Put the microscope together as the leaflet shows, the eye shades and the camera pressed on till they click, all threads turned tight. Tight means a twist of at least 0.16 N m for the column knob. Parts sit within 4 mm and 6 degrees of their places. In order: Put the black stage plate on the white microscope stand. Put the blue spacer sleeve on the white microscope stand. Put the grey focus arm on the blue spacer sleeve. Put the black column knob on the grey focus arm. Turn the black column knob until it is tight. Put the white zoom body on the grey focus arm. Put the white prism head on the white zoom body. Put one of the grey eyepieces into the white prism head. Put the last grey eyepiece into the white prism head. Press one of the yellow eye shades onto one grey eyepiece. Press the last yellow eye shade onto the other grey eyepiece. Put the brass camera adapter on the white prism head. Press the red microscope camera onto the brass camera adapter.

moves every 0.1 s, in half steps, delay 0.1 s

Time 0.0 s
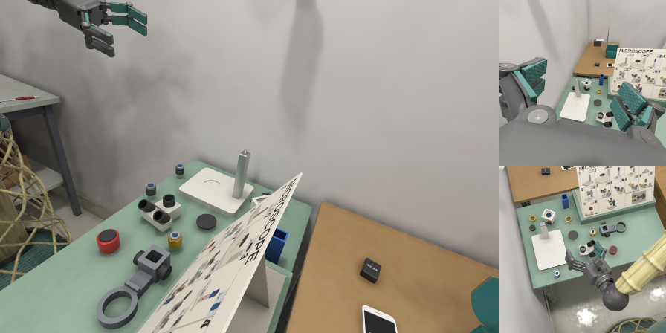C532 R432521402594529483474533409112e372449305

hold
B504500506
B513500520
R503502500 B524501538
R507504502 B534502552
B539502558
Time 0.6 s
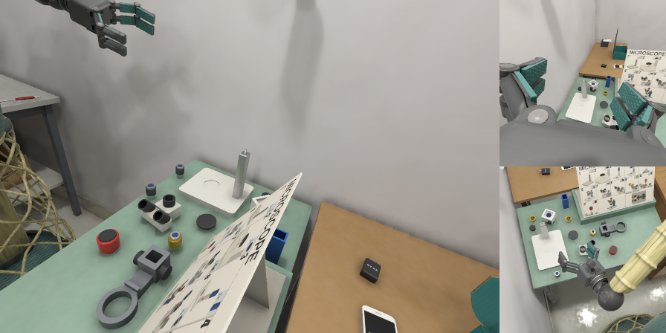C532 R438521413595529493483533407112e389449310

B539502558
B534502552
B525501538
B513500519
hold
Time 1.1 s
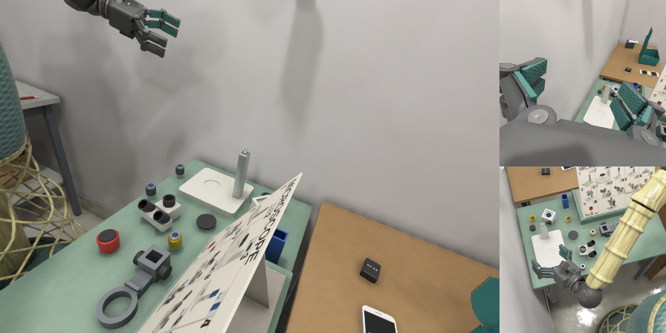C532 R448521432595529508498533406112e415449322

R495496497
hold
hold
hold
hold
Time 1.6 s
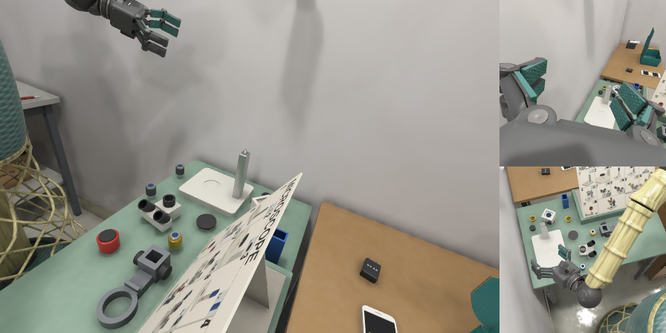C532 R448521432595529509498533406112e415449322

hold
hold
R507516489498496501500
R513534476495492504495
R523554459492490506500
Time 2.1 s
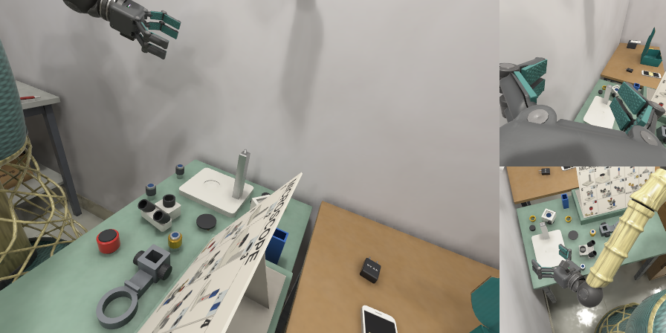C532 R449525429595530511501532405112e416450319

R531570447489486509491
R532580442488484510500
R532582439489482509497e510534426
R532584439489482509500
R533584440487482509496
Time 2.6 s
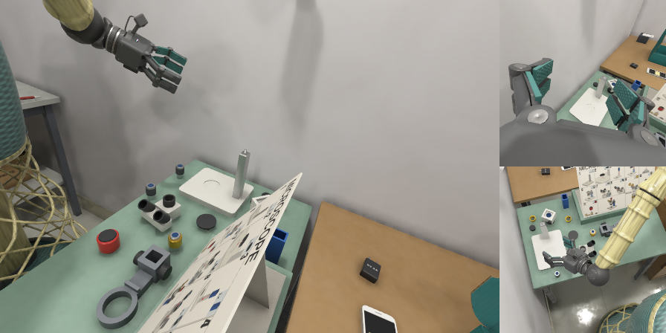C532 R458546414590539521513522403100e420460300

R533584440486484512500
R534584437488484510497
R534584437488482510500e497538432
R532584439488482510496e494532437
R533582440488484510500e493534443
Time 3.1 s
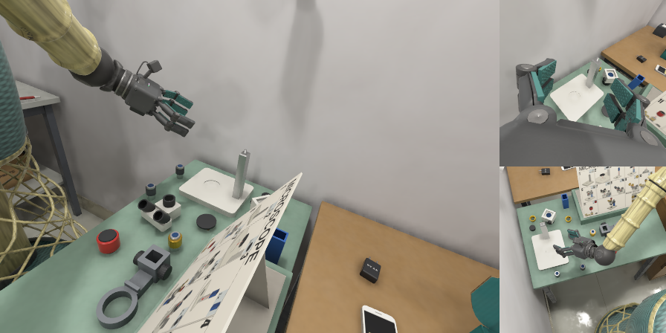C532 R466566399582549529526513404089e421469285

R533582440488484510497e493534446
R534584437488482510500e491532450
R534584437488482510496e492530457
R532584439488484510500e495528463
R532582439488484510497e497526471
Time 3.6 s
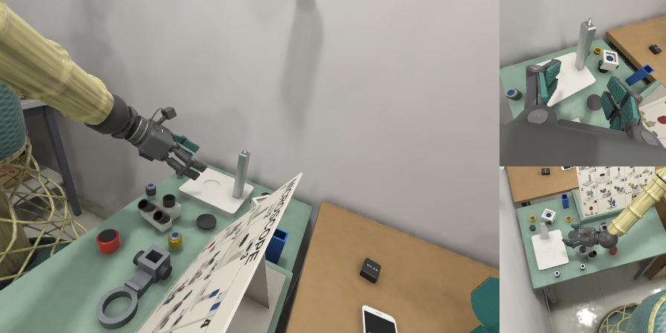C532 R476592380571561536542505409080e419480268

R530578443488484510500e498522479
R527570448489486509500e500520484
R520554459492488506500e501514492
R515536474495492504500
R508516488496498501500
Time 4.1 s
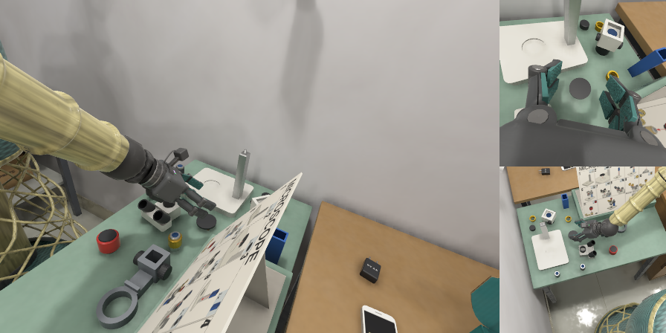C532 R483608368562568539552501415077e419485264

R502504496
hold
hold
hold
R505514506
R512530511
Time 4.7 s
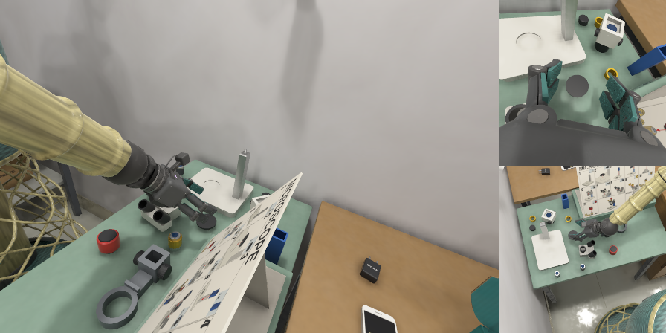C532 R483610367562569538552500415077e420486265

R519544513
R519546513500498500500
R516540513
R512530511
R507518505
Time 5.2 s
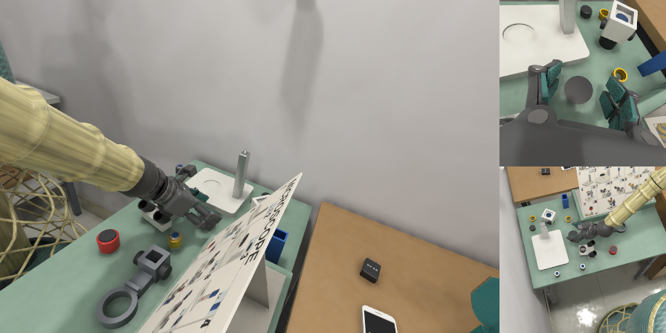C532 R487620370562569538553500415077e424495267

hold
hold
R500498500500500500470
hold
hold
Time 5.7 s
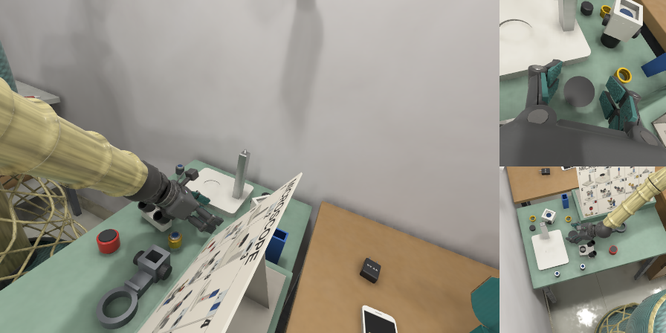C532 R488622371562569538553500415076e425498267

hold
hold
hold
R500484503
R499468508
R492464531498504501500e505456537
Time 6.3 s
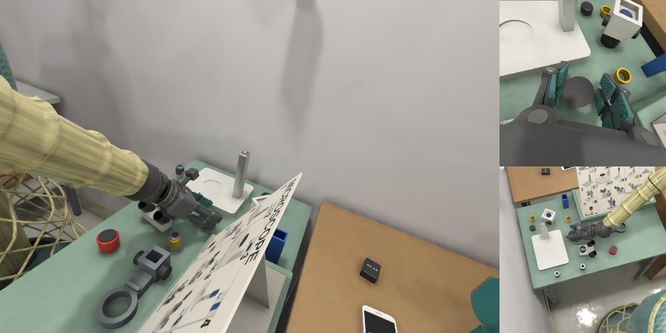C532 R488620371562569538553500415056e425495268

R488468557498508501500e517462564
R485482578500512500500e529480580
R484492590500514500500e534496587
R481498592500514500500e535504594
R481500592500512500500
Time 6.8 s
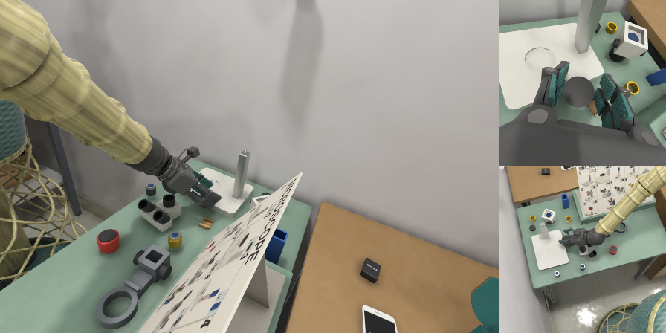C532 R485614389565569532545500411056e432490289

R483498585499510498500
R484498574500510500500
R488498554502508499500
R491498536502504499500
R496500517500502500500
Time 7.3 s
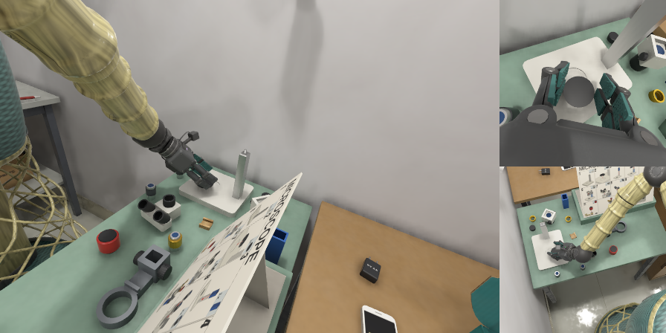C532 R481614409568569526536500407056e437492306

R500500506
hold
hold
hold
R516504507
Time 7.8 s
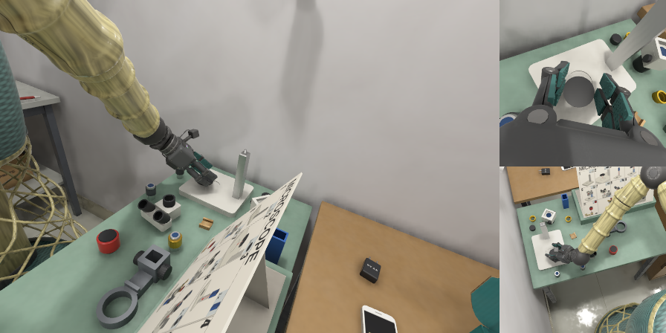C532 R481614410568569526536500407056e437492307

R532510513502500499500e506512516
R530518511
R519522507
R508522504
R501518502
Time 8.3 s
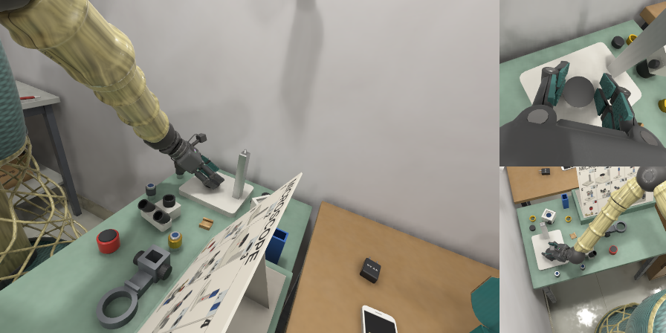C532 R487618412568568526536500407056e438496310

R498510501
hold
hold
R500502500500500500512
hold
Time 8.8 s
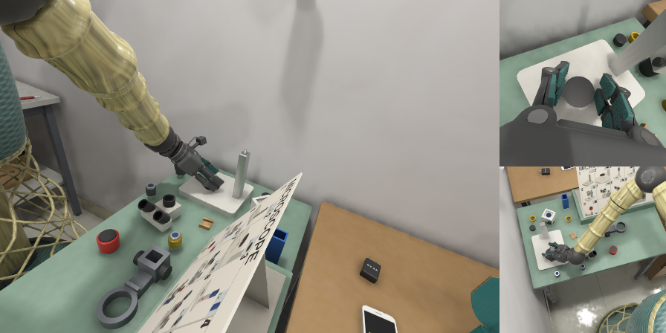C532 R487620412568568526536500407057e439498310

hold
hold
hold
hold
R488486495
R479474484500502500500
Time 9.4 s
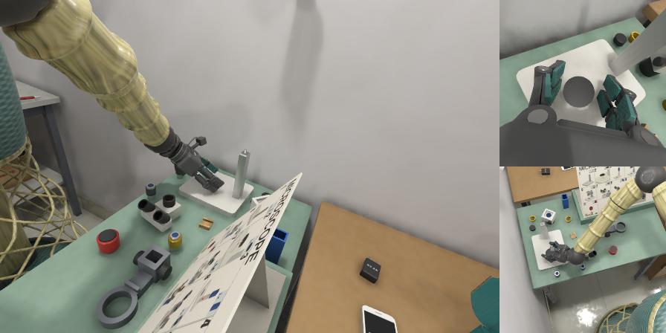C532 R486619412568568526536500407068e439497309

R485466458500510500500
R499468430499520498500e484468459
R512472412500526497500e482474455
R522476405500528497500e481476450
R531478403500528500500e480476449
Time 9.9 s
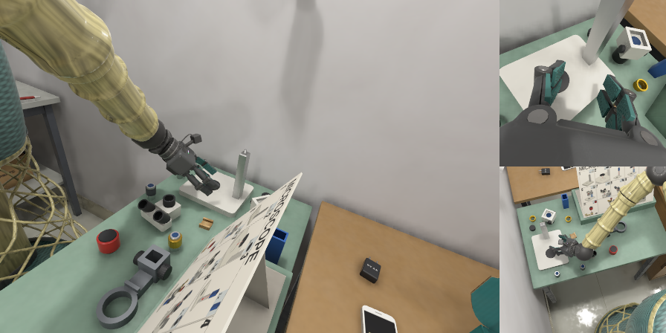C532 R485612396572567516521500402068e435491301

R535478405500530500497
R544476410499532498500
R552476416499532498494
R564476424499532498500
R572476431499532496496
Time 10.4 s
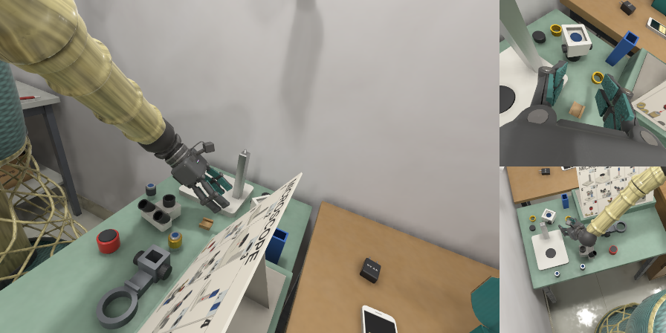C532 R497605371574567495493500400062e431486289

R579476438499530496500e500494506
R583476446499530498496
R579476454499528498500
R570480459499524498500
R554486468500518497500
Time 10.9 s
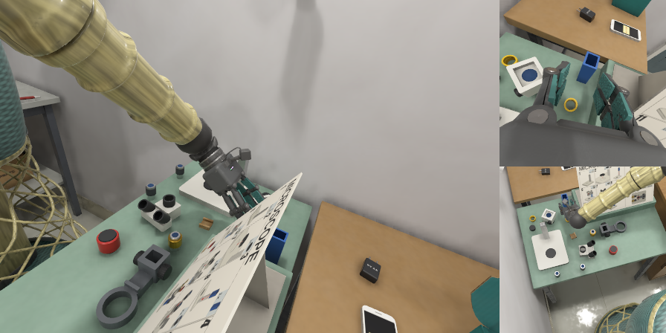C532 R520599355571565473464500407054e431486290

R536490480500512497500
R516494491500506500500
hold
hold
hold
hold
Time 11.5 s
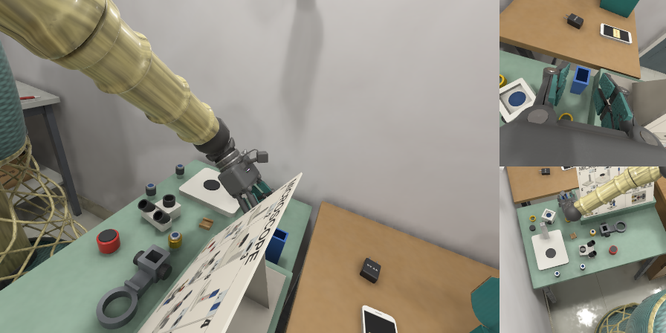C532 R525598352569565469459500409054e431487290

R506516498
R515532493
R522542489
R525544489499500498500
R522546489
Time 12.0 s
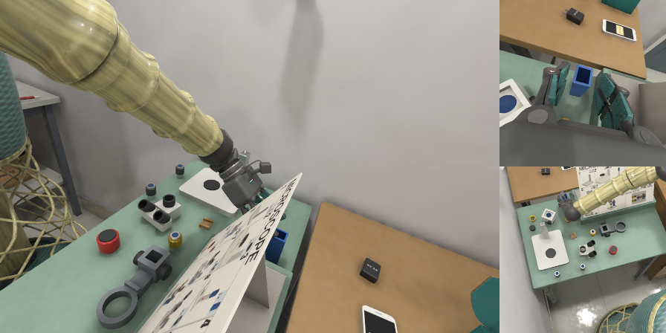C532 R529605350569565469459500409053e433492291

R522544489
R521538490
R515530493
R507516496
hold
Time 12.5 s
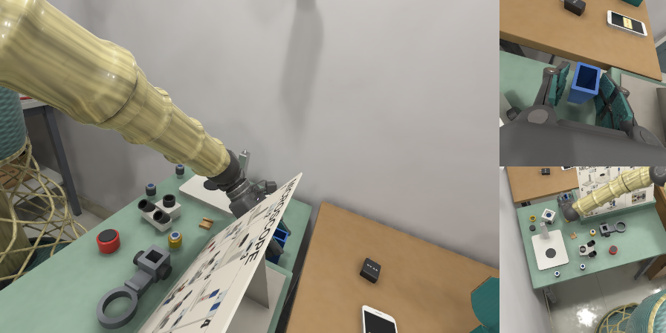C532 R534615347569565468459500409054e436502292

hold
R498498501500500500469
hold
hold
hold
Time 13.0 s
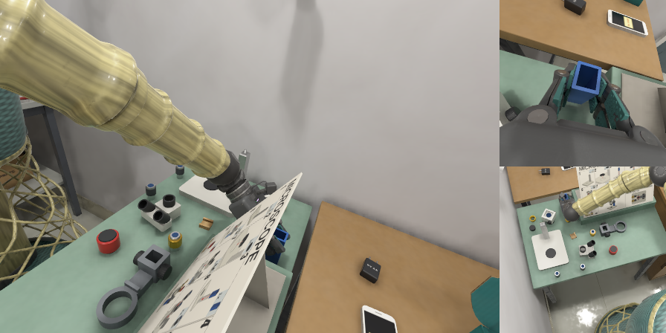C532 R534615348570565468459500409033e436502292

hold
hold
R501480502500498500500
R502458506500496500500e492468499
R508436522500488500500e487454500
R514424541500480500500e486450502
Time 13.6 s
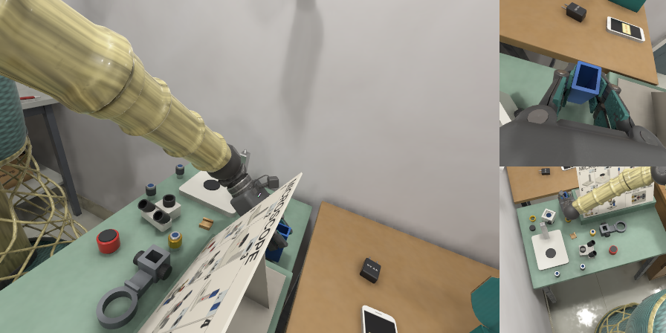C532 R535607350571564471463500407033e435496292

R522418554500472500500e486450502
R526420562500466500500e486454502
R527420566500464500500e484456503
R527418566500462500500e485458504
R527420566500462500500e485460507
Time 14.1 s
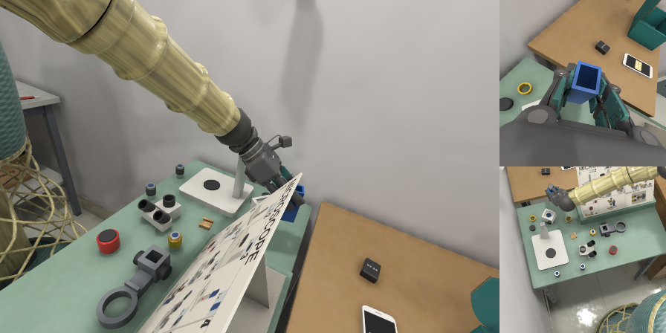C532 R541588364576565491489499401033e432485293

R526422567501462502500e488464510
R522424566503462500500e486464512
R515428564502464499500e486464512
R505436556500464500500
R493448551500462500500
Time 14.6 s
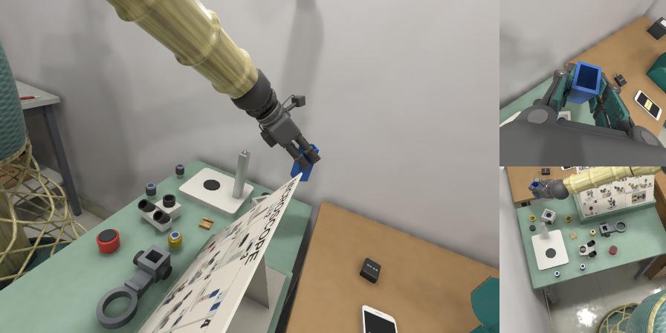C532 R546566383573565520526499404033e427473297

R481460542500462500500
R469470534500464500500
R456478529500464500500
R444488527501462502500
R436498523501462502500
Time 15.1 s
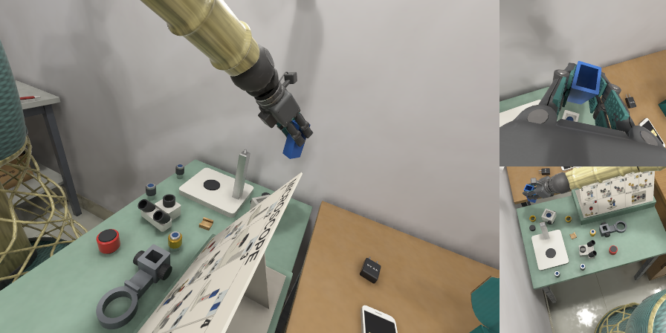C532 R537558393563565543558499418033e423468292

R432502519501462502500
R430506517501462502500
R429504518501462502500
R427504520501462502500
R430504520501464502500
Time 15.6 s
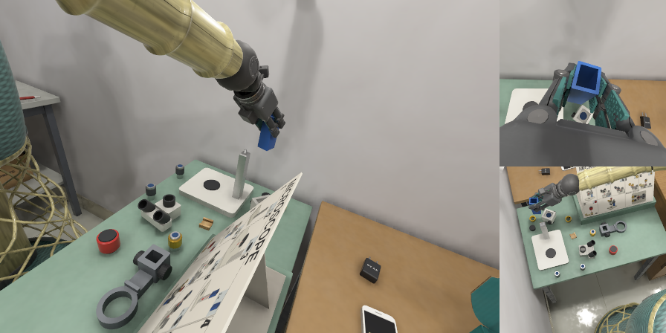C532 R518558399544565562582499442033e423486271

R439516515501468502500
R452528512501474502500
R472536508500484500500
R490536503
R497522503
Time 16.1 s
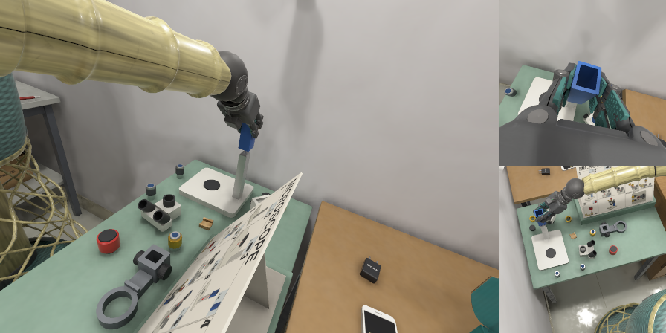C532 R508564401532565569591499459033e424500264

hold
hold
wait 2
R500502500500500503500
R502502499
R502506499
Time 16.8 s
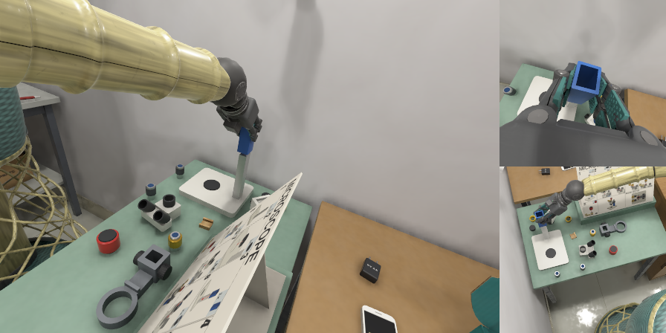C532 R508566401531565569591500459033e425503264

R500510500
R498514501
R501514502
R500514500
R498514501
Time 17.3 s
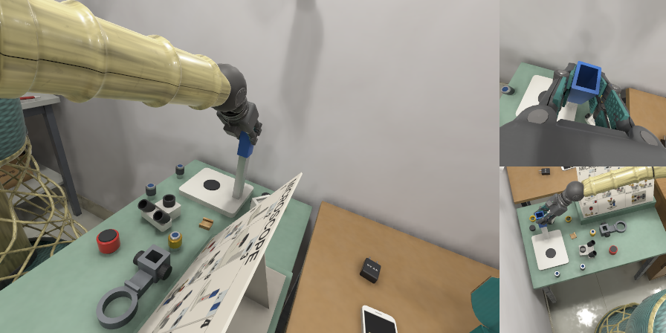C532 R509569401531565569591500459033e425504264

hold
hold
hold
R498520501
R498542501e505516503
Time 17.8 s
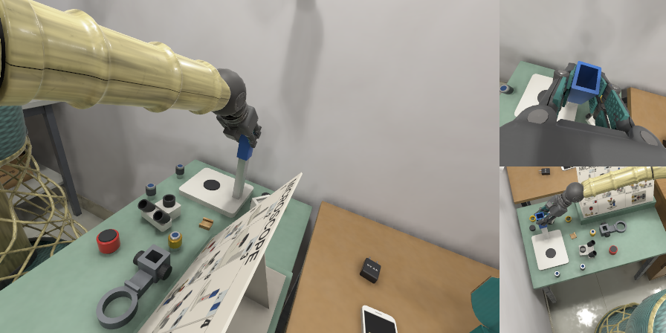C532 R509571401531565569591500459033e425505264

R498560501e508522506
R498568501
R497574500
R497576500
R498576501
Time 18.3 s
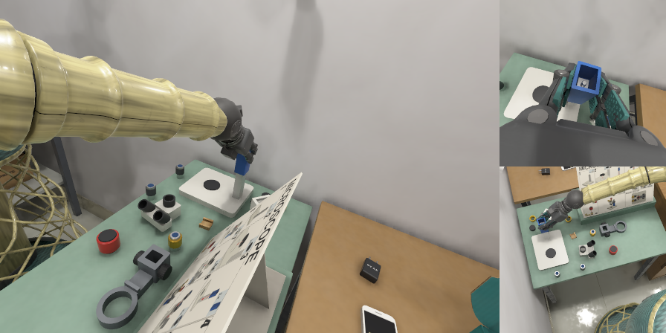C532 R509588401532565569591500459033e428513266

R498574501
R497572500
R497566500
R497550500
R498532501
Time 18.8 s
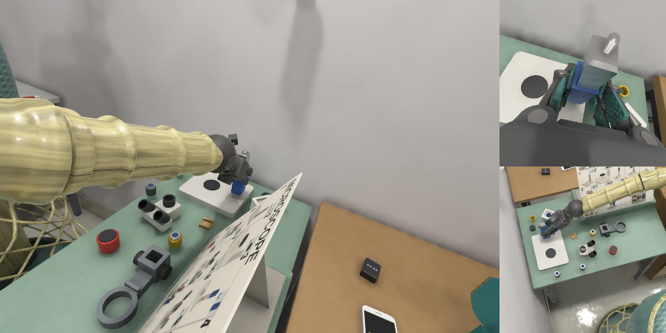C532 R509607401532565569591500459033e430523268

R498516501
hold
hold
R497506500498500501511
hold
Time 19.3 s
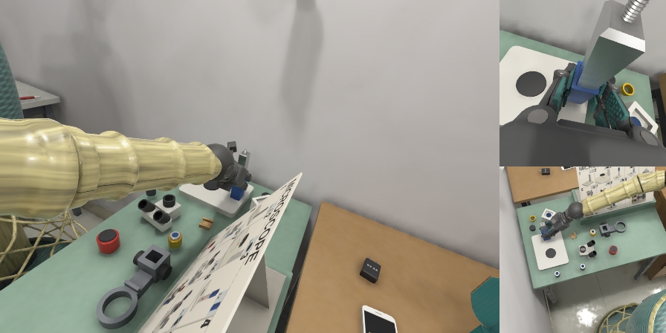C532 R509610401532565569591500459034e430525268

hold
hold
hold
hold
R495486488
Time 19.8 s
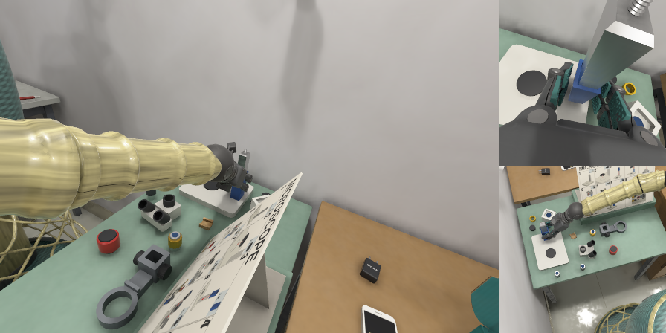C532 R508610401531565569591500459044e430524268

R488472473
R479458457
R475452445500500500504e465468443
R467460436e457472434
R459476427498500501511e452482431
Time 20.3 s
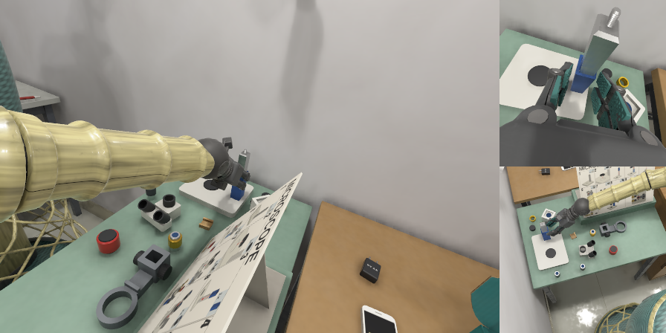C532 R504601391532565569591500458047e423517256

R451498421e448494429
R446510417498498501508e442502426
R442516416
R442518416498498501507
R443520414497498503500
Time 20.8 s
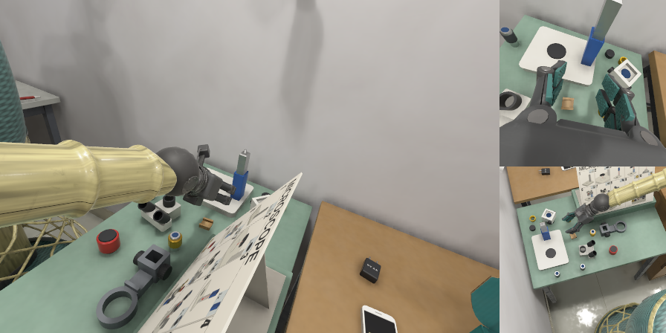C532 R490602368531566568591500459067e406517236

R444520416497498503507
R444520416
R443520414497500503508
R443518414
R444518416497498503506
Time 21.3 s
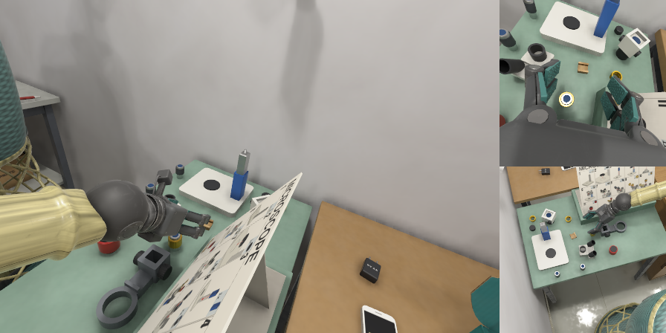C532 R474607345530568567591500459087e385522218

R447518422
R453516429498498501500
R465512446498498501503
R476506465
R488504486498500501500
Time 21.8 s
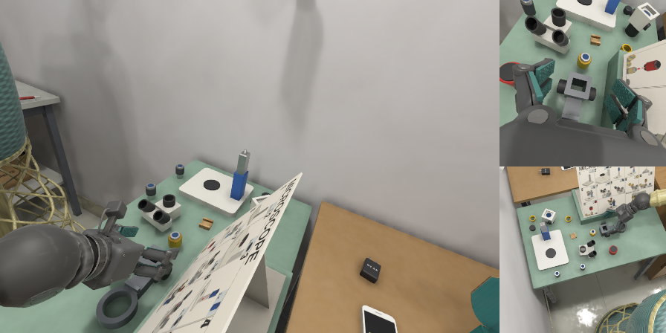C532 R462610326529569566592500460096e367527208

R497502497
hold
hold
hold
R502512506
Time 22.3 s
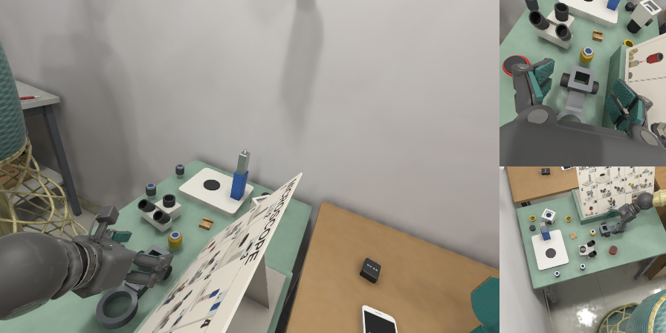C532 R461611325529570566592500460096e366527207

R506524513
R507534518
R508536519499500498500
R511538519
R510538518
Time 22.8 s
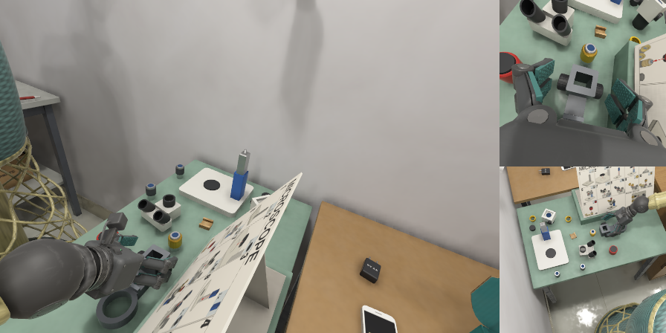C532 R463618329529570566592500460096e371529210

R506532516
R505524512
R504512507
hold
hold
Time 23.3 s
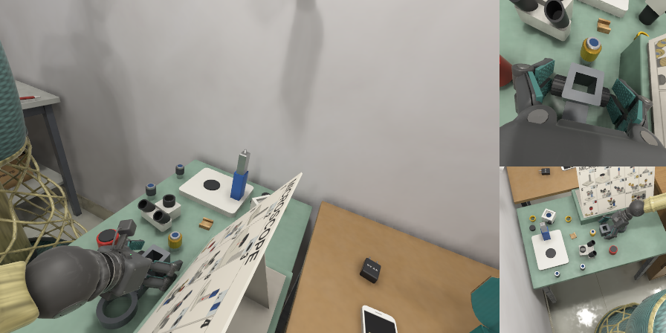C532 R465625332529570566592500460096e377531213

R500498500500500500477
hold
hold
hold
hold
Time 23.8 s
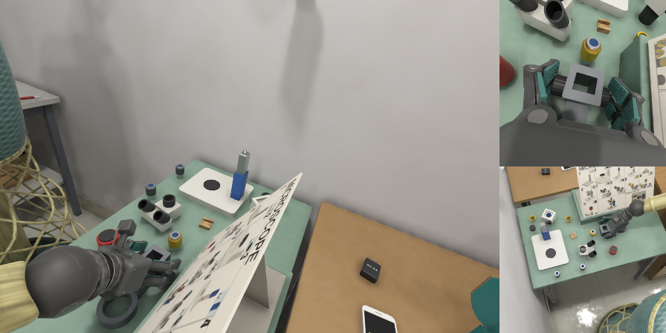C532 R465625332529570566592499460084e377531213

hold
R500478503
R502456506500504500500
R513436518500512500500
R519428531500518500500
R522430539498522501500e532428525
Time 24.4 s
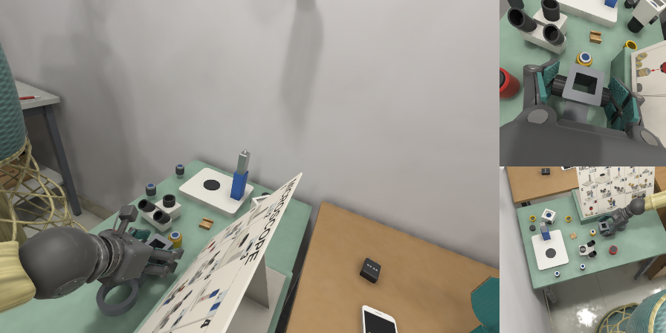C532 R467613335534569564588500453084e379521214

R522438539497522500500e525462521
R523444536497524500500
R525440539500528500500
R533428551500532500500
R536418558502536499500e544518531
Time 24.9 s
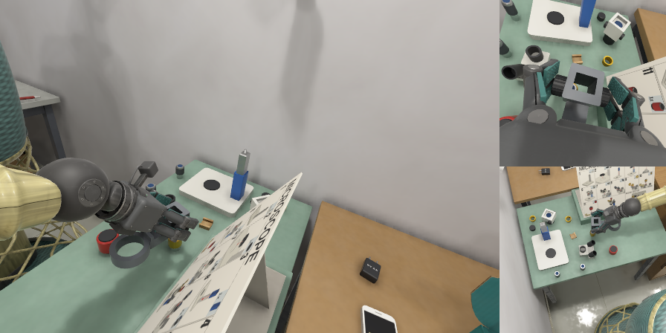C532 R474597347548570553574499433084e387517220

R537414563502540499500e554510536
R538416560502540499500
R538424560500538500500
R536434561500538500500
R536444561500540500500
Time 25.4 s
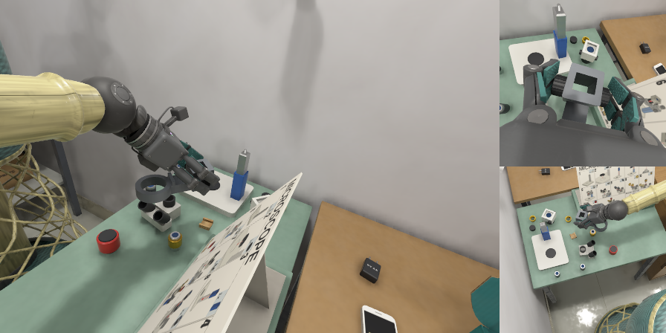C532 R485576363564569532545500411084e404514234

R536454561500540500500
R536468561498538501500
R536478561498538501500e572488597
R535488560500538500500
R535496560500538500500
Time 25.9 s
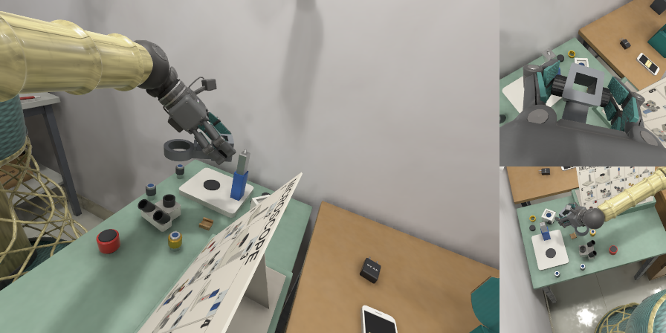C532 R495568379572569508510500401084e423510259

R535498560498538501500
R535500560498540501500
R535500560500540500500
R535502560500538500500
R534504555498536501500
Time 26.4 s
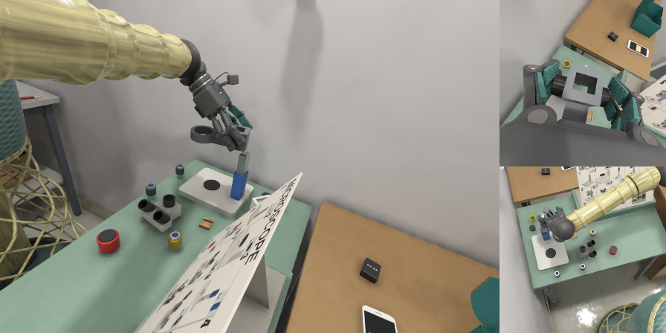C532 R504568393571569484477500403084e435509283

R526510546498530501500
R515524530500518500500
R505528512
R500518500
R499504498501500502500
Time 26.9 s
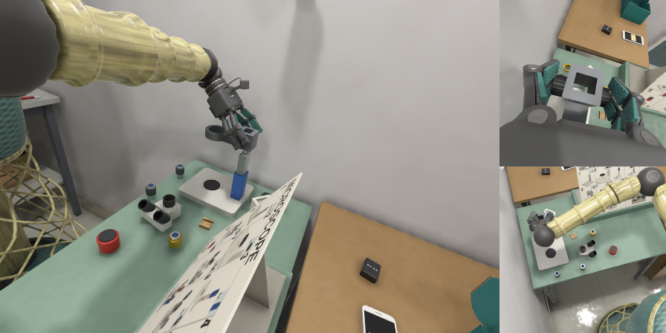C532 R509573402567569471460500408084e441513303

hold
hold
hold
R500506500500500503500
R501512502501500504500
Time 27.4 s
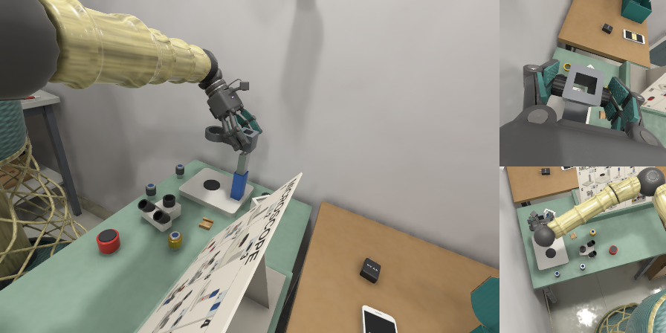C532 R509573402566569471460500409084e441513303

R501516502
R500516500
R500516500
R498516501
R497514500
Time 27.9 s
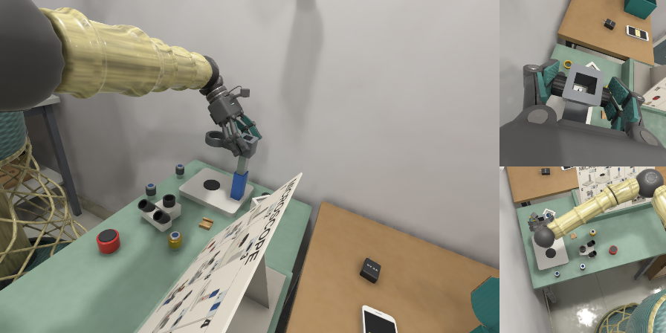C532 R510578402565570471460500408084e441516304

R498514501
hold
hold
hold
R498516501
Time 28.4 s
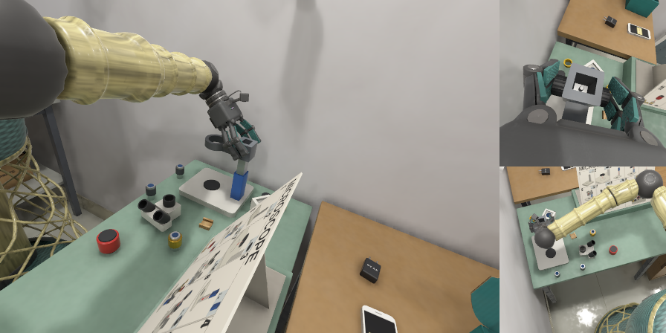C532 R509581402565570471460500408084e442517304

R498538501e503530500
R498556501
R498558501
R498546501
R497530500501500502500
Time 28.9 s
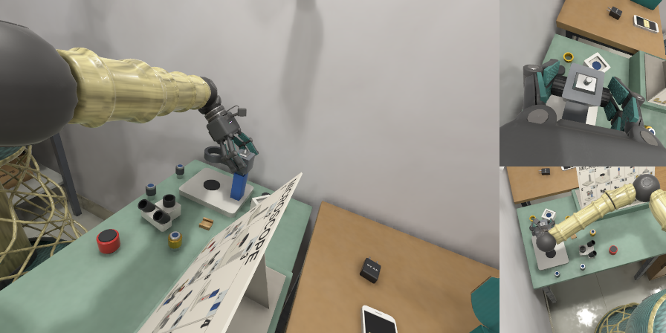C532 R510594402565570471460500408084e442525305

R498512501
hold
hold
R498504501500500500510
hold
hold
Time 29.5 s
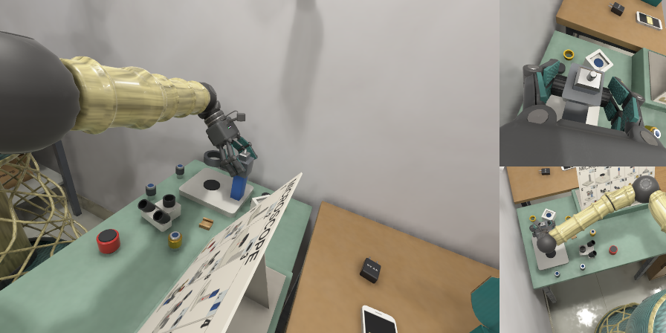C532 R509596402565570471460500409094e442527305

hold
hold
hold
R488486505
R475468511
R466448513501500504500
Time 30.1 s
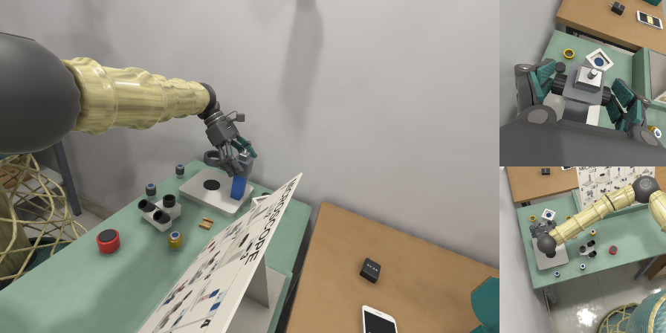C532 R508594402565570471460500409094e442525305

R471438509503498510500
R502434490506496519500
R537438469509494529500
R556444461513492534500
R558456464513492534494
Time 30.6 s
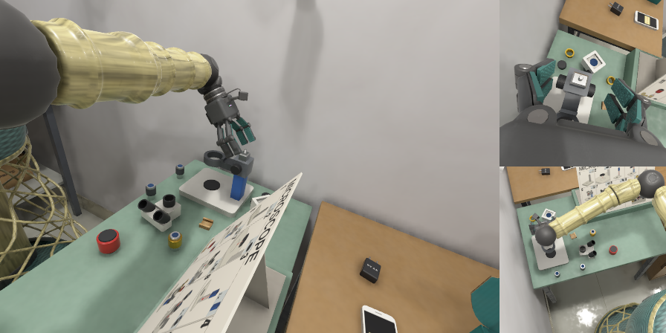C532 R508577400553582477463498407094e440518298

R554482478512492532500
R552510490512492532490
R548548507510492531500
R542578519509494526492e512562545
R535594528508494522500e514568556
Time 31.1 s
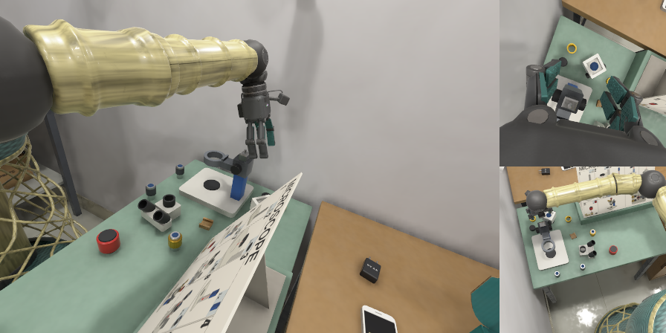C532 R523580397527596490471498404077e442527303

R532596531506494519492e509566560
R527598532506496516500
R527594532507496518494
R526592531506496516500
R525582529504496515500
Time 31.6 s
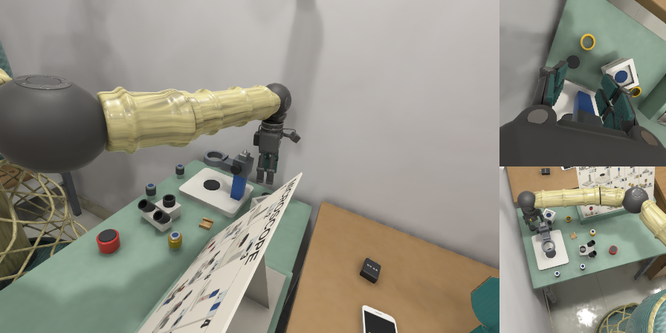C532 R531606405508600497475499403057e444543321

R518562521503496510497
R512540514502498506500
R505520506
R501504502500500500500
hold
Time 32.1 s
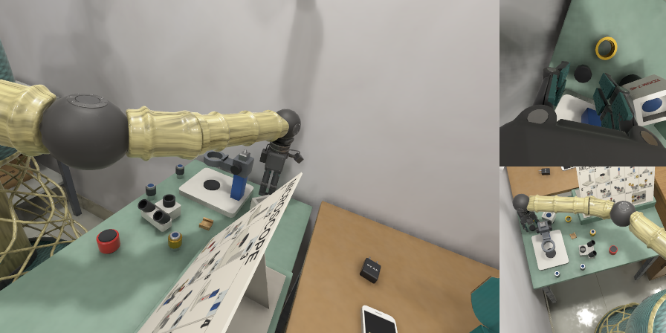C532 R535618409500600500477500403054e443549332

hold
R498500501
hold
R500500500
hold
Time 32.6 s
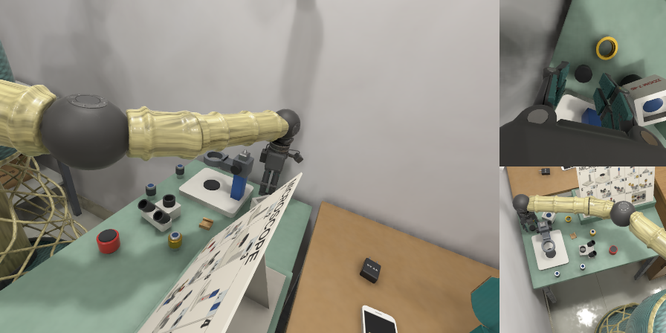C532 R535618409500600500477500403054e443549332

R500502500
R500518500
R500534500
R501540502
R502536499
R502520499500500497500
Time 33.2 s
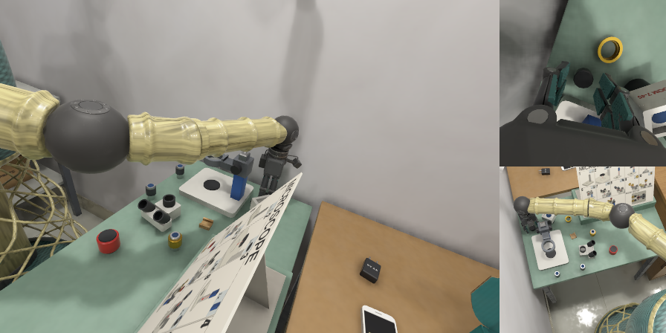C532 R535624409500600500477500403054e442552333

hold
hold
R499500498500500500471
hold
hold
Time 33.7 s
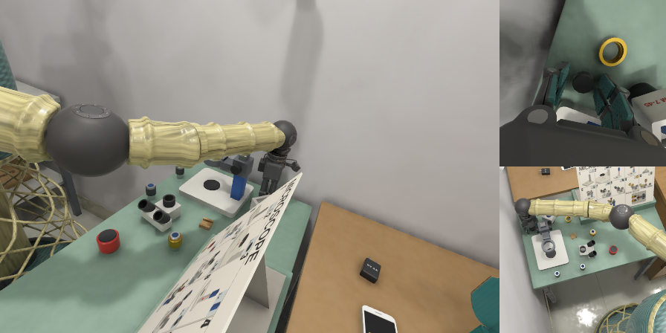C532 R535627409501600500477500403040e442553333

hold
hold
hold
R500478500
R499454498500496500500
R495426488500488500500
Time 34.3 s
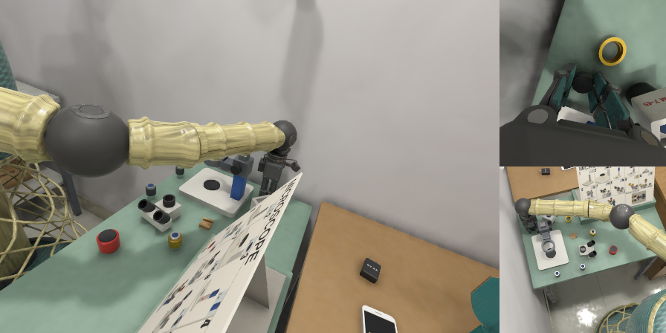C532 R535625409501600500477500403033e442552332

R490408479500480500500
R488398468501472502500
R487396466500468503500
R487394463498466501500e501452452
R486396465498464501500
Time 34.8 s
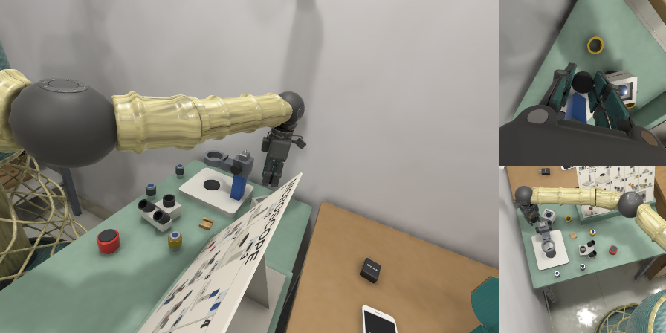C532 R532599402501600500501500400033e444537318

R484404469501464502500
R482410476501462502500
R477426485498462501500
R475442495498462501500
R474460506498462501500
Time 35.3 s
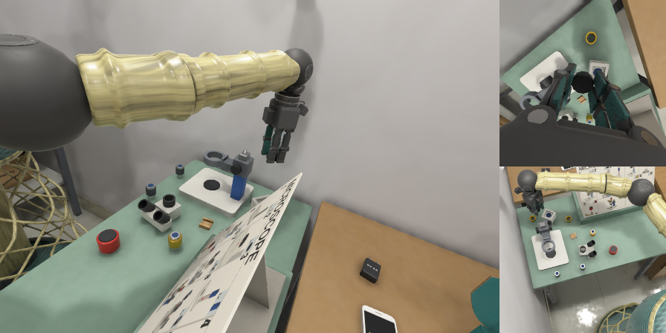C532 R528577395501600500531500405033e443527309

R473474512501462502500
R470488520501462502500
R468494524498462501500
R468498527498464501500
R471500527500468500500
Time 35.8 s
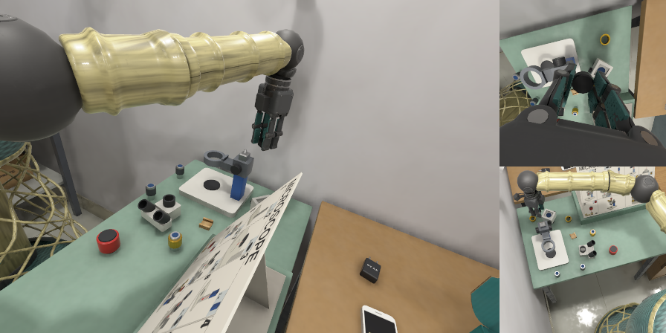C532 R520570399501600500563499422033e443524307

R479500518500476500500
R486500512500476500500
R492500506501450502500e500506500
R497500503501418502500e501510502
R500500500500402500500
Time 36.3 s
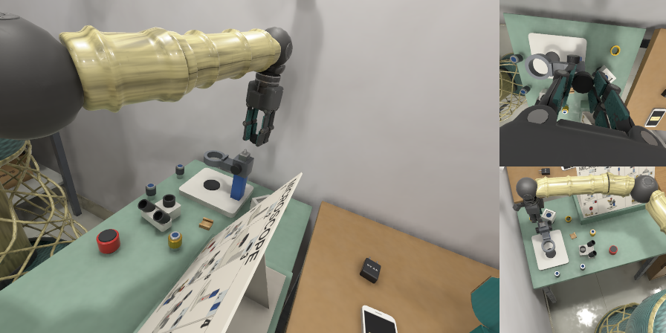C532 R515571404500600500589500455033e443525307

R500500500500398500500
R500500500500398500500
R500500500500396500500
R500500500500396500500e500504500
R500498500500396500500
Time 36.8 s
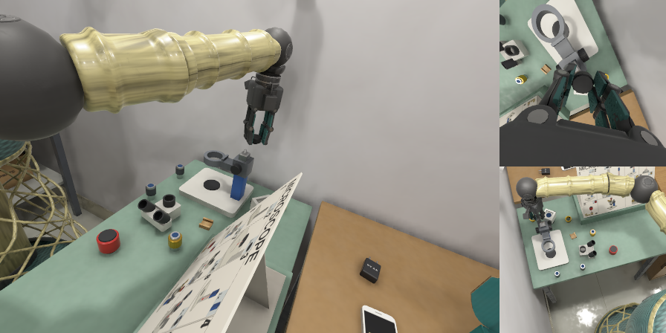C532 R515571403500600500588500548033e443524307

R500498500500396500500
R500500500500396500500
R500500500499396498500e500504500
R500500500499396498500
R498500501500394500500
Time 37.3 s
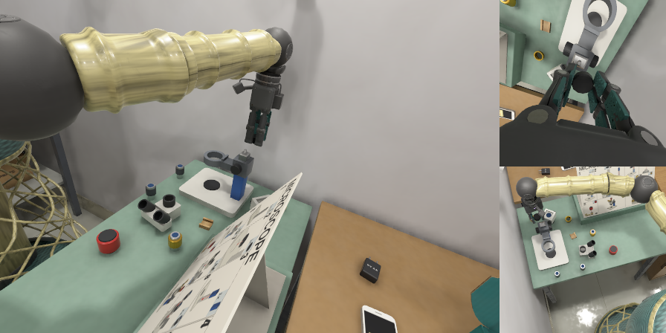C532 R515571403501600500509500600033e443525307

R498498501500400500500
R500498500500434500500
hold
R500500500500496500500
hold
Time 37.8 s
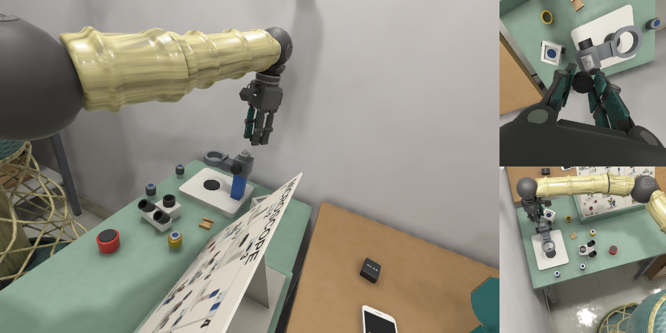C532 R515571403501600500453500588033e443524307

hold
R486504496498500501500
R472510492498498501500
R469516492e495518473
R476520494
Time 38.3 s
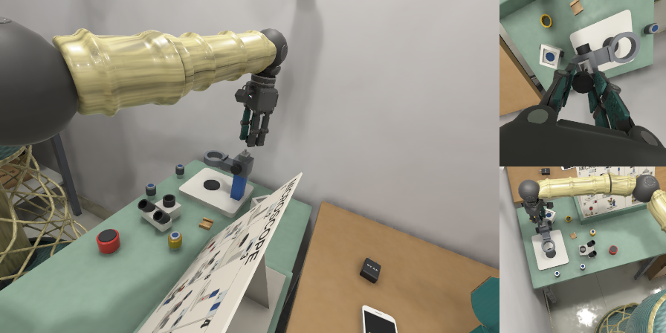C532 R511573402501600499451501587033e442526304

R487522498
R497522500
R500520500
R500518500
hold
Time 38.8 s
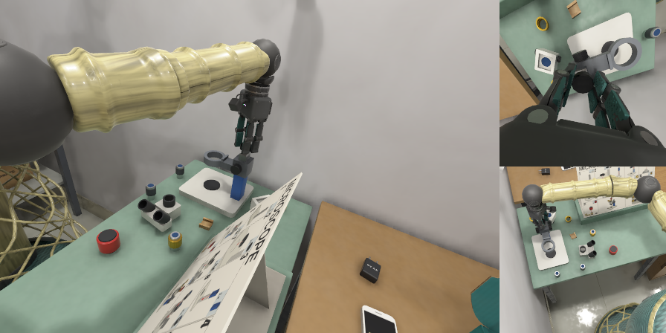C532 R509578402500600500451500587033e442529302

hold
R499504498500542500500
R499504498500586500500
R499504498500604500500e502508499
R499504498500604500500
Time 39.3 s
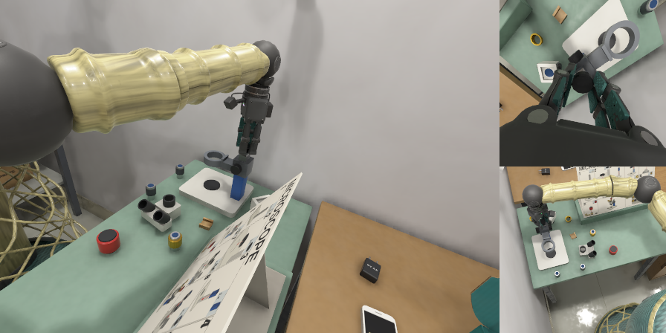C532 R509578402500600500500500600033e442529302

R499504498499604498500
R499504498499606498500
R500504500500606500500e501508502
R500504500498604501500
R500504500498604501500
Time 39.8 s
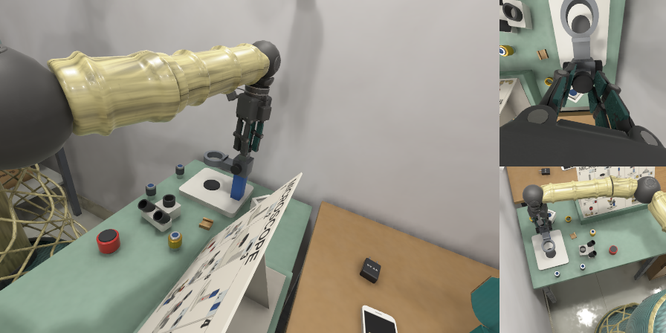C532 R509578402500600500582500557033e442530302

R500504500498604501500
R500504500497604500500e501506502
R500504500497606500500
R500504500498606501500
R500504500500604500500
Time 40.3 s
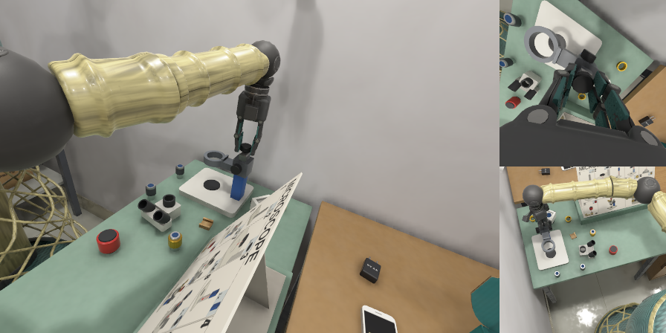C532 R509578402500600500593500464033e442530302

R500504500500604500500e501506502
R500504500498604501500
R500504500498606501500
R500504500500606500500
R500504500500604500500
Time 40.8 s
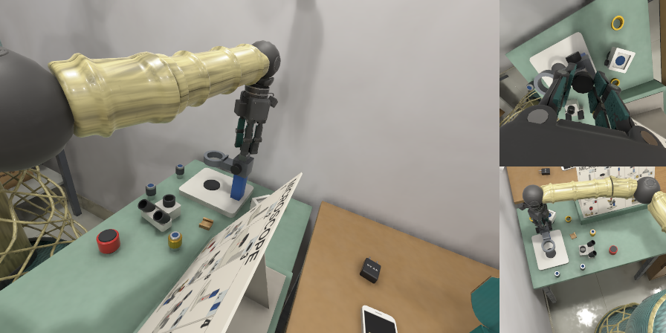C532 R509578402500600500523500403033e442530302

R500504500498604501500e503512503
R500504500498604501500
R500504500499606498500
R500504500497606500500
R500504500498606501500
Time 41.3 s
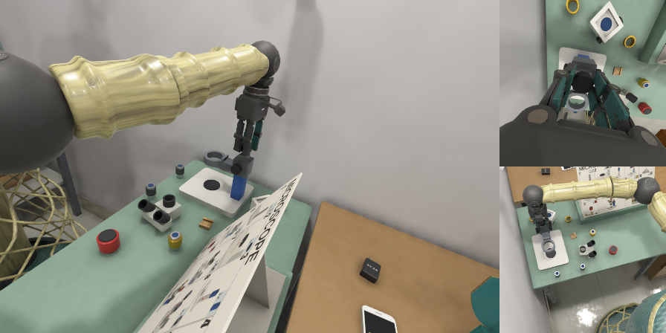C532 R509578402500600500432500426033e442531302

R500502500498604501500
R499502498497604500500
R499502498497604500500
R499502498498574501500
R499502498498532501500
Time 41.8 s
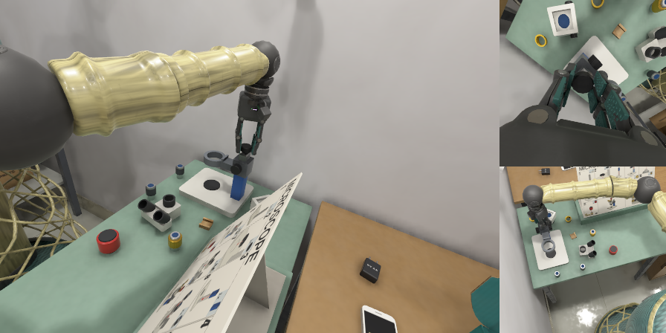C532 R509578402500600500400500506033e442529302

hold
hold
R499502498498500501510
hold
R500502500
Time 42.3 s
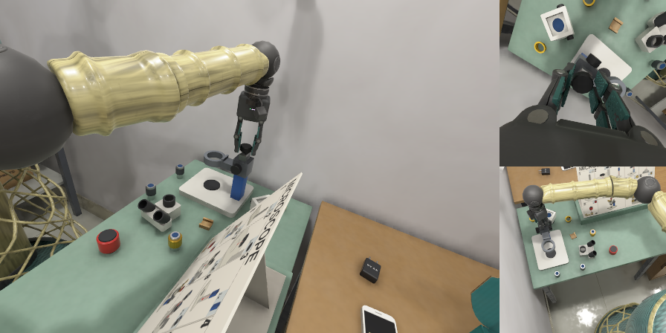C532 R509579401500600500400500509043e442530302

Re500526503
R498500501500486500500
R500500500500448500500
R500498500500414500500
R498498501500400500500
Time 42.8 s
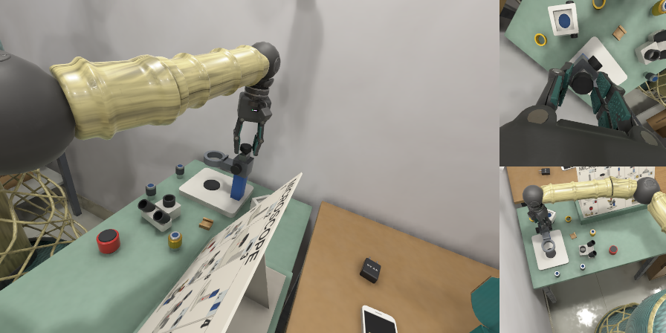C532 R509579402500600499403500474043e442530302

R500500500500396500500
R500500500501396502500
R500500500501396502500
R500500500500396500500
R500500500500398500500
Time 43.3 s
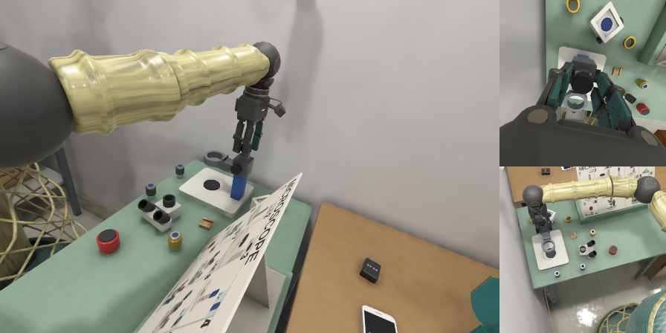C532 R509579402500600499468499405043e442529302

R500498500500398500500e501520502
R500498500501396502500
R500502500501396502500
R500500500500398500500
R498500501500396500500e500500497
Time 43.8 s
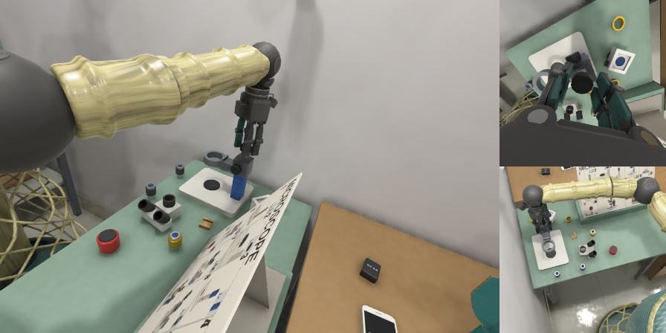C532 R509579402500600500552500414043e442530302

R498500501500396500500
R500500500500398500500
R500498500501398502500e501502502
R500498500501396502500
R500502500500396500500
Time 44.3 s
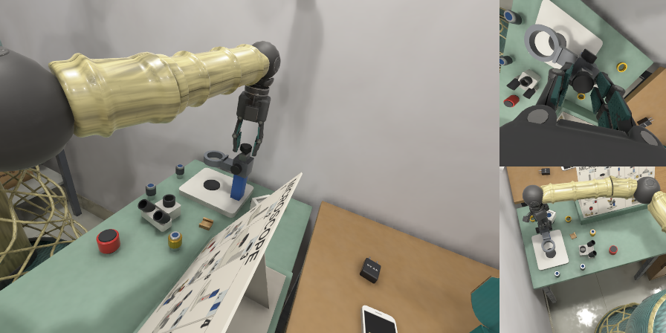C532 R509579402500600500600500504043e442530302

R500500500500398500500
R498498501500398500500e501504502
R498498501500396500500
R500502500501396502500
R500500500501396502500
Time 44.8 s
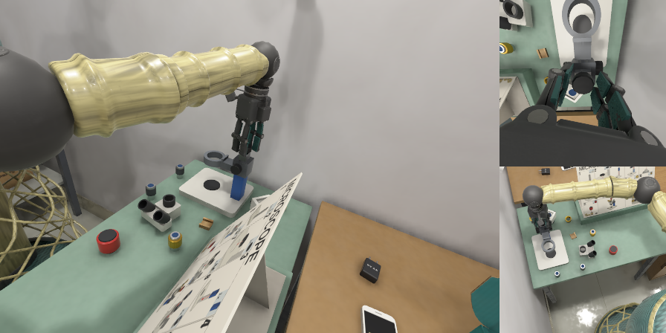C532 R509579402500600499561500579043e442530302

R500498500500396500500
R500498500500398500500e500504500
R500500500500398500500
R500502500500398500500
R500500500500410500500
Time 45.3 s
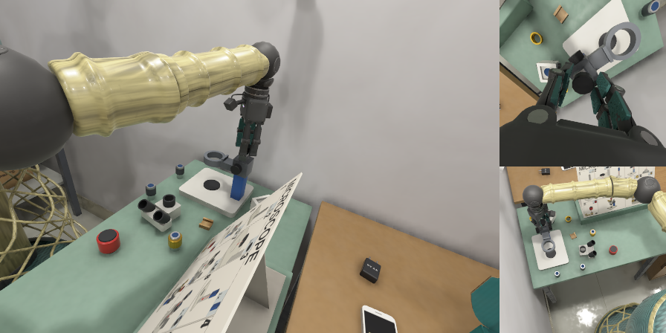C532 R509579402500600500469500595043e442530302

R498498501500448500500
R498500501500484500500
hold
R500500500
R500498500500500500460
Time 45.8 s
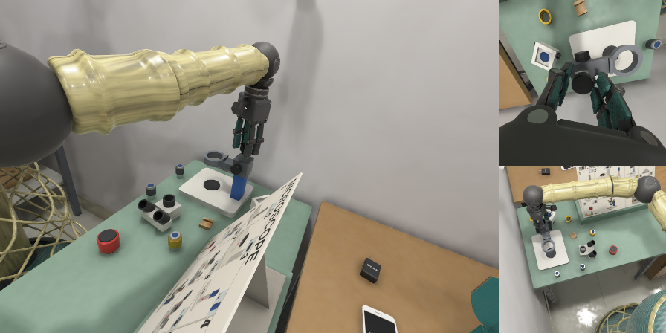C532 R509579402500600500440500580043e442529302

R500498500500500500460
R500500500500500500460
hold
R500500500500514500500
R500500500500552500500e500508500
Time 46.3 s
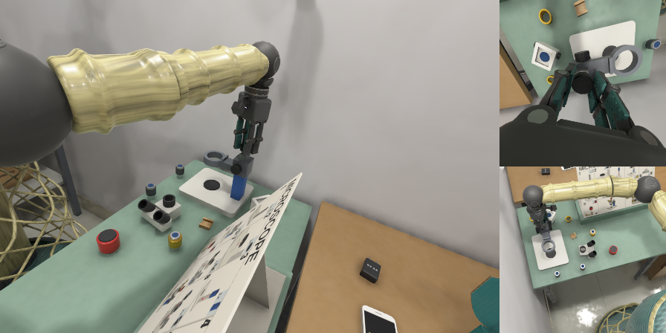C532 R509579402500600500443500582033e442529302

R500500500500586500500
R500500500500600500500
R500500500499604498500
R500500500499604498500e500504500
R500500500500604500500
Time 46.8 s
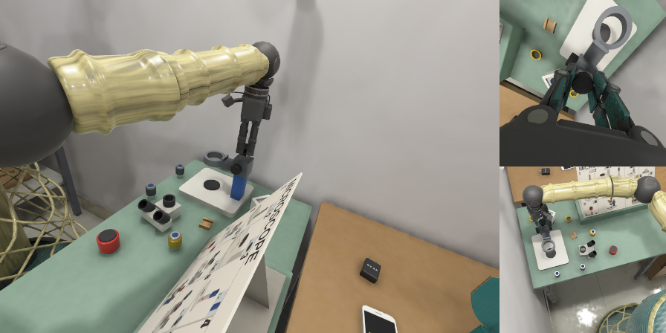C532 R509579402500600500529500596033e442529302

R500500500499604498500
R500500500499602498500
R500500500500602500500e501506502
R499500498498604501500
R499500498497604500500
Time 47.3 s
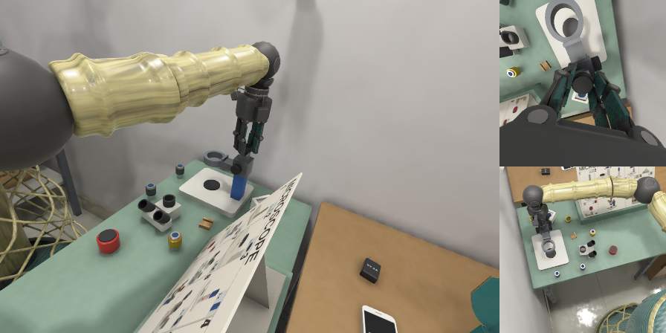C532 R509579402500600500595500530033e442530302

R499500498497604500500
R499500498498604501500e501504502
R499500498498602501500
R499500498497604500500
R499500498497604500500e500504500
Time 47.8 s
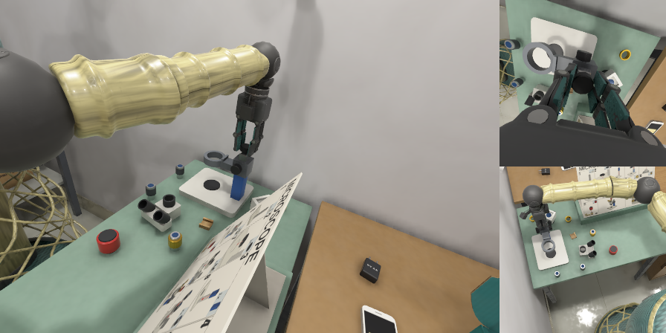C532 R509579402500600500584500446033e442530302

R499500498498602501500
R499500498498604501500
R499500498497604500500e500502500
R497498500497602500500
R497498500498604501500
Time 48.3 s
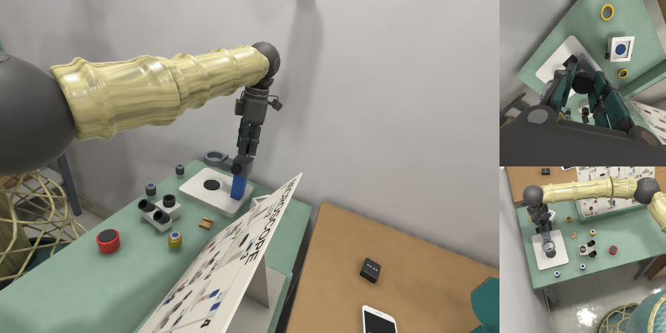C532 R509579402500600500494500400033e442531302

R497498500498604501500
R497498500497602500500
R497498500498604501500
R497498500498604501500
R498498501498604501500
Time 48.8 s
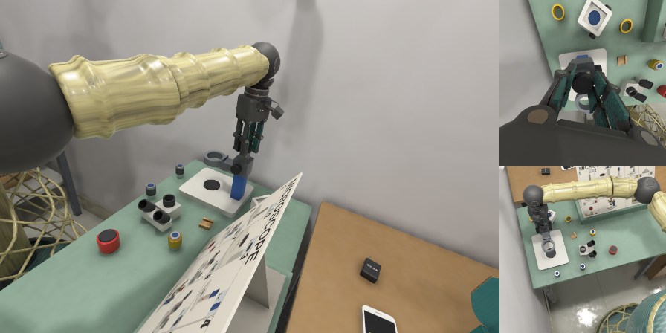C532 R509579402500600500414500449033e442530302

R498498501498604501500
R498498501498590501500
R498498501498552501500
hold
hold
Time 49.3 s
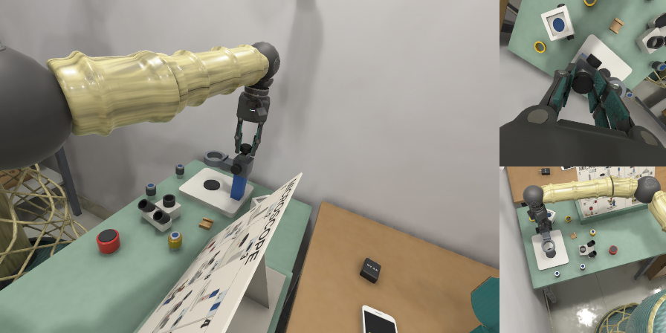C532 R509579402500600500400500509033e442529302

hold
hold
R500498500498500501510
hold
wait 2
R500500500500486500500
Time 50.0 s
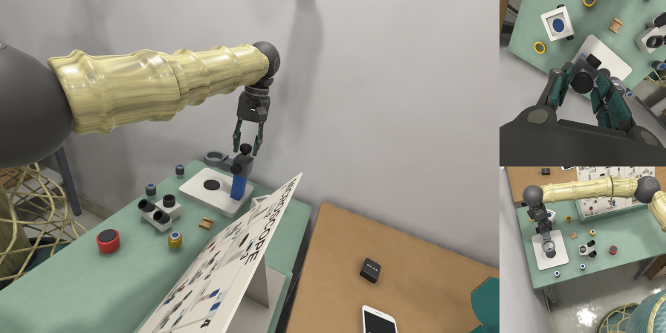C532 R509579402500600499400500509043e442529302

R498500501500448500500
R498500501500414500500
R500500500501400502500
R500500500501398502500
R500500500500396500500
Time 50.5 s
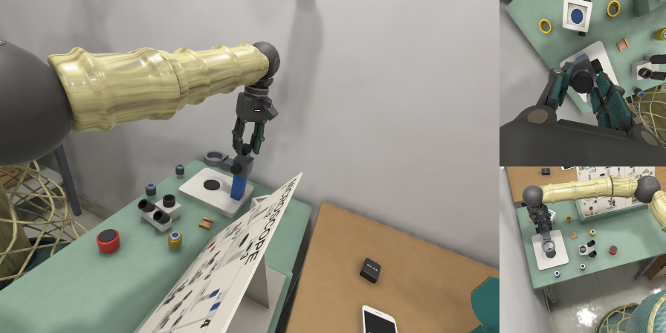C532 R509579402500600500415500447043e442528302

R500498500500396500500
R500498500500396500500e501530502
R500500500500396500500
R500502500501398502500
R500498500500398500500
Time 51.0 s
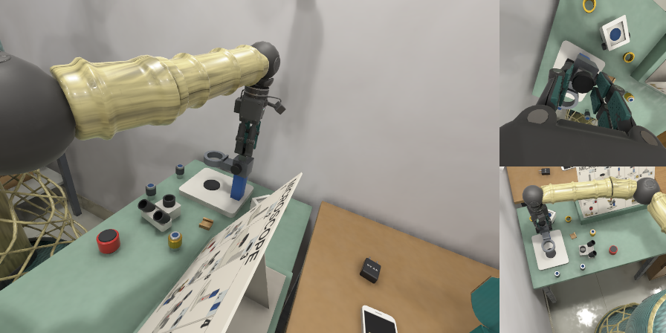C532 R509579402500600499496499400043e442531302

R497500500500396500500e500500497
R498500501500396500500
R500500500501398502500
R500500500501398502500e501500502
R500500500500396500500
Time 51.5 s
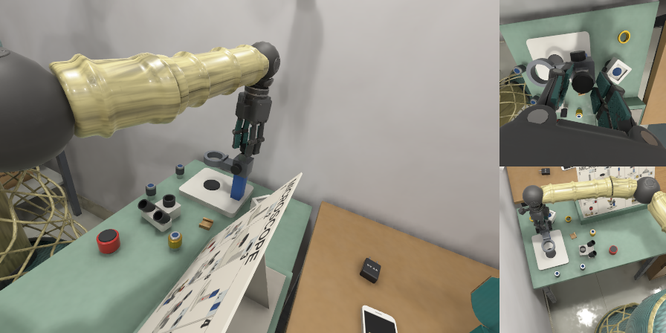C532 R509579402500600500580500440043e442530302

R500500500500396500500
R500498500500396500500e501504502
R500498500500398500500
R498502501501398502500
R498500501501396502500
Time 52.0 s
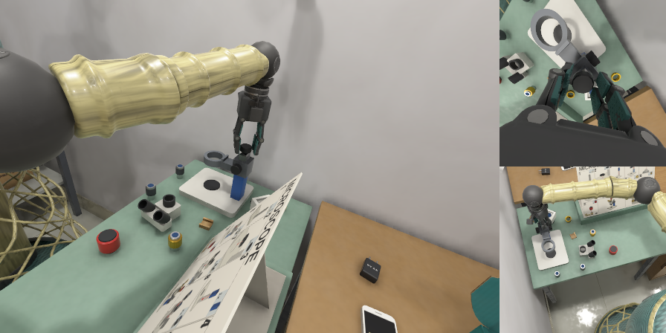C532 R509579402500600499594500533043e442530302

R500500500500396500500
R500498500500396500500e500502500
R500498500500398500500
R500500500500398500500
R500500500500396500500
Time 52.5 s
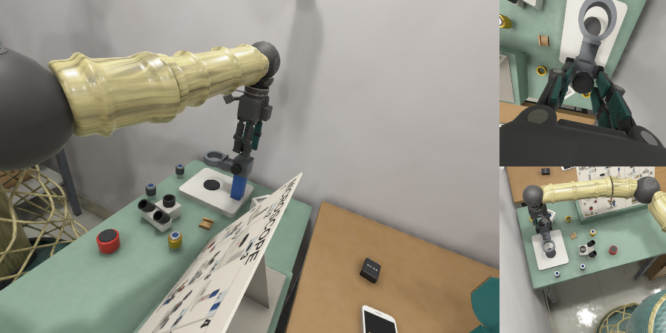C532 R509579402500600499526500597043e442529302

R498500501501396502500e500502500
R500500500501396502500
R500500500500410500500
R500498500500450500500
R498500501500484500500
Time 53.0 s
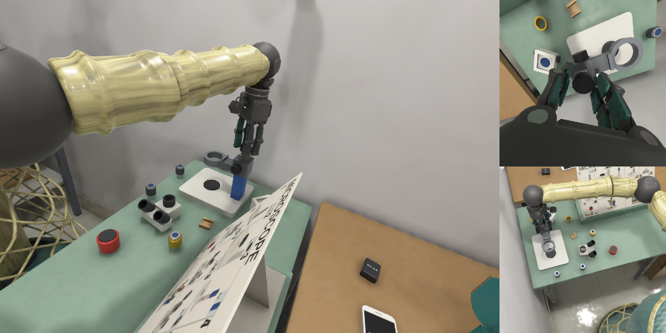C532 R509579402500600500442500581043e442529302

hold
hold
R500498500500500500460
R500498500500500500460
R500500500500500500460
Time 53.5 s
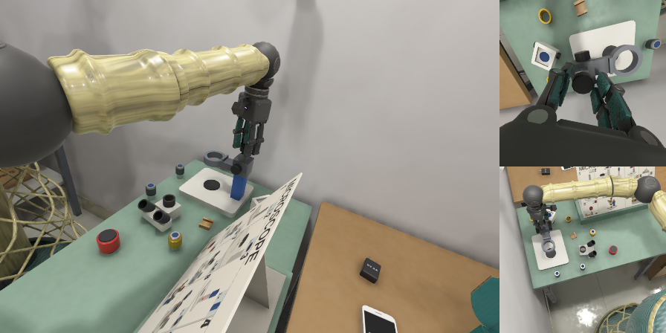C532 R509579402500600500439500580038e442529302

R500500500500500500490
R500500500500514500490
R500500500500552500490e501508502
R500500500499586498500
R500500500499600498500
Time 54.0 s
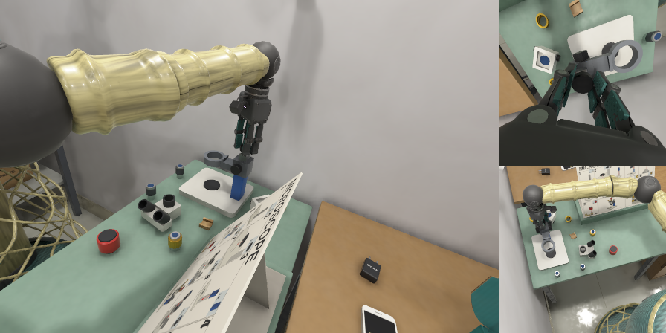C532 R509579402500600500462500593033e442529302

R500500500497604500500
R500500500497604500500e500506500
R500500500497604500500
R500500500497604500500
R500500500497604500500
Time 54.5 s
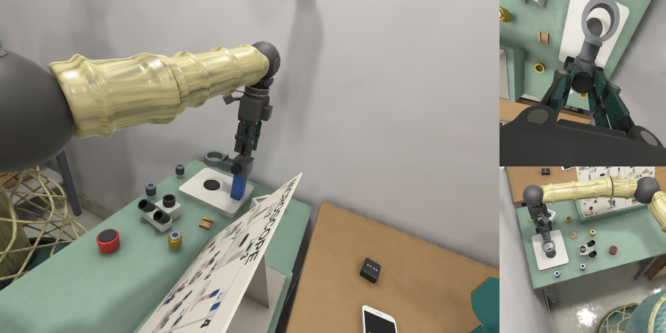C532 R509579402500600500547500589033e442530302

R500500500497604500500
R499500498497602500500e501506502
R499500498498602501500
R499500498498604501500
R499500498498604501500
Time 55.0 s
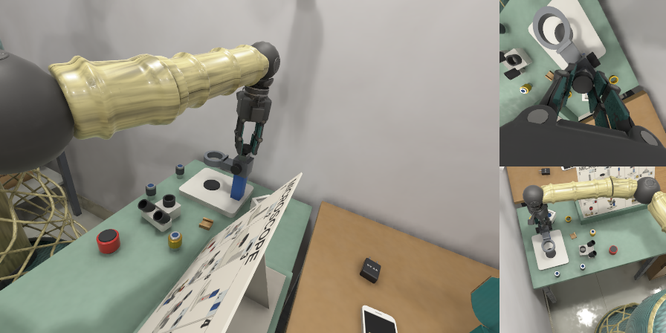C532 R509579402500600500600500502033e442530302

R499500498498604501500
R499500498498604501500e503502503
R499500498498604501500
R499500498498604501500e504506505
R499500498498602501500
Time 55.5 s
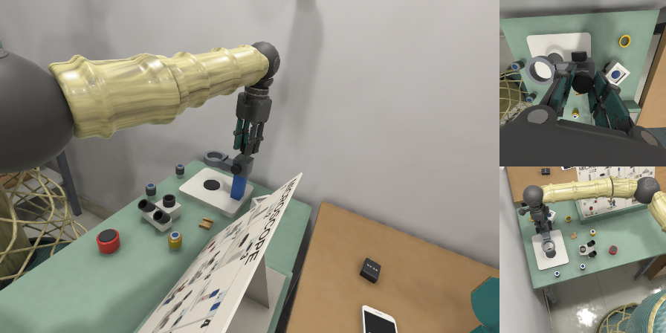C532 R509579402501600500558500418033e442531302

R499500498498604501500
R499500498498604501500e501502502
R499500498498604501500
R499500498498604501500
R499500498498602501500
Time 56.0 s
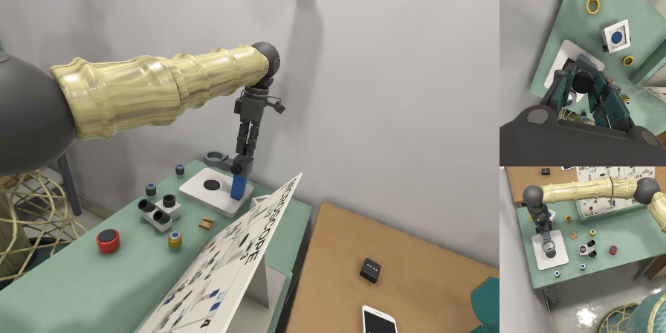C532 R509579402500600500465500406033e442531302

R499498498498604501500
R499498498500604500500
R500498500500604500500
R500498500498602501500
R500498500500590500500
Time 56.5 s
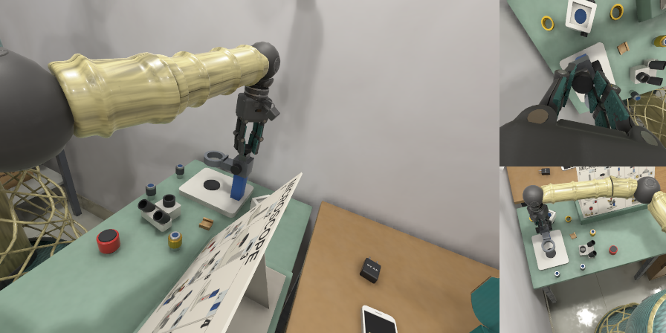C532 R509579402500600500403500476033e442530302

R500498500500552500500
hold
hold
R500498500500500500510
hold
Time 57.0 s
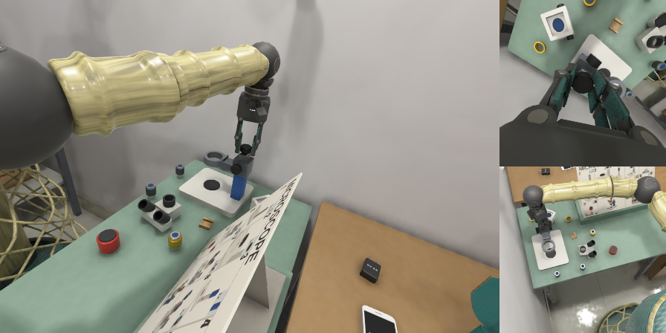C532 R509579402500600500400500508033e442529302

hold
hold
hold
R498500501500470500500
R498500501500426500500
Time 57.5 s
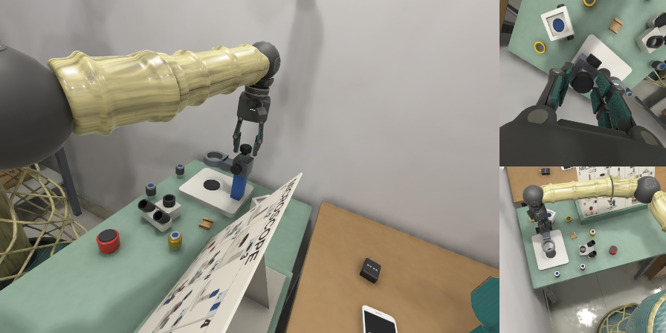C532 R509579402500600500400500500043e442529302

R500500500500402500500
R500500500500398500500
R499500498500398500500
R499500498500396500500
R500498500500396500500
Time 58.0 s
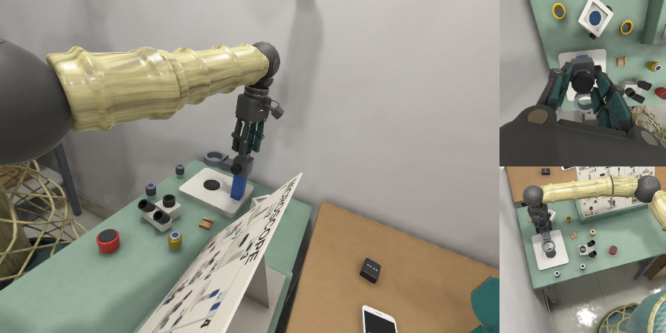C532 R509579402500600500434500425043e442528302

R500498500500396500500
R498500501500398500500e503530503
R500500500498398501500
R500502500500398503500
R498498501501396502500
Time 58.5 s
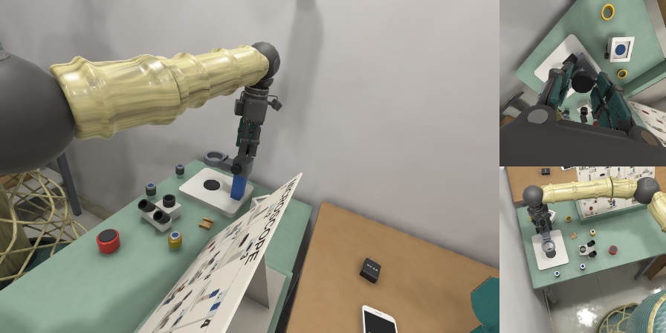C532 R509579401500600499525499403043e442531302

R498500501500396500500e500502497
R500500500500396500500
R501502502501396502500
R500500500501398502500e501502502
R500498500500398500500
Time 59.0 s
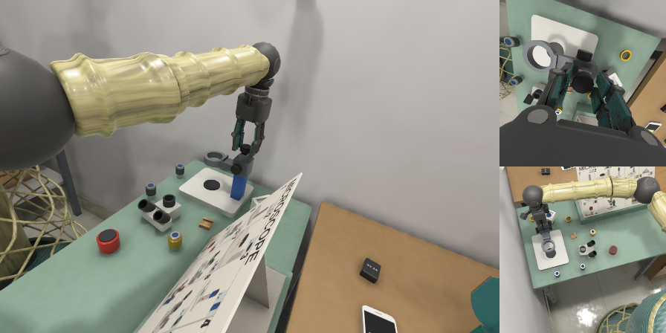C532 R509579402500600499594500466043e442530302

R500498500500396500500
R498498501500396500500
R498500501501396502500e500506497
R500500500501398502500
R502500499500398500500
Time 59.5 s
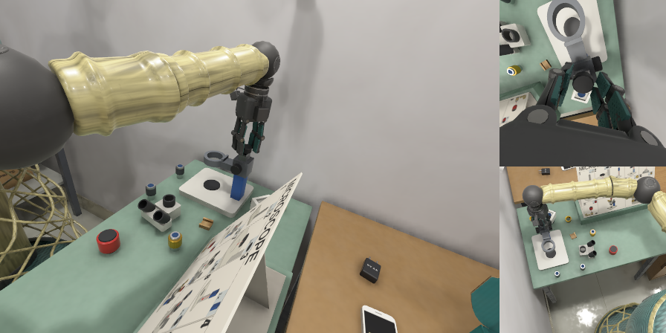C532 R509579402500600500575501566043e442530302

R500500500500396500500
R498500501500396500500e500500500
R500500500500398500500
R500500500501398502500
R500498500501396502500e501504502
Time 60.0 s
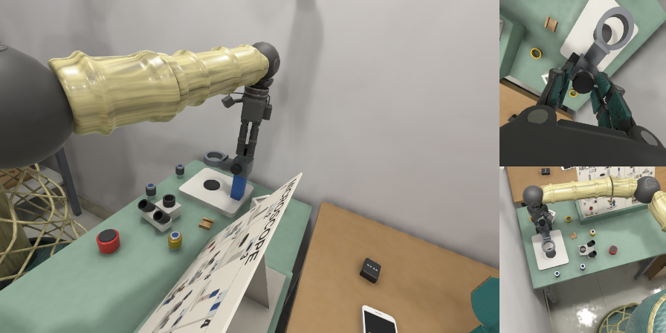C532 R509579402500600500488500599043e442529302

R498500501500398500500
R498500501500428500500
R500500500500470500500
R500498500500494500500
hold
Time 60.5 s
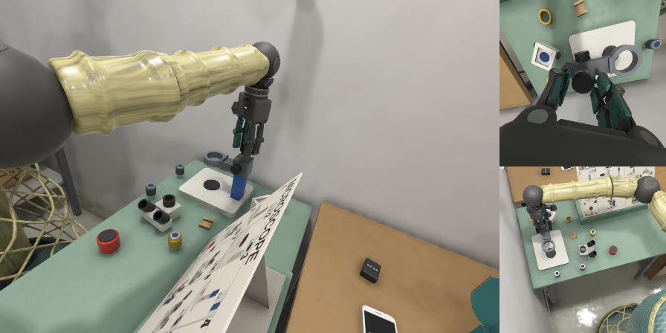C532 R509579402500600500440500580043e442529302

R500500500500500500460
R500500500500500500460
R500500500500500500460
hold
R500500500500502500500
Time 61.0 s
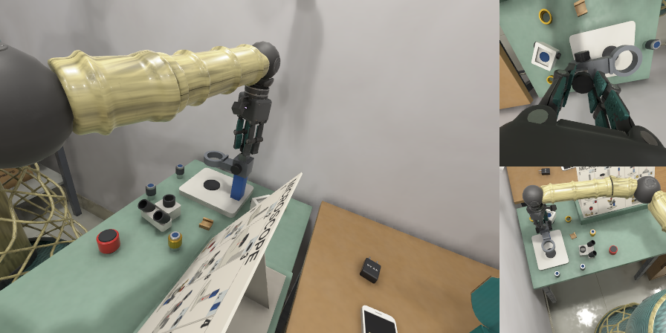C532 R509579402500600500439500580033e442529302

R500500500500532500500
R500500500500572500500
R500500500499596498500e500506500
R500500500499602498500
R500500500499604498500
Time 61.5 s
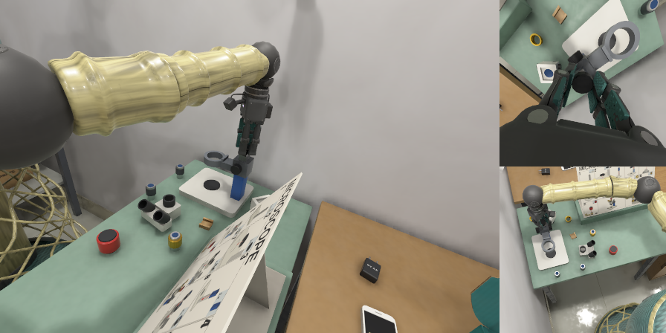C532 R509579402500600500490500599033e442529302

R500500500499604498500
R500500500499604498500
R500500500499604498500e500506500
R500500500497604500500
R500498500497604500500
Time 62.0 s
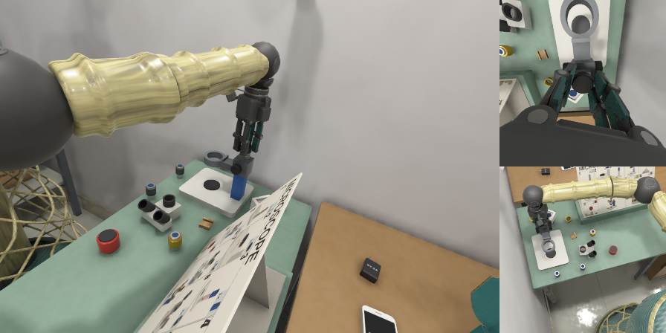C532 R509579402500600500582500557033e442530302

R499498498499604498500
R499498498500602500500e502504499
R499498498498604501500
R499498498497604500500
R499498498499602498500
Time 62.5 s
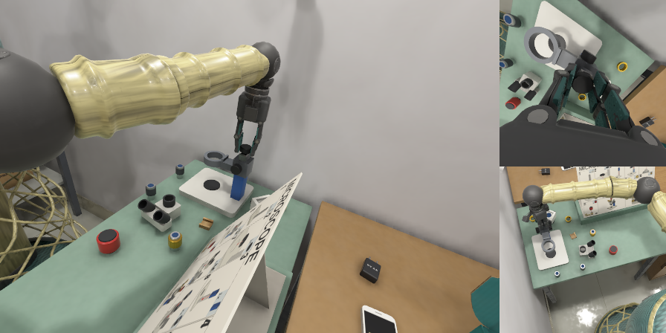C532 R509579402500600500596500473033e442530302

R499498498500602500500
R499498498498604501500e503506503
R499498498497604500500
R499498498497604500500
R499498498497604500500e500502500
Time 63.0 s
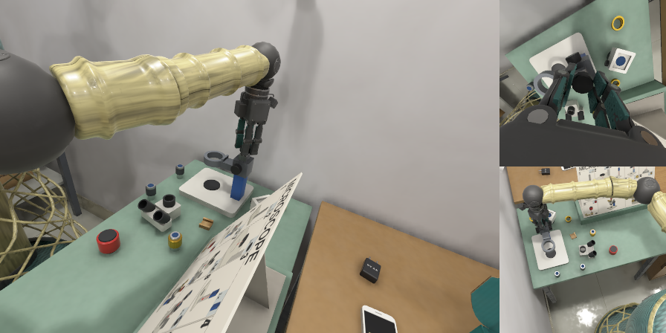C532 R509579402500600500532500405033e442531302

R497498500497604500500
R497498500497604500500
R497498500497604500500
R497498500498602501500
R497498500498602501500
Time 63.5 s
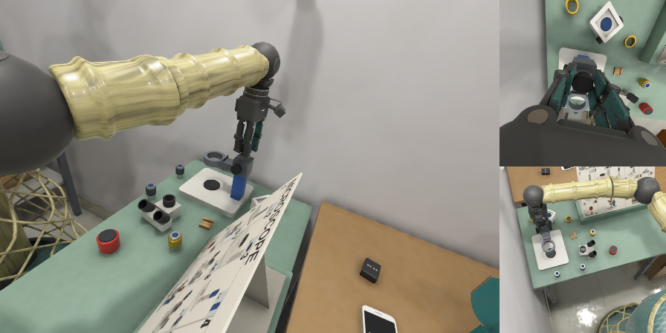C532 R509579402500600500432500426033e442531302

R497498500498604501500
R498498501498604501500
R498498501498602501500
R498498501498572501500
R498498501498532501500
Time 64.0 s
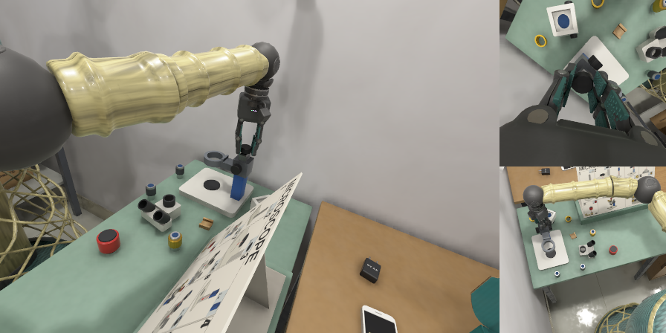C532 R509579402500600500400500505033e442529302

hold
hold
R500498500498498501510
hold
hold
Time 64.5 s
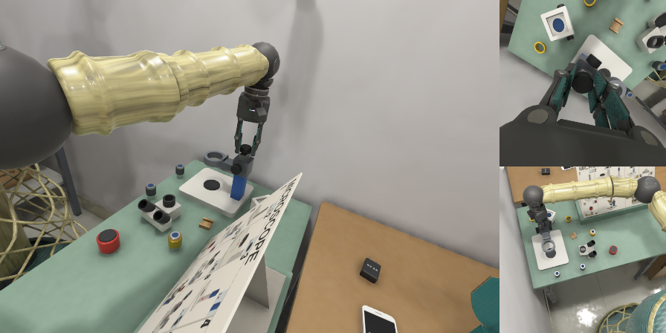C532 R509579402500600499400500508043e442529302

hold
hold
R498500501500470500500
R498500501500428500500
R500498500501404502500
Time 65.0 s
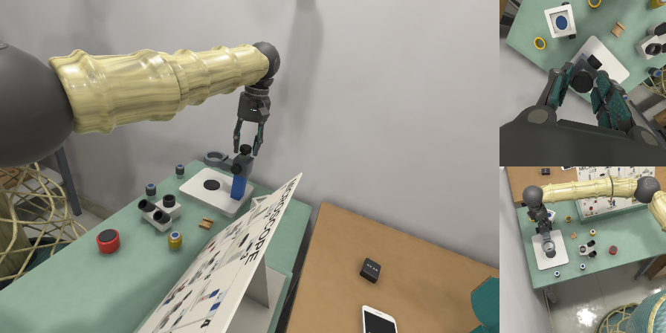C532 R509579402500600499402500483043e442529302

R500498500501398502500
R500500500500396500500
R500500500500396500500
R500498500500396500500
R500498500500398500500e502530499
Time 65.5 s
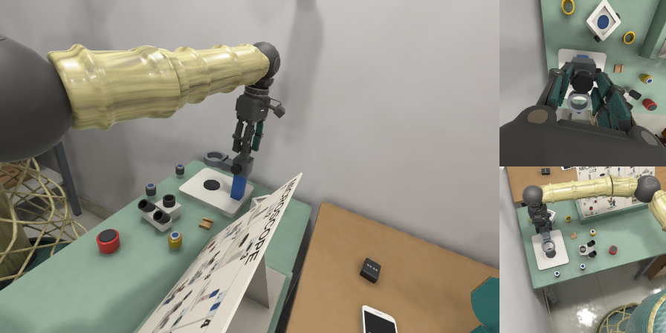C532 R509579402500600499450499413043e442527302

R500500500501398502500
R500504500501396502500
R500500500500396500500
R497498500500396500500e503500500
R498498501500398500500
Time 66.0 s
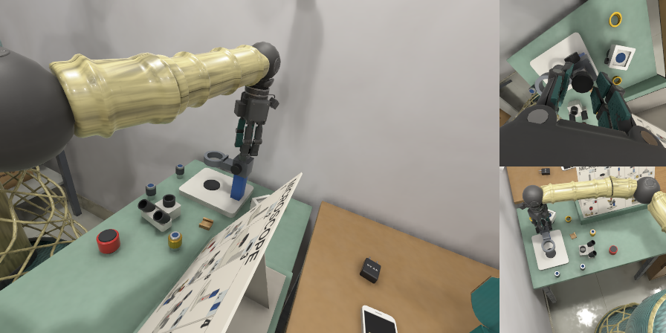C532 R509579402500600499552499415043e442530302

R500500500501398502500
R500500500501396502500
R500500500500396500500e501504502
R500500500500396500500
R498500501500398500500
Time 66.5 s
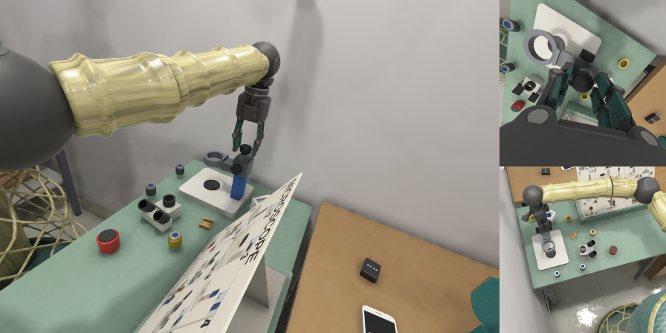C532 R509579402500600499600500495043e442530302

R500498500500398500500
R500498500501396502500e500502500
R500500500501396502500
R500502500500398500500
R500498500500398500500
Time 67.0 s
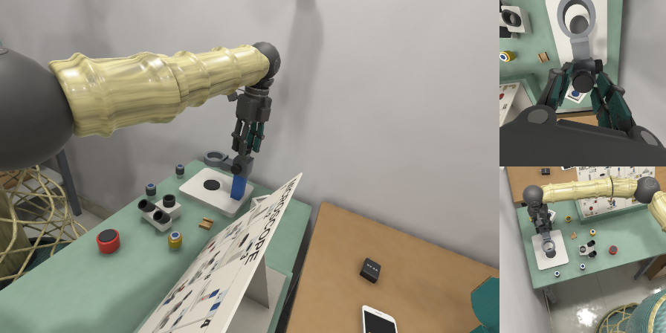C532 R509579401500600500561500579043e442529302

R498498501500396500500e500502500
R498500501500396500500
R500502500500396500500
R500500500501396502500
R498498501501398502500e500502500
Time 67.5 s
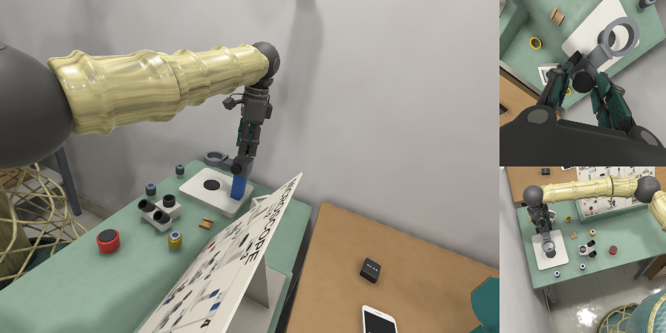C532 R509579402500600500468500595043e442529302

R500500500500428500500
R500500500
R500500500500494500500
R498498501500500500460
R500500500500500500460
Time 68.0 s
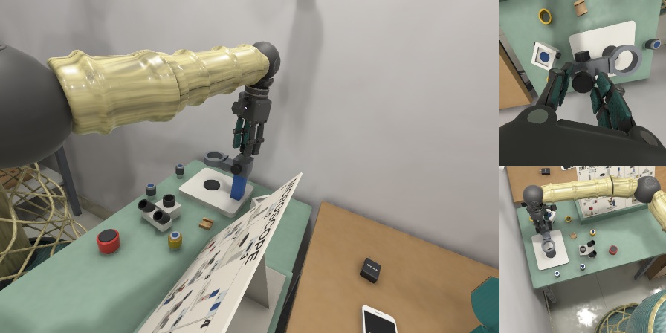C532 R509579402500600500439500580043e442529302

R500500500500500500460
R500500500500500500490
R500500500500502500490
R500500500500532500490
R500500500499574498500
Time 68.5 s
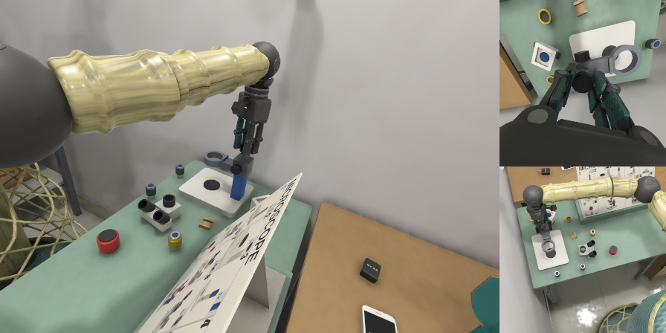C532 R509579402500600500442500582033e442529302

R500500500499598498500e500504500
R500500500500602500500
R500500500500604500500
R500500500497604500500
R500500500497604500500e501506504
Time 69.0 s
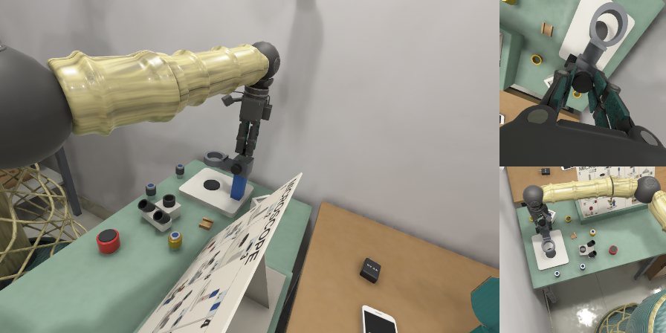C532 R509579402500600500529500596033e442529302

R500500500499604498500
R500500500497604500500
R500500497498604501500
R499500498500604500500
R499500498497604500500e501506502
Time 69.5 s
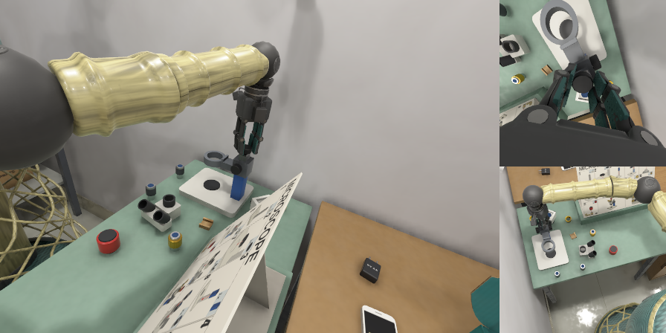C532 R509579402500600500598500520033e442529302

R499500498498604501500
R499500498500606500500
R499500498500604500500
R499500498498604501500e501502502
R499500498498604501500
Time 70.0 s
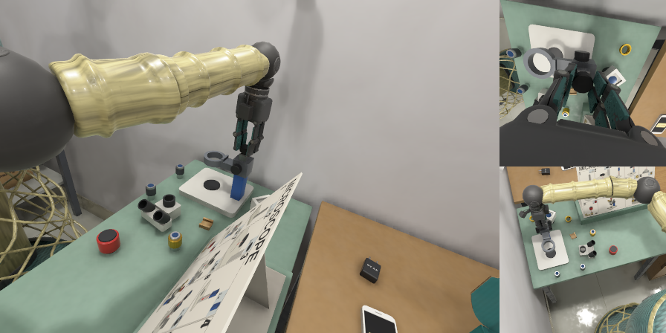C532 R509579402500600500571500430033e442530302

R499498498499604498500
R499498498499606498500e501504502
R497498500498606501500
R500498500500608500500
R499500498500610500500
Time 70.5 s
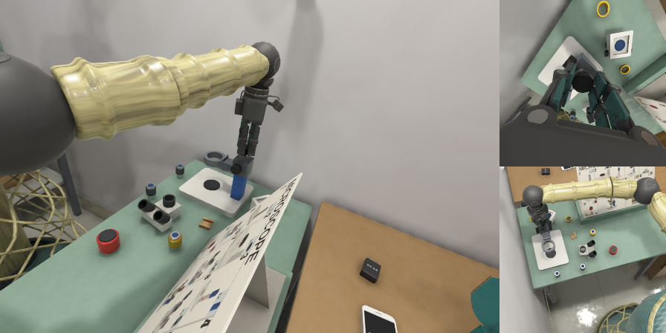C532 R509579402500600500483500401034e442531302

R499500498497608500500
R500500500497584500500e503506503
R500500500500542500500
hold
hold
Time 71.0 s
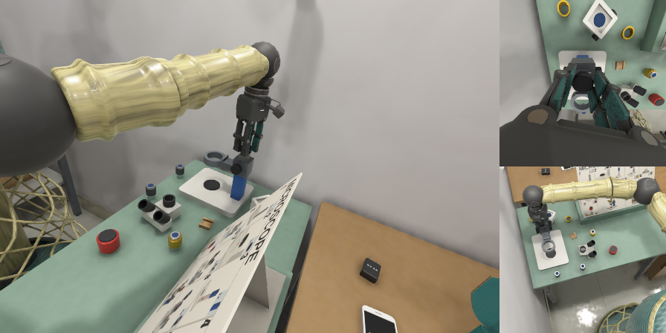C532 R509579402500600500434500425033e442532302

R500500500500502500513
hold
hold
hold
hold
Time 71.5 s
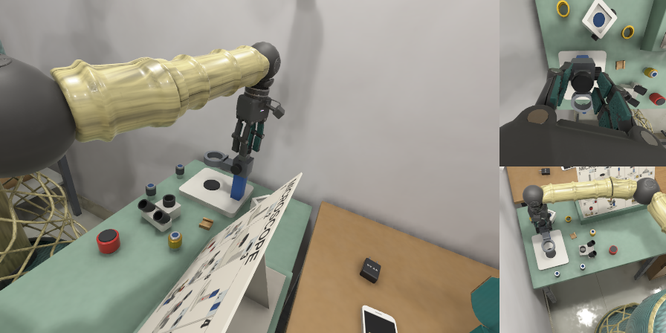C532 R509579402500600500433500425046e442532302

hold
R503482495500504500500
R511468488500508500500
R532474467500516500500
R553498448500524500511
R556534442500528500500
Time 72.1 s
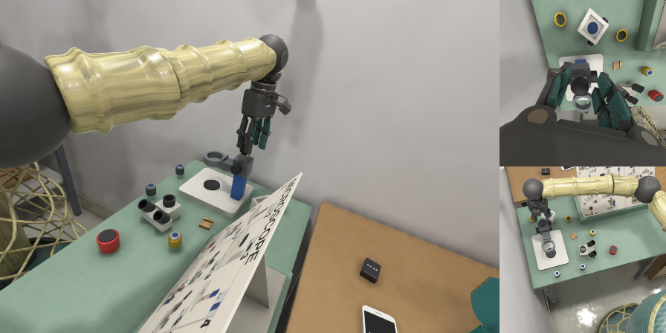C532 R516575395500600500425500434047e442529301

R548566451500524500521
R537584460499520498500e499550496
R532590467499516498510e499552498
R528590471499514498500
R525582474499512498504
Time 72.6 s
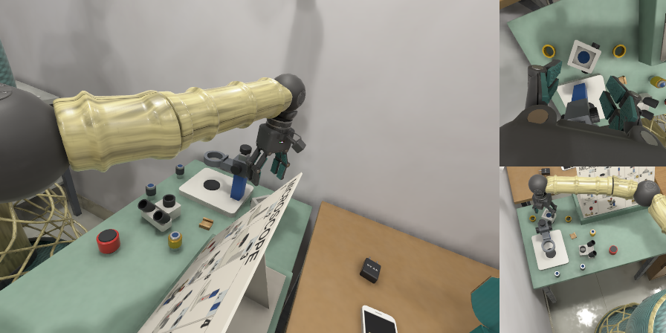C532 R526596384499600499414499449078e441540300

R519558482502508499500
R511540488502506499500
R505518493
hold
hold
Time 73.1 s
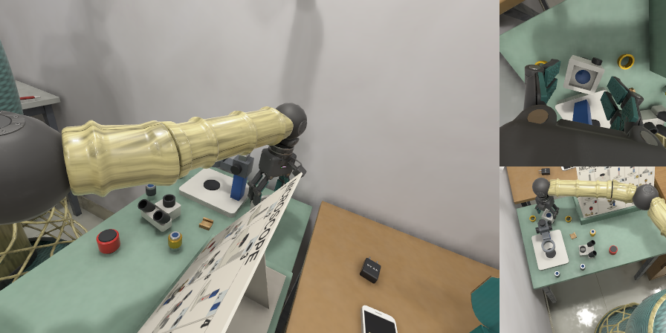C532 R529606381500600500412500453082e441545300

hold
hold
R498512501
R498524501
R498534501499502498500
R500536500
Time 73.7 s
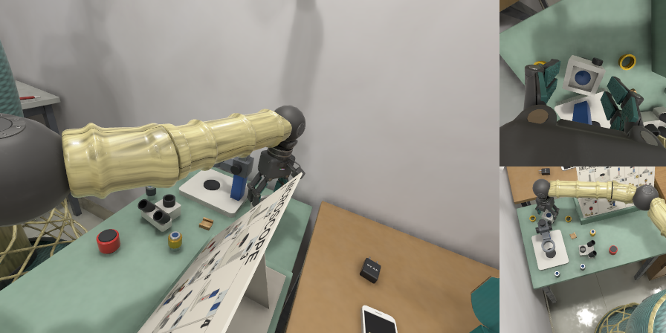C532 R529608381500600500412500453082e440546300

R498532501
R500524500
R500512500500502500500
hold
hold
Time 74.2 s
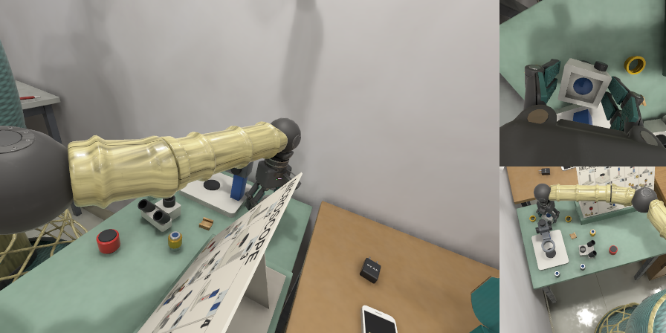C532 R529616381501600499411500454082e440549300

R500500500500500500471
R500500500
hold
hold
hold
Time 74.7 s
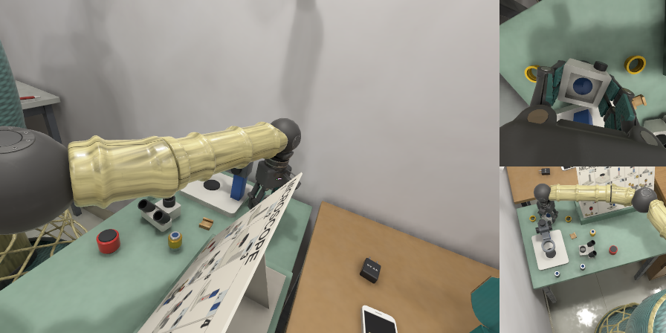C532 R529616381501600499411500454064e440549300

hold
R497480500500498500500
R496456501500496500500
R488430502500486500500
R479414502500476500500
R472412500500470500500e498466476
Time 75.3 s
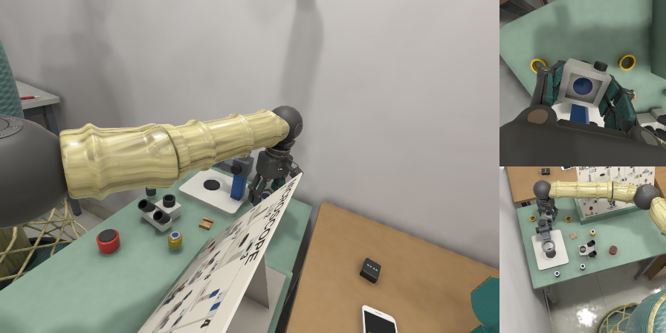C532 R527603381501600499416500446064e440543297

R469416500500466500500e496468474
R466422500498462501500e498462479
R467422502498462501500e497460481
R467418502501464502500e497460481
R464422501501462502500e496460480
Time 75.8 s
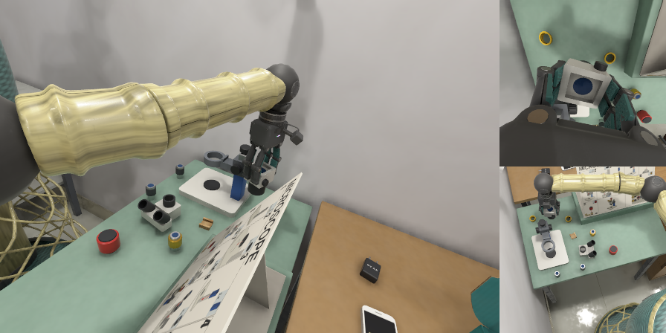C532 R518582381501600499439500421064e439533290

R467422502500462500500
R467422502498464501500
R467418502498464501500
R467420502500462500500
R467424502500462500500
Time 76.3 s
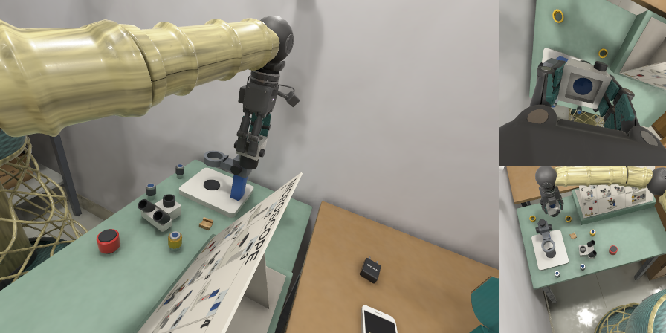C532 R509562382501600499470500405064e437522286

R469430503500464500500e492454491
R470440507501464502500e492446494
R472452510498462501500e493456498
R476466512498462501500e497474503
R479484518500464500500
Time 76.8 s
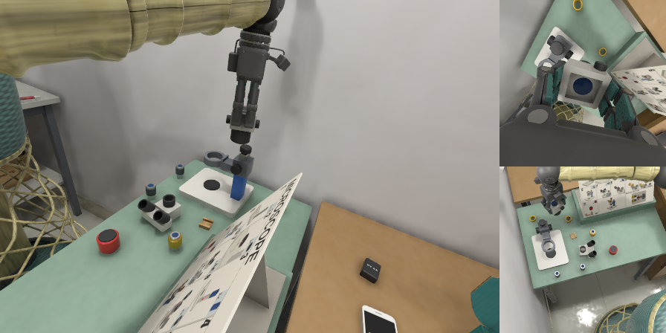C532 R501548384501600499505499400064e436511285

R483500520500464500500
R483512523500464500500
R484522527500464500500
R486530530500464500500
R486534530500464500500
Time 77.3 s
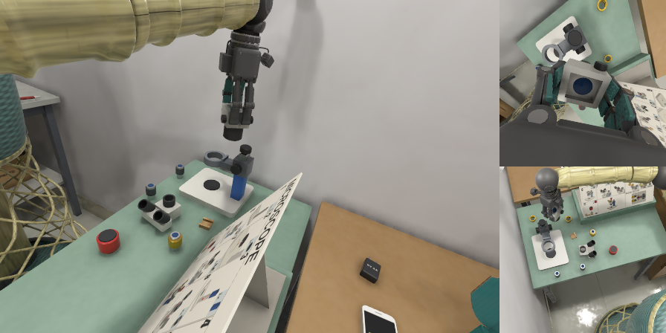C532 R497553390501600499538499408064e437513287

R486534530500464500500
R488532529500464500500
R488534529500464500500e507530515
R485534529500464500500e507530515
R485534529498462501500
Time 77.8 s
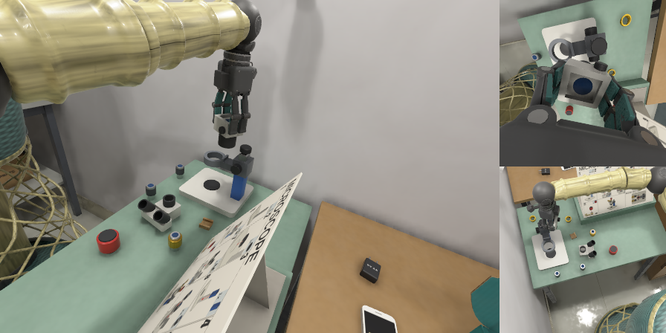C532 R494563398501600499567499426064e439520291

R486532530498462501500
R486534530500464500500
R486532527500466500500
R488528523500470500500
R490518519500478500500
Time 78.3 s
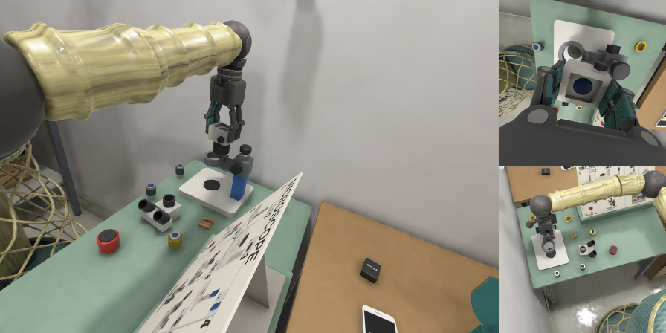C532 R490573405501600499588498452064e441525296

R493512514501484502500
hold
R500498500500498500500
R500496500
hold
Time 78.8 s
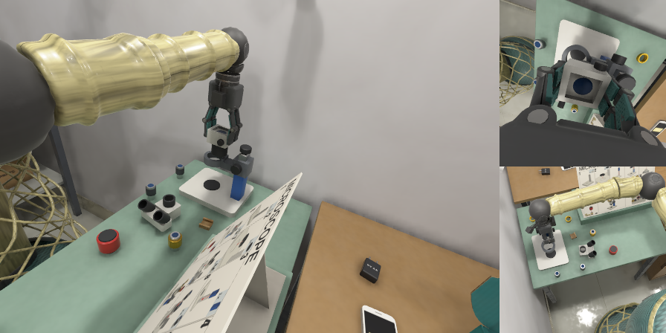C532 R490575407501600499591499459064e441526297

hold
hold
R490500513
R481506527
R481514527
R489518518502500499500
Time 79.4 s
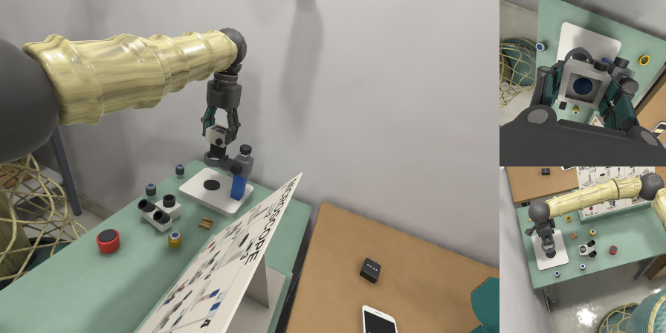C532 R487577411501600499591499459064e441526300

R495520507e503518500
R497518500e501522502
R497516500e501516502
R498514501e500506500
hold
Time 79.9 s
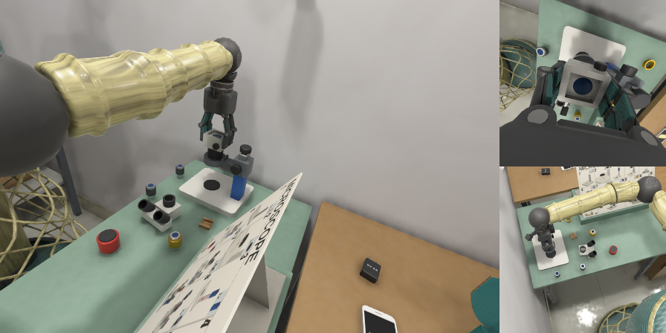C532 R486582412501600500591499459064e441531300

R500498500
hold
hold
R500506500
R500516500
R500522500
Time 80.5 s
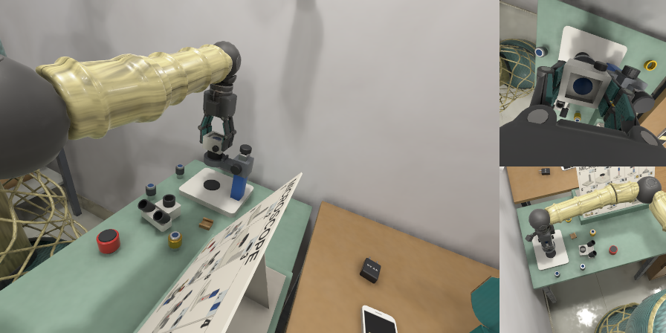C532 R486585412501600500591499459064e441532300

R500520500
R497520500
R497518500
hold
R500500500
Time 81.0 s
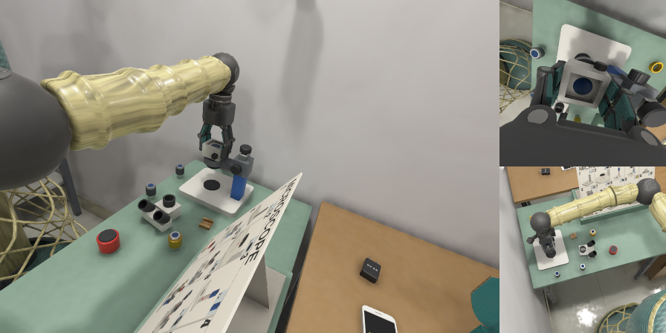C532 R486590412501600500591499459064e441534300

hold
hold
R500500500498500501510
hold
hold
hold
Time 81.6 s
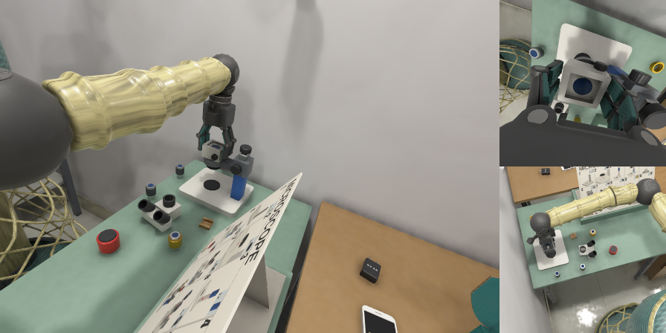C532 R486591412501600499591499459074e441534300

hold
hold
R500482500
R499458498502500499500
R492432491506498498500
R486418480512494498500e491478458
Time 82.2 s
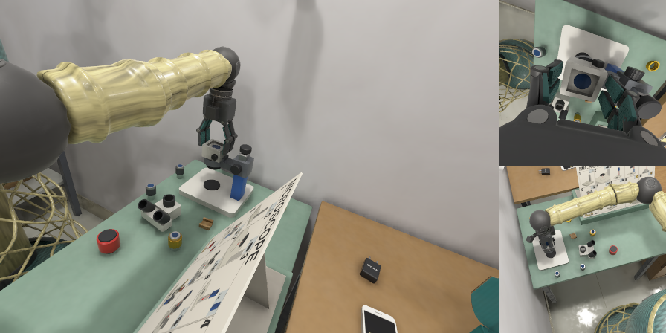C532 R486585412502600500591499459074e441532300

R478418468519492497500
R472436458525490495495
R466480450529488494500
R463526444530486493493
R463558444532486494500e445594389
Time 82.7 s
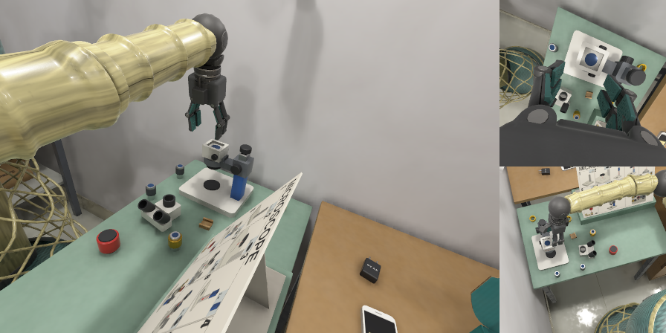C532 R478572400506597524595501469065e433535274

R463568444533486493496
R461572444533486493500
R461568444533484493496
R462570446533484493500
R463570444533486493497e400592417
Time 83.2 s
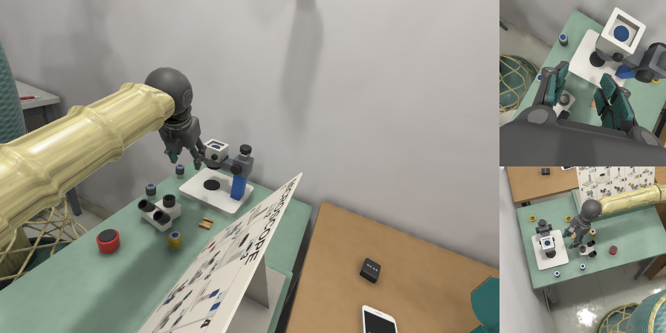C532 R468590385508584553599502483056e412560246

R463566447532488494500e401586429
R467558452527488495500e408572441
R476544465520490496500
R486530478513494497500
R492516491507496499500
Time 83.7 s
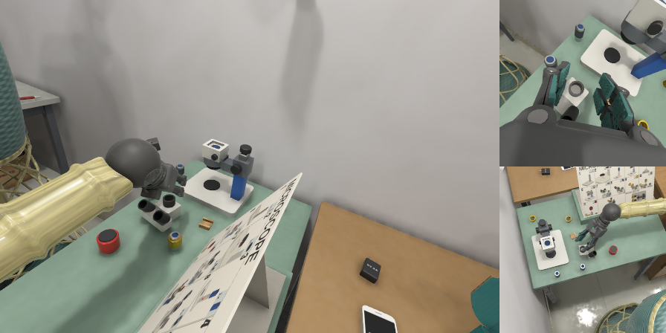C532 R460604374506570571600499493053e391576233

hold
hold
hold
hold
R500510506
R500520513
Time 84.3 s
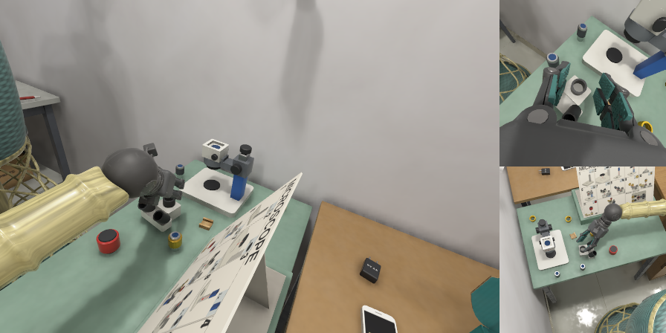C532 R460605373505569572600500494053e390578232

R501530517
R501532517500502500500
R500528516
R500520513
R499510508
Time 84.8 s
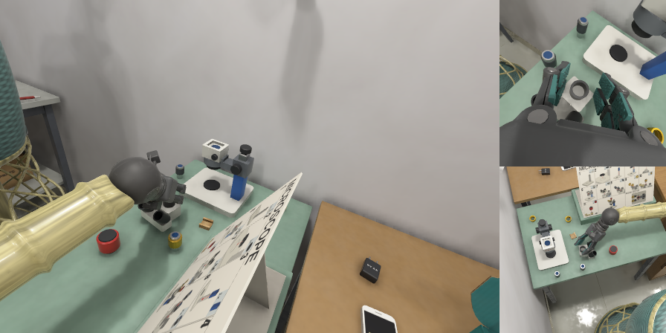C532 R460612377505569572600500493053e392581235

R500504503
hold
R500500500500500500470
hold
hold
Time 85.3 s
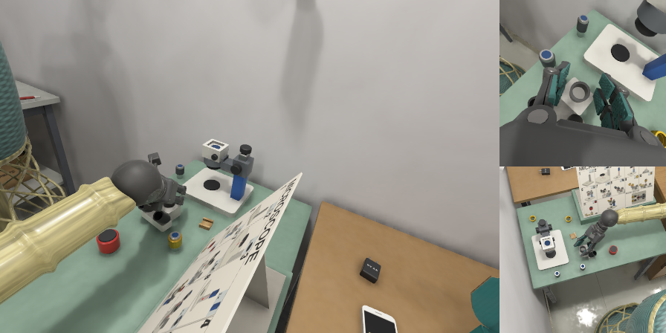C532 R460613378505569572600500493053e392581235

hold
hold
hold
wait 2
R500480500e503496500
R501460502500504500500e507488499
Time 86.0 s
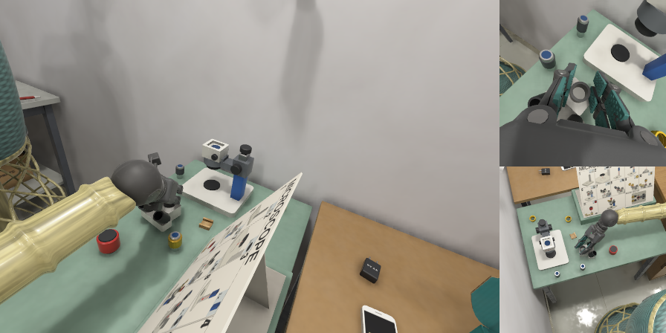C532 R460612378505569572600500493033e392581235

R509442508500514500500e513476500
R516434513500524500500e517472501
R520438517497532500500e522476507
R521448519497536500500e523484512
R524450519500536500500e524484513
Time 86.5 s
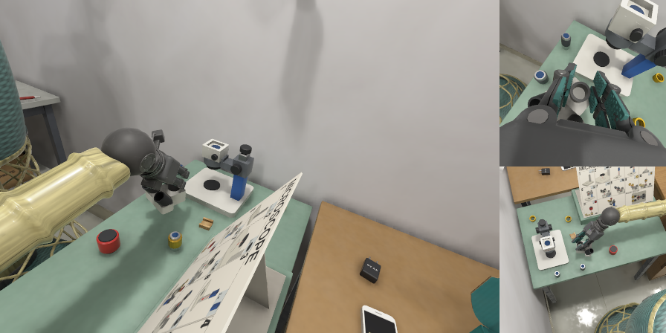C532 R464597381522570568595499470033e396576237

R522450520502536499500
R522452520500536500500
R522452520500538500500
R522450520500538500500
R521452519500536500500e538498541
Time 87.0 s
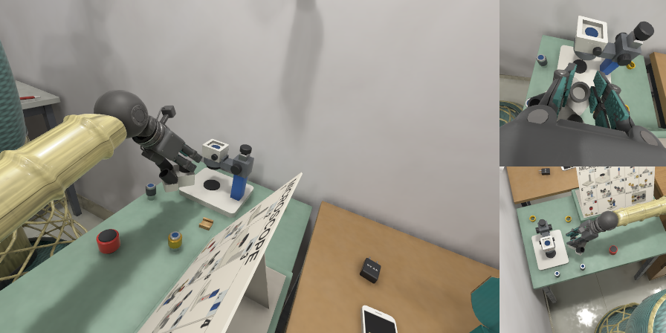C532 R470586386542569559582499442033e403573241

R523450517500536500500
R522452520500538500500
R522452520500538500500
R521452519500536500500
R523452517500536500500e546482561
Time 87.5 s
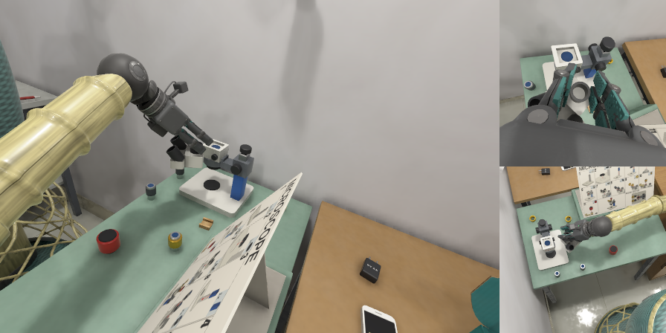C532 R477572392561568540555499416033e417568256

R521456519500536500500
R522462520500538500500
R521470519498538501500
R518480519498534501500
R516486515500530500500
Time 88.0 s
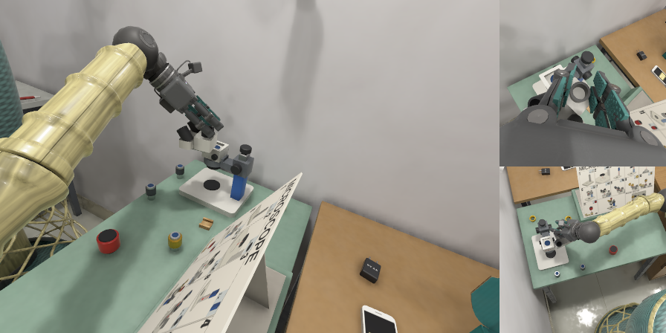C532 R483563397571568517524499403033e428563273

R512492511500524500500
R508496509500516500500e513504531
hold
hold
hold
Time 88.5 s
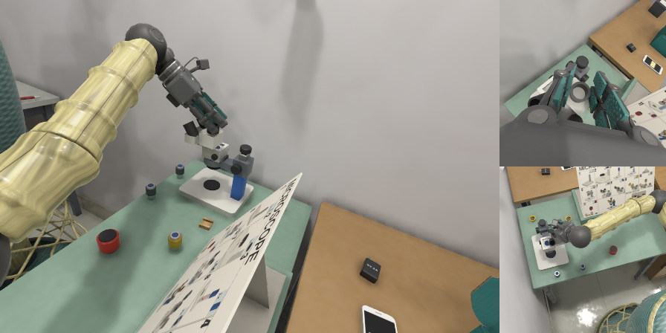C532 R486562398573568508511499401033e431563280

hold
R498498501501502502500
hold
hold
hold
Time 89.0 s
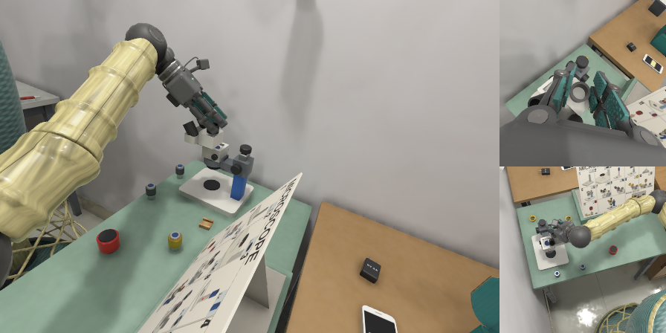C532 R486562398573568508510500401033e432563281

R506502516
R514504535500500503500
R521506550
R522508554
R516512541
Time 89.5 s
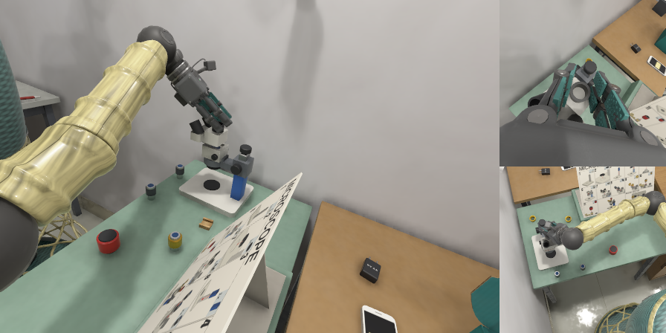C532 R490564408572569507510499401033e435562290

R509516523
R503518510501500502500
R500518503
R497516500
R497512500
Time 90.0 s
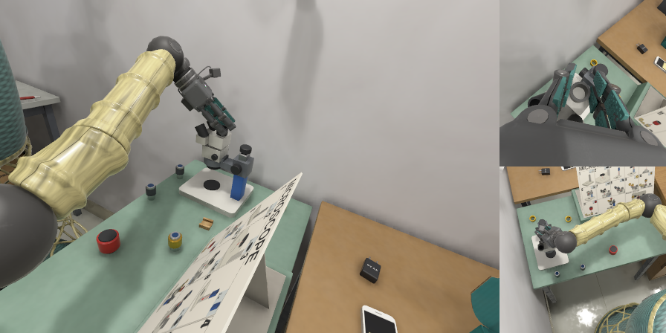C532 R491569411572569507510500401033e435564292

R498506501
hold
hold
R500502500500500500511
hold
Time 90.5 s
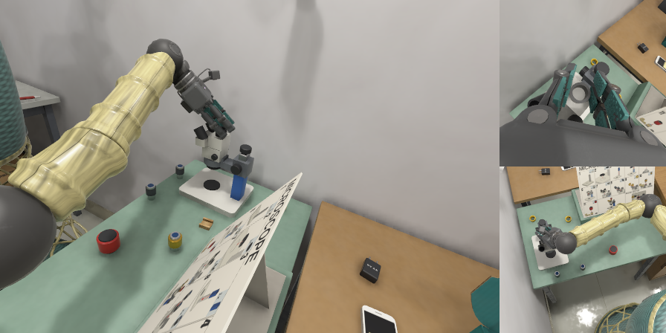C532 R491570411572569507510499401034e435564292

hold
hold
hold
hold
R486486499e500502500
R467472499500498500500
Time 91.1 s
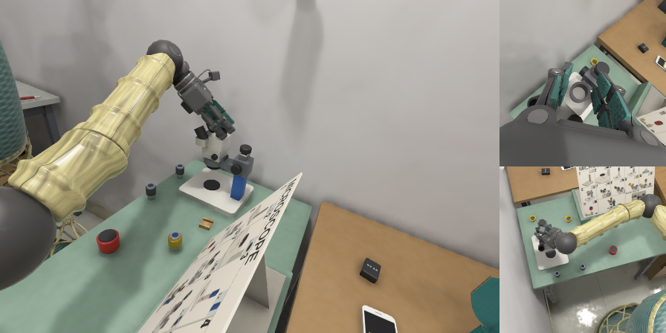C532 R490570411572569507510500401044e435565292

R450462506500488500500
R439462512500476500500
R438470516500468500500
R442476518500464500500e492500475
R443478519501462502500
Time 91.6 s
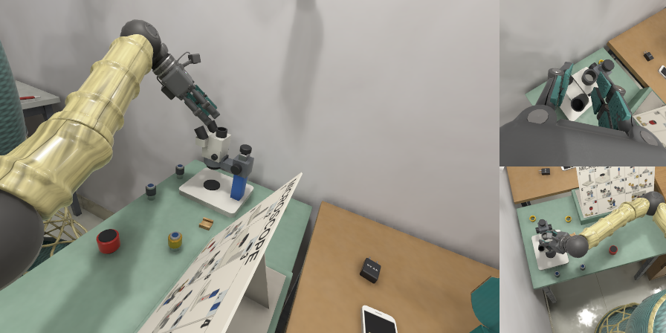C532 R476561413570569520529500404044e434562289

R443484522501462502500
R443496522500462500500
R444516521500462500500
R450552519501466502500e476544475
R458584515501472502500e468566472
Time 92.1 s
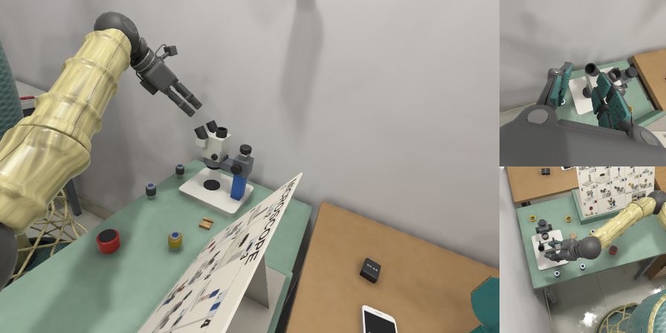C532 R460564419557569545562500421044e431566281

R472602510500480500500e467568476
R482606507500488500503e466564479
R487610503500492500500e463564481
R490608503500494500500e463562484
R490604503501494502500e464556486
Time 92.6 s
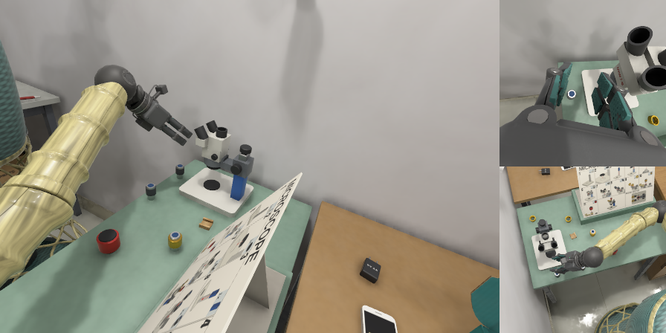C532 R455590421552569551570500429047e423581276

R490594503501494502500e467548486
R494570502500496500500e475536492
R496546501e483524496
R497524500500498500500e490512498
hold
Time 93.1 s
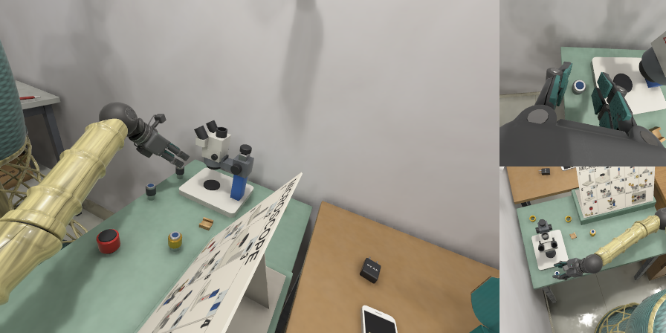C532 R453609422550569553573500432047e415593273

hold
hold
hold
R504512505
R509524511
R512534514
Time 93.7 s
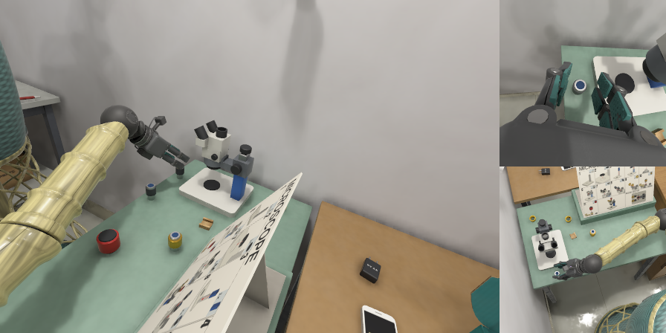C532 R454612423550569553573500432047e415594274

R512536514
R512532511
R509522508
R505512506
R500504503497500500500
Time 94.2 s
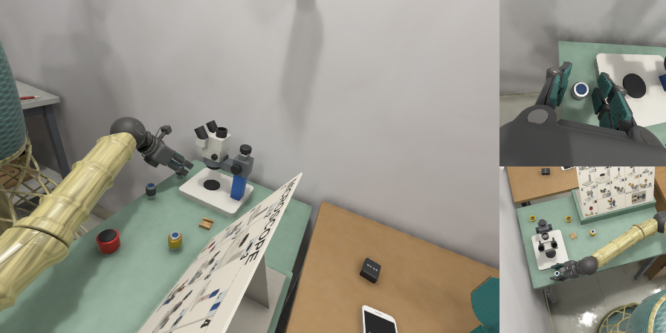C532 R457619425550569553573500432048e414596276

hold
R500498500500500500472
hold
hold
hold
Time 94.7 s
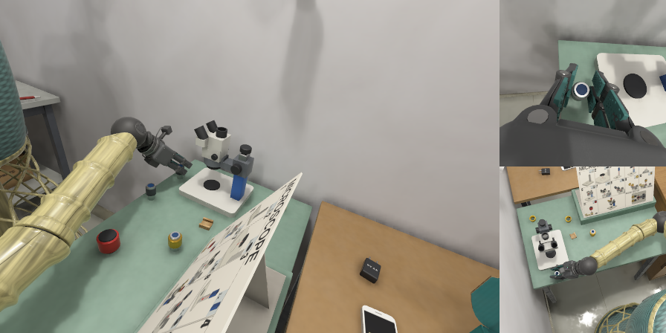C532 R457619425550569553573500432029e414596276

hold
hold
R501480502e504496502
R503456503499498498500e514482504
R505430506494494490500e532456510
R512416511489490483500e544436515
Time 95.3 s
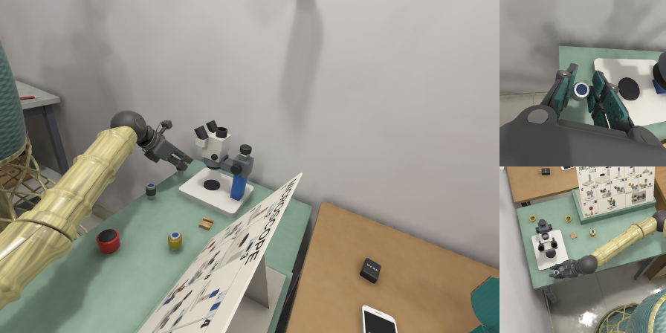C532 R458610426551568553574496433028e418592277

R516408515485486479500e549422521
R518406519481484474500e551414523
R520406520481484471500e546414524
R520406520482484473500e542412522
R520406520482484473500e538408520
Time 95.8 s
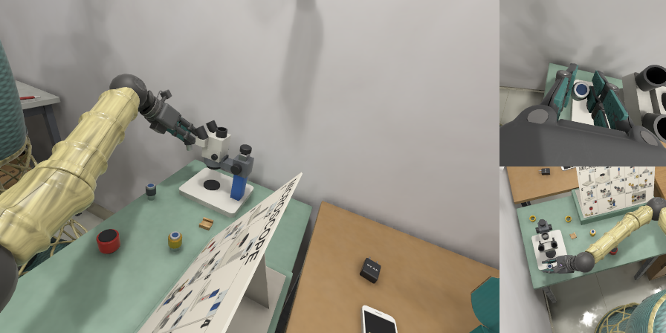C532 R462585431559564550579468447028e431569283

R520408517482484473500e531408518
R518410519482484473500e527410519
R517418517485486476500e520422514
R513438512489490481500
R508460509492492488500
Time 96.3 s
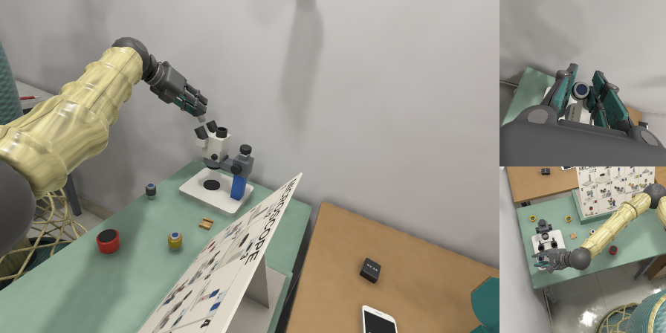C532 R467563435566557549574444464028e437547288

R504482505
hold
hold
R499498498
R499498498499500498500
R500500500
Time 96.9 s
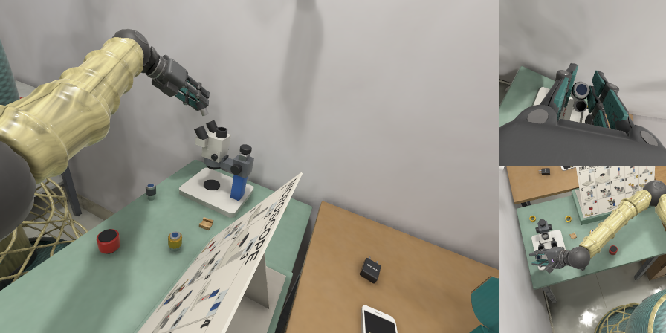C532 R468561435567556549574442466028e438544288

hold
hold
R506498485
R512496471
R515502469
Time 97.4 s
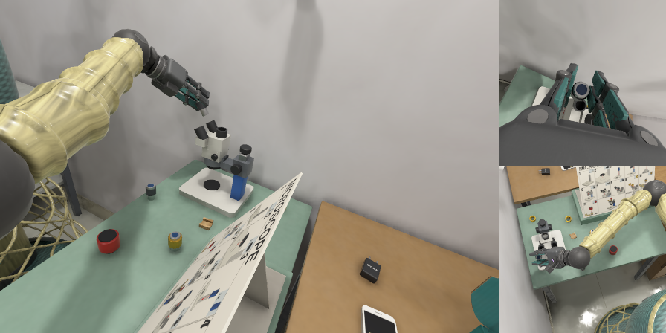C532 R469561433567556549573441467028e437544285

R516510476502500499500
R515516487
R515518493
R513520494e495518491
R512520495e496518495
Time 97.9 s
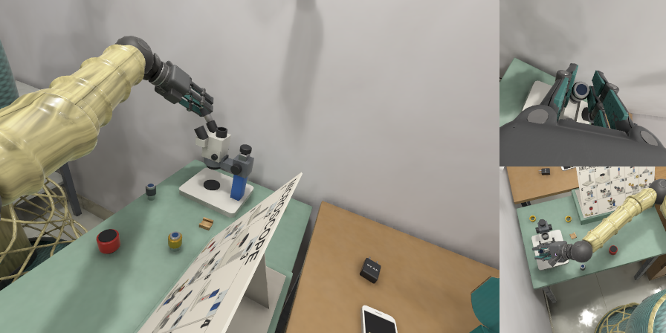C532 R473564429567555549573441466028e435547280

R512518495e496514495
R510516497
R506510498
hold
hold
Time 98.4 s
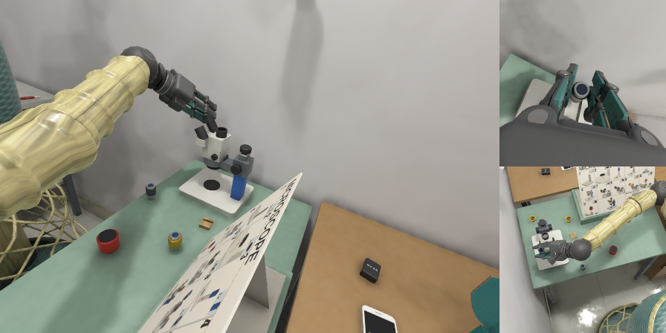C532 R475568428567555549573441466028e434549279

R500502500500500500511
hold
hold
hold
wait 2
R485488492
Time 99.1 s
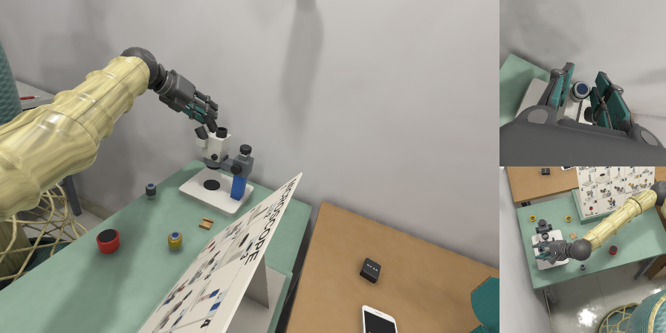C532 R475568427567555549573441466040e434549279

R468480480500500503500
R446488470502498509500
R428506464504494515500e478512456
R416530466507492523500e473532452
R413550469509490529500
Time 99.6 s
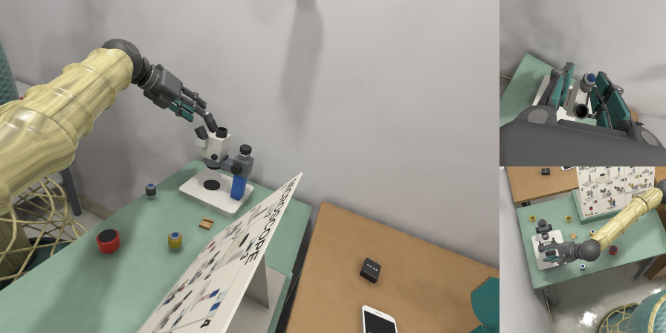C532 R462567421561559552578448467040e429551270

R419564464512490532500
R430570455510490533503
R449578443509490532500e437550422
R467582439508490528505e430548418
R481584435508490525500e426538419
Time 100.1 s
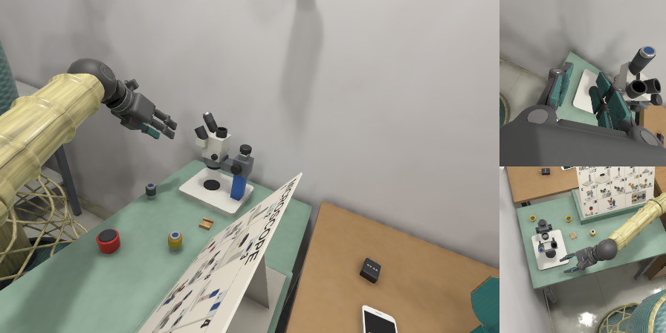C532 R444585408538568562592475471045e415564251

R490584430508492525500e424526420
R494580431507492523500e430518433
R495572439507492520503
R497554456504496515500
R497536471503498510500
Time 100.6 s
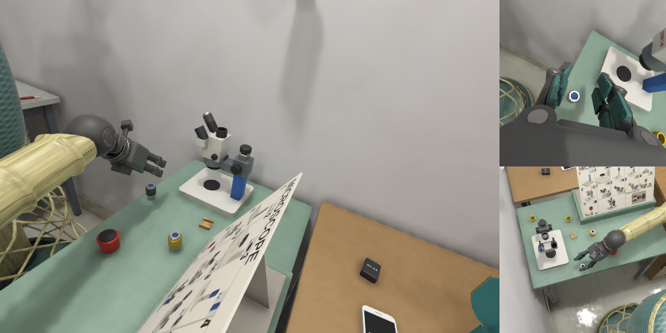C532 R441606391519569569597496477048e397569234

R498518486
hold
R500500500
hold
hold
R501512507
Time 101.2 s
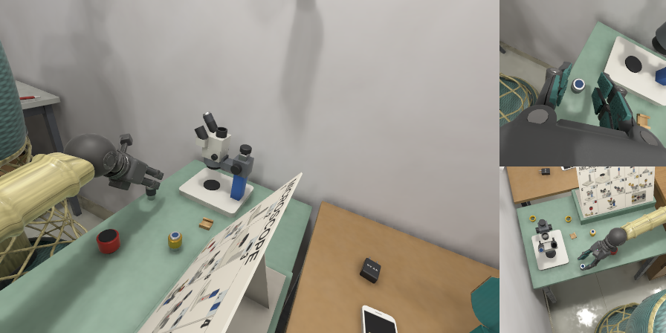C532 R441609388517569570597499477048e395569233

R502524514498498501500
R503532519
R504534520e506530519
R501532517e503530516
R500524513
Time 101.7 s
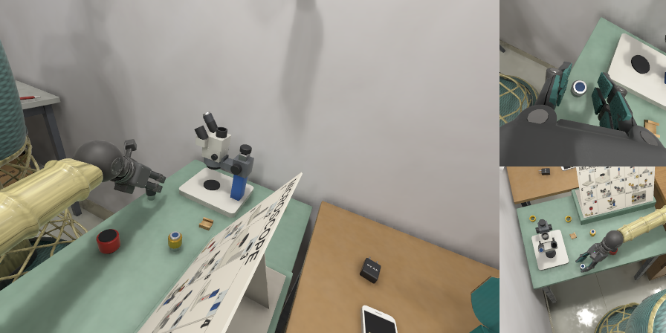C532 R442616392516570570598500478048e397573236

R501514507
R501504504
hold
R500500500500502500471
hold
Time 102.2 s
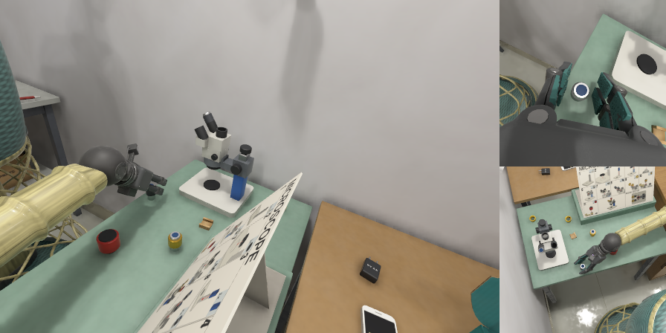C532 R442619394516570570598500478048e398575238

R500500500500500500500
hold
hold
hold
R500478503
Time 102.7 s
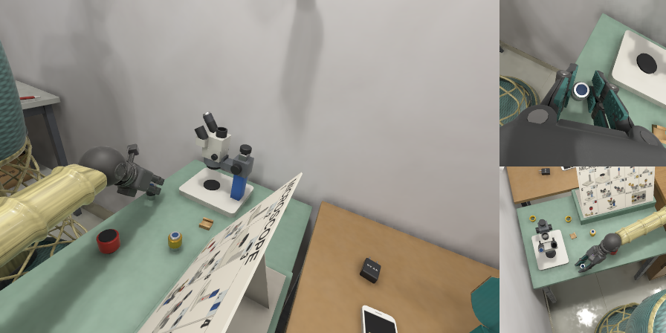C532 R442619393516570570597500478028e398575238

R502454506500500497500
R511430517497504490500e526474515
R522416532493506482500e541474530
R530408545491508474500e556470544
R534408552490510469500e565466558
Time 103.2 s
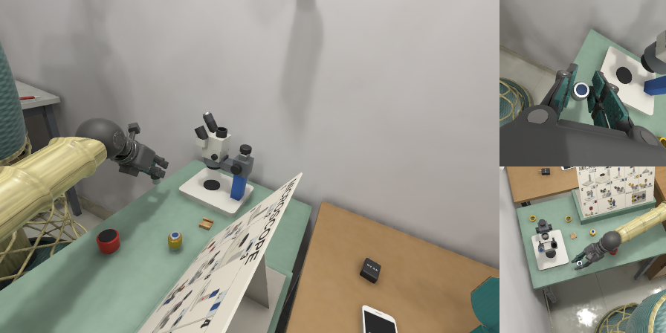C532 R446601399528570566596486474028e407568243

R534406552490512469500e566464565
R534406552490512469500e565460568
R534406552490510467500e564454572
R534408552490510467500e561448575
R533412551490510469500e556442576
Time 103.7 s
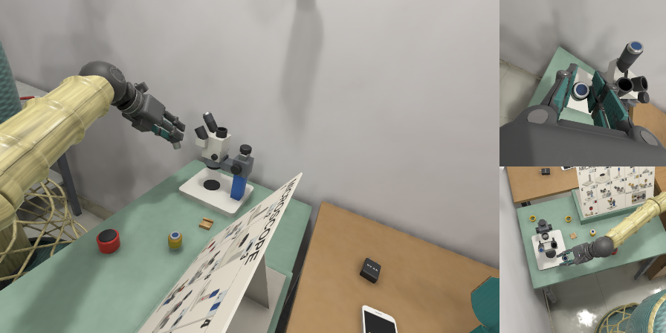C532 R456575413554564556584457468028e424556262

R530418545491510474500e547448568
R524438535493508480500e534458552
R514460522496504485500
R506480510498502491500
R503492503
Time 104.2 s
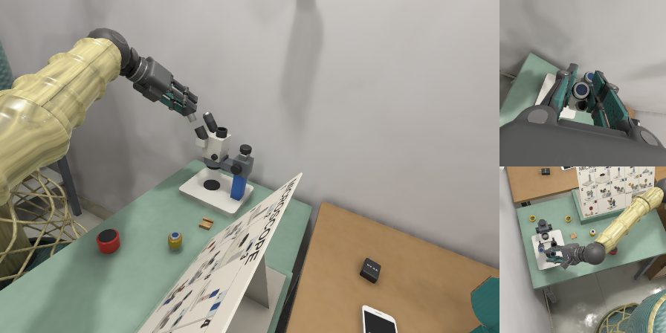C532 R461561422566557549574442467028e432546274

hold
hold
hold
R506500485
R514498470
R518504469
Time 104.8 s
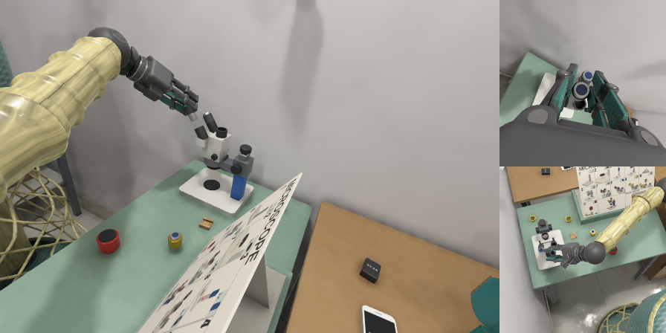C532 R463561419567556548574441466028e431545271

R517512477
R515518487
R512518492
R512518495
R512520495e495518497
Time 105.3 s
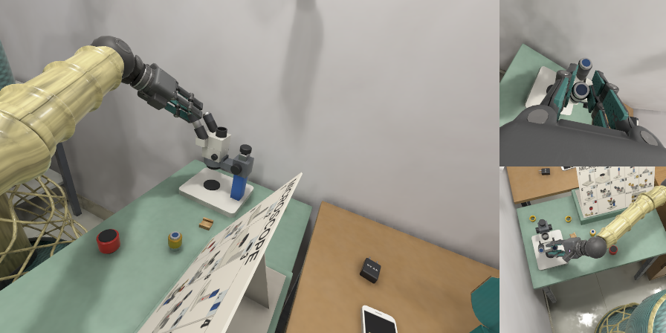C532 R467565415567556548574441466028e429547267

R512518495e494518492
R510516497e495514494
hold
hold
hold
R500502500500500500512
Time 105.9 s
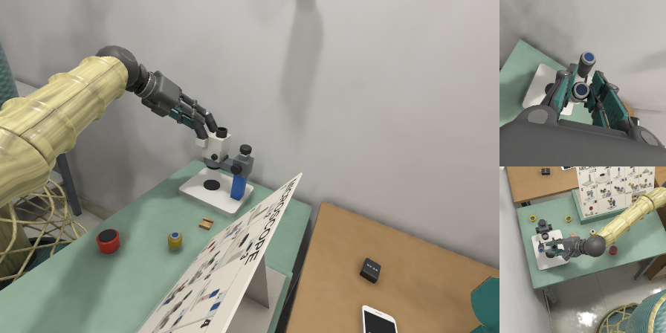C532 R469568414567556548574441466028e428550266

hold
R501502502
hold
R500500500
hold
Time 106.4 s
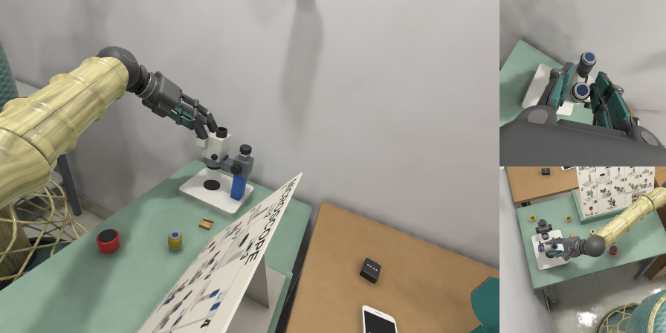C532 R469568414567556549574441466040e428550266

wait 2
R487488490
R475474479
R480456467504510502500
R495446460510520502500e491488484
R516454460511528504500
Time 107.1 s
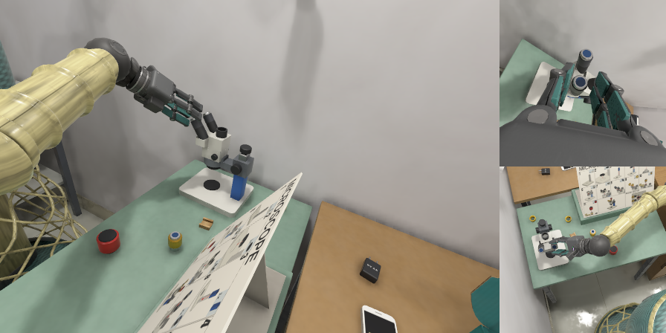C532 R465561408569556546572443461040e426546262

R531470463514534504500
R537494466515536506500
R538518465514536504503
R537540463514534504500e493550504
R536552465515534503500e490562506
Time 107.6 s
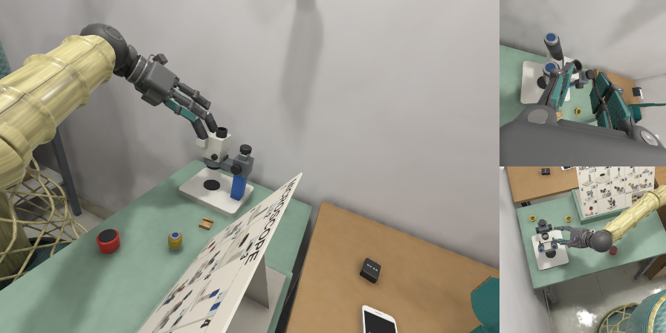C532 R473558399578554532560451436043e425549262

R536558465515536503500e490562506
R536558465514536504500e491556508
R536558465514536504500e491552508
R537558463514536504504e491552511
R536558465514534504500e489552512
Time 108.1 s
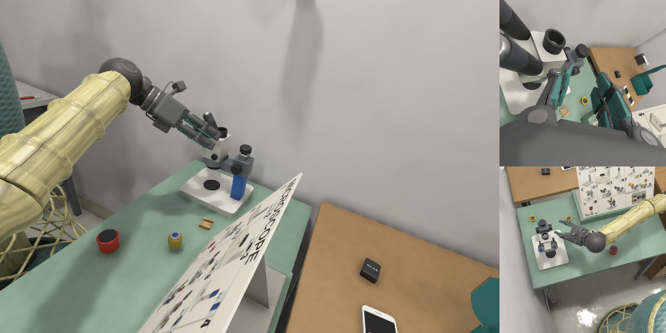C532 R484574388583554512534466413044e422568264

R536556465514534504500e489550515
R534554466514534504500
R534556466514534504503
R534558466514536504500
R536558465514536504500
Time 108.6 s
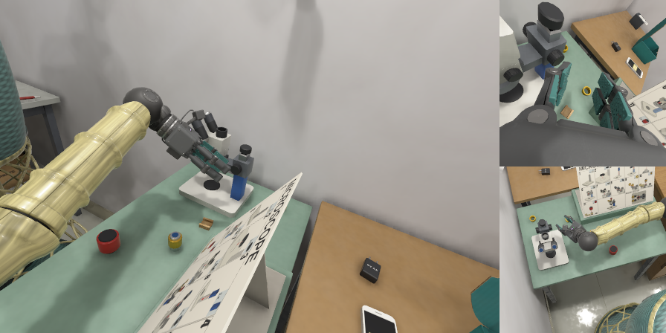C532 R494590378581557492505479402050e419580268

R536556465514534504500
R534556463514534504503e487544522
R534556466514534504500e488544523
R532556467513534502500e489540525
R532552467513534502500
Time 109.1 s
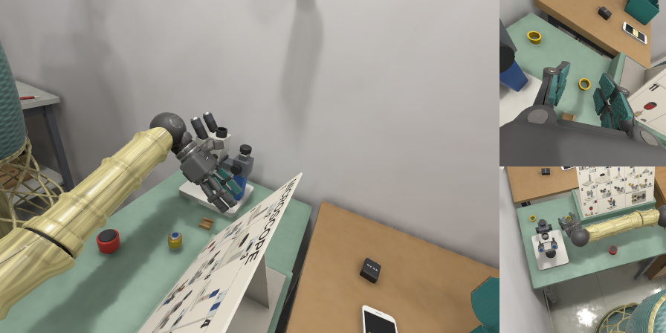C532 R504606368573563475474492404053e416592274

R529550470513530502500
R522538476510522502500
R515524484507514502500
R506512492503508500500
hold
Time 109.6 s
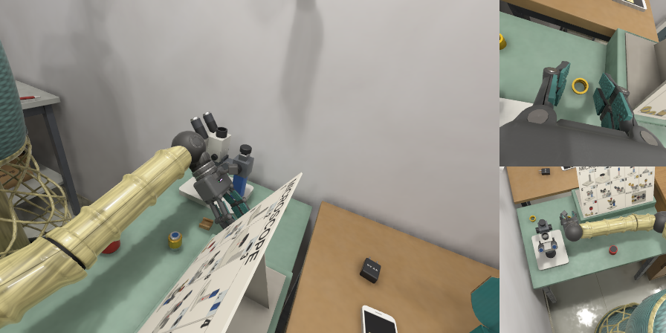C532 R510616362566567466454500411053e415596277

hold
hold
hold
R509516495
R516532491
R519538489
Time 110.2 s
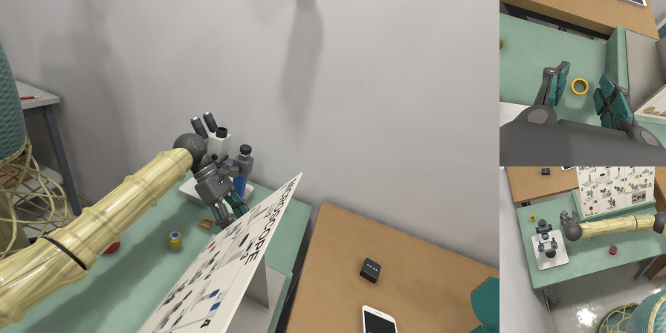C532 R511618361565567465453500412053e414598277

R516532491
R509520495
R502506499
hold
R500498500500500500473
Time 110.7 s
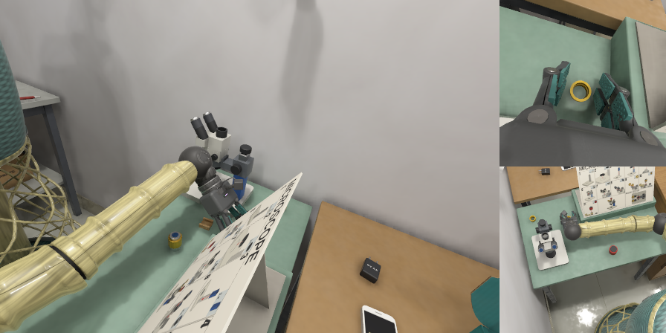C532 R514624359565567465453500412053e413598277

hold
hold
hold
hold
hold
R498482501
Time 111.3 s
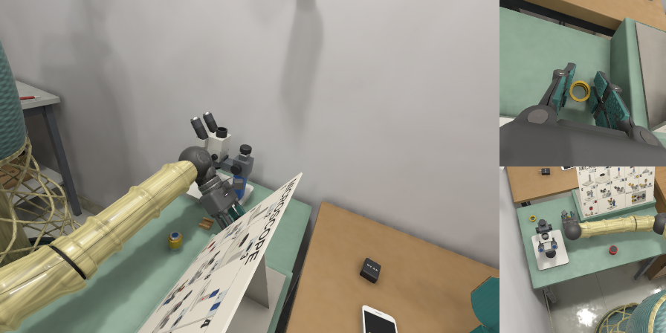C532 R514624359565567465453500412035e413598277

R494460505499496498500
R482440516496488498500e508480488
R469432526490480498500e508476485
R460432536488472495500
R457436542486468496500
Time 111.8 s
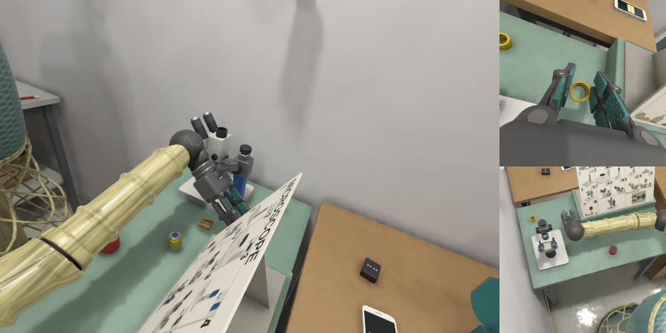C532 R509611363570564470463496407035e415594275

R454438542486468496500
R454438542486468496500
R452440543486466496500
R452438543486466496500e511464485
R452440543486466496500e511466488
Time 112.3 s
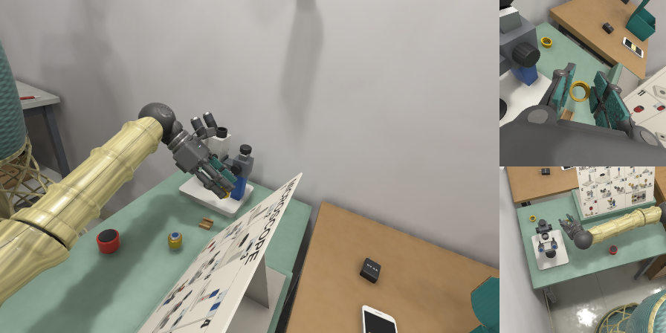C532 R495592376581557487496483401035e419582269

R452440543486466496500
R452438543486466496500
R452438543486468496500
R454440542486468496500
R452440543486466496500e513456497
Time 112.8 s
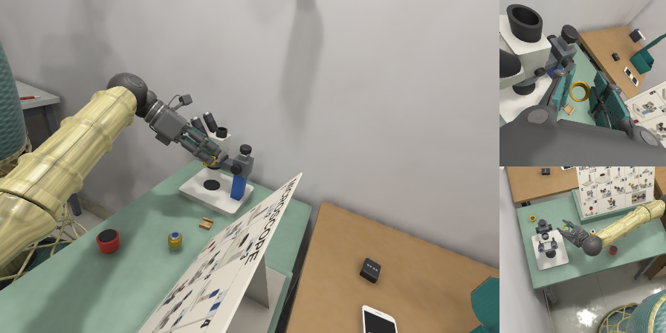C532 R483577386585553504522471407035e422572267

R452438543487466498500
R452438543487466498500
R452440543486466496500
R452440543486466496500
R454440542486468496500e515448503
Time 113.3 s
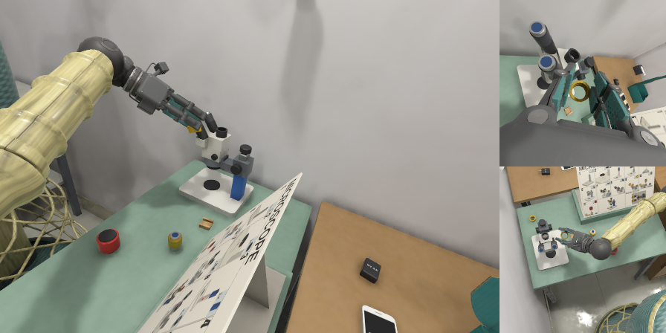C532 R470561398582552523548458423035e426558266

R455442546488466495500e514452507
R467456554488466495500e516454518
R481472564486466496500e518464524
R499496577486468496500
R517518585489468496500
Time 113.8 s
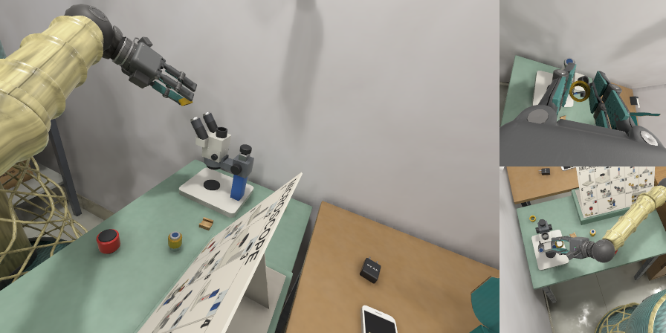C532 R461549412575553541566447447035e431546271

R528534586489472496500
R534538574492476496500e516508544
R529536544496484498500e506518526
R522530513497492500500e498522501
R512518498e496512493
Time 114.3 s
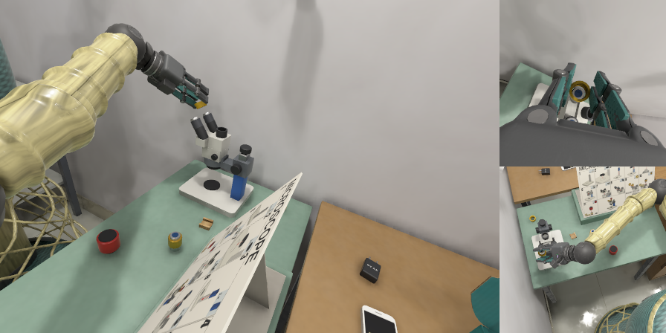C532 R468559430566555551574441467035e435546281

hold
R503500500
hold
hold
R500500500
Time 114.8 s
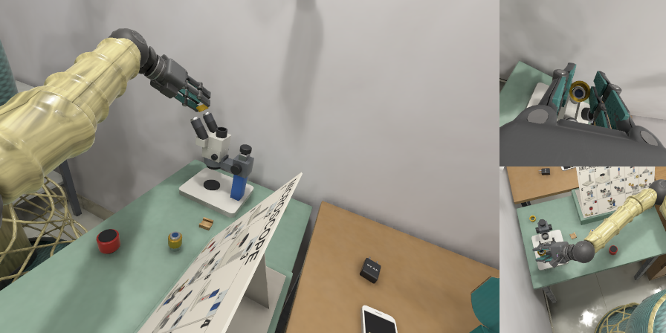C532 R469559429566555551574441467035e435546281

hold
hold
R503500500502502499500
R506502500502504499500
R510508499
R509512498
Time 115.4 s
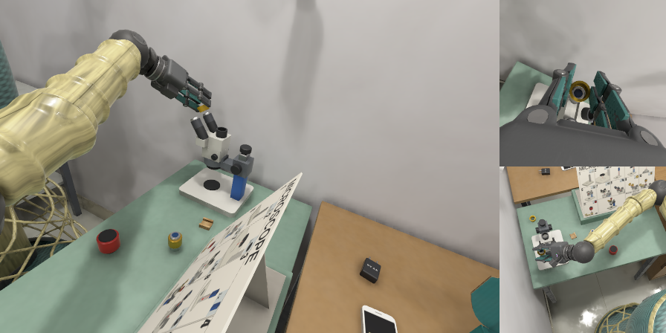C532 R470560430567554550573441465035e435547281

R509514495
R507512496
R504508499
hold
hold
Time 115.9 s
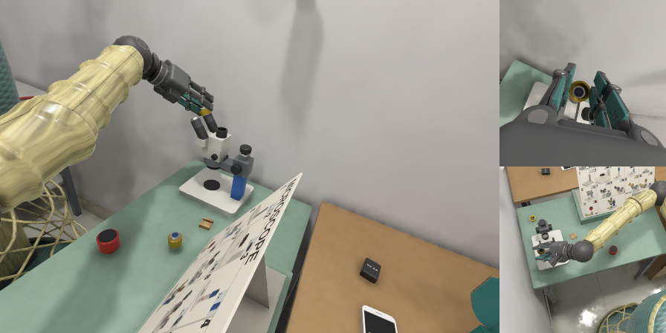C532 R471562429567554550573441465035e434548280

R506510498
R509514498
R512518495
R512520495
R512520495
hold
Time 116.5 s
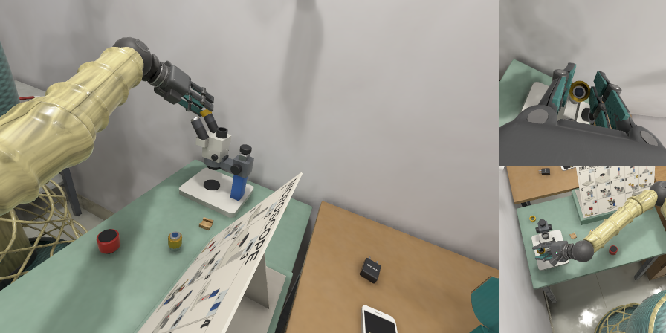C532 R472563429568553551573441466035e434549280

hold
R503508500
R497498503
R493492504
R490488506
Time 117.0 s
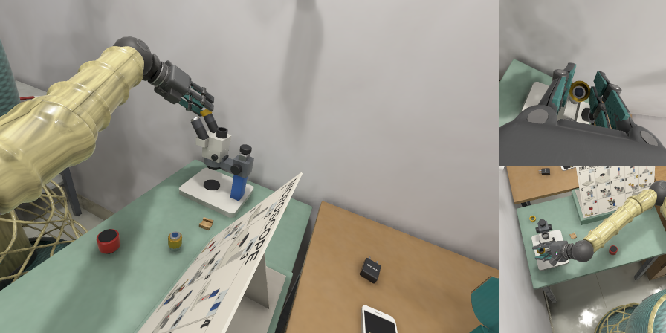C532 R472562429567554550573441465035e434548280

R491490505
hold
hold
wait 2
R502502499
R503506497501498502500
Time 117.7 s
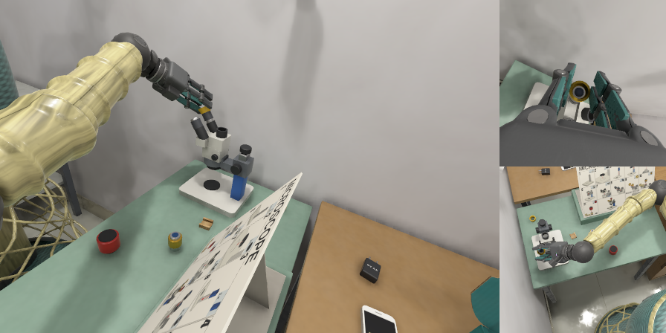C532 R471561429568554550573441466035e435547281

R503508497
R503508497501498502500
hold
hold
hold
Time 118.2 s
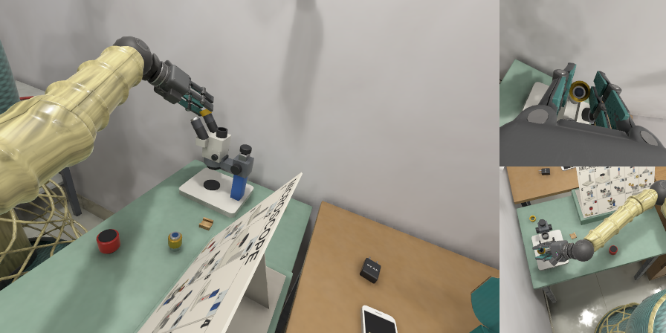C532 R472562429567554552574441466035e434548279

R498500501501500502512
Re499510498
hold
hold
hold
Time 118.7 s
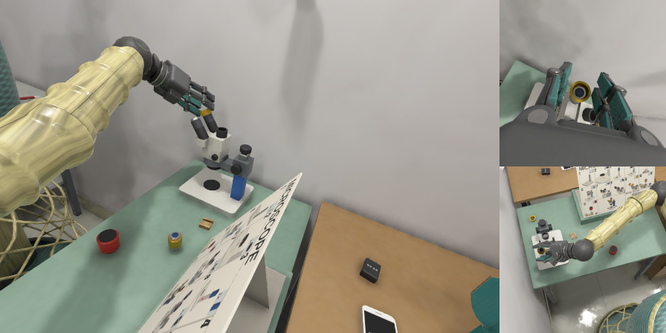C532 R471562429566554552574442466047e434549279

hold
R488488489
R478474474
R486456452501502504500
R504446434502506509500e479468444
R536448428503508513500e476470444
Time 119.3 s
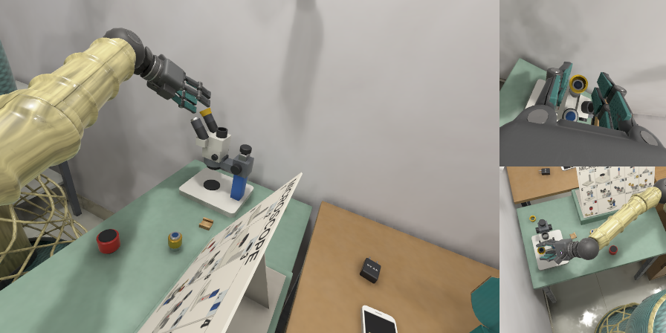C532 R469555421566555551575444464047e431543271

R564460433504510517500e479474457
R587478448505512522500e487484472
R597494460505514525500e496494493
R604500465505514525500e503494503
R602502466507514523500e505498509
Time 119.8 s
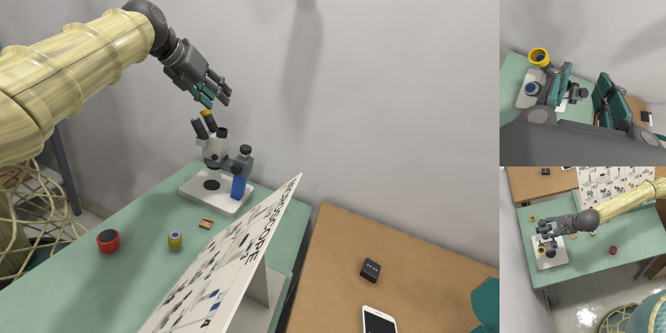C532 R489549406559565547580460454047e428539265

R602500466507514523500e509498516
R602500466507516523500e512496524
R601506467505516522500e514494525
R600512470505514522500e515496530
R597530473505514522500e517512538
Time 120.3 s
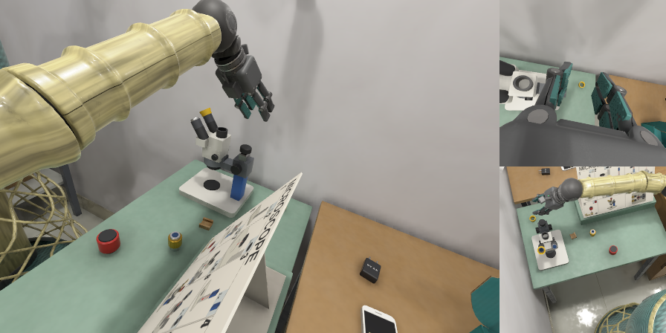C532 R514549398551574544579480443047e431539269

R588548477506512519503
R572574489503510516500
R556590497501508510500
R536602506501506504500e505552527
R523606512501504502500e500558521
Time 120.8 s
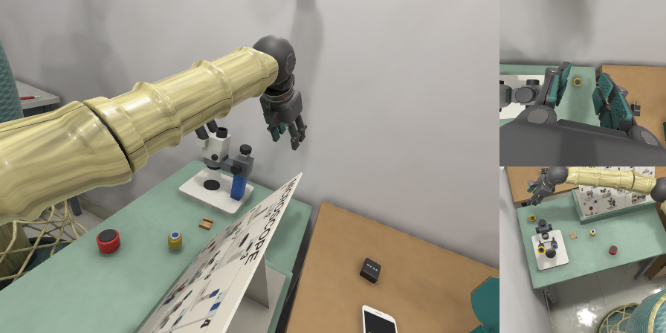C532 R537567393541580543575496434050e435547281

R518610511500502503500e497554518
R516608513500502503503e498552523
R514608514e497554524
R516606513501502502504e496552527
R518602511e496548527
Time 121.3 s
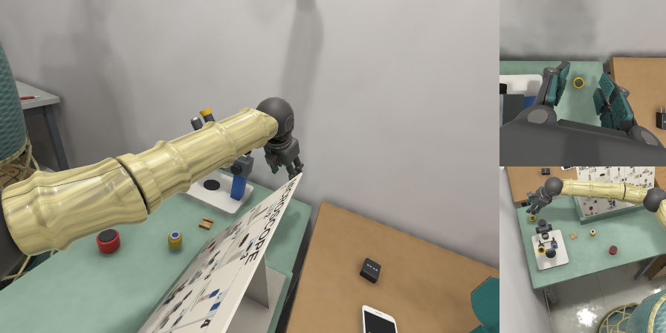C532 R543597396540581543574499433055e434562288

R513592512501502502500e498542528
R509570508e498532523
R507544505e499522517
R503520503
hold
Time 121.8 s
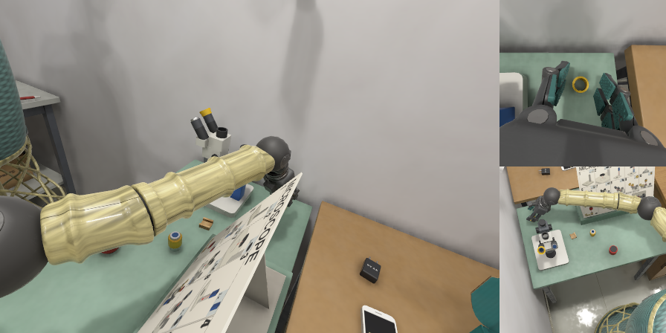C532 R546616398539581543574501432055e434569293

R500500500
hold
hold
R504516502498502501500
R510534502497502500500
R511542507
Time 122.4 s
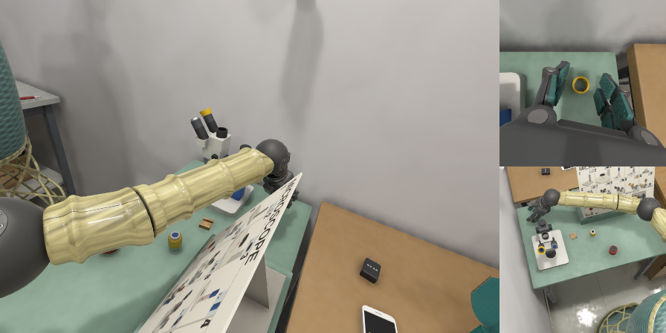C532 R546619399539582542573500432055e434570295

R509534508
R504520507
hold
hold
R500500500500500500471
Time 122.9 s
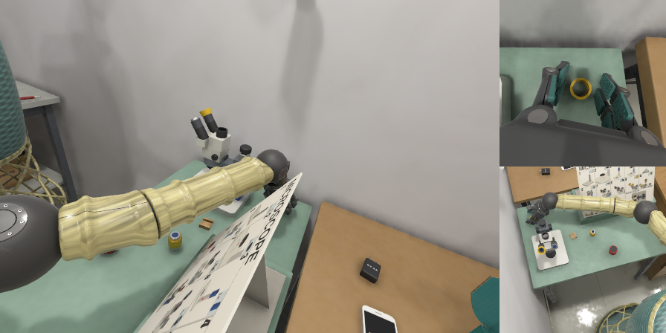C532 R548625400540582542573499432055e434572297

R500500500
hold
hold
hold
hold
R497480500
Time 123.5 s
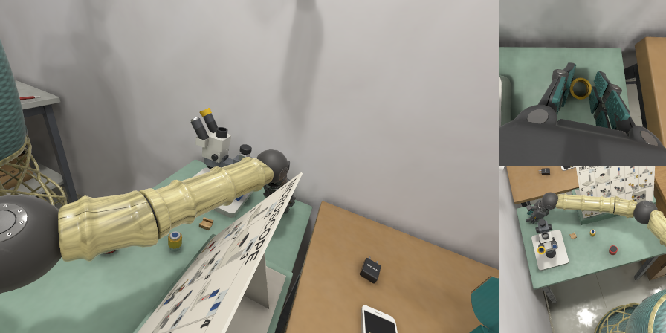C532 R548625400540582542573499432035e434572297

R495456497
R481432490497498497500
R464420486496496495500e494472450
R451416476495496494500
R445414473495494491500
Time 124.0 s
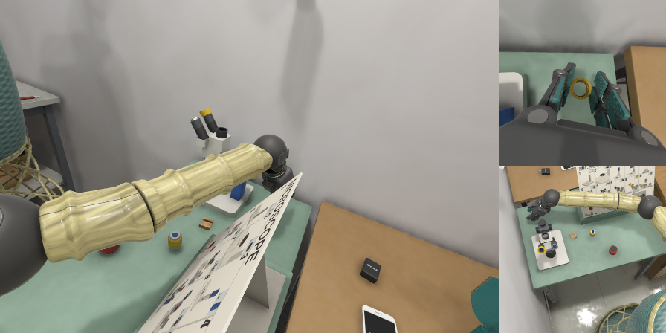C532 R542610397541581541574496433035e433565287

R441412471495494491500
R440416472494494492500e484464438
R440416472494494492500e483466443
R440416472494494492500
R441412471494494492500
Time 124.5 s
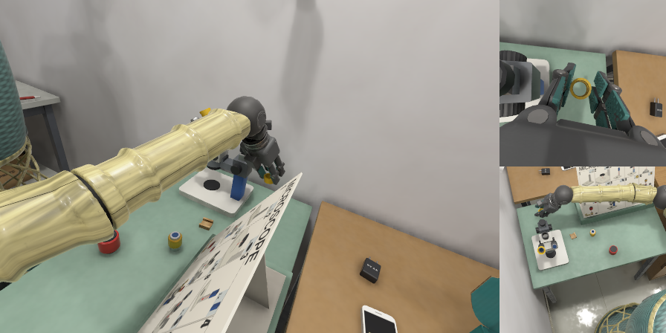C532 R527587389547580538576486437035e428554269

R441414471494494492500
R441414471495494494500e479458450
R440414472494492492500e479462457
R437418478492492491500
R432420487494494490500
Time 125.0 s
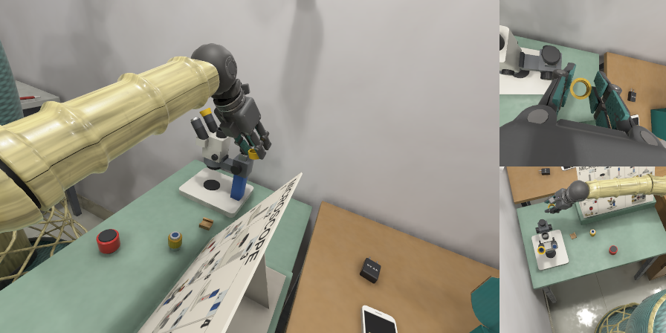C532 R510564382551578537578476442035e423542256

R421434506492492488500
R414448523488490486500e495464488
R414472544488490486500e508478509
R417490563490490485500e518482527
R423506573490490485500e525486539
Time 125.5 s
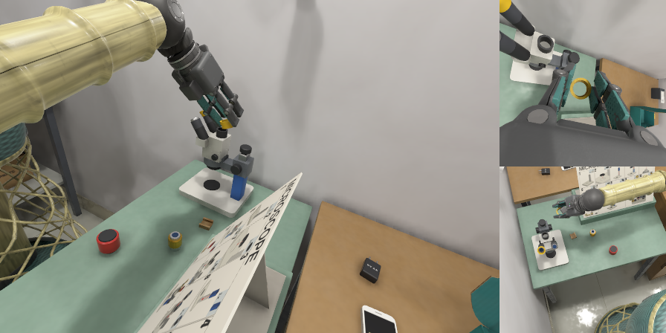C532 R488551387558574534578461451035e423534255

R426514576490492485500e531488552
R427520578491492487500e534496558
R431516577491492487500
R433518573490492488500
R441520566491492489500
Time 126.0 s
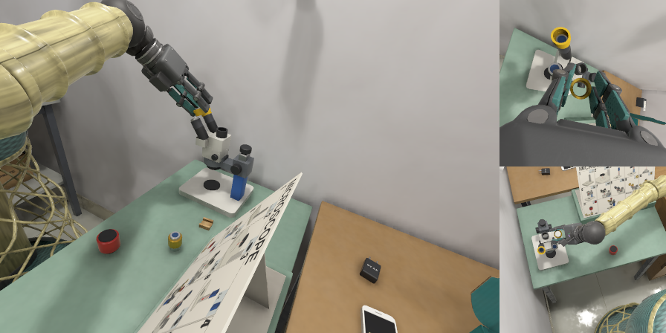C532 R470554405565569533575448460035e430532267

R465526543495494491500
R494528515e506524513
R503518500500498500500e500524503
R502506499
hold
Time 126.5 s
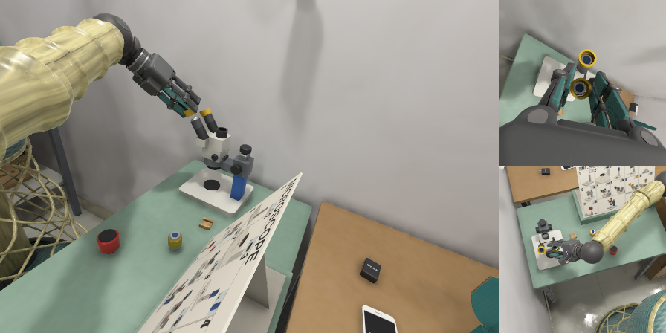C532 R463560414568566533573441466035e434533276

hold
hold
hold
hold
R504500502
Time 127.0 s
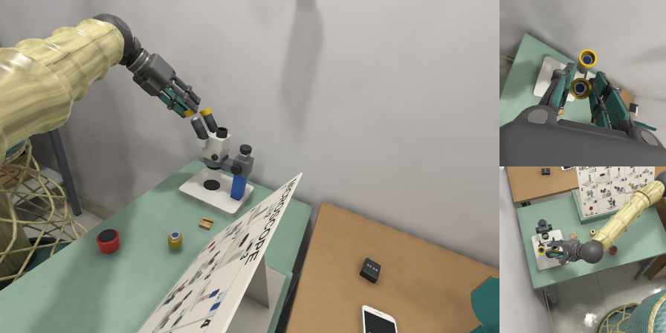C532 R463560415568566533574441466035e434533276

R507502502497502500500
R507506499
R509512498
R509514495
R509512495
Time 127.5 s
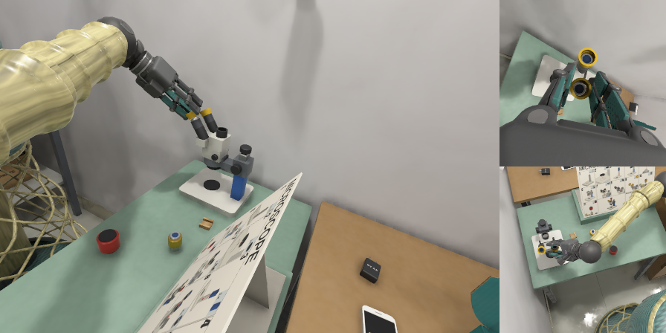C532 R465562414568566531573441466035e434534276

R506508498
hold
hold
R504508499
R509512498
R510516497
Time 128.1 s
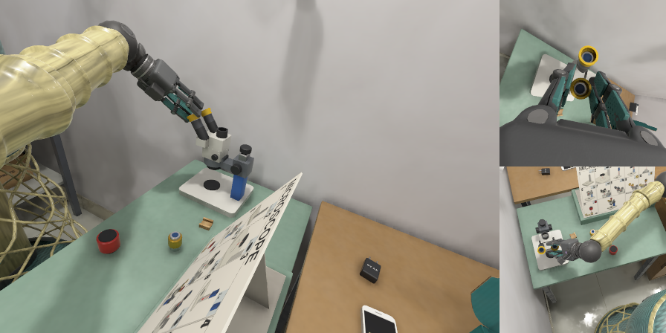C532 R465563414568566532573441466035e434535275

R513520497
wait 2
R513518497
hold
R512516498
R506506500
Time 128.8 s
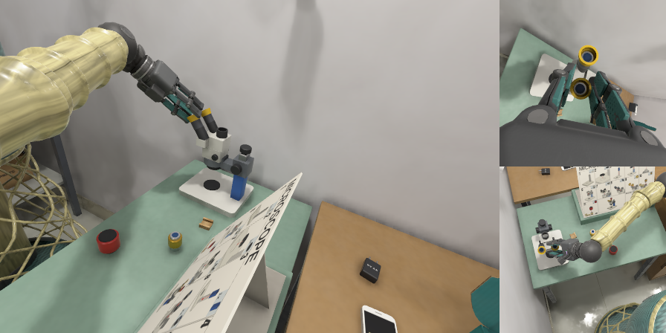C532 R466563414568565532573440466035e433535275

R498498504
R494490505
R490486506
hold
hold
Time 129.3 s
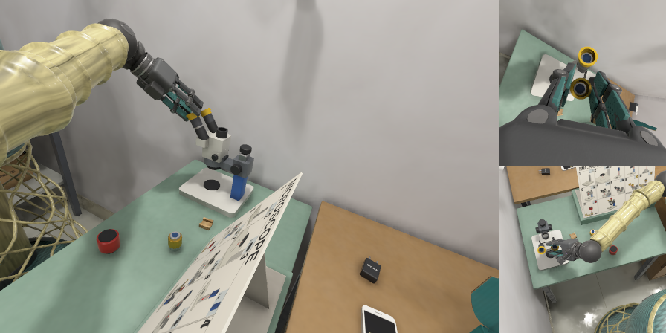C532 R465562414568566531573441466035e434533276

R500500500501500502500
hold
hold
hold
R503504500
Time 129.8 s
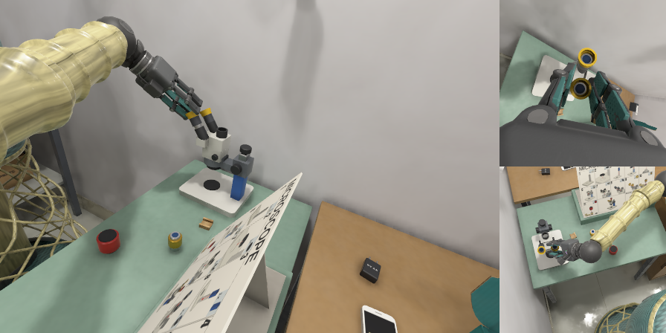C532 R464561414568566532573441466035e434533276

R504508499
R504508499e499518496
R504508499e498516491
R503506500501500502500
hold
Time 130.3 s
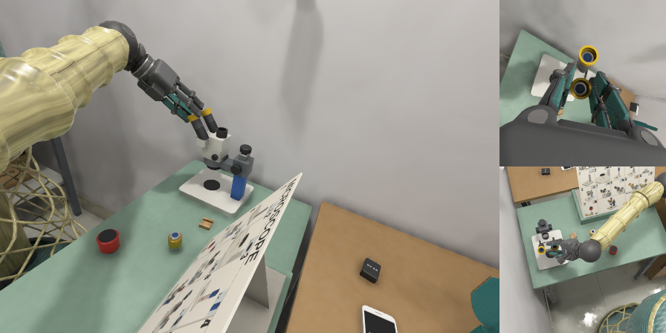C532 R466563414568567532574442466035e434535276

hold
hold
R498500501501498502512
hold
hold
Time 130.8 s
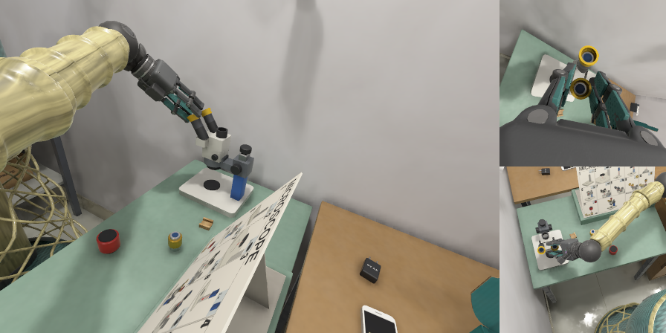C532 R465563414567566532574442466048e434535275

hold
hold
hold
R485488492500502500500
R468478477503504500500
R453484454510510505500
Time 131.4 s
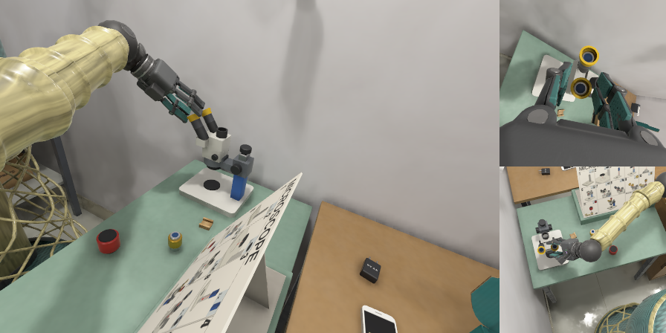C532 R464562413567567532574442465048e433535275

R447502432518516511500e467532433
R471532420522518513500e453560419
R501560415520518514500e441576411
R517570415520518514500
R520574418519518513503
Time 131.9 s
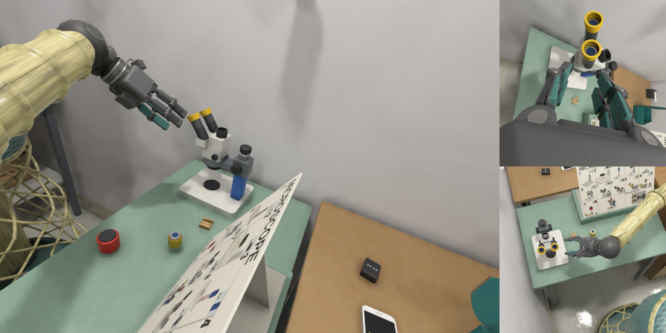C532 R457569393565568534572457446047e419549252

R520574418520518512500
R521574417520518512500e414564421
R521574417519516513500e411560426
R521572417518516511500e412550433
R521572417518518511500e413542440
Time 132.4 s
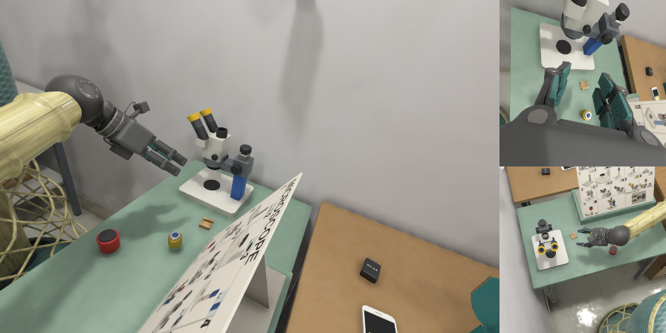C532 R463589371563569536566477429051e396565232

R520572418519518513500
R519568421519516510500
R517564428516516510500
R513550444512512508500
R510532465510508505500
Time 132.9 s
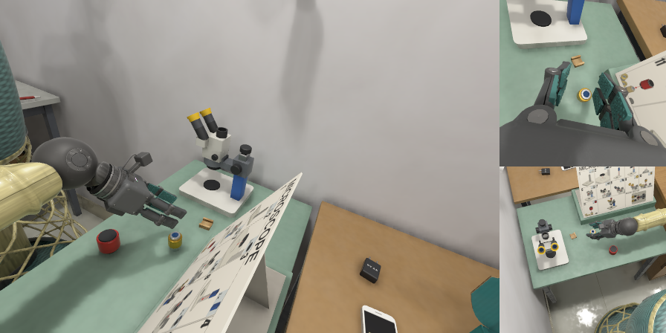C532 R467606351561569538556495418051e379570221

R506514482
Re494508500
hold
R500500503
hold
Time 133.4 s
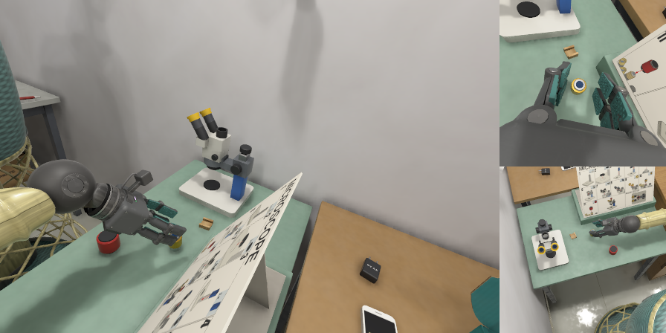C532 R469610346561569539554500416051e374572219

hold
hold
R504512505
R511524509
R515534511
R516536510
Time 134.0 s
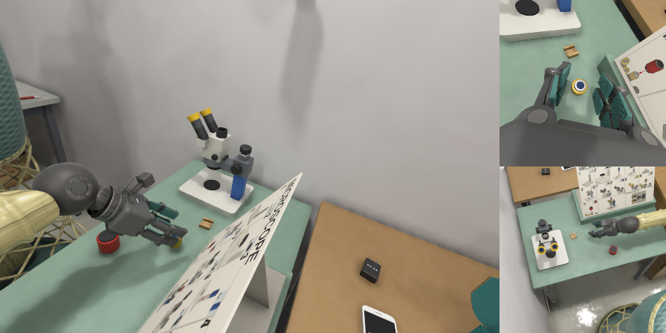C532 R470613348561569539554500416051e376575221

R512532508
R509524508500502500500
R505514506
hold
hold
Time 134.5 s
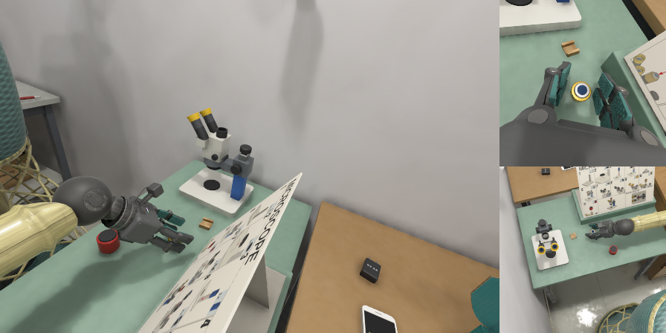C532 R473620349561569538553500415051e377578223

R499498498500500500472
hold
hold
hold
hold
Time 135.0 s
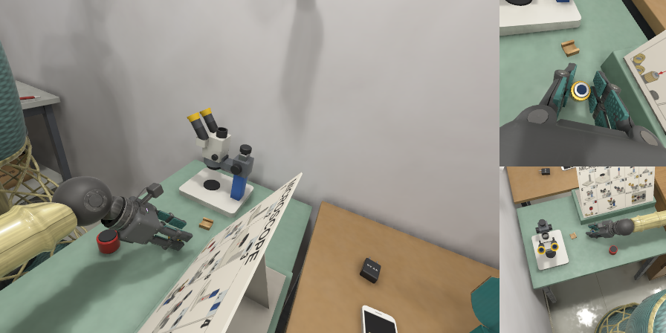C532 R473620349561569538553500415032e377577223

hold
R500480503e504496502
R502460509e511490504
R509440523498504501500e533484514
R516426541500508500500e554484530
R522422557500512500500e572488544
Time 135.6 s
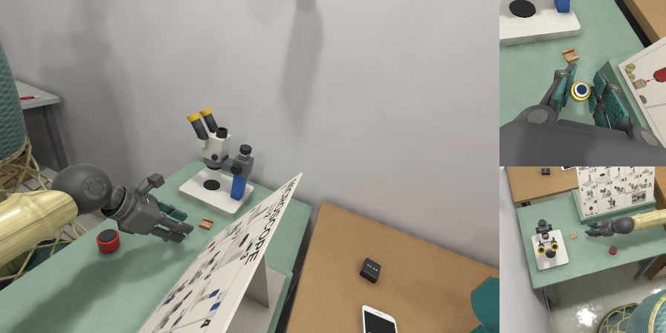C532 R474610352562569537551500414032e384575226

R524424566500514500500e580490558
R524424569499516498500e585488567
R525424570499516498500e585484569
R527424569500516500500e583478574
R526426567500514500500e579474577
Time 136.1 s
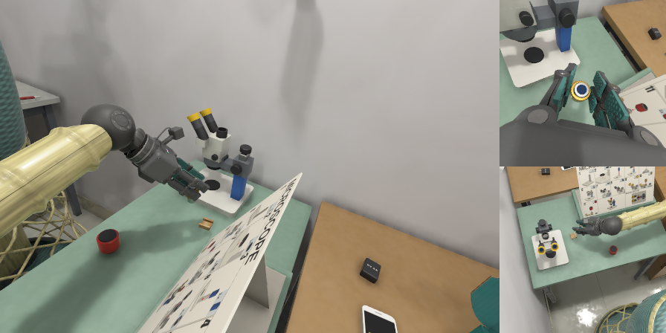C532 R480591368566569529541500409032e402572240

R524424569499514498500
R525424570500514497500
R525424570502514499500
R526426567500516500500e564462588
R526426567500516500500
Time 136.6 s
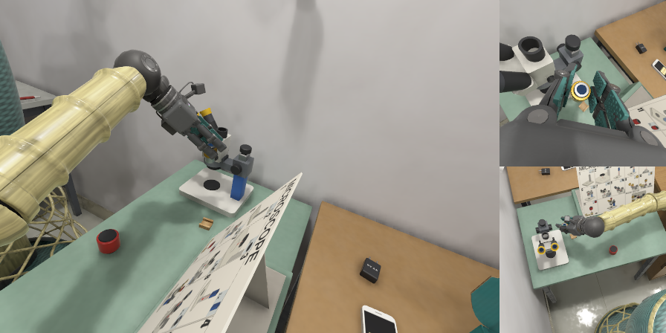C532 R488569389570569519526500404032e425560266

R527430572499516498500
R527444575500516497500
R527462575502514499500
R521480558502512499500e527486572
R515492540499508498500e517496554
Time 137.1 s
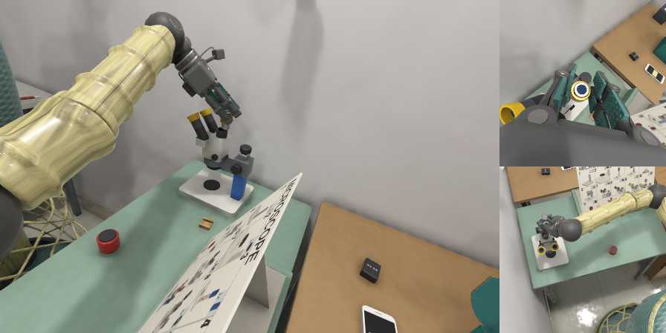C532 R495555408572569509512500401032e437550290

R507498518499504498500e508500528
R501498504e502498509
Re500498500
hold
hold
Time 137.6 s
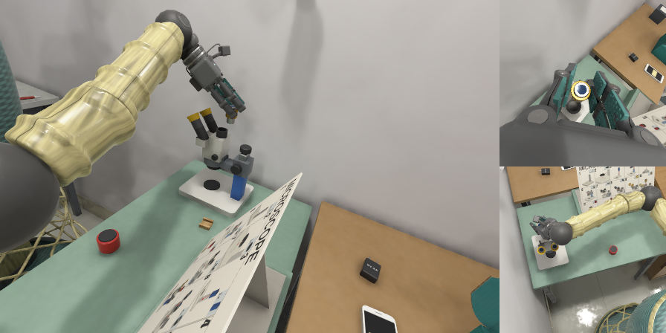C532 R496554411573568506509499400032e438550294

hold
hold
R482506497502500499500
R466514497
R472522498
R486528499
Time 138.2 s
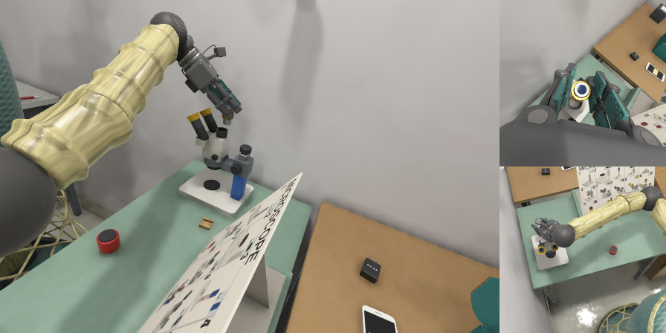C532 R493556411573568507509500400032e438552292

R494530500
R500528500
R500524500
R498522501
R498514501
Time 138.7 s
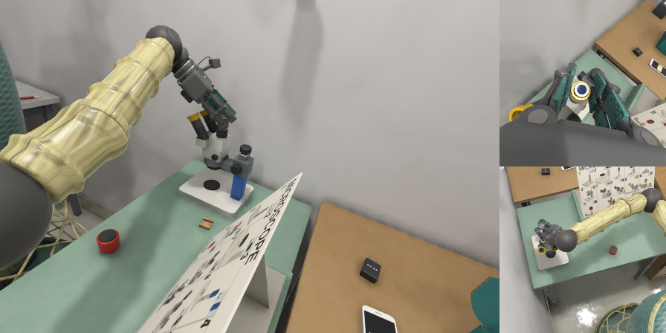C532 R491564411573568507509500400032e437556291

hold
hold
R501502502501500502512
hold
hold
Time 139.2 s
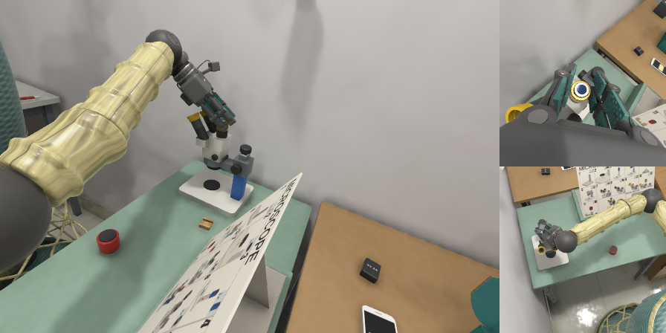C532 R491565411573568507509500400036e437556291

hold
hold
hold
R485486497
R467472492
R453472469500492497500e488498461
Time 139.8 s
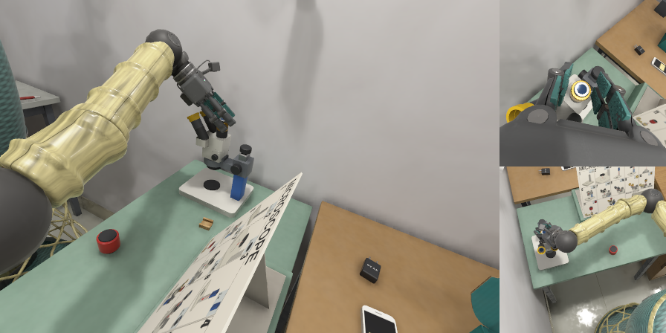C532 R490564411573568507509501400044e437556291

R448484442502482496500e470510421
R454500415502472496500e447520379
R460514400502468496500e428524359
R462522396502466496500e410528351
R461522399505466496500
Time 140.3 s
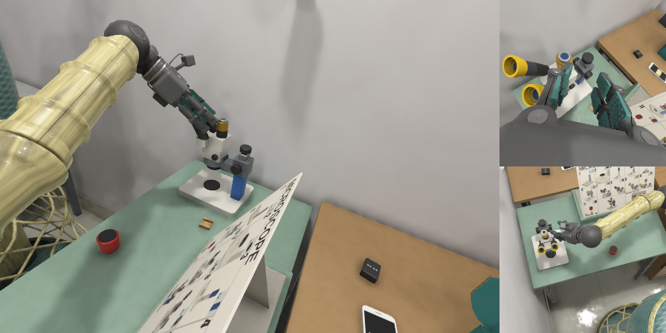C532 R477562391572565523530501405044e421560259

R463520400505466496500
R461520402505466496500
R461520402503466495500e368502376
R461522402502466496500e362496384
R461526402502466496500e358484395
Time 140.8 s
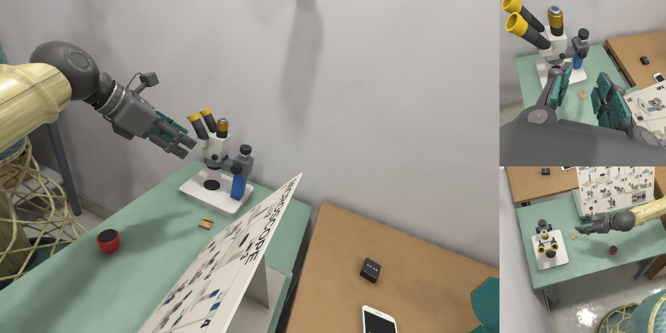C532 R467567367565561545556502417044e395562230

R458530404505466496503e353476404
R452540412505468496500e357480422
R444554422503470497506e366484438
R441570440502474496500e384494456
R438582458502478496505
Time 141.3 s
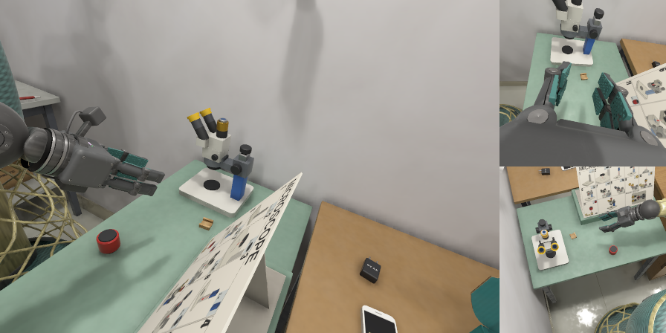C532 R453579342550558565579501439052e352558205

R437588475502484499500
R437590488502488499504
R439588496500488500500e449516493
R443584498500490500500e456516495
R456566498500492500500e469512497
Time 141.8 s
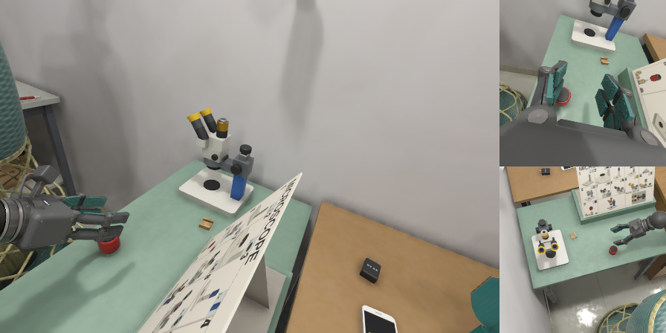C532 R438600337542556572586500449062e338559202

R470546499500494500500
R484524500
R494508502500500500503
R498500501500500500503
hold
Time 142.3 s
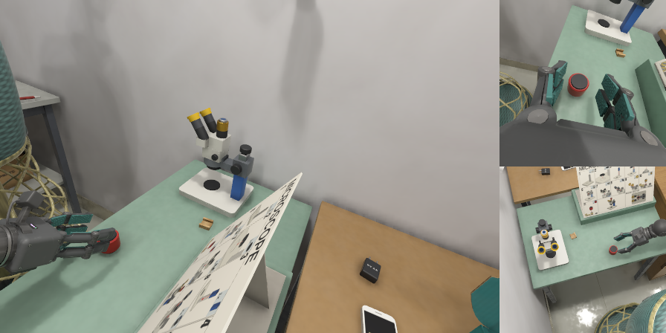C532 R430611336540555574588499453065e332561202

hold
R501500502
hold
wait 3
R505514512
R508530522498500501500
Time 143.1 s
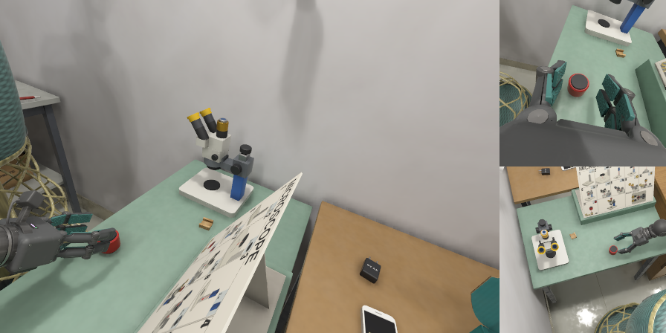C532 R430611336540555574588499453065e333561202

R510542528
R512544527
R511540525e523538517
R511530519e517532514
R505516512
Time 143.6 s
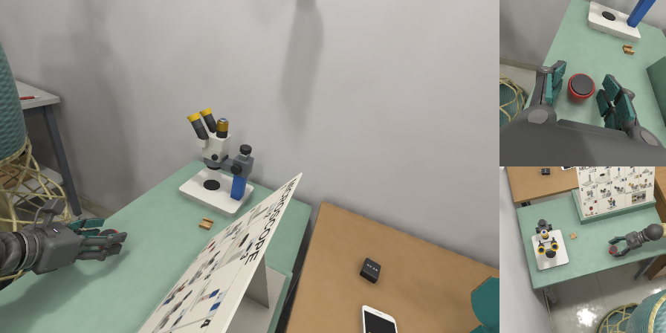C532 R434622343539555573588500453065e341571206

hold
R500500500
R500500500500500500470
hold
hold
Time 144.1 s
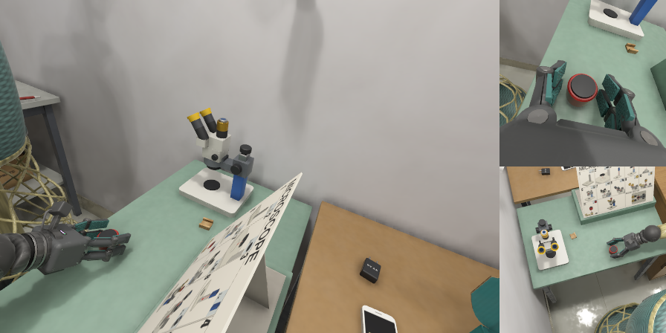C532 R434623344539555573588500453060e341572206

hold
hold
hold
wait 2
R501480502
R505458506
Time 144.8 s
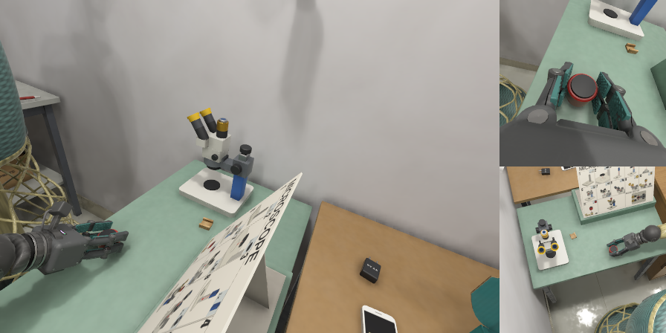C532 R434622344539555573588500453044e341571206

R522438520500504500500
R540426537500508500500e550514518
R554424548500510500500e567528530
R559428555500512500500e581526536
R562430558500512497500e590522544
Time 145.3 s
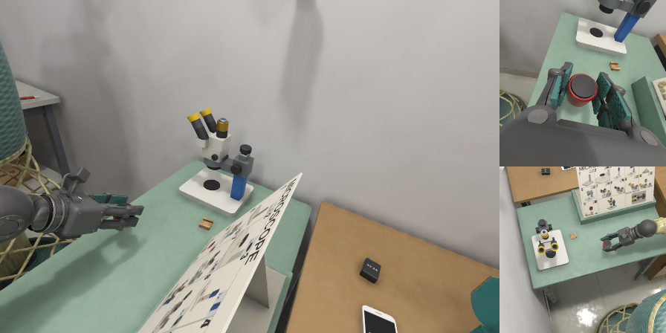C532 R445603354544556570585500447044e356574211

R562430558500512497500e591518546
R562430558502514499500e594514552
R562428558500514500500e594508552
R562428558500512500500e594502559
R562430558499512498500e593496560
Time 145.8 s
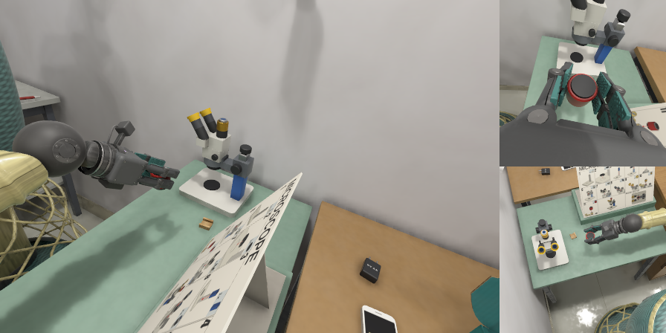C532 R462584370552556565578500438044e382577226

R562430558500512497500e590490563
R561430556502512499500e587484565
R561428556502512499500e584480568
R562428558499514498500e585472572
R560430559499514498500e581468573
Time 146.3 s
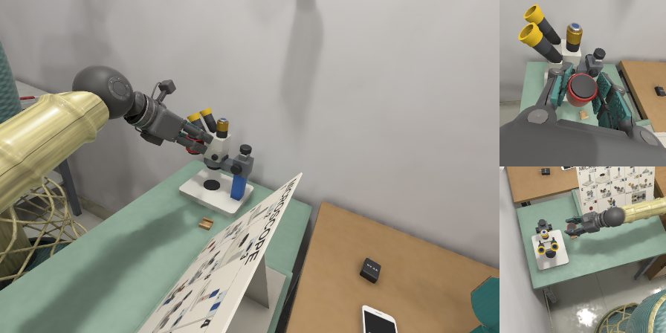C532 R479565385559555559571499429044e406571244

R556434566500512500500e577466579
R545442575502512499500e572470585
R534450587500514497500e572472597
R516466594500514497500e563480596
R501480591500512500500e552488592
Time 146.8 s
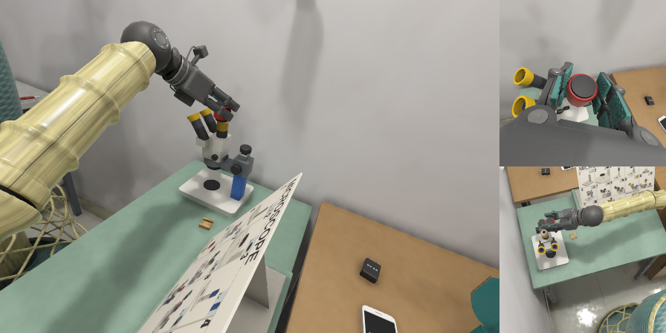C532 R490551406566555551561499421044e425563268

R494490570500508500500
R493496545
R495500522502502499500
R498502507
hold
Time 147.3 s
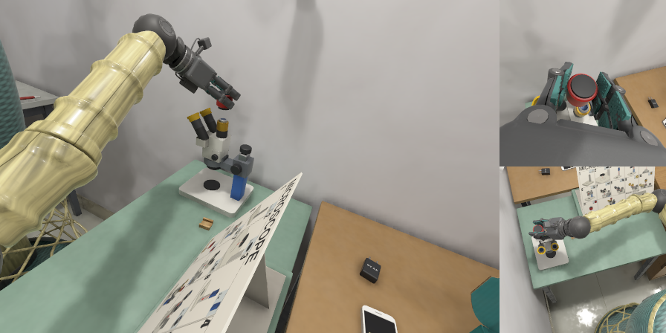C532 R489550417569554548558499418044e431562279

hold
hold
R500506484
R504512471499498498500
R504518471
R503522479
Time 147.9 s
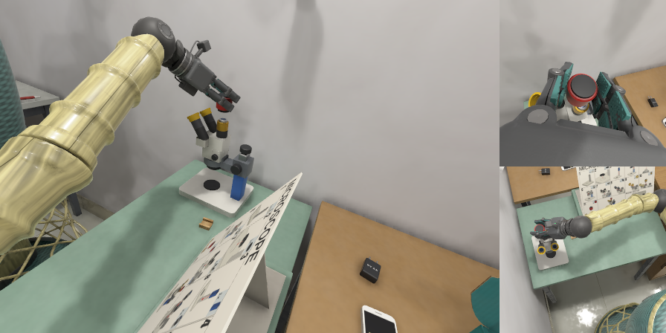C532 R490551413569554549559499419044e428564274

R502522490
R500518497e494516500
R500516500
R500514500
R500510500
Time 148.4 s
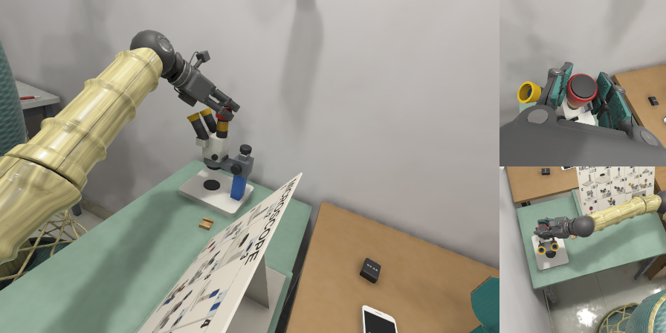C532 R490557411569554549559499419044e427567273

hold
hold
R501516502
R501524502
R501530502
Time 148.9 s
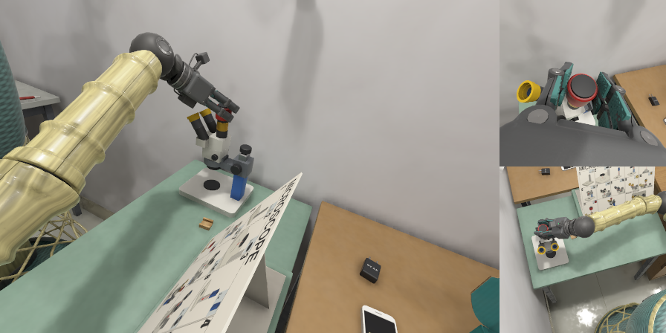C532 R490557411569553549559498419044e427567272

R503536500
R504536502
hold
hold
R503520503
R503508503
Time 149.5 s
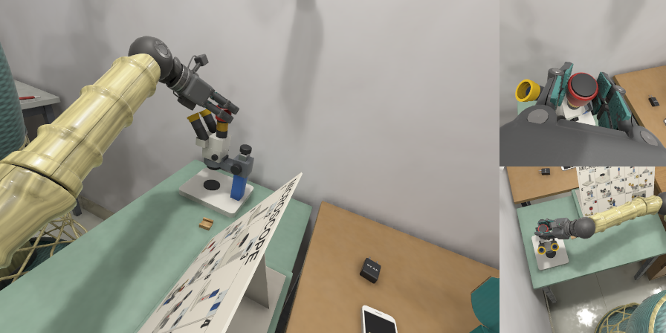C532 R490558411570552549559498419044e426569272

R501498502
R501490502
R500484503e506492510
R498482501
hold
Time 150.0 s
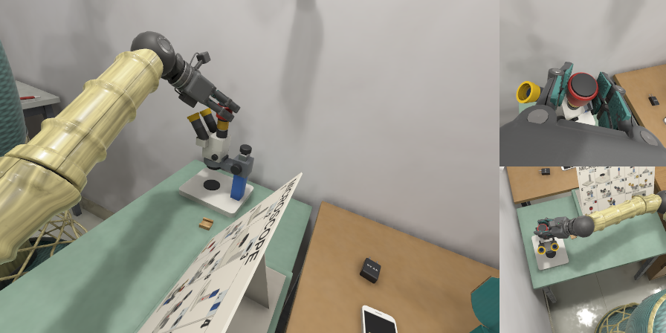C532 R490556412568554548559498419044e427566273

R497496500500500500500
hold
hold
R500498500
hold
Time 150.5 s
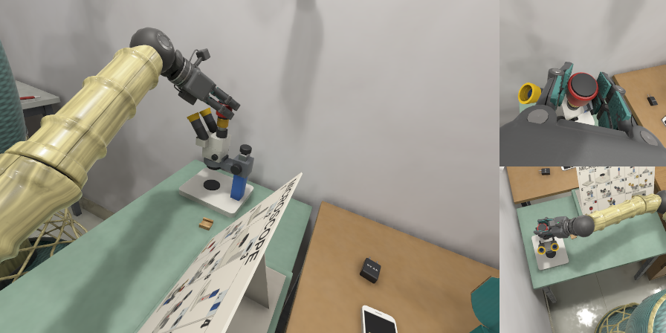C532 R490555411569554548559498419044e427566273

hold
hold
R498504501
R498510501
R500512500
R500510500
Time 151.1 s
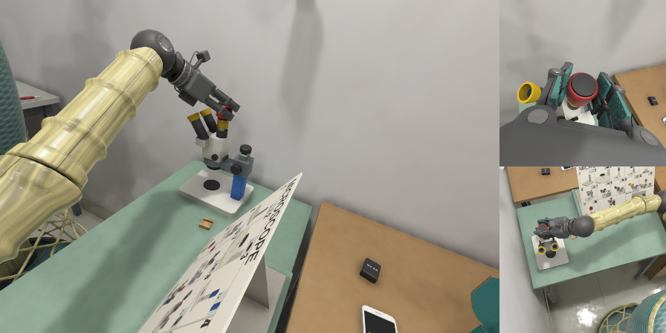C532 R490557411569554548559498419044e427567273

hold
hold
hold
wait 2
R498500501500500500512
hold
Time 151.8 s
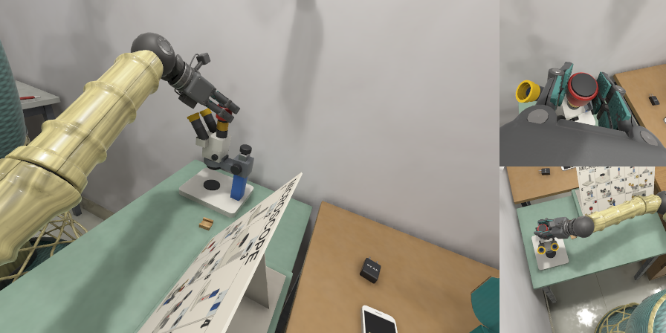C532 R490557411569554548559498419044e427567273

hold
R500500500
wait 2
R487488490
R470476481
R456464469
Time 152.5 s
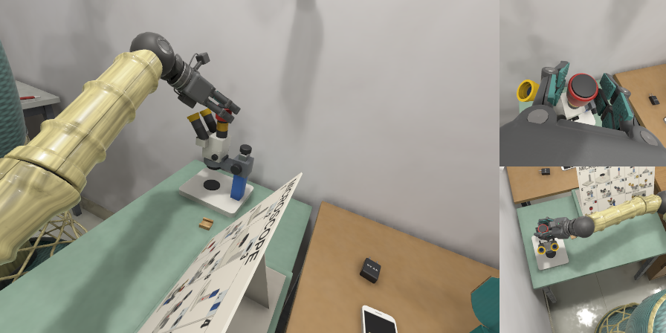C532 R488556410569554548558498419056e426566271

R442460463500500500513e486484465
R429458460e485484463
R421462459500500500528e482482457
R418466459e482478460
R422470464498500501507e484482466
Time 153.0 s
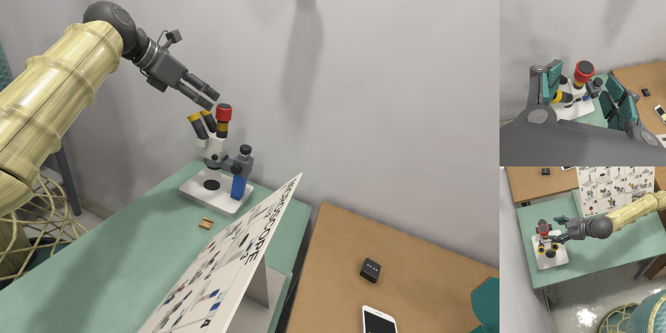C532 R473546401569554549558498419084e423562262

R438478474e489488478
R460488484
R481494493
hold
hold
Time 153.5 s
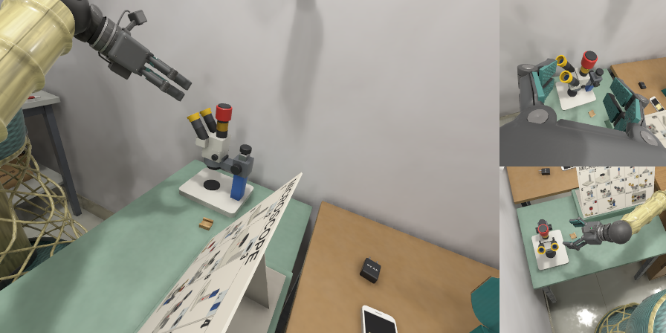C532 R458541394569554548558498419090e420559256

hold
hold
hold
hold
hold
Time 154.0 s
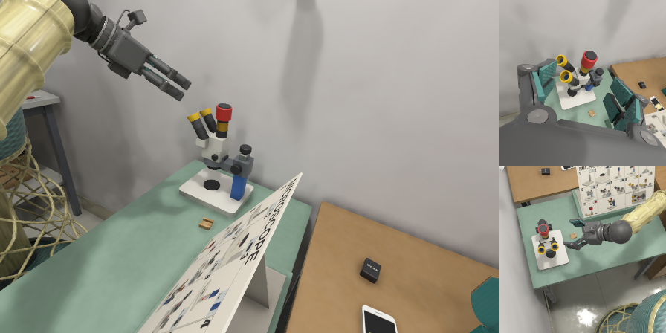C532 R458541394569555548558498419090e420559256

hold
hold
hold
hold
hold
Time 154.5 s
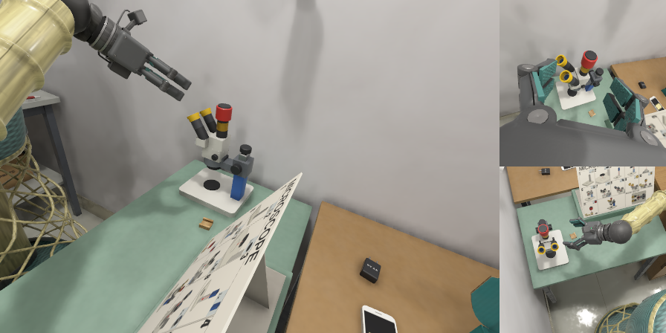C532 R458541394569555548558498419090e420559256

done
